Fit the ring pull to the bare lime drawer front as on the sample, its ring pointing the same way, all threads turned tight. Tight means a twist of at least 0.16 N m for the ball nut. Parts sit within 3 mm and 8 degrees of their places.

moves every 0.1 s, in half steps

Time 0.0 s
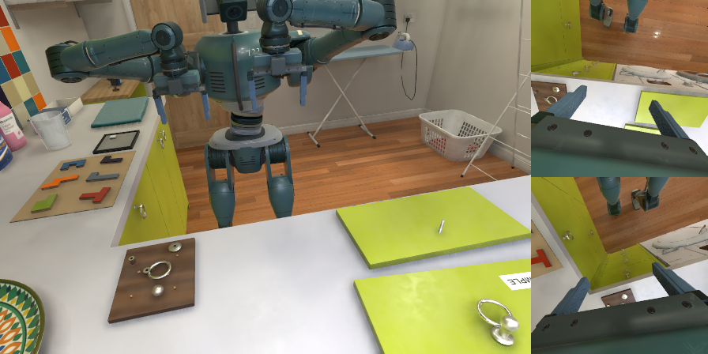C532 R441575450501600500600499505110e368534461 L506565434500600501600500505110e573523466

hold
B501501500
B502504501
B504509503
B506514505
B508518506
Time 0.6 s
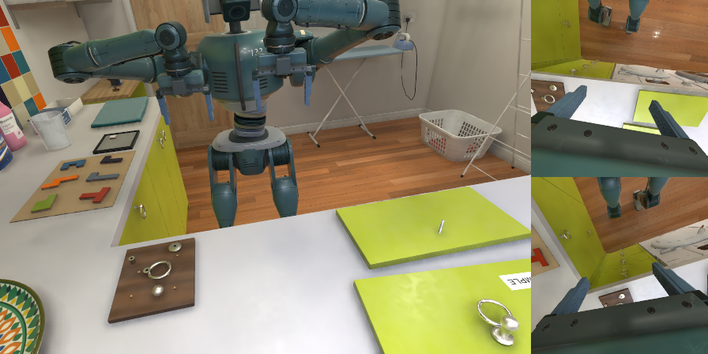C532 R444575449501600500600499506110e372534459 L508565434500600501600500506110e577523465

B510522507
B512525509
B513528510
B514531511
B515534511
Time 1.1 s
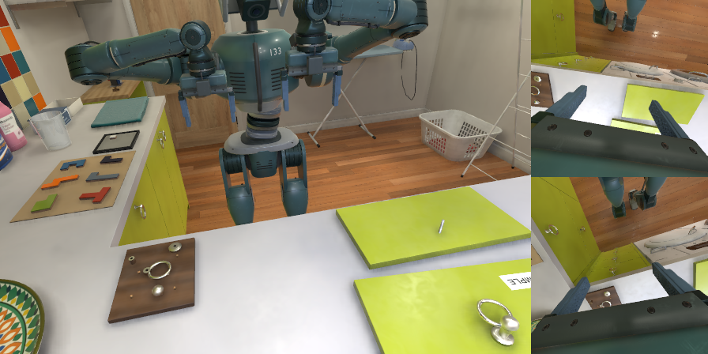C532 R462575442501600500600499509110e389534450 L527565429500600501600500509110e593523463

B516536512
B517538512
B517538513
B517538513
B517538513
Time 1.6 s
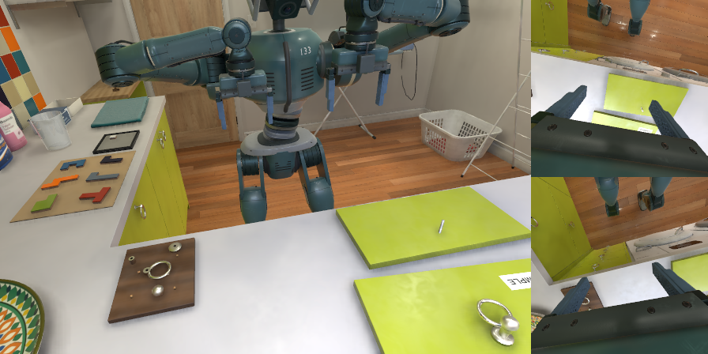C532 R487575434501600500599499514110e413534438 L553565424500600501599500514110e617523461

B517537512
B517536512
B516534512
B514532511
B513529510
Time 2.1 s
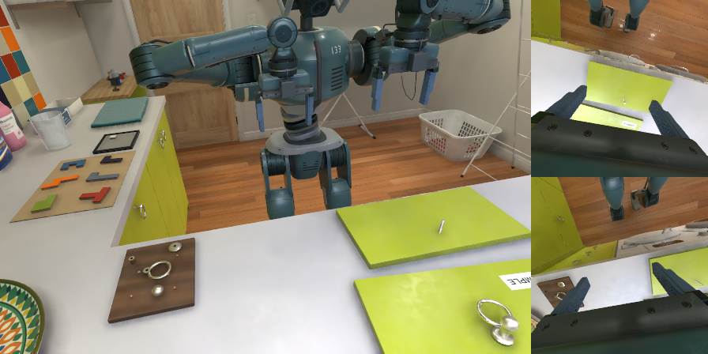C532 R509575428500600500598500518110e437534428 L575565420500600501598500518110e640523460

B512526509
B511523508
B509519506
B507515505
B504510503
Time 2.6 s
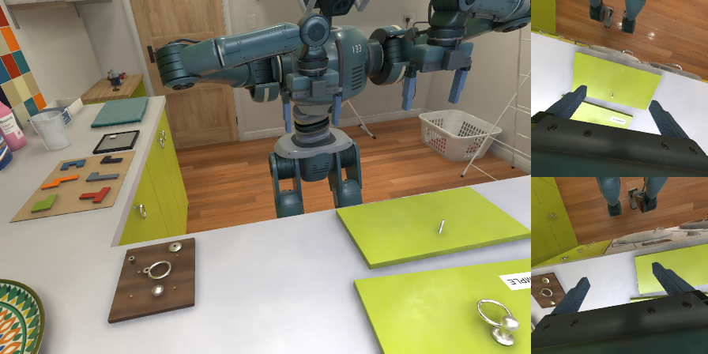C532 R526575423500600500598500521110e452534422 L592565418500600501598500521110e653523460

B502506502
hold
hold
hold
hold
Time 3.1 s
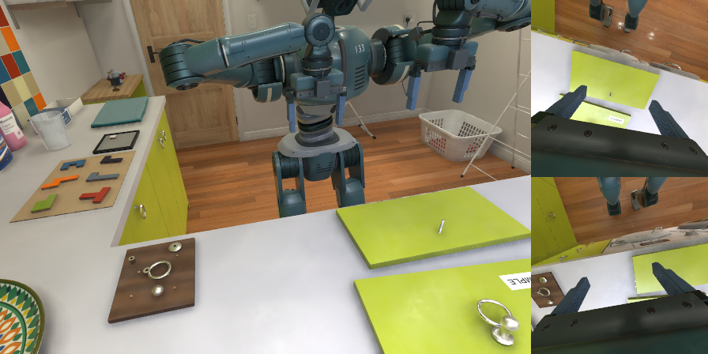C532 R528575423501600500598499522110e454534422 L594565418500600501598500521110e655523460

hold
R476508490500514500460 L521500521
R447518479500530500460 L544500543
R425526471500542500460 L561498560
R413528466500548500460 L567498566
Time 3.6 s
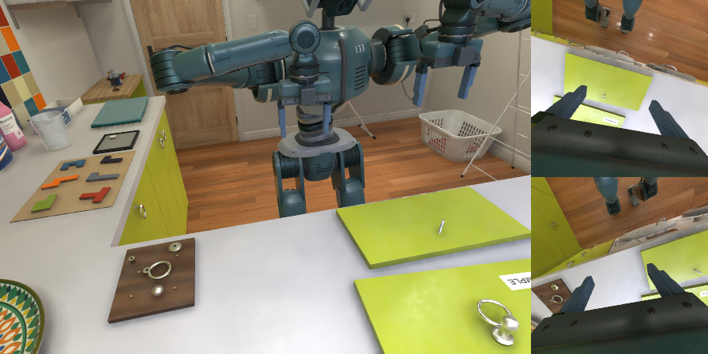C532 R520578420501600500600499507093e444539427 L600565424500600500598500521110e663525468

R408530463500550500460 L571500567
R406530461499552501465 L573502569e555524584
R408530463499552501500 L571500570500500500500e548526589
R406530464500552503500 L571500570e542532589
R408530463500552503500 L571500567
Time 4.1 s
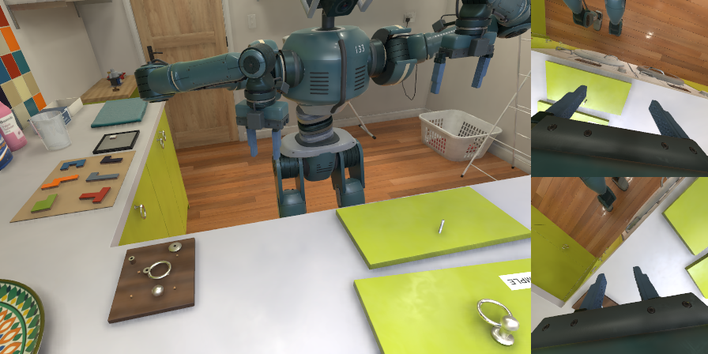C532 R493587409501600500590500456044e428548444 L621565445499600500598501521110e677533490

R406530461499552501500 L570500566
R408530463499552501500 L559500557
R406530461499552501500 L544500543
R408532460500552500500 L526500522
R408534460500552500500
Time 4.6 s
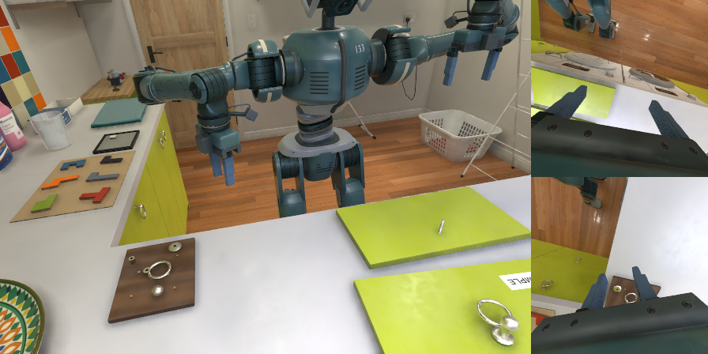C532 R468595399501600500558500419044e421553456 L635565458499600500598501521110e681542508

R409536461499552501500 L500500500
R411540463499552501500
R412546464499552501500
R420554467499550501500
R433568471499550501500
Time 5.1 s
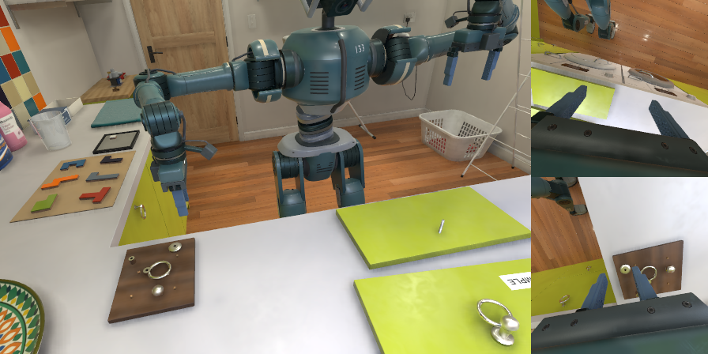C532 R444607389500600500513500401044e420555460 L635565458500600500598500521110e681542508

R449578478500548500500
R472570489500536500500
R491556497500520500500
R500530500499508501500
R503510500
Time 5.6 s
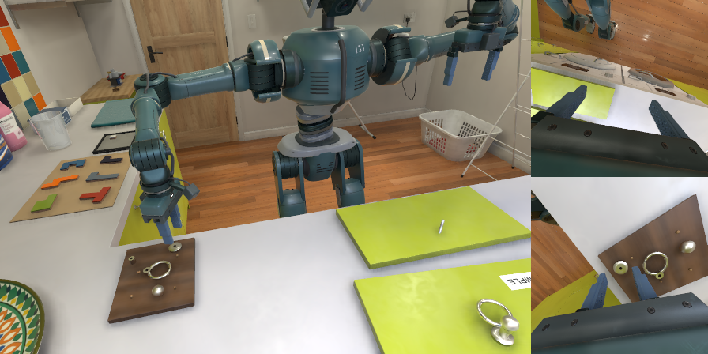C532 R436623386500600501486501401044e420556458 L635565458500600500598500521110e681542507

hold
R500500500
R499504501
R494524500
R492544500499500499500
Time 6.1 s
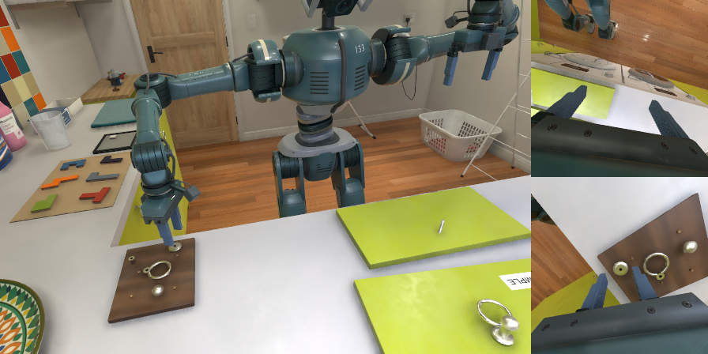C532 R436625386500600500485500401044e420556458 L635565458500600500598500521110e681542507

R493548499
R497540500
R500524500
hold
hold
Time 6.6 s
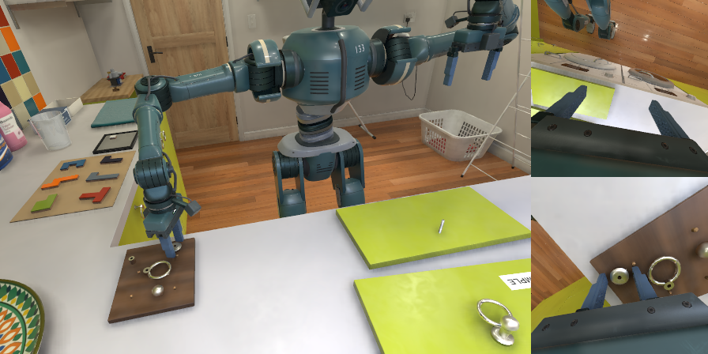C532 R435634386500600500485500401044e421558457 L635565458500600500598500521110e681542507

hold
R500498500500500500460
R500500500500500500460
R500500500500500500460
hold
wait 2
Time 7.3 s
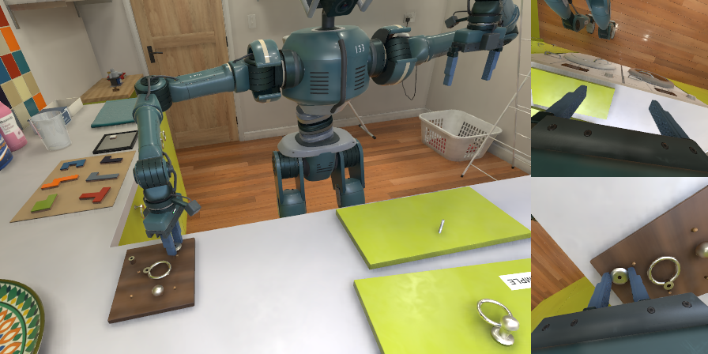C532 R435634386500600499485500401031e421558457 L635565458500600500598500521110e681542507

R503484500
R508458500
R531442500
R568446499
R595462500
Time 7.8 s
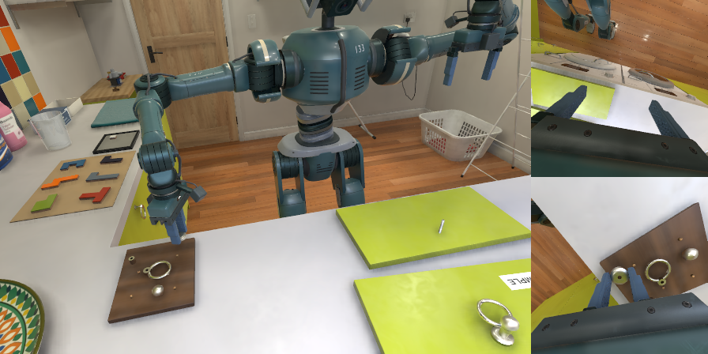C532 R442624386500600499485499401031e421557457 L634565458500600500598500521110e681542507

R606478500
R608490502
R610494502
R609496500e526496447
R610494502
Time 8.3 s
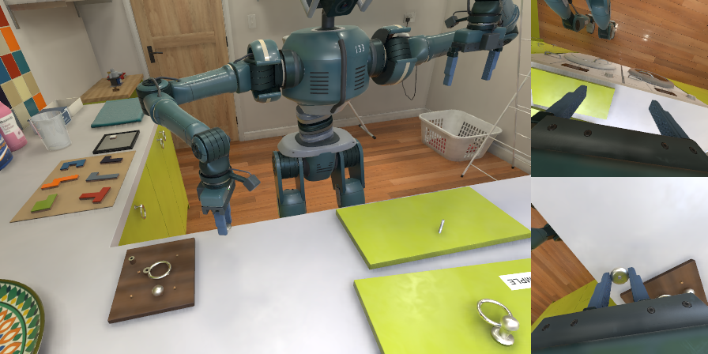C532 R471620386500600500485500401031e426557446 L634565458500600500598500521110e681542507

R610494502
R609494500
R609494500
R608494502
R608494502e560498441
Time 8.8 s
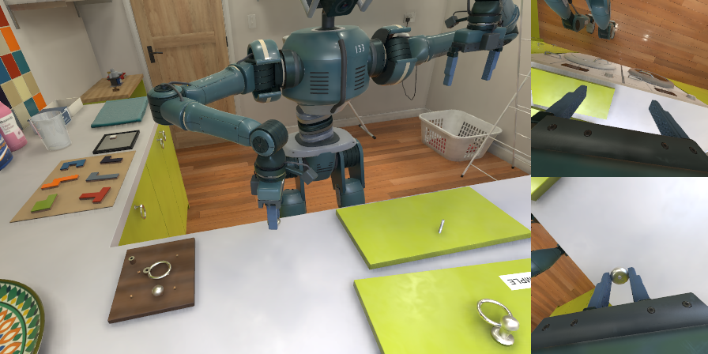C532 R498619387499600500485500401031e440558429 L635565458500600500598500521110e681542507

R609494500e567496443
R607494499e577496444
R609494500
R610494502
R608494502
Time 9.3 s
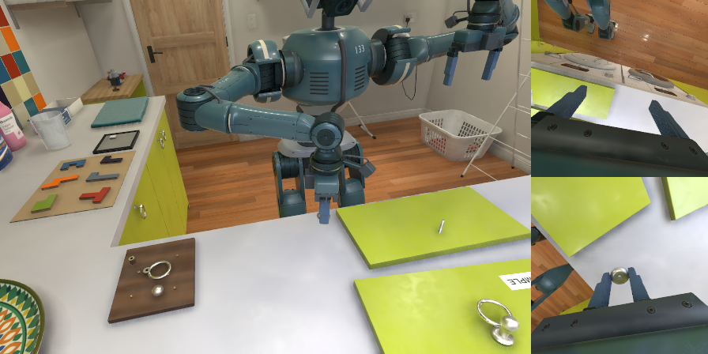C532 R530617387499600500485500401031e461557415 L635565458500600500598500521110e681542507

R608494502
R606494500
R607494499
R609494500
R610496502
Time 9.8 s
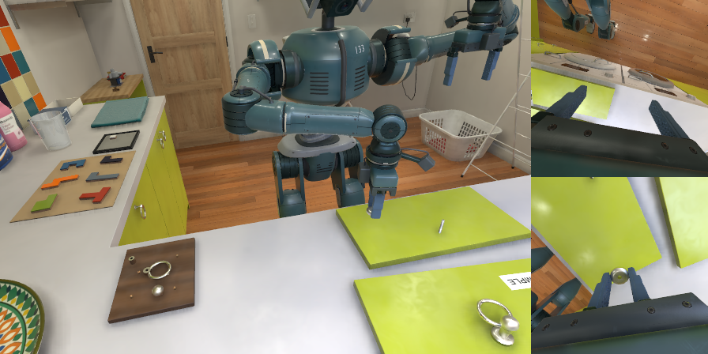C532 R560615387499600501485500401031e488558408 L634565458500600500598500521110e681542507

R608496502
R607496499
R606498498
R592506500
R566514501
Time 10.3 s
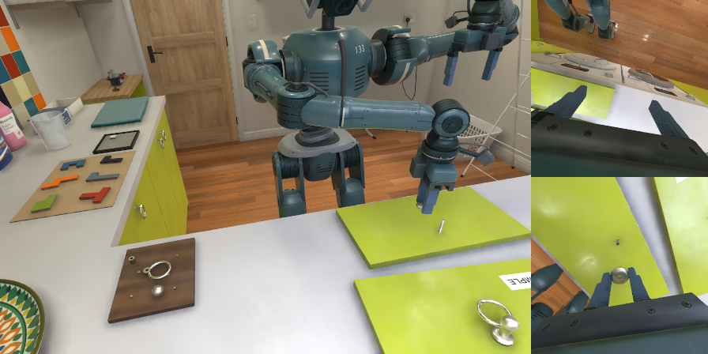C532 R588615388499600501485501401031e517558412 L635565458500600500598500521110e681542507

R538514498
R516508498
hold
R499500499
hold
hold
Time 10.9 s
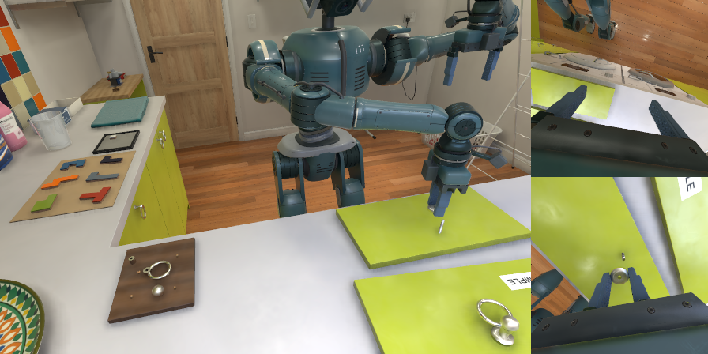C532 R593617388500600500485500401031e523559414 L635565458500600500598500521110e681542507

hold
R499498499
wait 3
R513508490
R524516481
R524520484
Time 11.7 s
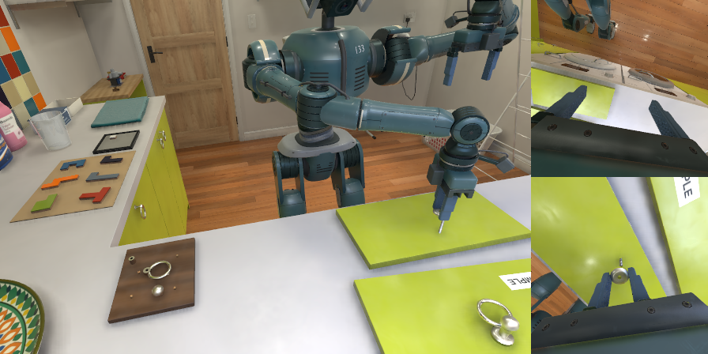C532 R596619385500600500485500401031e527560416 L635565458500600500598500521110e681542507

R514520489499500499500
R506512494
hold
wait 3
R500500500
R500504500
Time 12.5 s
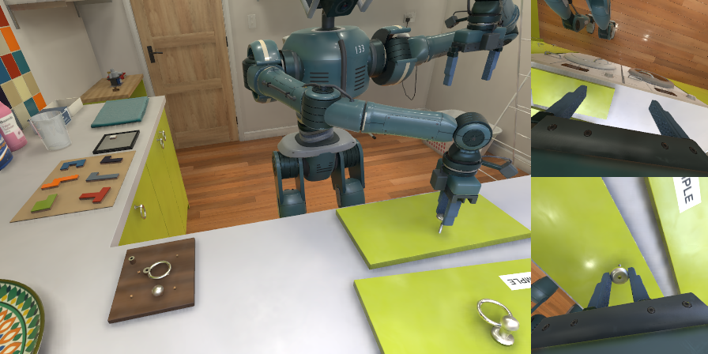C532 R597621384500600500485500401031e530561417 L635565458500600500598500521110e681542507

R501508499
R500510500
R500512500
R500512500
R501510501
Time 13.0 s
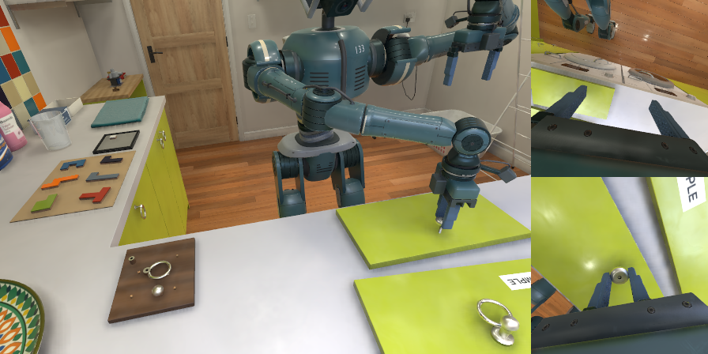C532 R597624384500600500485500401031e530563418 L635565458500600500598500521110e681542507

R501510501
R500510500
R500510500
R500510500
R500510500
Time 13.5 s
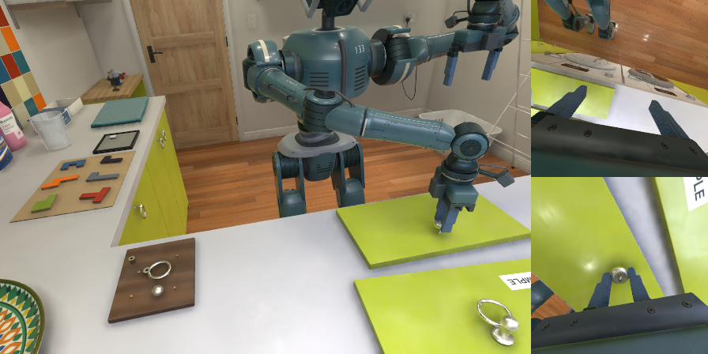C532 R597627384500600500485500401031e530564418 L635565458500600500598500521110e681542507

R500512500
R500512500
R500510500
R500510500
R500510500
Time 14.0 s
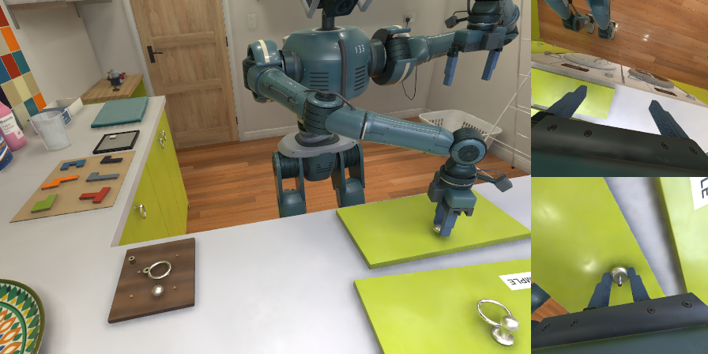C532 R597630384500600500485500401031e531566419 L635565458500600500598500521110e681542507

R500510500
R500510500
R500510500
R500510500
hold
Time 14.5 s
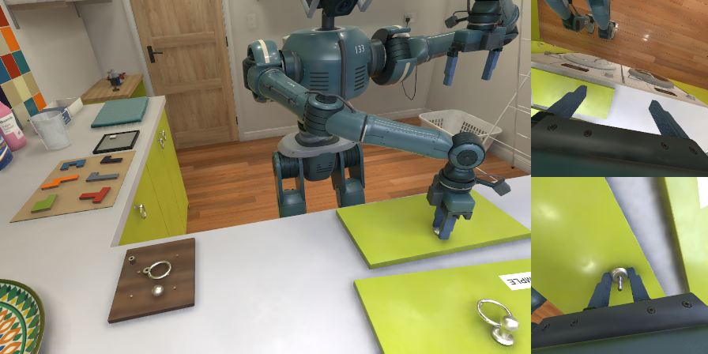C532 R597632384500600500485500401031e531567419 L634565458500600500598500521110e681542507

hold
hold
R500500500
hold
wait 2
R500500500500500500510
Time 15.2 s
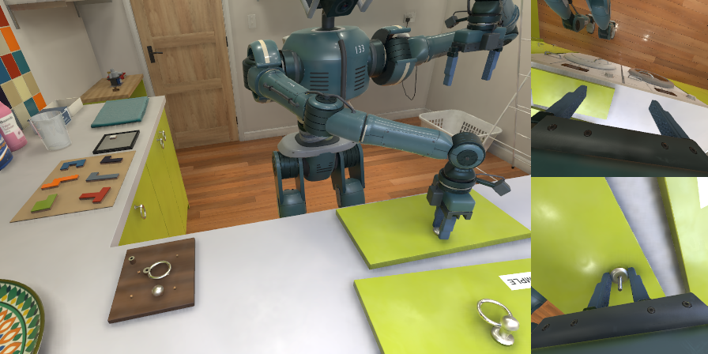C532 R597632384500600500485500401031e531567419 L635565458500600500598500521110e681542507

hold
hold
hold
R500490500
R500466500
R489442497
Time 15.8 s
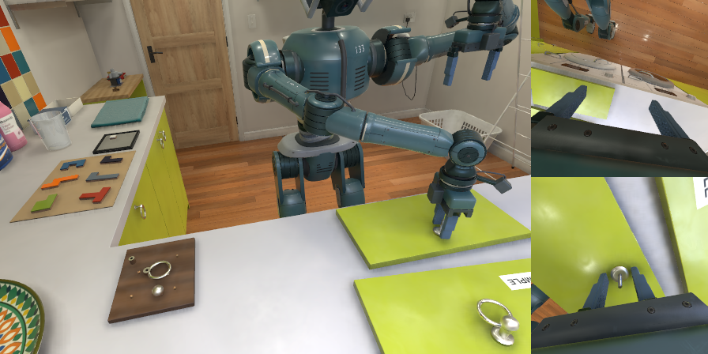C532 R597629384500600500485500401041e531565418 L635565458500600500598500521110e681542507

R465428499
R438434498
R411456497
R394482497
R388494494
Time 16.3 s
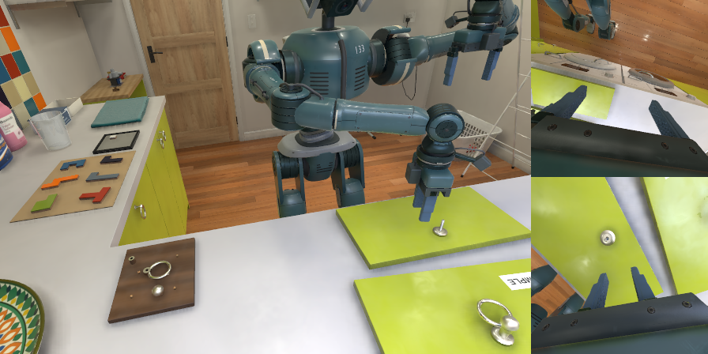C532 R579615383500600499485499401041e508558410 L635565458500600500598500521110e681542507

R387498495
R388500497
R387502495
R387502495
R388502497
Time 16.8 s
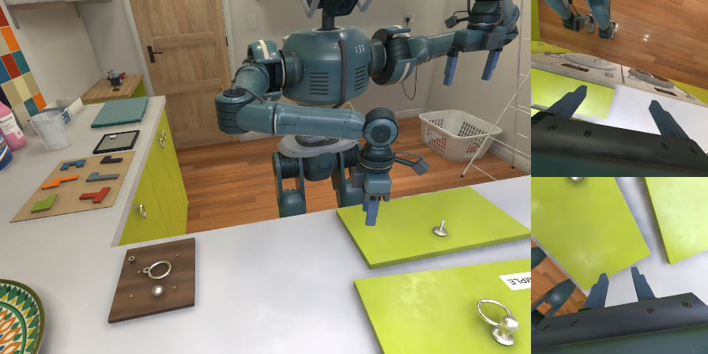C532 R552615382501600499485499401041e479557409 L635565458500600500598500521110e681542507

R388500497
R390500495
R390500495
R390500495501500501500
R390500495
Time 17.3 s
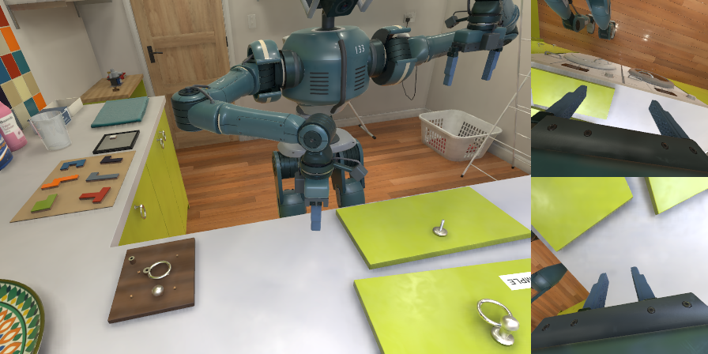C532 R519615381500600500485500401041e454557419 L635565458500600500598500521110e681542507

R392500495
R391500494
R390500495
R388500497
R390500495e452492551
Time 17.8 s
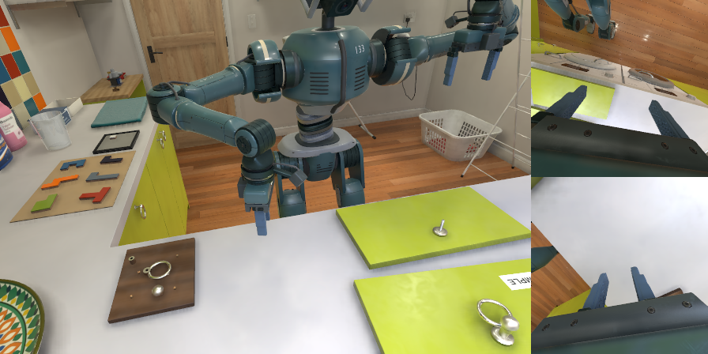C532 R489615380501600500485500401041e436557433 L635565458500600500598500521110e681542507

R388500494e459492550
R391500494501500501500e465496547
R387502495
R390500495 L500500500
R390500495
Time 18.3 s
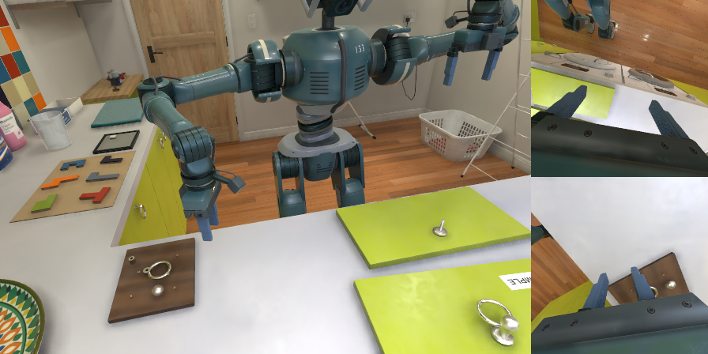C532 R462615378501600501485501401041e427556446 L635565458500600500598500521110e681542507

R390500495
R388500494
R388504494
R390508495
R394516494
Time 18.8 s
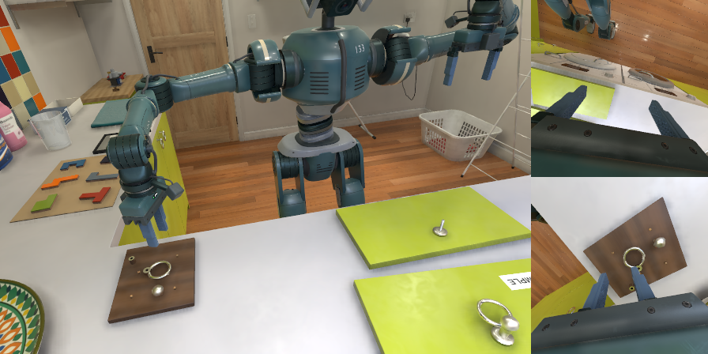C532 R429616377501600500485501401041e423556451 L635565458500600500598500521110e681542507

R400532497
R418548498
R455554498
R486546497
R499526499
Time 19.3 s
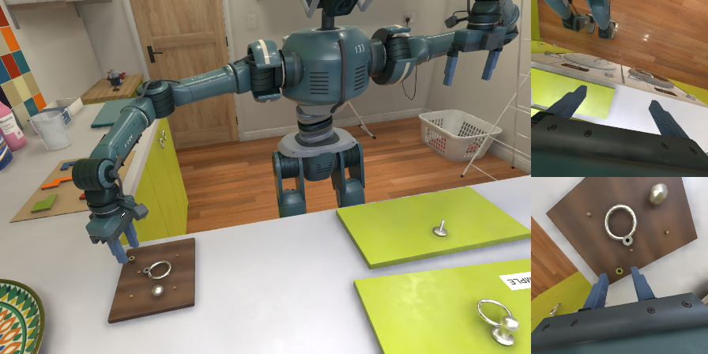C532 R412626376501600500485500401041e425559449 L634565458500600500598500521110e681542507

hold
hold
hold
R500500500
R500502500501500501486
R500512500
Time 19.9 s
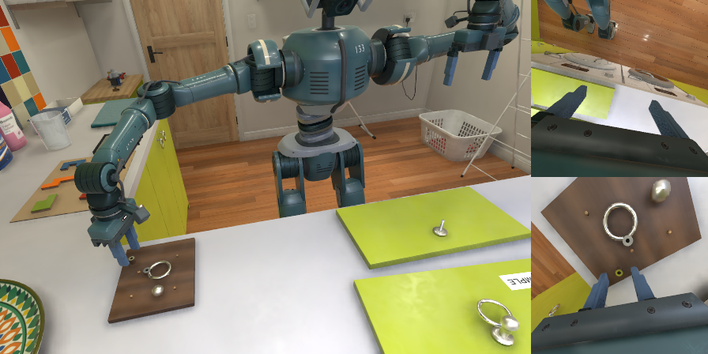C532 R412629376500600500485500401035e425559449 L635565458500600500598500521110e681542507

R501524501
R500522503
hold
hold
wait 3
R500500500500500500473
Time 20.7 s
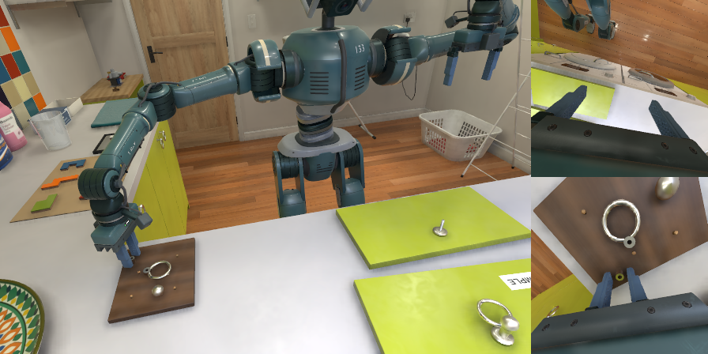C532 R412632376500600501485501401027e425560448 L635565458500600500598500521110e681542507

hold
hold
hold
hold
hold
R503490500
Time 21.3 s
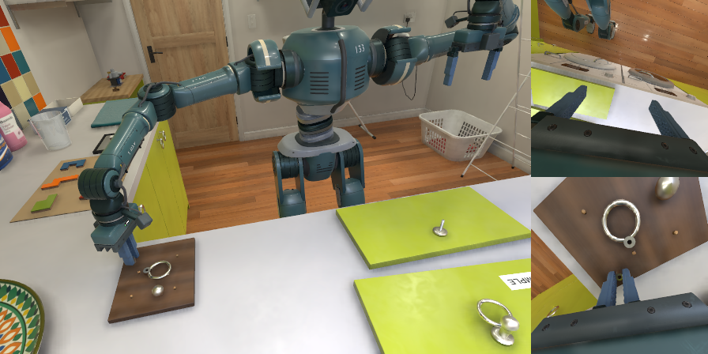C532 R412632376500600501485501401012e425560448 L635565458500600500598500521110e681542507

R508462500
R525442500
R562446502
R593462502
R608478505500500500500e497488503
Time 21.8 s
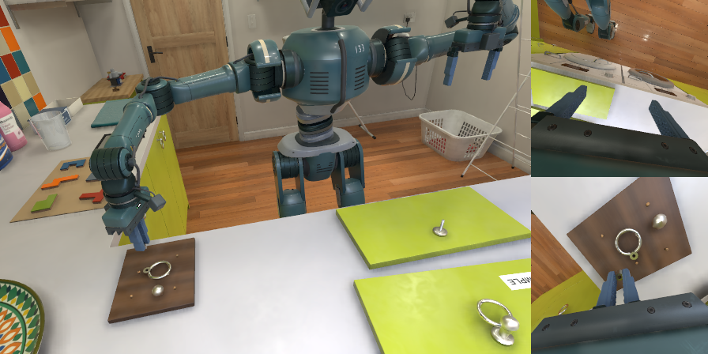C532 R421622377499600500485500401012e424558451 L635565458500600500598500521110e681542507

R613490505
R613496505
R613498505
R610496505
R613496505499500499500e518498467
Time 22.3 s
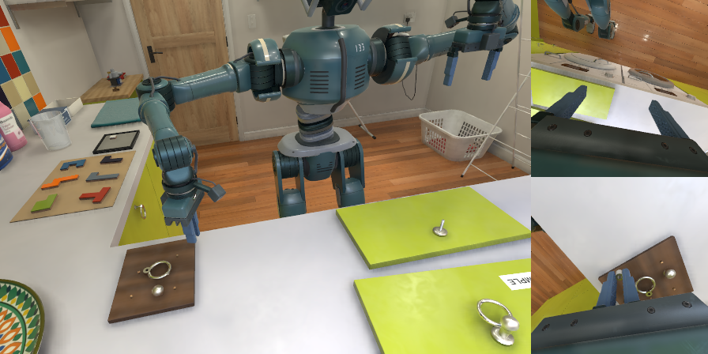C532 R454619378499600501485501401012e426557447 L635565458500600500598500521110e681541508

R612496506e524496459
R610494505
R612494503
R612496503
R612498506
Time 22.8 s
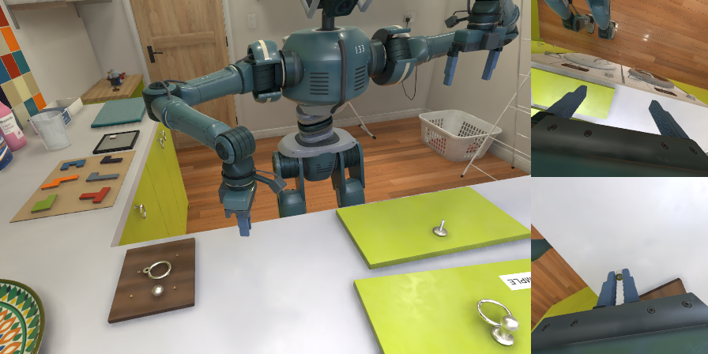C532 R484618379499600500485500401012e435557435 L635565458500600500598500521110e681542507

R612496506
R612496503500500497500e560498444
R610496502e562494448
R612494503
R612496506
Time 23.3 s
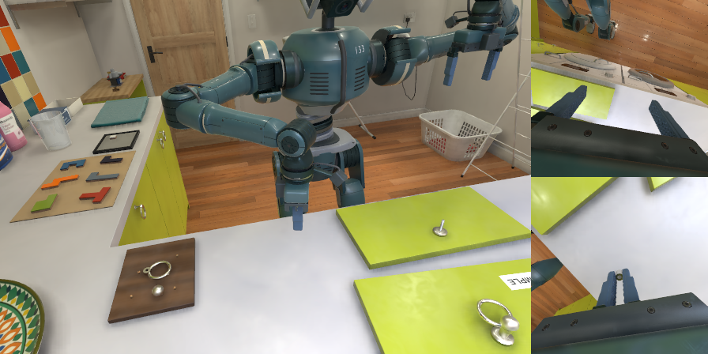C532 R511617380500600500485500401012e451557420 L635565458500600500598500521110e681542507

R612496506
R610496505
R609496503
R612496503
R612496503
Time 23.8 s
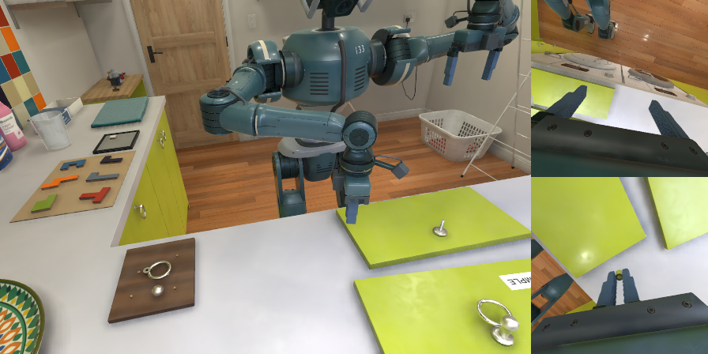C532 R545615382500600501485501401012e475558410 L635565458500600500598500521110e681542507

R612496503
R610496505
R610496505
R612496503
R612498503
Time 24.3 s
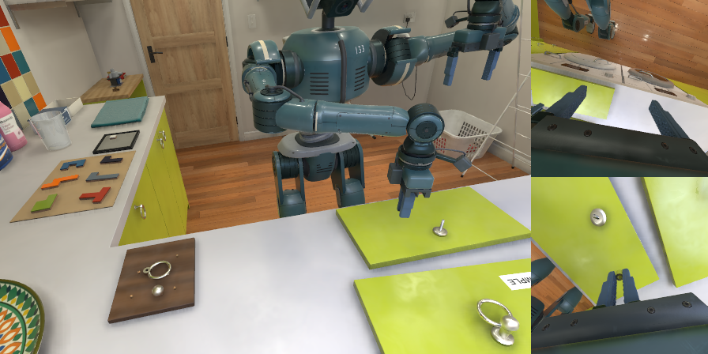C532 R575614383500600501485501401012e505558409 L635565458500600500598500521110e681542507

R610504505
R598514503
R569526501
R541528498
R516516498
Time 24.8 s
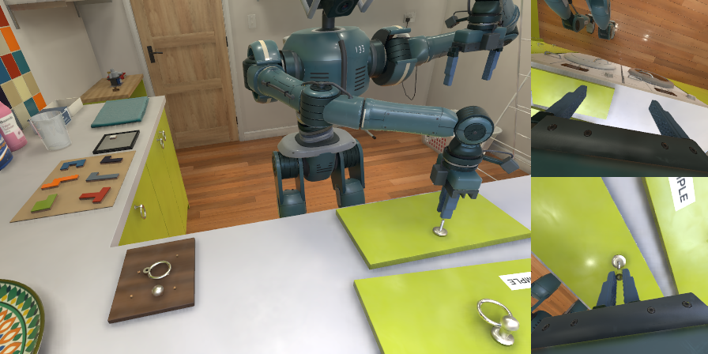C532 R597619384500600501485500401012e529560417 L635565458500600500598500521110e681542507

hold
R499500499
hold
R500502500
R500506500
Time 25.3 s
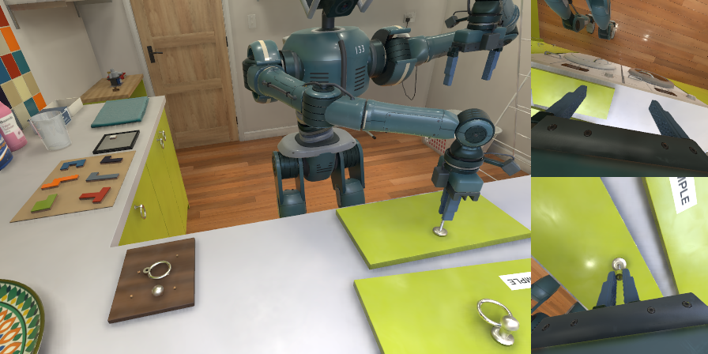C532 R597620384500600500485500401012e530561417 L635565458500600500598500521110e681542507

R500510500
R500510500
R500510500
R500512500
R500512500
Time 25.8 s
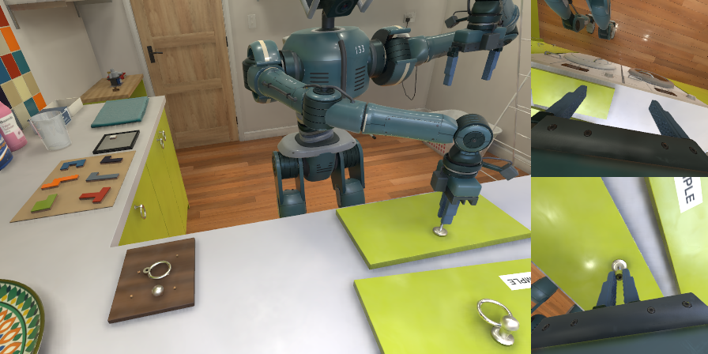C532 R597622384500600500485500401012e530562418 L635565458500600500598500521110e681542507

R500512500
R500510500
R500510500
R500510500
R500510500
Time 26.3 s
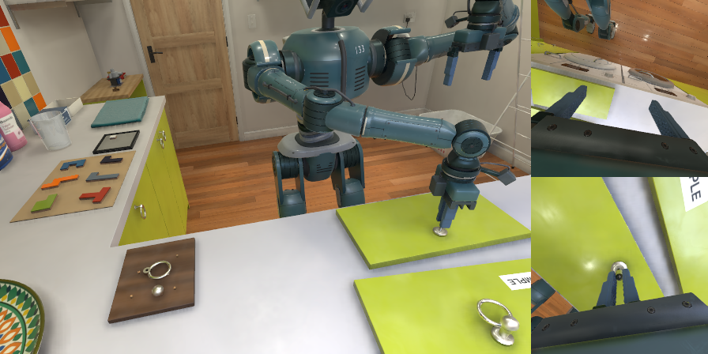C532 R597625384500600500485500401012e530564418 L635565458500600500598500521110e681542507

R500510500
R500510500
R500512500
R500512500
R500510500
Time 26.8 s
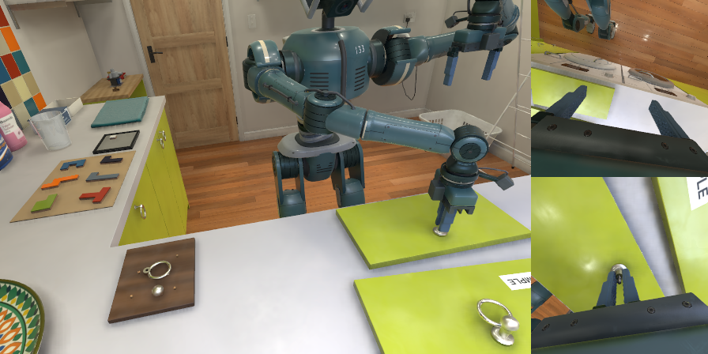C532 R597628384500600500485500401012e531565418 L635565458500600500598500521110e681542507

hold
hold
R500502500500500500518
hold
hold
hold
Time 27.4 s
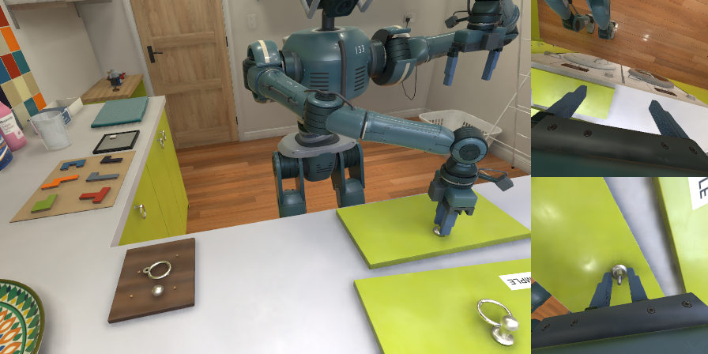C532 R597629384500600500485500401027e531566419 L635565458500600500598500521110e681542507

hold
hold
R500488500
R500460500
R486440497
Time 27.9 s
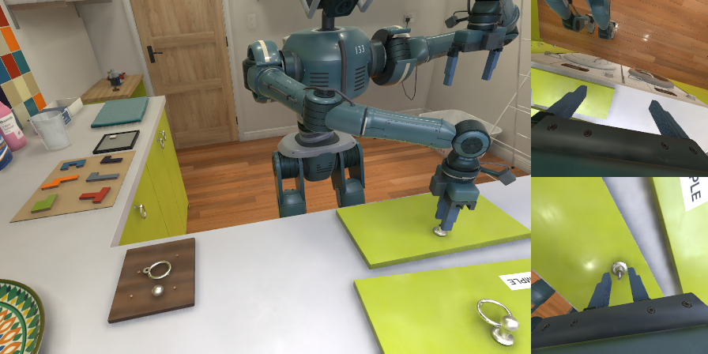C532 R597625384500600500485500401030e530564418 L635565458500600500598500521110e681542507

R449440495
R414454491500498500500
R397474491500496500500
R391488491500496500500
R388496491501496501500
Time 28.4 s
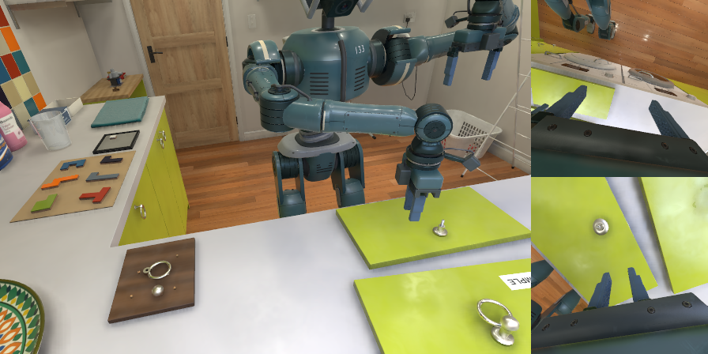C532 R573615382500600499488499401030e506558409 L635565458500600500598500521110e681542507

R388498491501496501500
R388500491501496501500
R390502490501496501500
R388502491501496501500
R388502491500496500500
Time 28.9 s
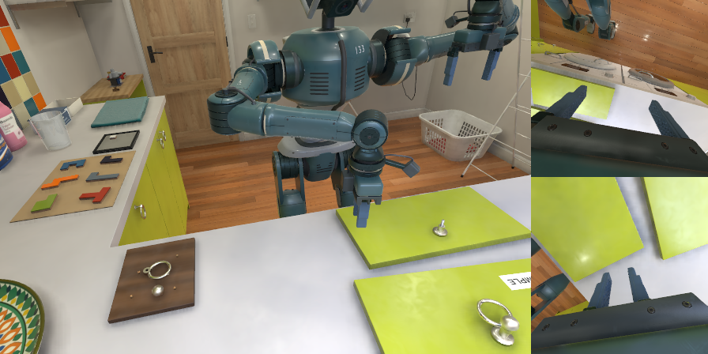C532 R543615379500600499492499400030e477558410 L635565458500600500598500521110e681542507

R390500490500496500500
R390500490501496501500
R390500490501496501500e421490535
R390500490501496501500
R391500491500496500500
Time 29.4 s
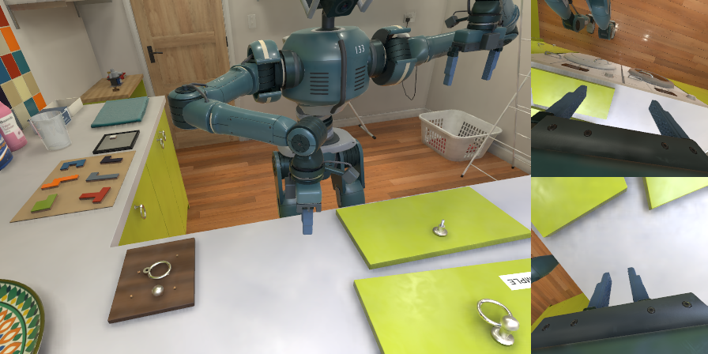C532 R516615376500600500495500400030e454556419 L635565458500600500598500521110e681542507

R391500491500496500500
R391500488500496500500
R391500488501496501500
R390500490501496501500
R390500490
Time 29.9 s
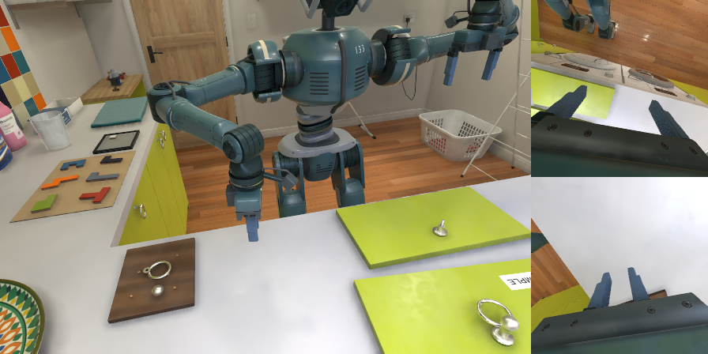C532 R483615373501600500499500400030e438557431 L635565458500600500598500521110e681542507

R390500490499496501500
R390500490499496501500
R390500490500496500500
R388500488501496501500
R390500490501496501500e483494523
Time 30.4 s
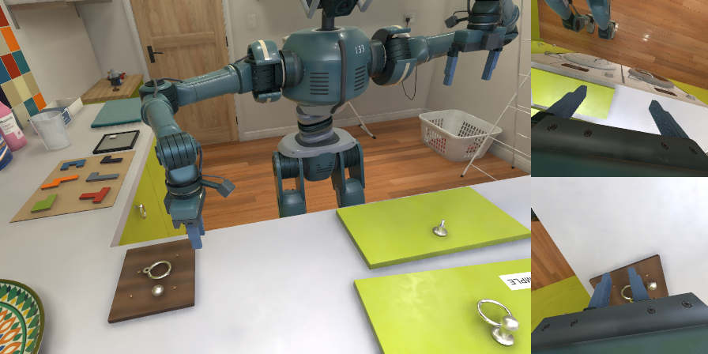C532 R453615371500600500503500400030e429557441 L635565458500600500598500521110e681542507

R392504490500496500500e487492516
R391508488499496501500
R392518490500496503500
R399532491501496501500
R421546492500496500500
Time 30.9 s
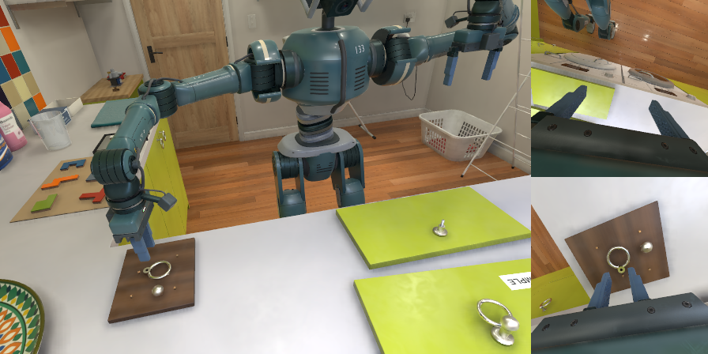C532 R428619368500600500506500400030e428557443 L635565458500600500598500521110e681542507

R456554496
R486548497
R499526499
hold
hold
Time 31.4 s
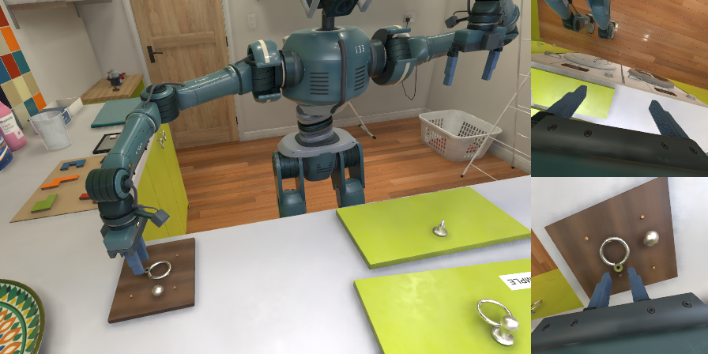C532 R422628368500600500507500400030e429560441 L635565458500600500598500521110e681542507

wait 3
R501500501
hold
hold
R500514500
R500528500500498500500
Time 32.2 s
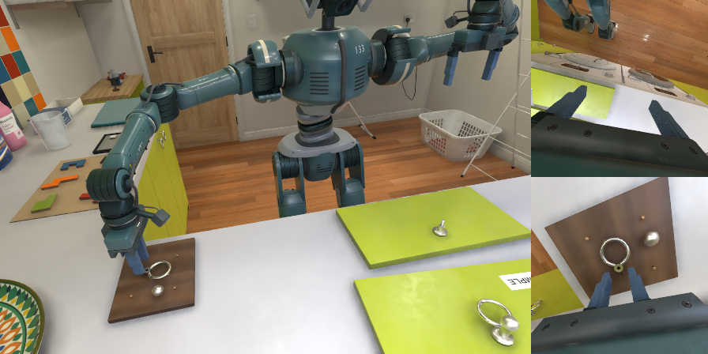C532 R422629368500600499507499400030e429560441 L635565458500600500598500521110e681542507

R500530500
R499522499
R499512501
R500506500
hold
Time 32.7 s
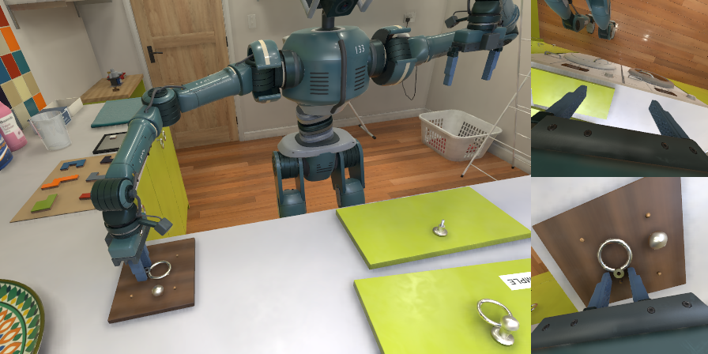C532 R422634368500600500508500400030e430562441 L635565458500600500598500521110e681542507

hold
R500500500500500500470
hold
hold
hold
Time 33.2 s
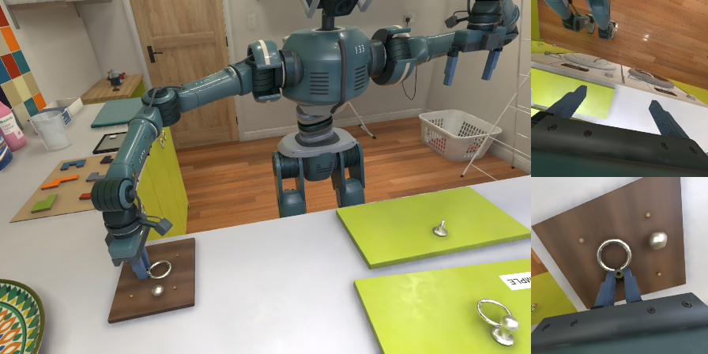C532 R422634368500600500508500400016e430562441 L635565458500600500598500521110e681542507

R500494500
R506470500501498501500
R520444500500496500500
R555442504500486500500
R586454509500474500500
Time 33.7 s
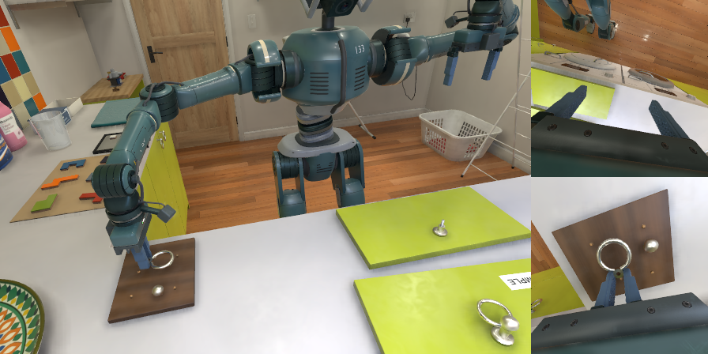C532 R427625368500600500513500401016e428559443 L635565458500600500598500521110e681542507

R606474509501468499500
R610488510501468499500
R615494509501468499500e510492484
R615494509500470500500
R612496509500470500500
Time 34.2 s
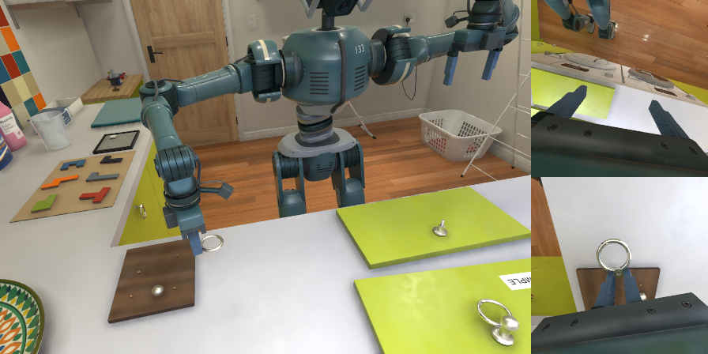C532 R454621370500600500539500408016e430557440 L634565458500600500598500521110e681542507

R612498509501468499500
R613496510501468499500
R613494510501468499500
R613496510501468499500
R615496509500468500500
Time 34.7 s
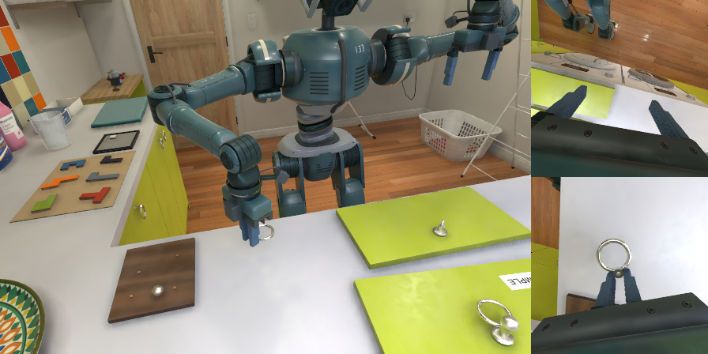C532 R487619373499600501566501425016e439558430 L635565458500600500598500521110e681542507

R612496509499470499500e552494453
R612494509499468499500
R612494509501468499500
R612494509501468499500
R612496509500470500500
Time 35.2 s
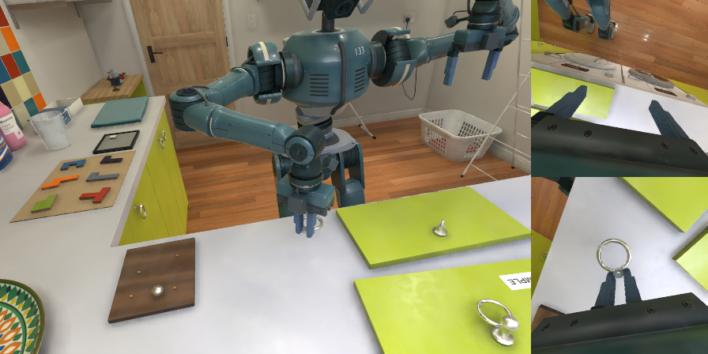C532 R518618376500600500585501448016e456558417 L635565458500600500598500521110e681543507

R612496509500470500500
R612496509500468500500
R612496509499468499500
R615494509499468499500
R615494509501468499500
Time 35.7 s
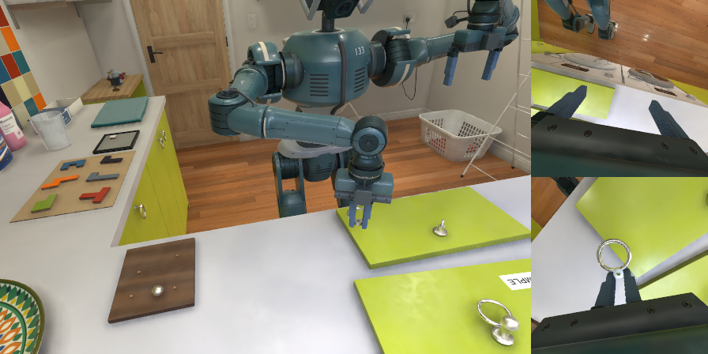C532 R545617378499600500596501472016e480558409 L635565458500600500598500521110e681543507

R615496509501468499500
R612496509499468499500
R609496509499470499500
R612496509499470499500
R612504509500468500500
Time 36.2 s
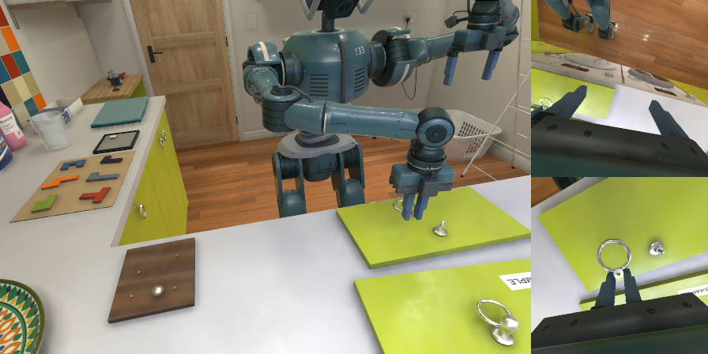C532 R579616381500600500600500504016e510559410 L635565458500600500598500521110e681543507

R606510509500470500500
R579522505499478499500
R551530502497488500500
R521520498
R506506500500498500500
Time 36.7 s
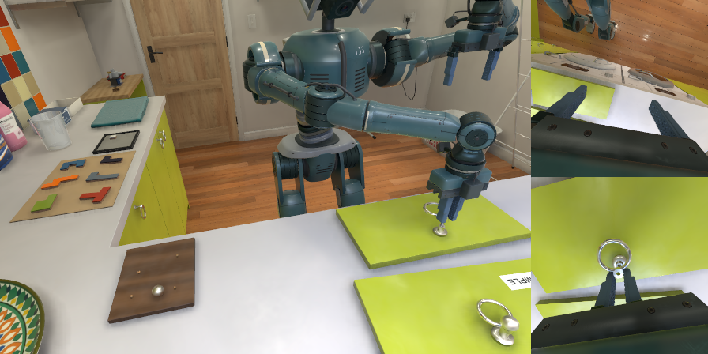C532 R597621383499600500598501521016e532561418 L635565458500600500598500521110e681543507

R499500499
hold
hold
R500504500500502500500
R501510501500504500500
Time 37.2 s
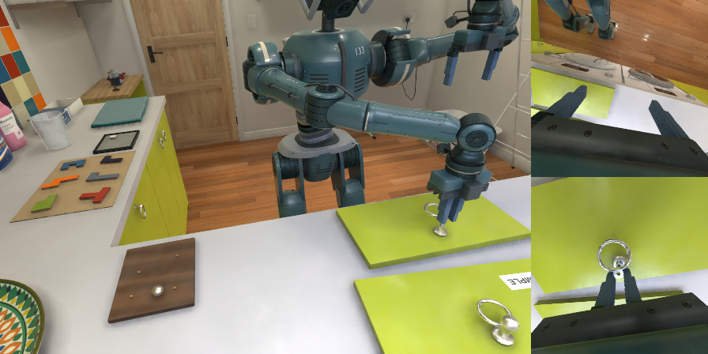C532 R597622382499600500598501521016e532562418 L635565458500600500598500521110e681543507

R501512501
R500510500
R500510500
R500512500
R500512500
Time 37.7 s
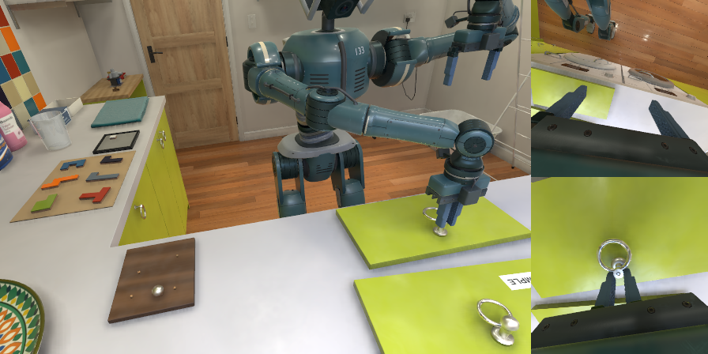C532 R597625382499600500598501520016e532563419 L635565458500600500598500521110e681543507

R500512500
R501510501
R501510501
R500506500
hold
hold
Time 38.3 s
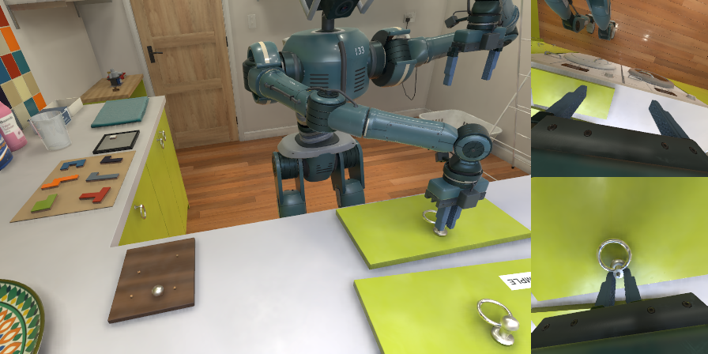C532 R597627382499600500598501520016e533565419 L635565458500600500598500521110e681543507

R500502500500500500522
hold
hold
hold
hold
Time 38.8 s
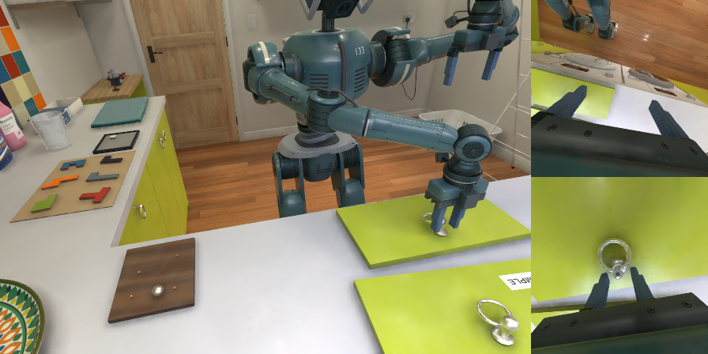C532 R597627382499600500598501520038e533565419 L635565458500600500598500521110e681543507

hold
R497484500
R494456500
R472442495500502500500
R435450487500508500500
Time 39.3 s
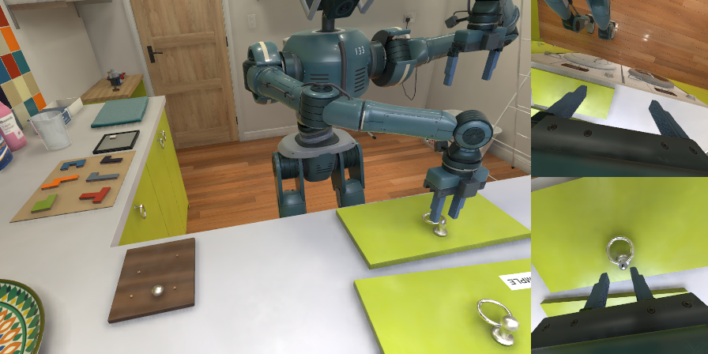C532 R595620382499600500598501520038e529561417 L635565458500600500598500521110e681543507

R404466481500514500500
R391482480500516500500
R389494481501518499500
R392498481501520499500
R392500481501520501500
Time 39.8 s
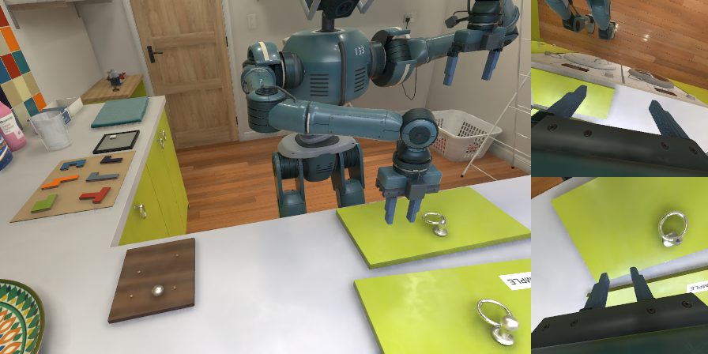C532 R565615376500600499600500502038e499558408 L635565458500600500598500521110e681543507

R391500480501520501500
R389500481501518501500
R391500480500518500500
R391500480500520500500
R392500481501520501500
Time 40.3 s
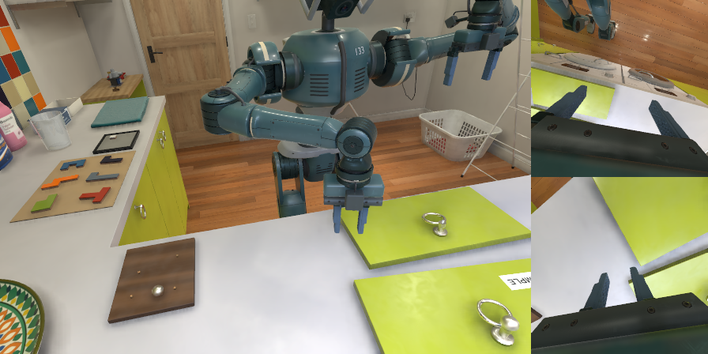C532 R535615371500600500599500484038e473558410 L635565458500600500598500521110e681543507

R392500481501518501500
R392500481500518500500
R391500480500520500500
R391502480501520501500
R391502480500520503500
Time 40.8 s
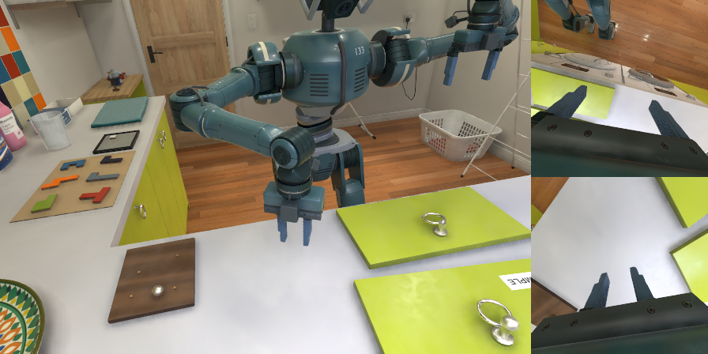C532 R506615366500600500594500467038e454558418 L635565458500600500598500521110e681543507

R391500480499518501500
R391500480500518500500
R391500480500520500500
R392500481501520501500
R392500481501518501500e473490521
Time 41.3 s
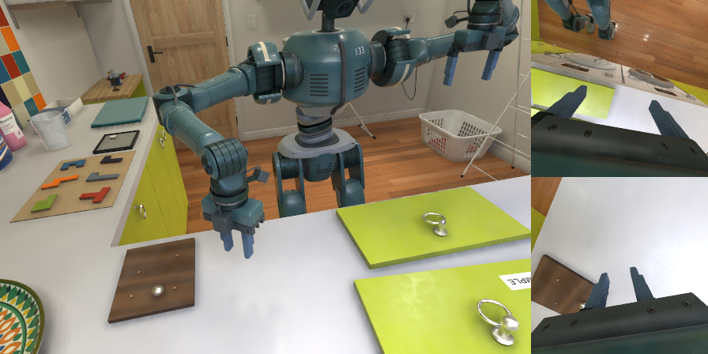C532 R476615361500600501587500451038e443558427 L635565458500600500598500521110e681543507

R394500480499518501500
R389500478499520501500
R391504480500520500500
R391510480500520500500
R397520480499518501500
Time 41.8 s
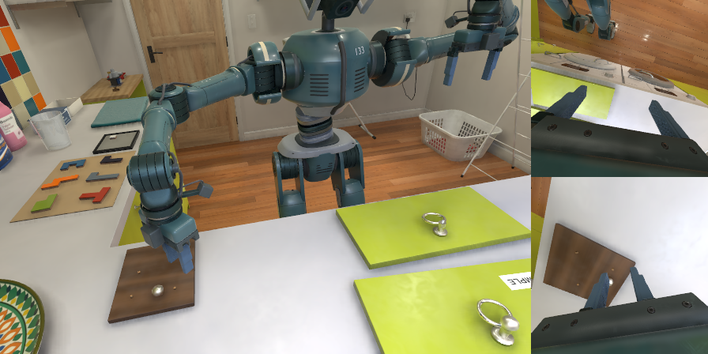C532 R447616355501600500577500436038e439558430 L635565458500600500598500521110e681543507

R405536483499518501500
R426548487500516500500
R463556492500510500500
R490544496
R500520500
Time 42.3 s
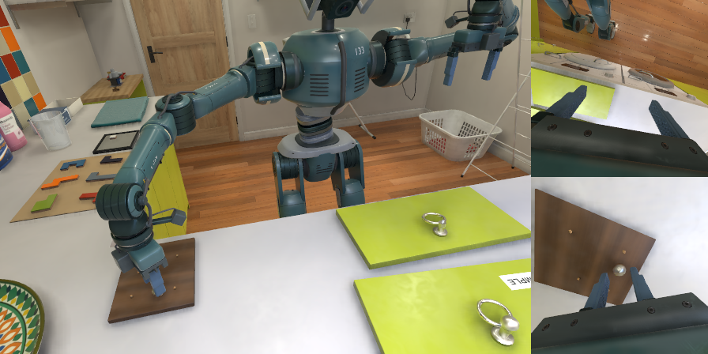C532 R434628353501600500570500429038e443563427 L635565458500600500598500521110e681543507

hold
hold
R501500499
R501506499
R501518499501500501500
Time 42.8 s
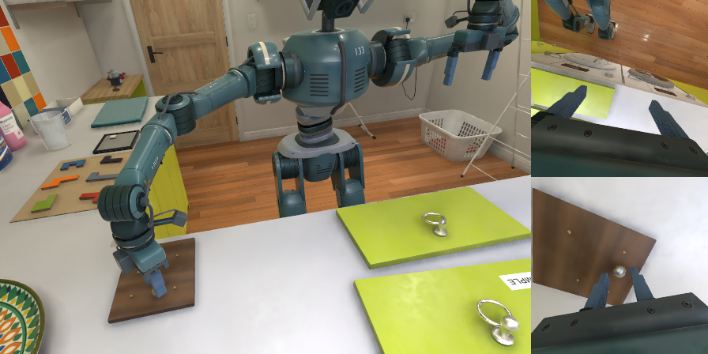C532 R434629353500600500570500429038e443563427 L635565458500600500598500521110e681543507

R501524501
R503522500
R501514501
R500506500
hold
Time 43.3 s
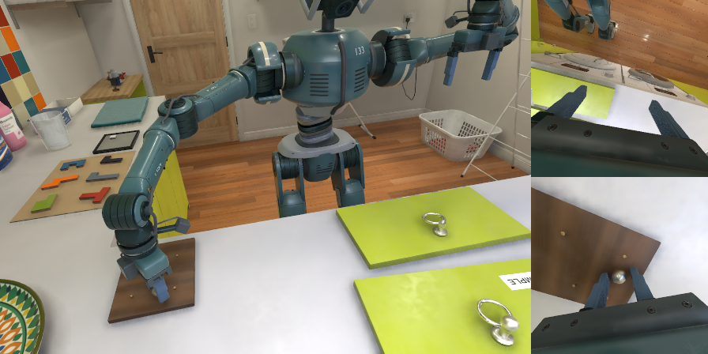C532 R434633353500600500570500429038e444565426 L635565458500600500598500521110e681543507

hold
hold
R500500500499500501462
hold
R500500500500500500500
hold
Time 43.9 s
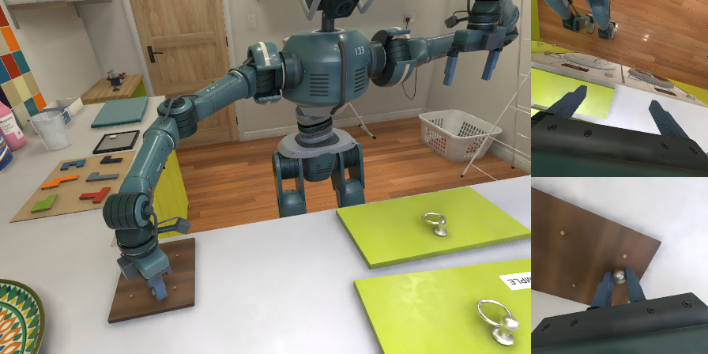C532 R434633353499600500570500429023e444565426 L635565458500600500598500521110e681543507

hold
hold
R503484500
R508458500
R531444505500492500500
R565448513500482500500
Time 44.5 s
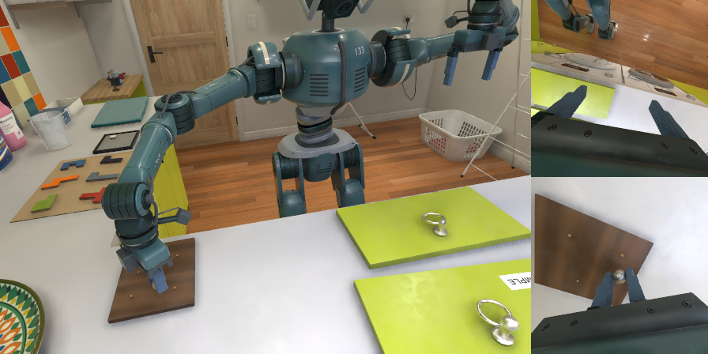C532 R437626353499600500572500430023e442562428 L635565458500600500598500521110e681543507

R589462517500474500500
R601478520500472500500
R605490522501472499500
R603494520501472499500
R606496520501470499500e514490486
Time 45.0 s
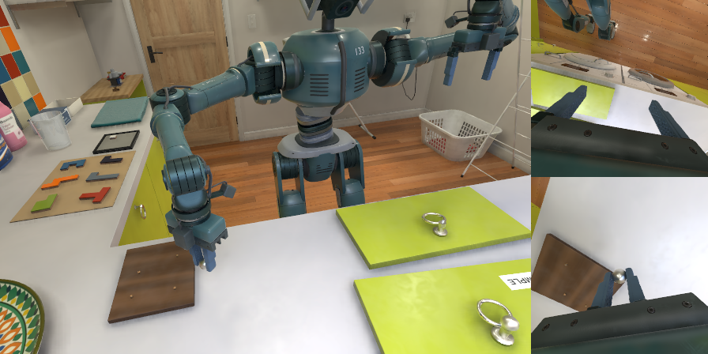C532 R464620358499600500587501451023e440560429 L635565458500600500598500521110e681543507

R606496520501472499500
R606496520499472499500
R606496520499472499500
R603496520501472499500
R605496519501470499500
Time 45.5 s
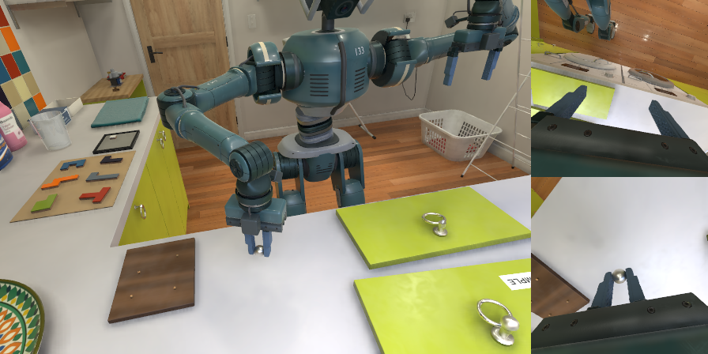C532 R492619364499600500597500475023e447559423 L635565458500600500598500521110e681543507

R606496520500470500500
R603494520500472500500
R606494520501472499500
R605494519501472499500
R606496520500472500500
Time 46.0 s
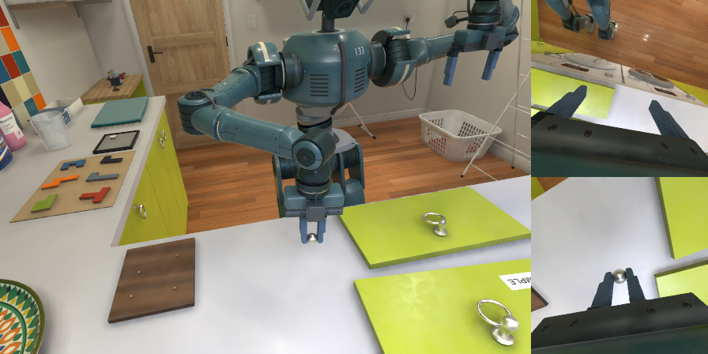C532 R521617369500600500600500502023e461559415 L635565458500600500598500521110e681543507

R606496520499472499500
R603494520499470499500e570492477
R603494520500470500500
R605496519500472500500
R605496519500472497500
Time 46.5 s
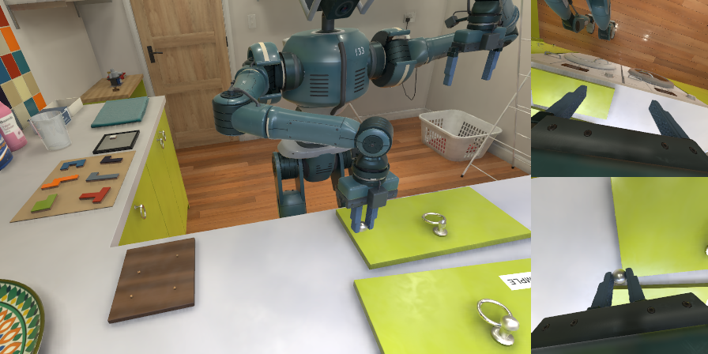C532 R546616374499600500596501527023e482558409 L635565458500600500598500521110e681543507

R606496520500472497500
R605494519500472500500
R605496519500472500500
R606496520499472499500
R603502520499472499500
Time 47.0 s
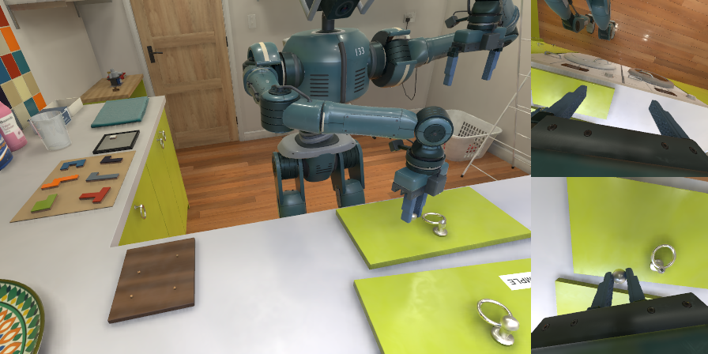C532 R578615380500600500585500553023e508558409 L635565458500600500598500521110e681543507

R602506519500472500500
R586516518500476500500
R558526512499484499500
R530526504
R511512500
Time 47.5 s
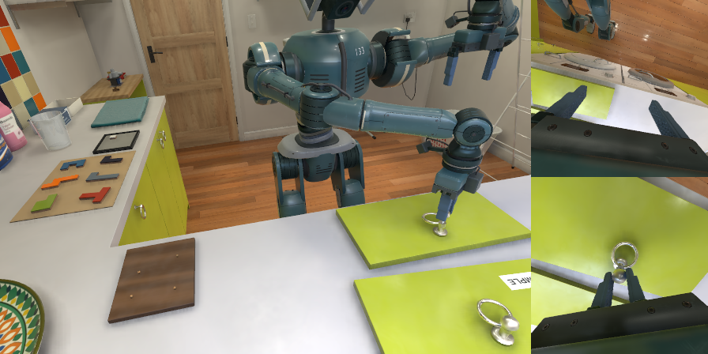C532 R597620384501600500574500567023e529561417 L635565458500600500598500521110e681543507

hold
hold
R499500499
R499502499
R499506499
R499508499
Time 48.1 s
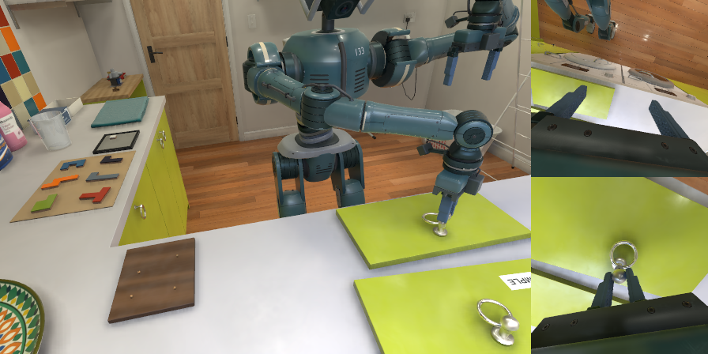C532 R597621384501600500574500567023e529561417 L635565458500600500598500521110e681543507

R500508500
R500508500
R500508500
R500506500
hold
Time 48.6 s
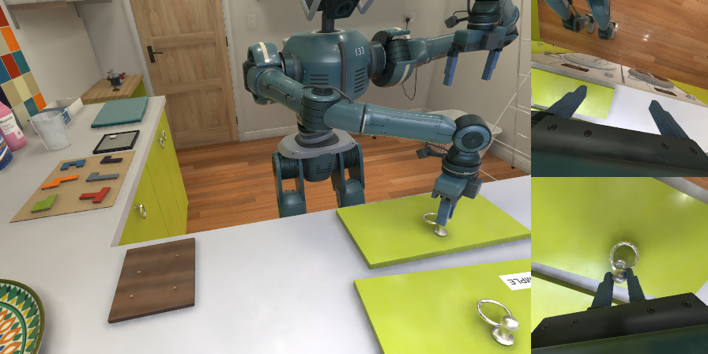C532 R597622384501600500574500567023e529562417 L635565458500600500598500521110e681543507

hold
R500502500500516500500
R500502500500538500500
R500502500500568500500
R500502500500592500500
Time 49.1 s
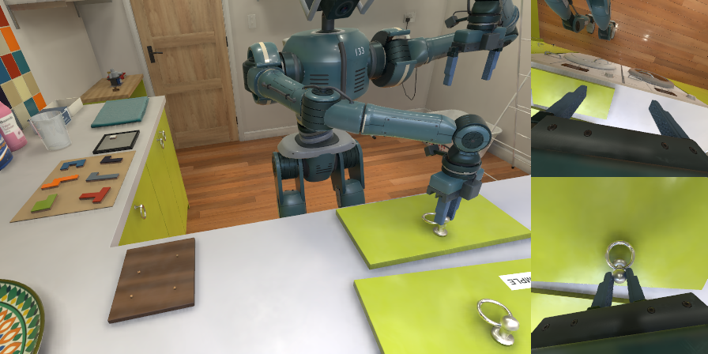C532 R597622384500600499593500537023e529562417 L635565458500600500598500521110e681543507

R500502500500602500500
R500502500500606500500
R500502500500606500500
R500502500500604500500
R501502501500604500500
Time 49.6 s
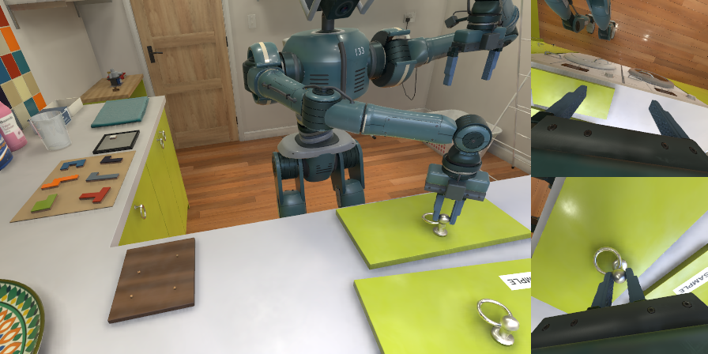C532 R597623384500600500583500444023e530563417 L635565458500600500598500521110e681543507

R501502501500606500500
R501502501500606500500
R501502501500604500500
R501502501500606500500
R501502501500606500500
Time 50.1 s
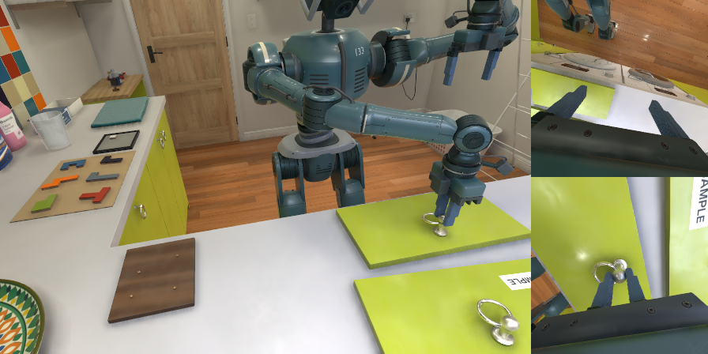C532 R597623384499600500500500400023e530563418 L634565458500600500598500521110e681543507

R503502500500604500500
R503504500500604500500
R501504499500606500500
R501504499500604500500
R501502499500604500500
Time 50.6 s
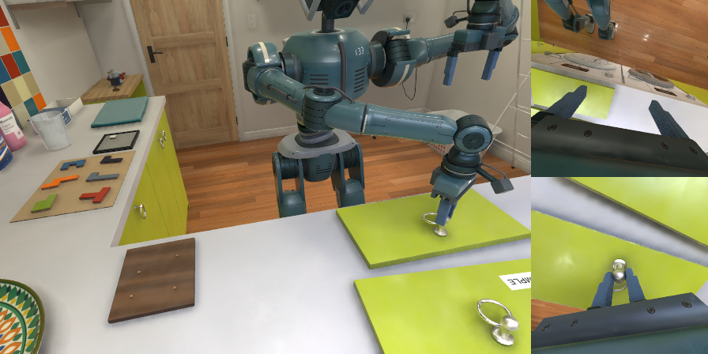C532 R597623384500600501418500443023e530563418 L634565458500600500598500521110e681543507

R501502499500606500500
R501502499500606500500
R501502499500606500500
R501502499500604500500
R501504499500604500500
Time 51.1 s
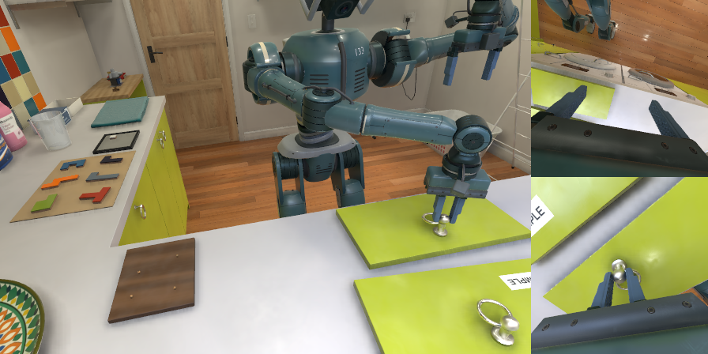C532 R597623384500600501407500536023e530563418 L634565458500600500598500521110e681543507

R501504499499606501500
R501504499499606501500
R501504499500606500500
R500504500500604500500
R500504500500604500500
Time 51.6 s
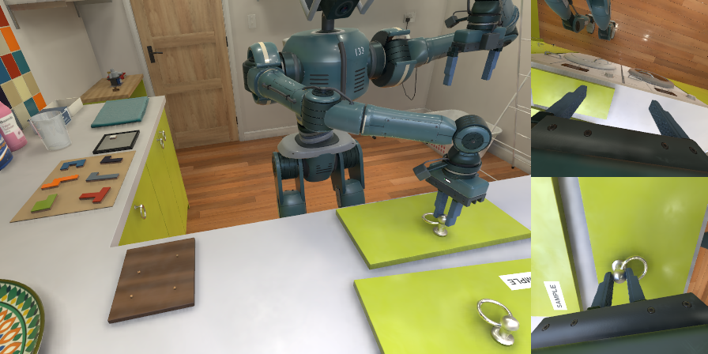C532 R597623384501600500477500597023e530563417 L635565458500600500598500521110e681543507

R500504500500598500500
R500504500500562500500
hold
R500502500500504500500
hold
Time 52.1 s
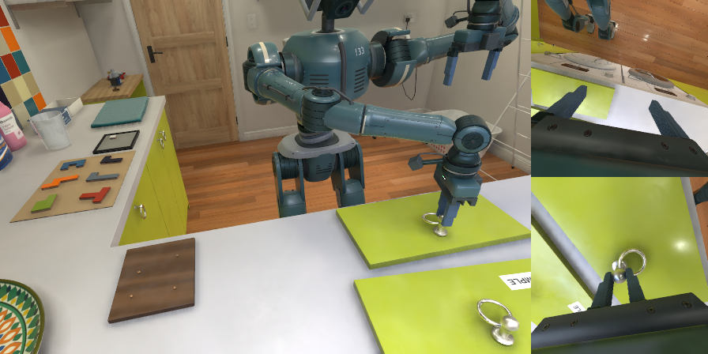C532 R597623384501600500514500599023e530563417 L635565458500600500598500521110e681543507

hold
R500504500500482500510
R500504500500460500509
R500502500500430500500
R500498500500406500500
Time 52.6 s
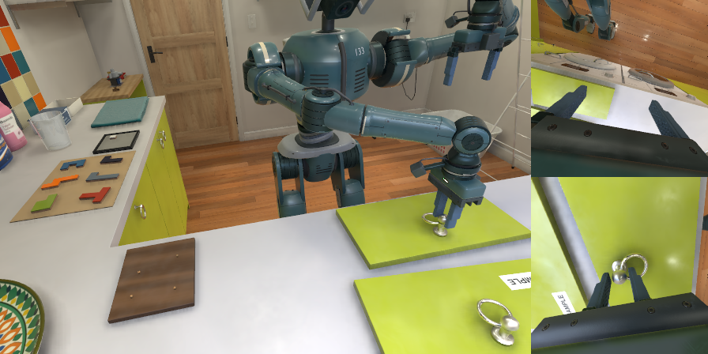C532 R597623384501600500486500599032e530563417 L635565458500600500598500521110e681543507

R500498500500394500500
R500500500500390500500
R500500500500392500500
R500500500500392500500
R500500500500392500500
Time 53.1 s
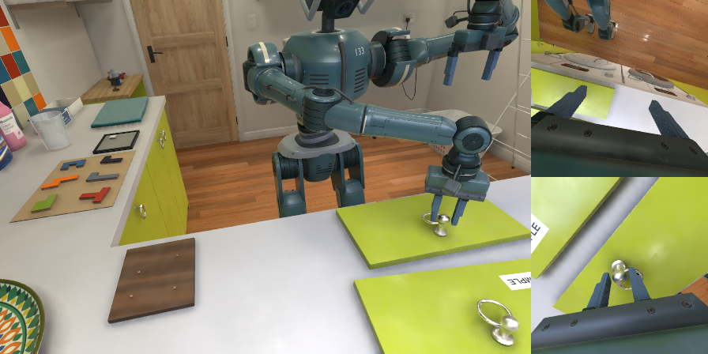C532 R597623384500600501406500533032e530563417 L635565458500600500598500521110e681543507

R500500500500392500500
R500500500500394500500
R500500500500392500500
R500500500500392500500
R500500500500392500500
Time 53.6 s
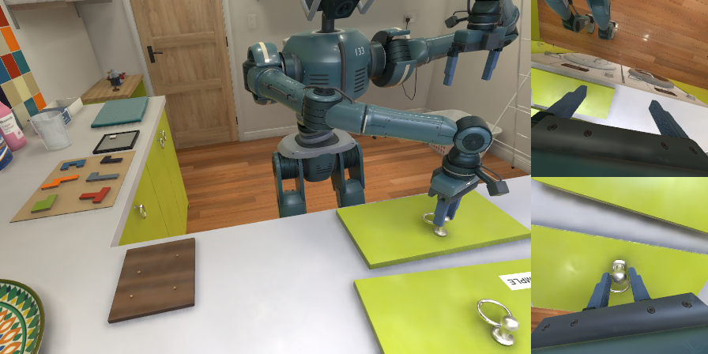C532 R597623384499600500421500439032e530563418 L635565458500600500598500521110e681543507

R500500500500392500500
R500500500500392500500
R501500499500392500500
R501500499500392500500
R500498500500392500500
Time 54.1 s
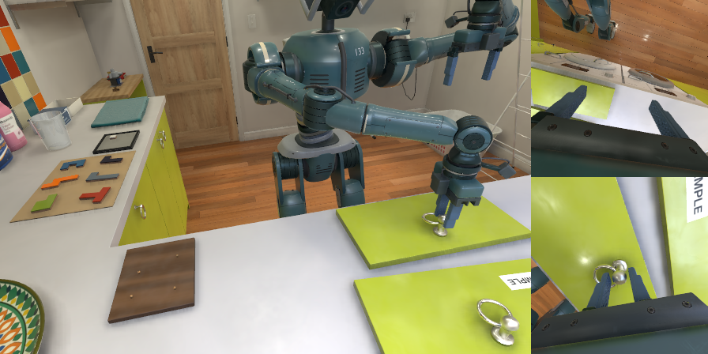C532 R597623384499600500499500400032e530563418 L635565458500600500598500521110e681543507

R500500500500392500500
R500500500501392501500
R500500500501392501500
R500500500500392500500
R499500499500392500500
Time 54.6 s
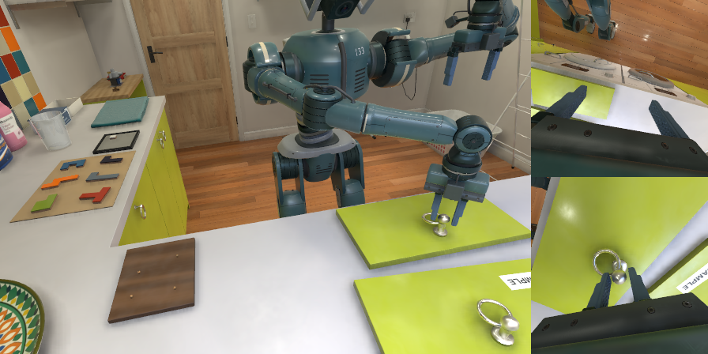C532 R597623384500600499584500446032e530562418 L635565458500600500598500521110e681543507

R500500500500394500500
R500500500500392500500
R500500500501392501500
R500500500501392501500
R500500500500392500500
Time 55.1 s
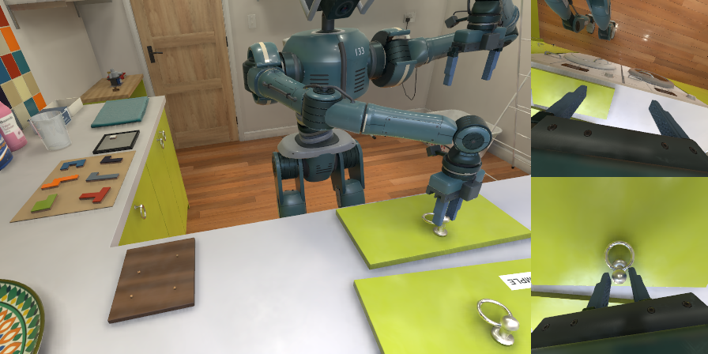C532 R597623384500600499587500550032e530562417 L635565458500600500598500521110e681543507

R500500500500398500500
R500500500500438500500
R500500500500476500500
hold
hold
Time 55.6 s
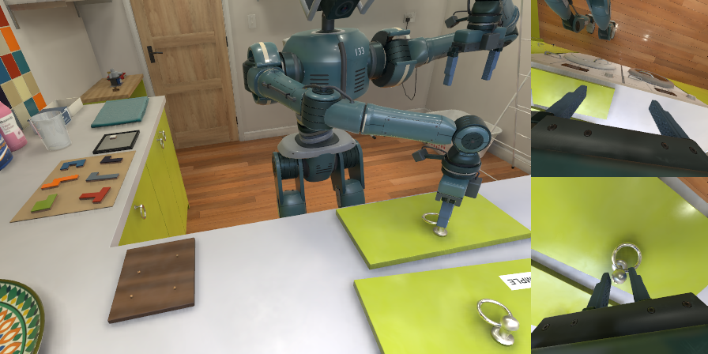C532 R597623384500600499562500579032e529562417 L635565458500600500598500521110e681543507

R500500500500518500468
R500500500500540500500
R500500500500570500500
R500500500500594500500
R500500500500604500500
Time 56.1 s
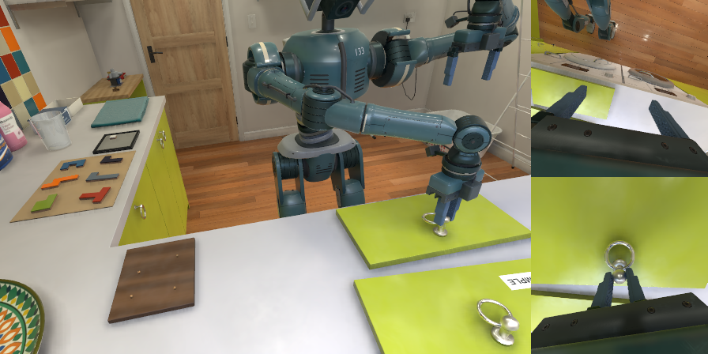C532 R597623384500600499595500532023e530562417 L635565458500600500598500521110e681543507

R500500500500608500500
R500500500500608500500
R501500501500608500500
R501500501500608500500
R501500501500608500500
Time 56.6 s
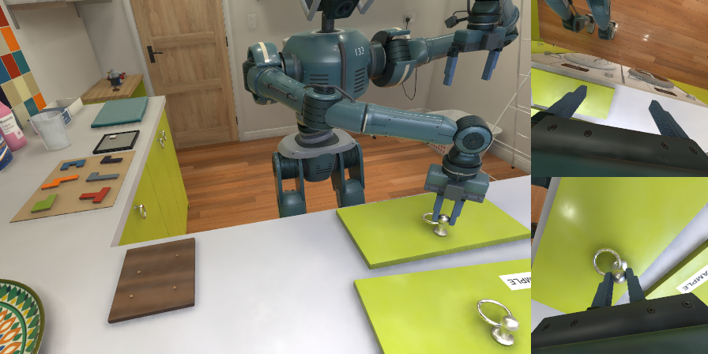C532 R597623384499600500579500438023e530562418 L634565458500600500598500521110e681543507

R501500501499610499500
R501500501499608499500
R501500501500608500500
R501500501500606500500
R503500500499610499500
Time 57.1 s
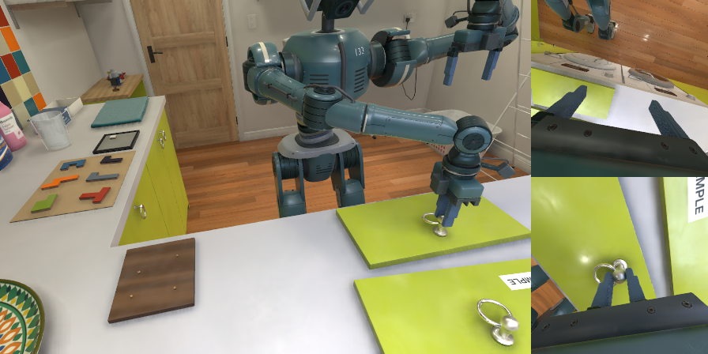C532 R597623384499600500500500400023e530562418 L634565458500600500598500521110e681543507

R503500500499608499500
R501500499500608500500
R501500499500608500500
R501500499497608500500
R501500499499608501500
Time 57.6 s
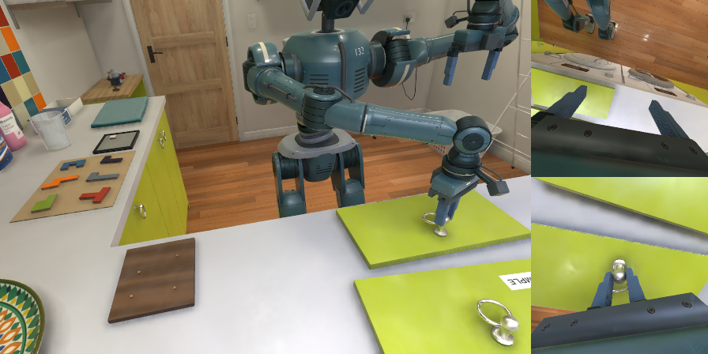C532 R597623384500600501416500446023e530562418 L634565458500600500598500521110e681543507

R501500499500610500500
R501500499499608501500
R501500499499608501500e497508503
R500500500500608500500
R500500500500608500500
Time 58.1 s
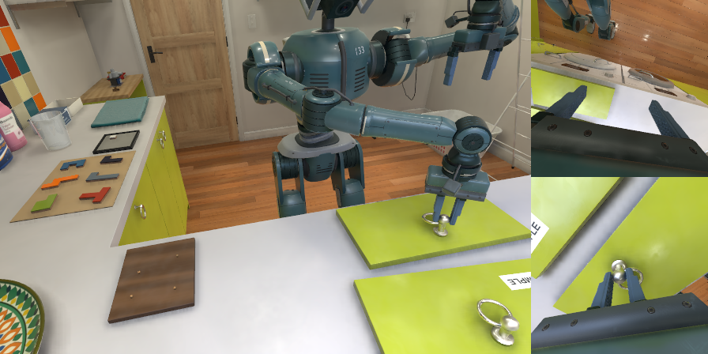C532 R597623384500600501409500542023e530563418 L635565458500600500598500521110e681542507

R500500500499606501500
R500500500500608500500
R500500500500610500500
R500500500500608500500
R500500500500600500500
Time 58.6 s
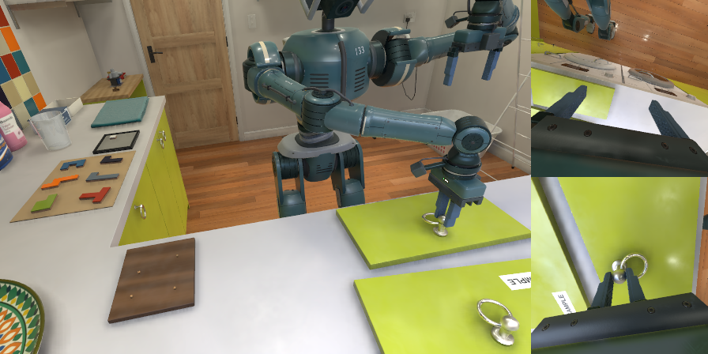C532 R597623384501600500495500600023e530564417 L635565458500600500598500521110e681542507

R500500500500564500500
R500500500500524500500
hold
hold
R500500500500482500510
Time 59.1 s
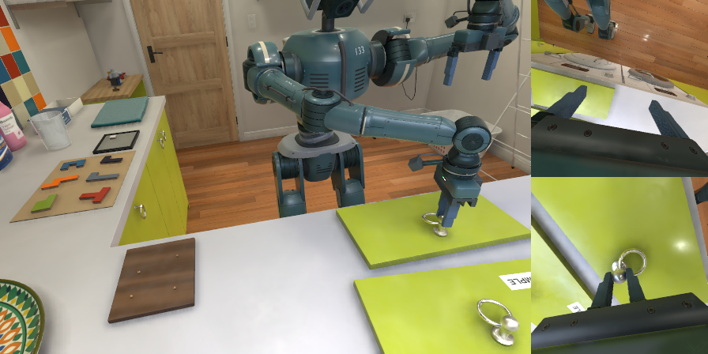C532 R597623384501600500513500599023e530564418 L635565458500600500598500521110e681542507

R500500500500460500509
R500500500500432500500
R500500500500408500500
R500500500500396500500
R500500500500392500500
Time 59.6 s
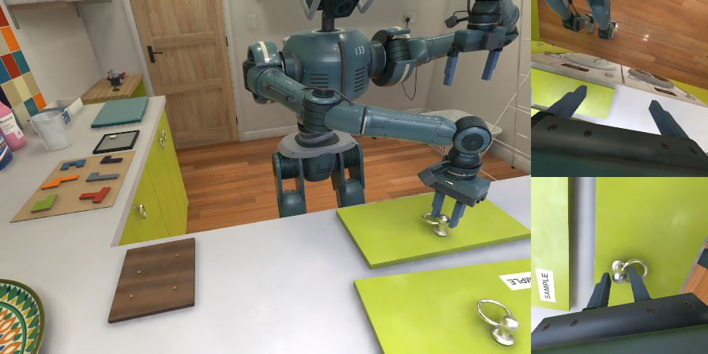C532 R597623384501600501442500581032e530563418 L635565458500600500598500521110e681542507

R500500500500392500500
R500500500500392500500
R500500500500392500500
R500500500500392500500
R499500499500390500500
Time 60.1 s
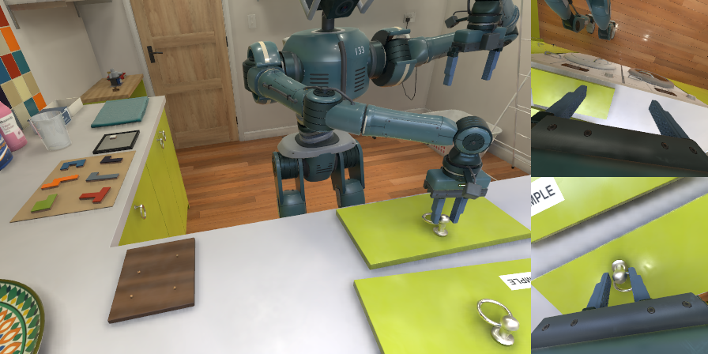C532 R597623384500600501400500494032e530563418 L635565458500600500598500521110e681542507

R497500500500392500500
R499500501500392500500
R500500500500394500500
R501500499500394500500
R500500500500392500500
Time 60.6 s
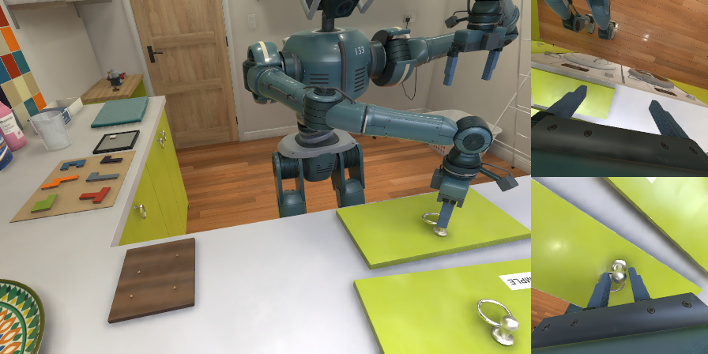C532 R597623384499600500451500413032e531563418 L635565458500600500598500521110e681542507

R500500500500390500500
R500500500500394500500
R500500500500394500500
R500500500500390500500
R500500500500390500500
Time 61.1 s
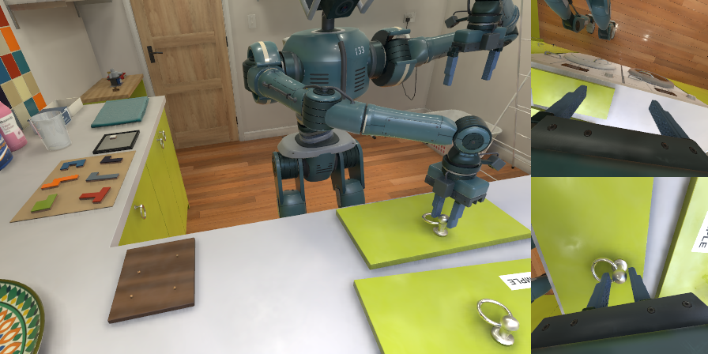C532 R597623384499600499547500412032e530563418 L635565458500600500598500521110e681542507

R500500500501392501500
R500500500501392501500
R500500500500392500500
R500500500501392499500
R500500500500394500500
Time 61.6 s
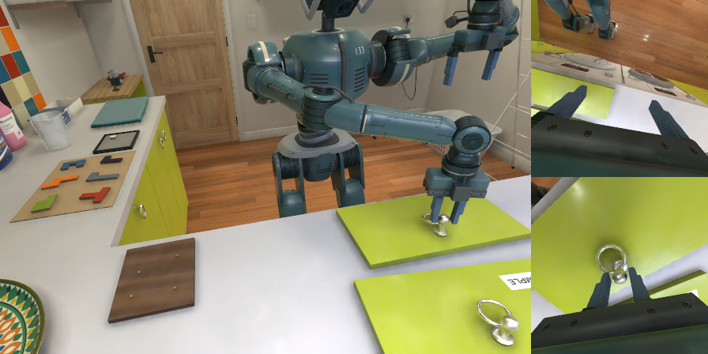C532 R597623384500600500600500491032e530562417 L635565458500600500598500521110e681542507

R500500500500392500500
R500500500500392500500
R500500497500392500500
R500500500500400500500
R500500500500436500500
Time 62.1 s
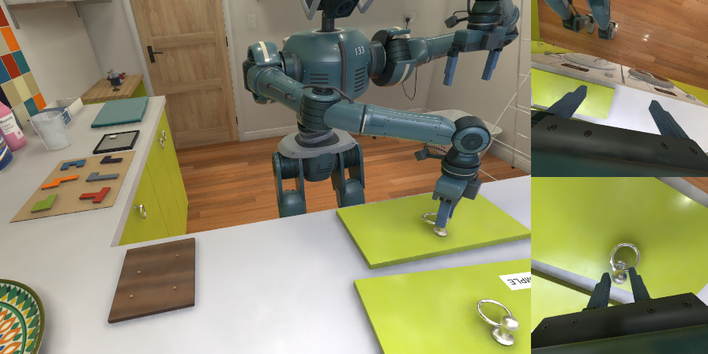C532 R597623384501600500566500575032e529562417 L635565458500600500598500521110e681542507

R500500500500476500500
hold
hold
R500500500499518501468
R500500500499540501500
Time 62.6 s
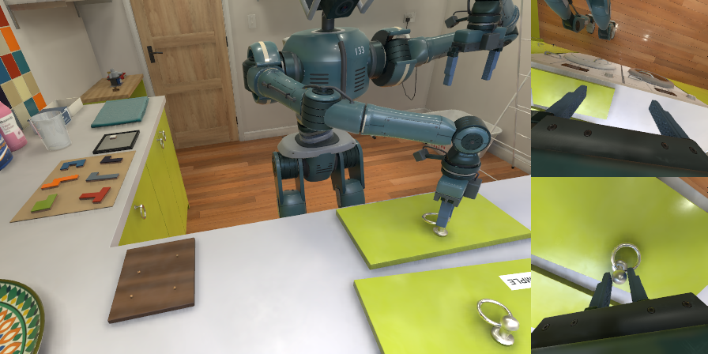C532 R597623384500600499569500572024e529562417 L635565458500600500598500521110e681542507

R500500500500568500500
R500500500500592500500
R500500500500606500500
R500500500500608500500
R500500500500608500500
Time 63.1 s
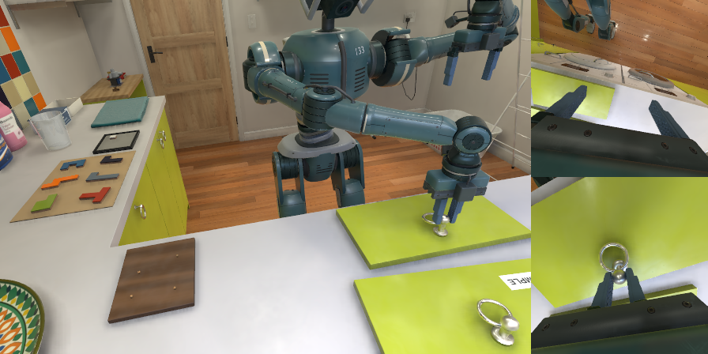C532 R597623384500600499600500503023e530562418 L635565458500600500598500521110e681542507

R500500500500610500500
R500500500500608500500
R500500500499608499500
R500500500499608499500
R500500500500608500500
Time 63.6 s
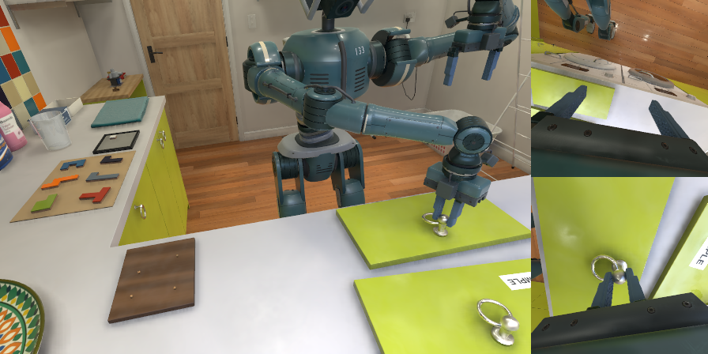C532 R597623384499600500548500412023e530562418 L635565458500600500598500521110e681542507

R500500500500608500500
R500500500500610500500
R500500500500608500500
R500500500500606500500
R500500500500608500500
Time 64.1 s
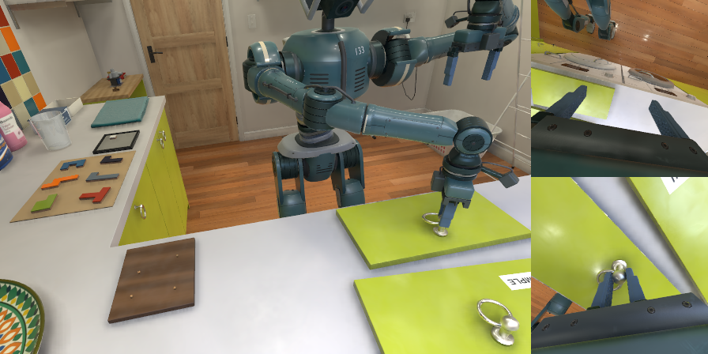C532 R597623384500600501452501412023e531562418 L635565458500600500598500521110e681542507

R500500500499608501500
R500500500499608501500
R500500500499608501500
R500500500499608501500
R500500500499608501500
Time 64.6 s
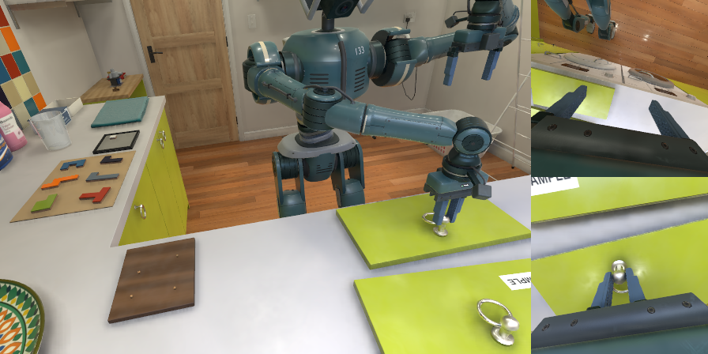C532 R597623384500600501400500493023e530563418 L635565458500600500598500521110e681542507

R500500500499608501500
R500500500500608500500
R500500500500610500500e499506499
R500500500500610500500
R500500500500608500500
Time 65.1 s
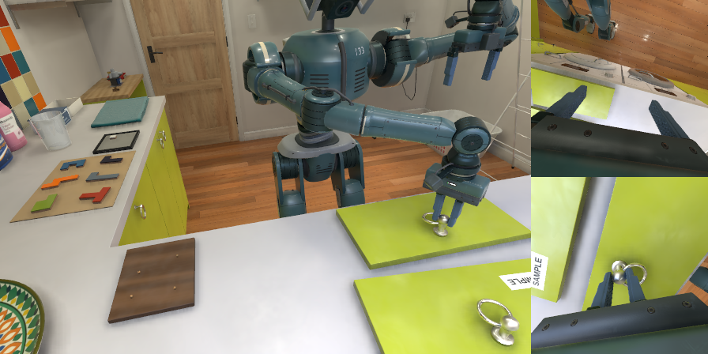C532 R597624384501600500440500580023e529563417 L635565458500600500598500521110e681543507

R500500500500608500500
R500500500500608500500
R500498500500602500500
R500498500500564500500
R500498500500524500500
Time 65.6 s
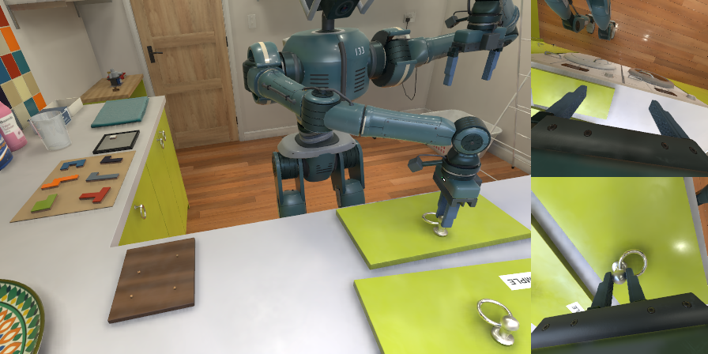C532 R597624384501600500513500599023e529563417 L635565458500600500598500521110e681543507

hold
hold
hold
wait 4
R500498500500482500510
R500498500500460500509
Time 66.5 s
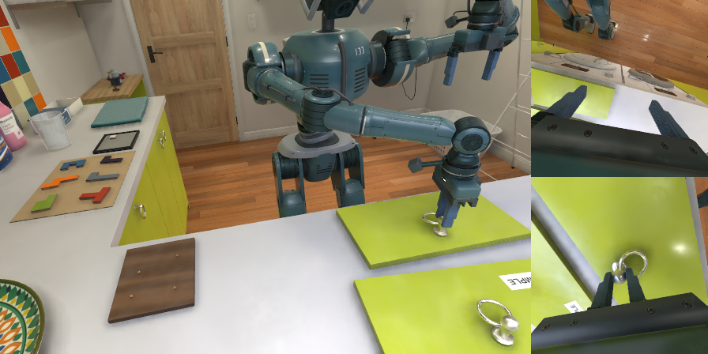C532 R597623384501600500505500600028e529563417 L635565458500600500598500521110e681543507

R499498501500432500500
R499500501500406500500
R500500500500394500500
R500500500500392500500
R500500500500392500500
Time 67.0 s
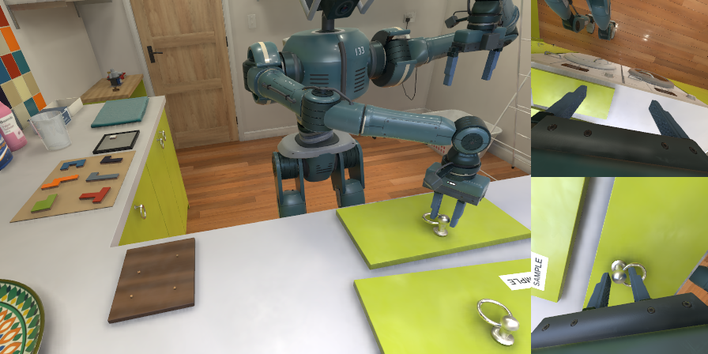C532 R597623384501600500433500574032e529563417 L635565458500600500598500521110e681543507

R500500500500392500500
R500500500500394500500
R500500500500392500500
R500500500500392500500
R500500500500392500500
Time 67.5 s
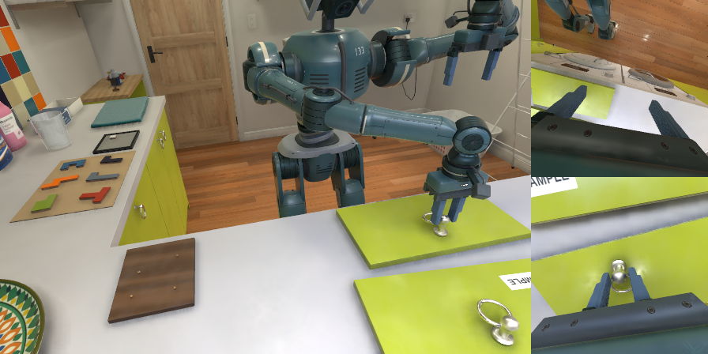C532 R597623384500600501403500474032e530563417 L635565458500600500598500521110e681543507

R500500500500392500500
R500500500500392500500
R500500500500392500500
R500500500500392500500
R500500500500392500500
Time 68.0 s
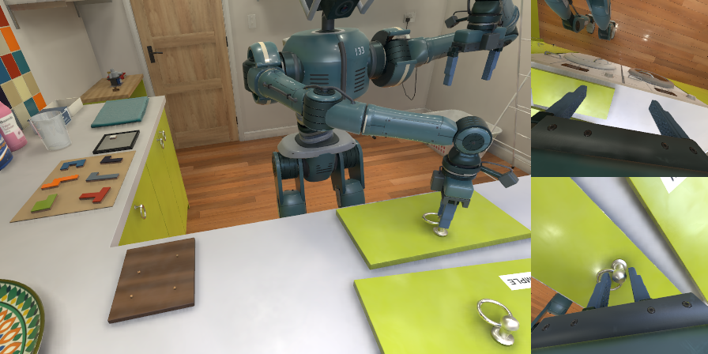C532 R597623384499600500470500405032e530563418 L635565458500600500598500521110e681543507

R500500500500392500500
R500500500500392500500
R500500500500392500500
R500500500500392500500
R500500500500392500500
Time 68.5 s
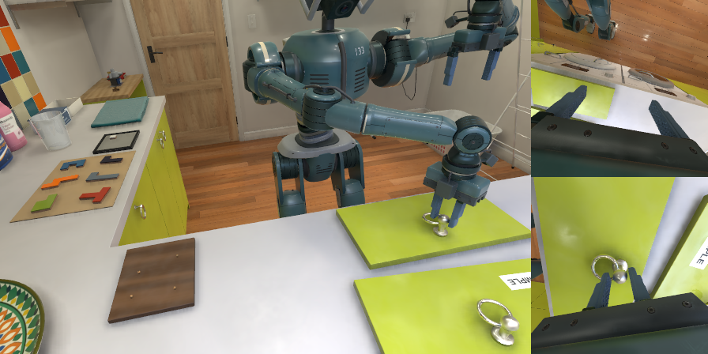C532 R597623384499600500563500423032e530562418 L635565458500600500598500521110e681543507

R500500500500392500500
R500500500500392500500
R500500500500392500500
R500500500501394501500
R500500500501394501500
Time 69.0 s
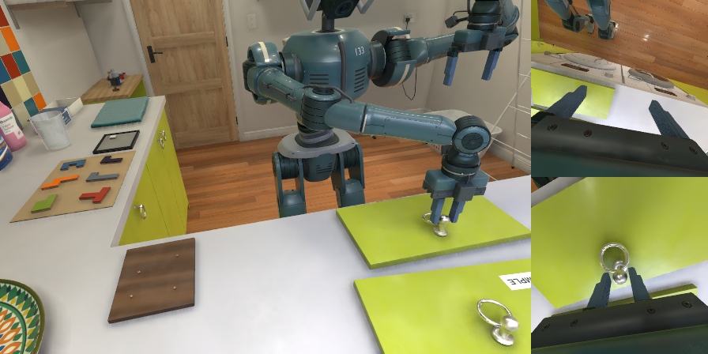C532 R597623384500600499599500511032e530562417 L635565458500600500598500521110e681543507

R500500500500392500500
R500500500500390500500
R499500499500398500500
R500500500500436500500
hold
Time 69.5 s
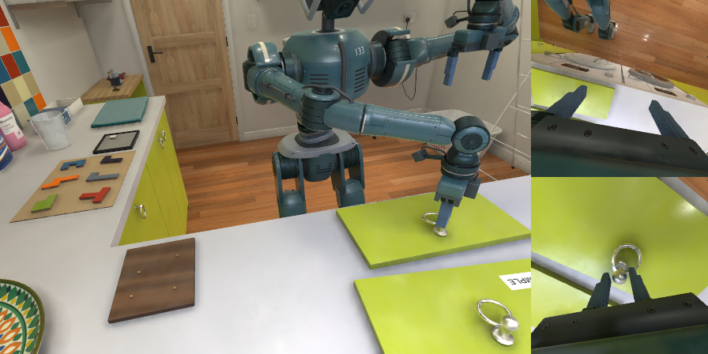C532 R597623384501600499562500579032e529562417 L635565458500600500598500521110e681543507

hold
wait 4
R500502500
hold
hold
hold
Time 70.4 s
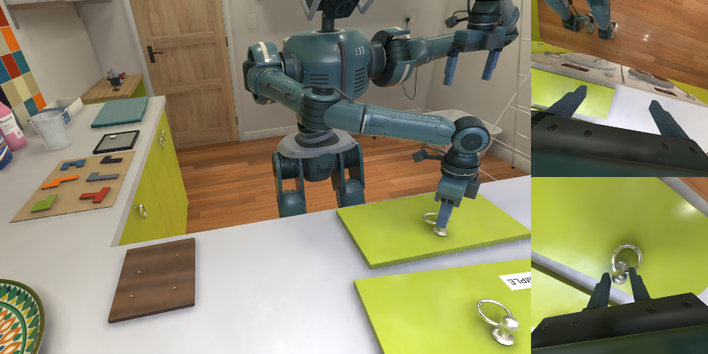C532 R597624384500600499562500578032e529562417 L635565458500600500598500521110e681543507

R500500500500516500468
R500500500500538500500
R500500500500568500500
R500500500500594500500
R500500500500606500500
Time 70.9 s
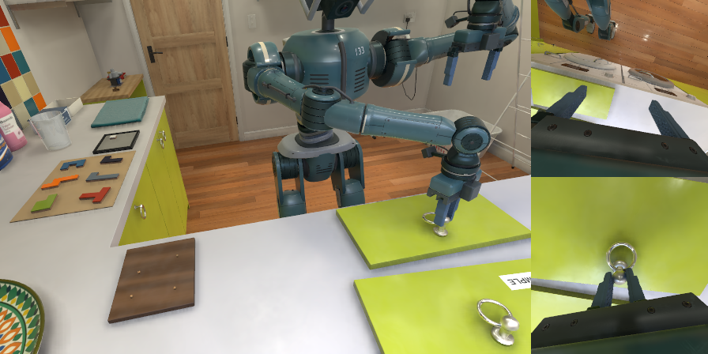C532 R597624384500600499591500541023e530562417 L635565458500600500598500521110e681543507

R500500500500606500500
R499500499500608500500
R499500499500608500500
R499500499500608500500
R499500499500608500500
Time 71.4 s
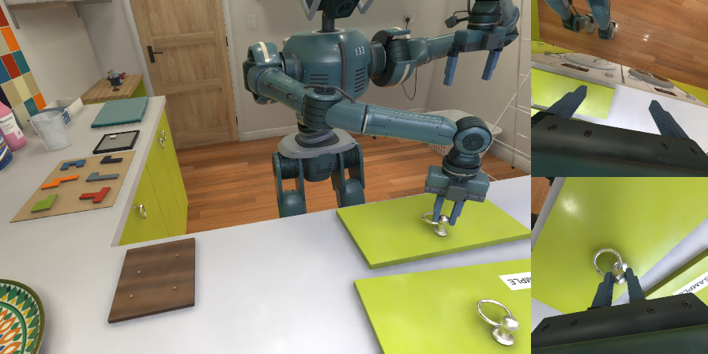C532 R597624384500600500585500447023e530562418 L635565458500600500598500521110e681543507

R499500499500608500500
R497500500500608500500
R497500500500608500500
R497500500500608500500
R499500501500608500500
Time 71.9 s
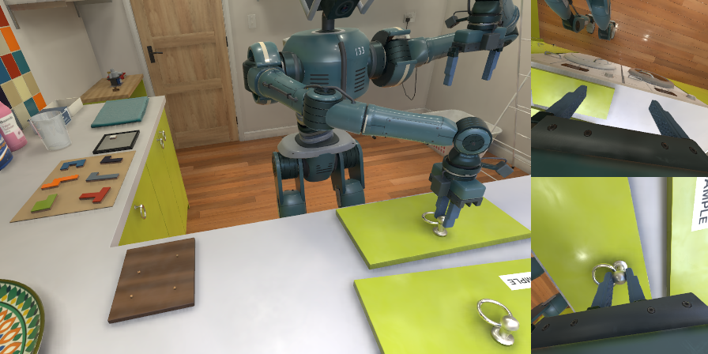C532 R597624384500600500501500400023e530562418 L635565458500600500598500521110e681543507

R499500501499608501500
R500500500499608501500
R499500501500608500500
R499500501500608500500
R501500501499606501500
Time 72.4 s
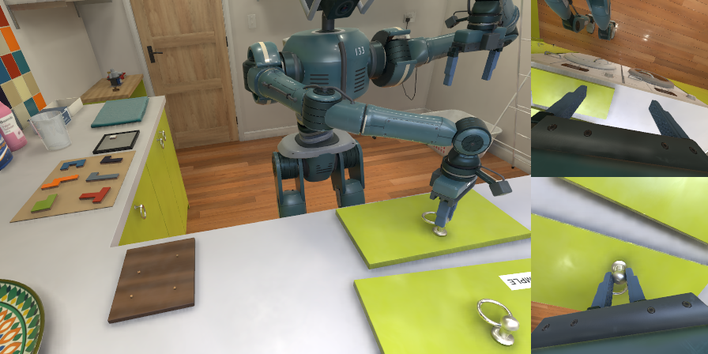C532 R597624384500600501416501445023e530563417 L635565458500600500598500521110e681543507

R501500501499608501500e500510503
R501500501500608500500
R501500501500608500500
R501500501500608500500
R501500501500608500500
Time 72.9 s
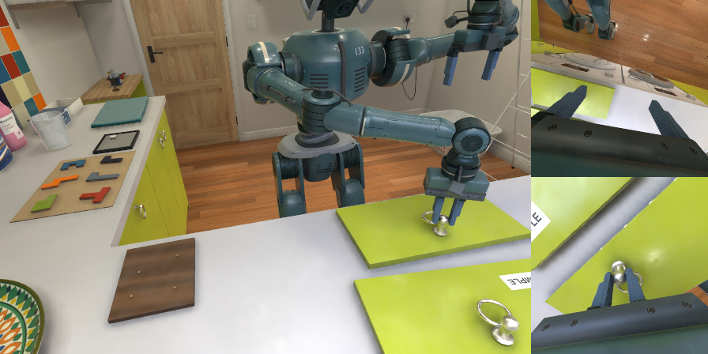C532 R597624384500600500409500541023e530564417 L634565458500600500598500521110e681543507

R501500501500608500500
R504500501500608500500
R504500501500608500500
R503500500500608500500
R503500500499600499500
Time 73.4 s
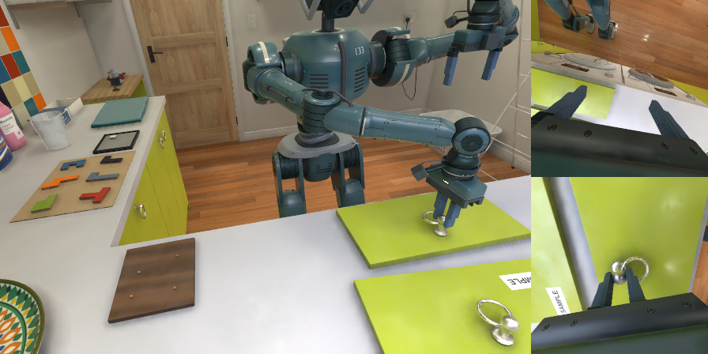C532 R597624384500600500475500597023e530564418 L634565458500600500598500521110e681543507

R503500500499564499500
R503500500500524500500
hold
hold
R501500499499482499510
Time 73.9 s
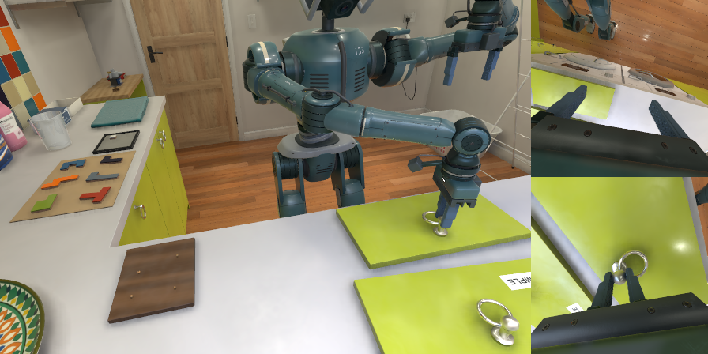C532 R597624384500600500514500599023e530564418 L634565458500600500598500521110e681543507

R501500499499460499509
R500500500500430500500
R500498500500406500500
R500498500500394500500
R500500500500392500500
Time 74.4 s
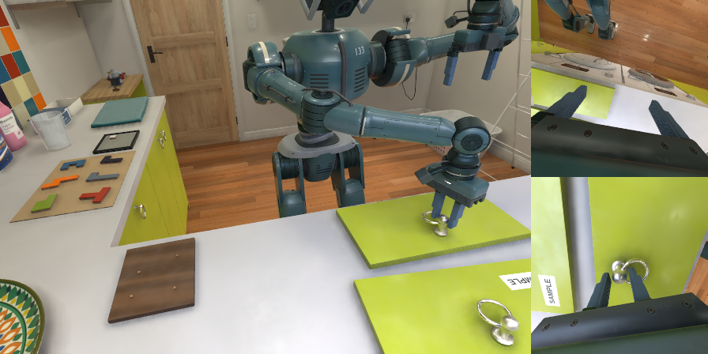C532 R597624384501600500457500590032e529564417 L635565458500600500598500521110e681543507

R500502500500392500500
R500500500500392500500
R500500500500392500500
R500500500500392500500
R500500500500392500500
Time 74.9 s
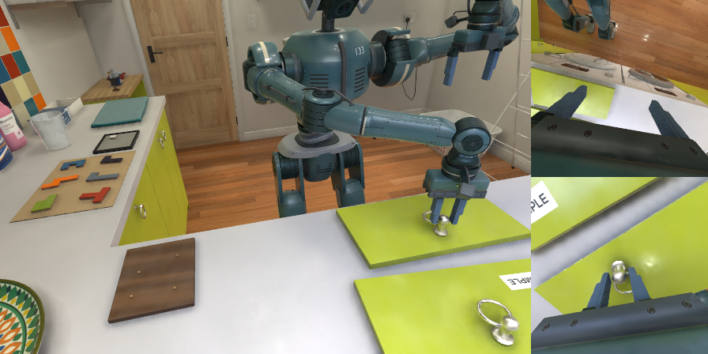C532 R597624384500600501400500503032e530564418 L635565458500600500598500521110e681543507

R500500500500392500500
R500500500500392500500
R500500500500392500500
R500500500500392500500
R500500500500394500500
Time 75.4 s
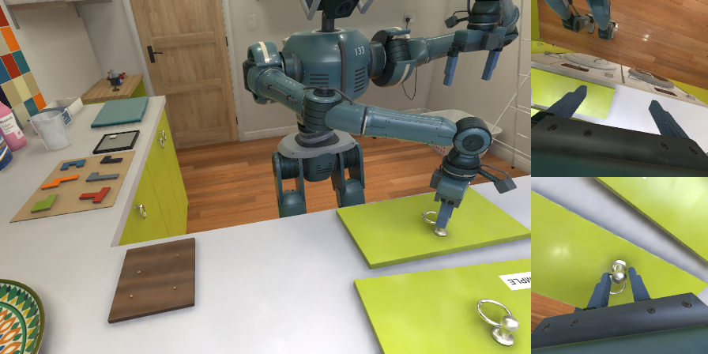C532 R597624384500600501443500418032e530563418 L635565458500600500598500521110e681543507

R500500500500392500500
R500500500500392500500
R500500500500392500500
R500500500500392500500
R500500500500394500500
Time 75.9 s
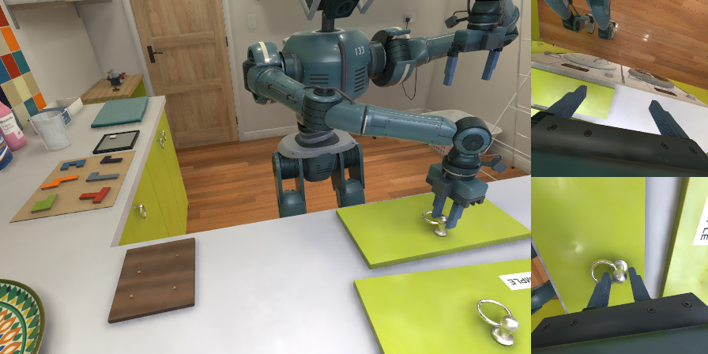C532 R597624384499600500529500404032e530563418 L635565458500600500598500521110e681543507

R500500500500394500500
R500500500500392500500
R500500500500392500500
R500500500501392501500
R500500500501392501500
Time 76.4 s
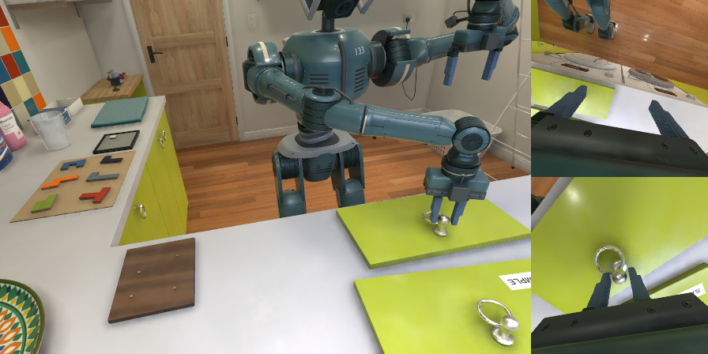C532 R597624384500600499598500482032e530563417 L635565458500600500598500521110e681543507

R500500500500392500500
R500500500500392500500
R499500499500392500500
R500500500500400500500
R500500500500436500500
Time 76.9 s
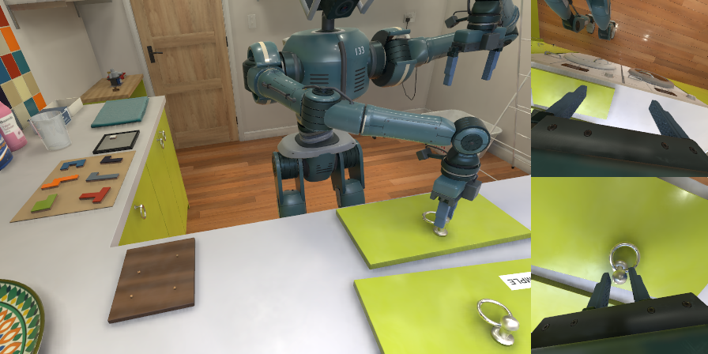C532 R597624384501600499570500571032e529563417 L635565458500600500598500521110e681543507

hold
hold
hold
R500500500500518500468
R500500500500540500500
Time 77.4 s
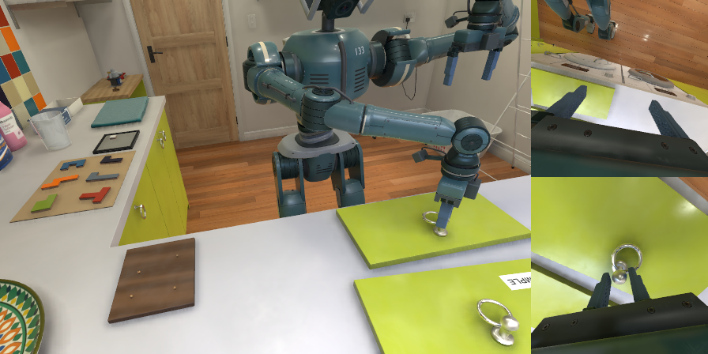C532 R597624384500600500566500575028e529563417 L635565458500600500598500521110e681543507

R500500500500570500500
R500500500500594500500
R500500500500604500500
R500500500500606500500
R500500500500610500500
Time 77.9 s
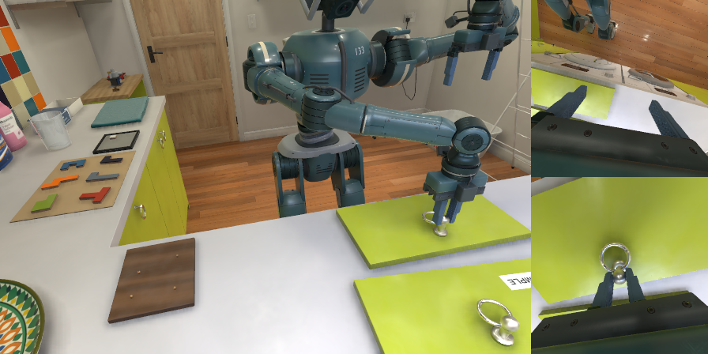C532 R597624384500600500600500503022e530563417 L635565458500600500598500521110e681543507

R499500499500608500500
R499500499500608500500
R499500499500608500500
R499500499500608500500
R499500499500608500500
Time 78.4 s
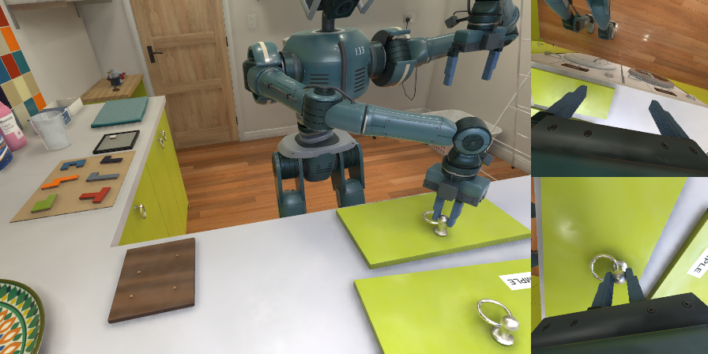C532 R597624384500600500556500417022e530563418 L635565458500600500598500521110e681543507

R499500499500608500500
R497500500500608500500
R497500500500610500500
R499500501500608500500
R500500500500608500500
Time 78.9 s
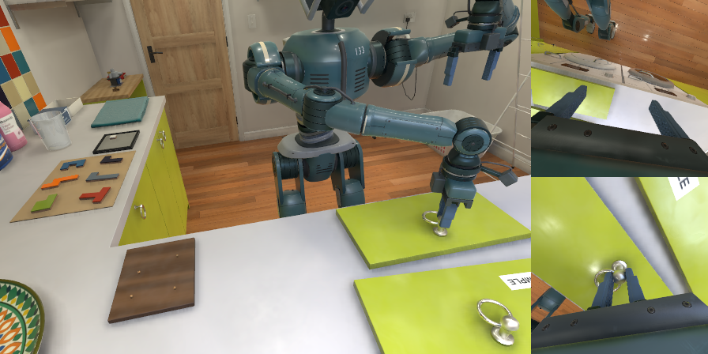C532 R597624384500600500461500408022e530563418 L635565458500600500598500521110e681543507

R500500500500608500500
R500500500500608500500
R500500500500608500500
R500500500500608500500
R500500500500608500500
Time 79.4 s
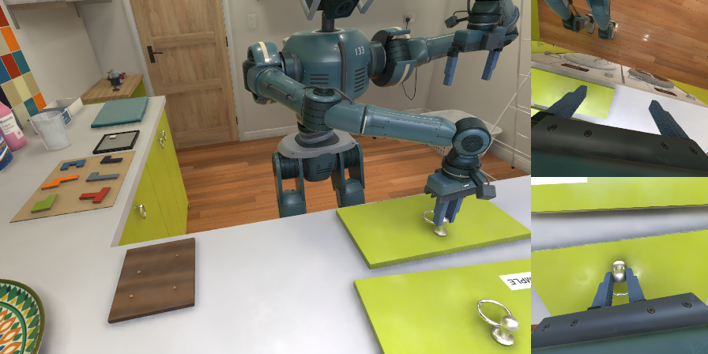C532 R597624384500600501401501483022e530563418 L635565458500600500598500521110e681543507

R500500500500608500500
R500500500500608500500
R500500500500608500500
R501500501500610500500
R501500501500610500500
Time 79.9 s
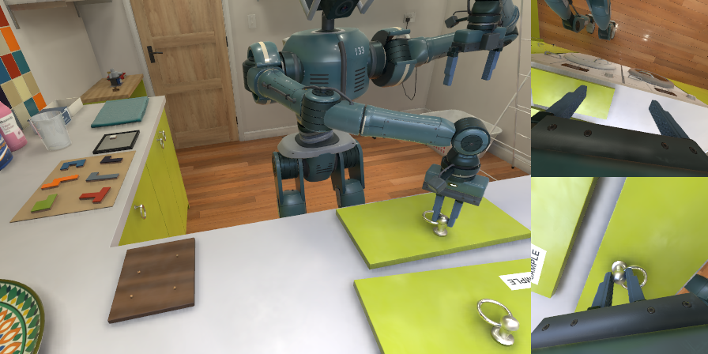C532 R597624384501600500433500574022e529563417 L635565458500600500598500521110e681543507

R501500501500608500500
R500500500500606500500e500508500
R500500500500600500500
R500500500500564500500
hold
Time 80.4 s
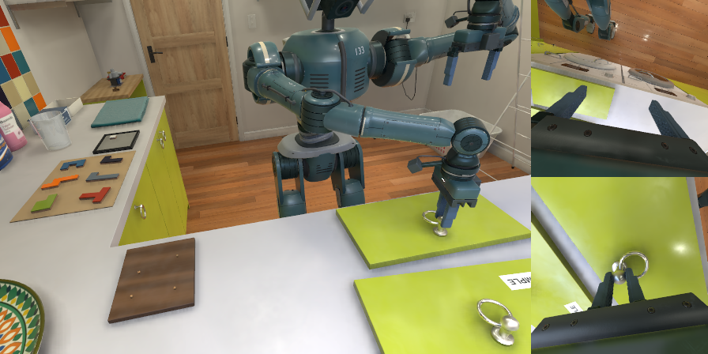C532 R597624384500600500510500600022e529564417 L635565458500600500598500521110e681543507

R501500499500504500500
hold
hold
R500500500500482500510
R500500500500460500500
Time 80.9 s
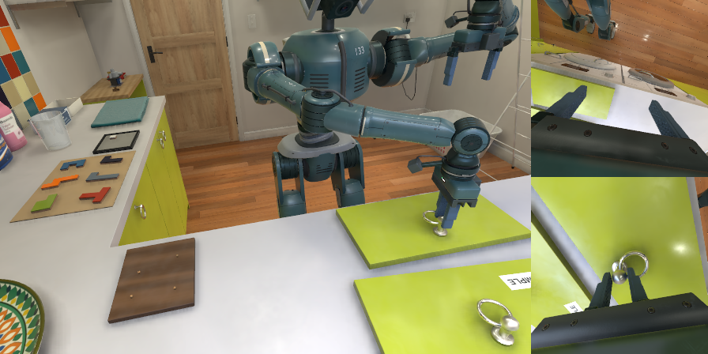C532 R597624384500600500505500600032e529564417 L635565458500600500598500521110e681543507

R500500500500430500500
R500500500500406500500
R500500500500394500500
R500500500500390500500
R500500500500388500500
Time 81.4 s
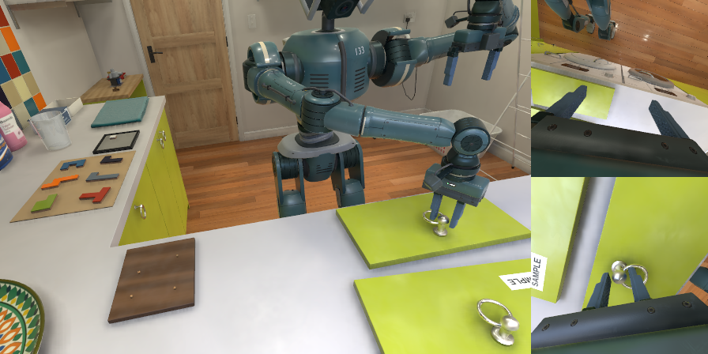C532 R597624384501600500425500566032e529564417 L635565458500600500598500521110e681543507

R500500500500388500500
R500500500500388500500
R500500500500390500500
R500500500500390500500
R500500500500390500500
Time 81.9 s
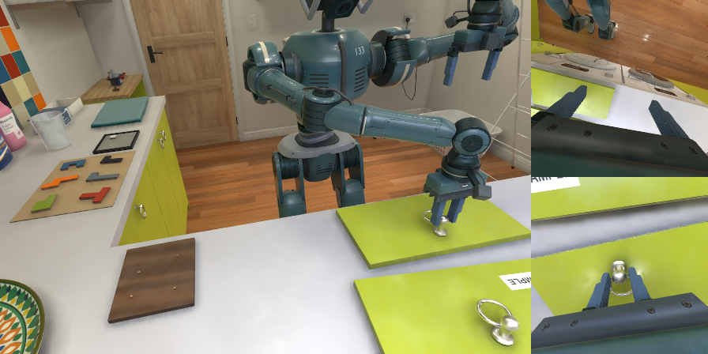C532 R597624384500600501404500471032e530563418 L635565458500600500598500521110e681543507

R500500500500388500500
R500500500500390500500
R500500500500390500500
R501500501500390500500
R501500501500390500500
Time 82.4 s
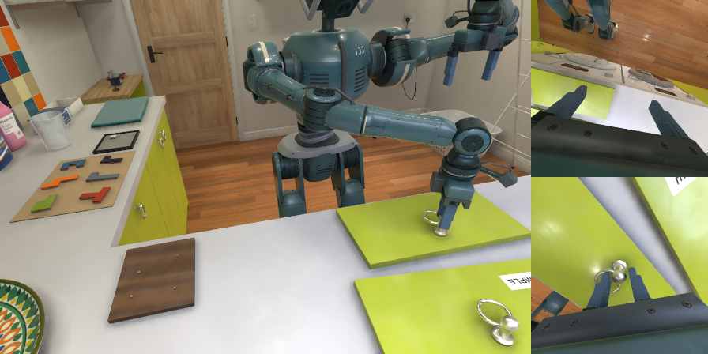C532 R597624384500600500475500403032e530563418 L635565458500600500598500521110e681543507

R500500500500390500500
R500500500500388500500
R500500500500390500500
R500500500500390500500
R499500499500390500500
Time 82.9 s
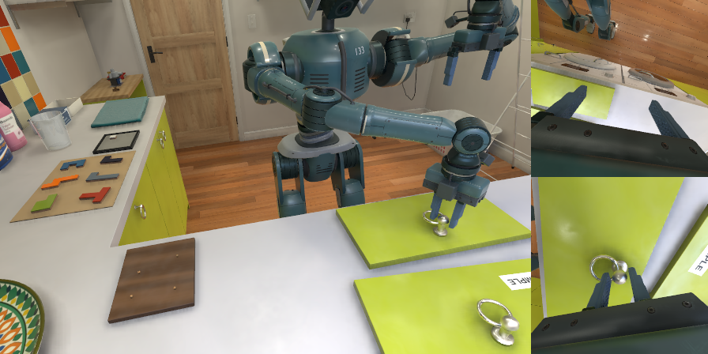C532 R597624384500600500570500428032e530563418 L635565458500600500598500521110e681543507

R499500499500390500500
R500500500500390500500
R500500500500390500500
R500500500501396501500
R500500500501434501500
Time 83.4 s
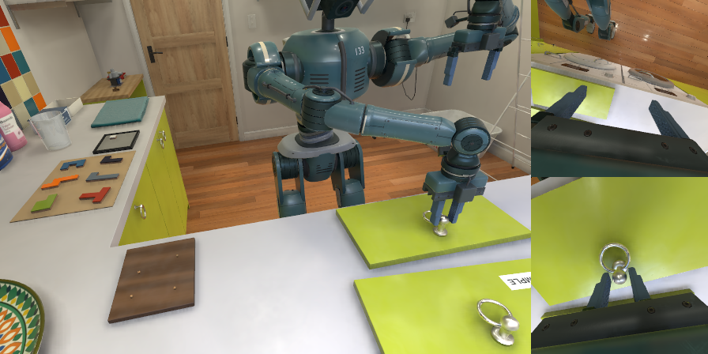C532 R597624384500600500599500516032e530563417 L635565458500600500598500521110e681543507

R500500500
hold
hold
R500500500499518499468
R500500500499540499500
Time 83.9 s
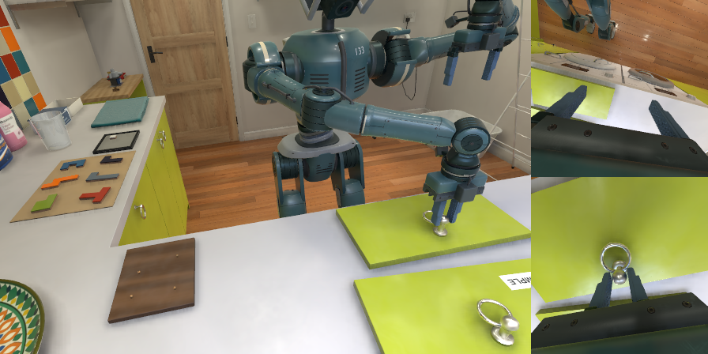C532 R597624384500600499599500512024e530563417 L635565458500600500598500521110e681543507

R500500500500570500500
R500500500500596500500
R499500499500608500500
R499500499500612500500
R499500499500612500500
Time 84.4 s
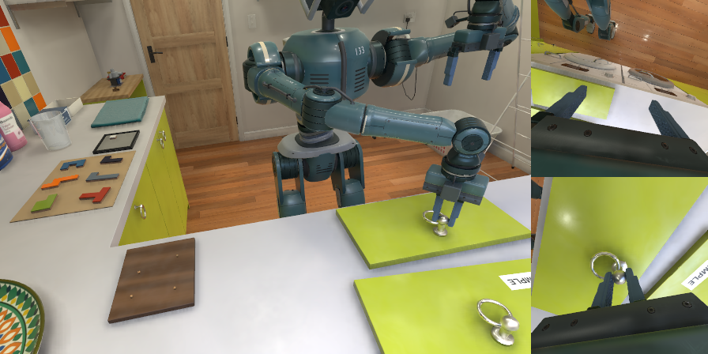C532 R597624384500600500578500437023e530563417 L635565458500600500598500521110e681543507

R499500499500612500500
R499500499500612500500
R500500500500612500500
R500500500500612500500
R499500501500610500500
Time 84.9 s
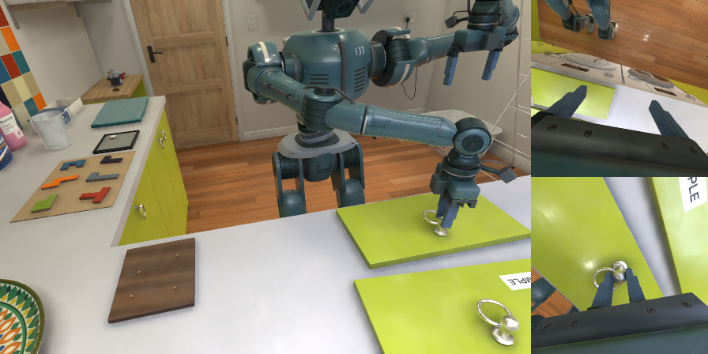C532 R597624384500600500476500403023e530563418 L635565458500600500598500521110e681543507

R499500501500612500500
R499500501500608500500
R499500501500592500500
R499500501500576500500
R499500501500568500500
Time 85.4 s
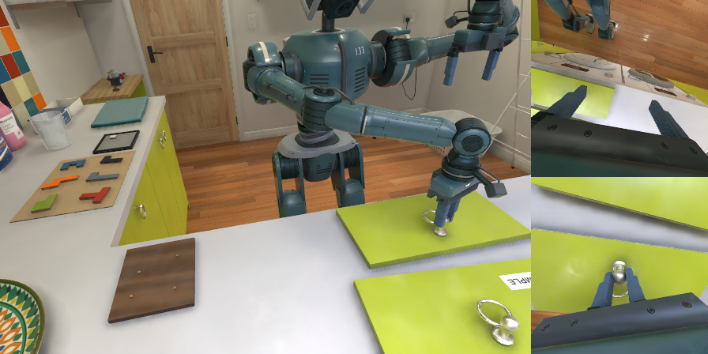C532 R597624384500600500411500455023e530563417 L635565458500600500598500521110e681543507

R499500501500566500500
R499500501500566500500
R500500500501566501500
R501500501501566501500
R501500501500566500500
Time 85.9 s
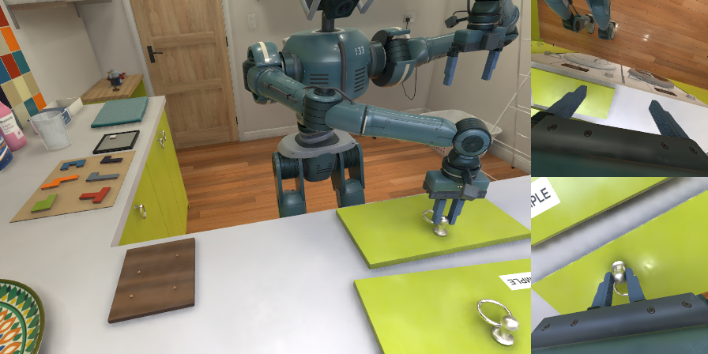C532 R597624384500600501401500514023e530563418 L635565458500600500598500521110e681543507

R501500501499566499500
R500500500500562500500
R500500500500490500500
hold
hold
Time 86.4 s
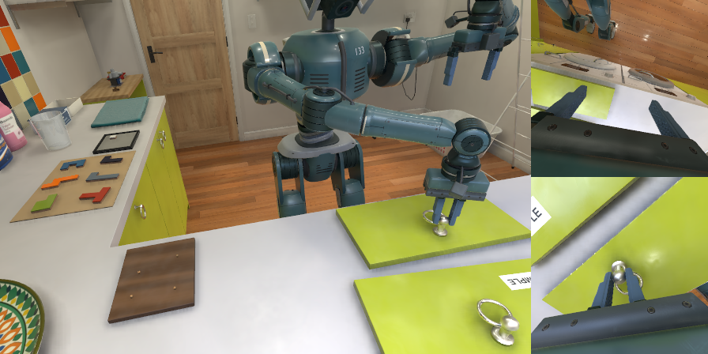C532 R597624384500600500404500528022e530563418 L635565458500600500598500521110e681543507

hold
hold
R500500500500504500500
R500500500500512500500
R500500500500518500500
R500500500500518500500
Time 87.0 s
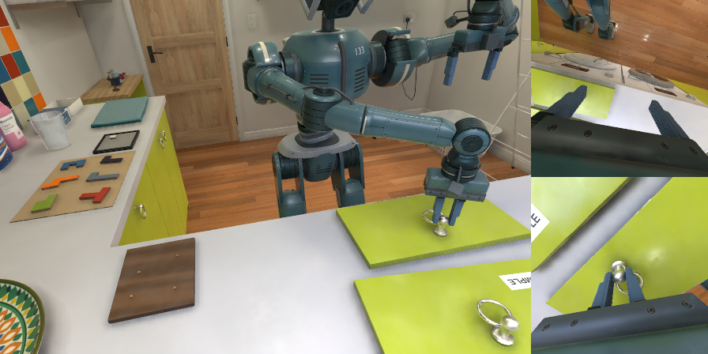C532 R597624384500600500406500535022e530563417 L635565458500600500598500521110e681543507

hold
R500500500500506500500
hold
hold
R500500500500502500523
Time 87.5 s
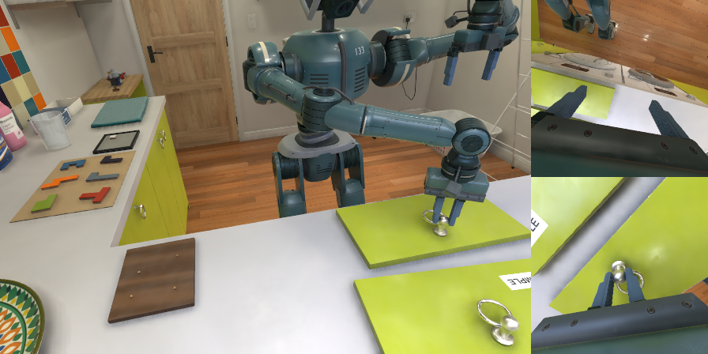C532 R597624384500600500408500538022e530563417 L635565458500600500598500521110e681543507

hold
hold
hold
hold
hold
R500496500
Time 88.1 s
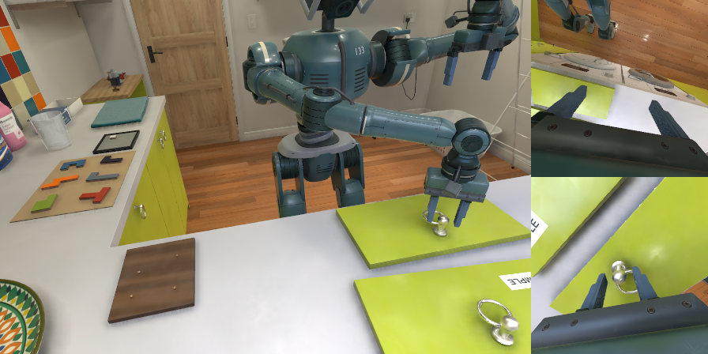C532 R597624384500600500408500539045e530563417 L635565458500600500598500521110e681543507

R500474500
R497446500
R483424497
R465416496
R443426495
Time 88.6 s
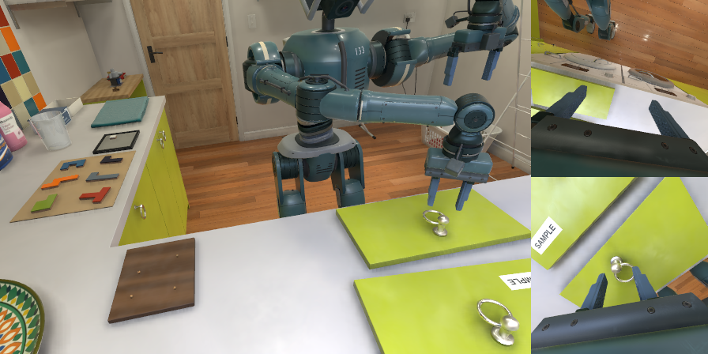C532 R593609384500600500408500539045e525555415 L635565458500600500598500521110e681543507

R431442494
R438460495
R453472496
R473486499
hold
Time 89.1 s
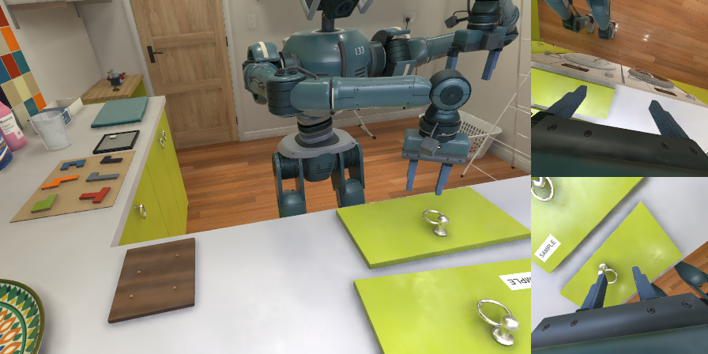C532 R579599383501600500408500539045e509550410 L635565458500600500598500521110e681543507

hold
hold
hold
hold
hold
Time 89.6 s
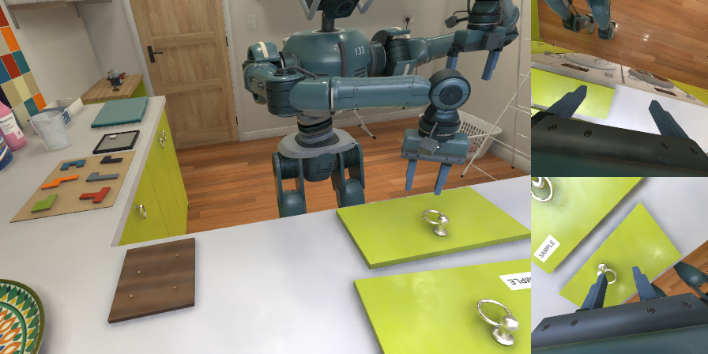C532 R579599383500600500408500539045e510550410 L635565458500600500598500521110e681543507

hold
hold
hold
hold
hold
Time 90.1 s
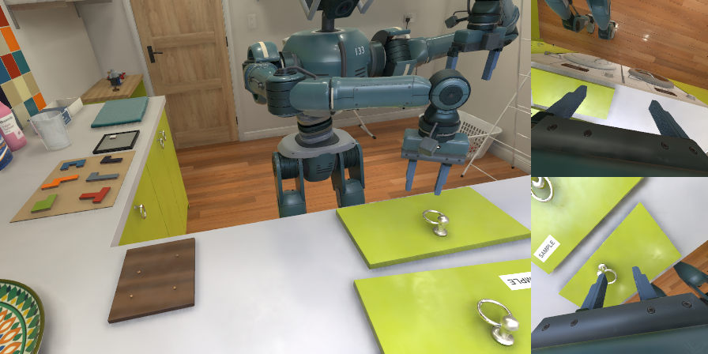C532 R579599383500600500408500539045e510550410 L635565458500600500598500521110e681543507

done
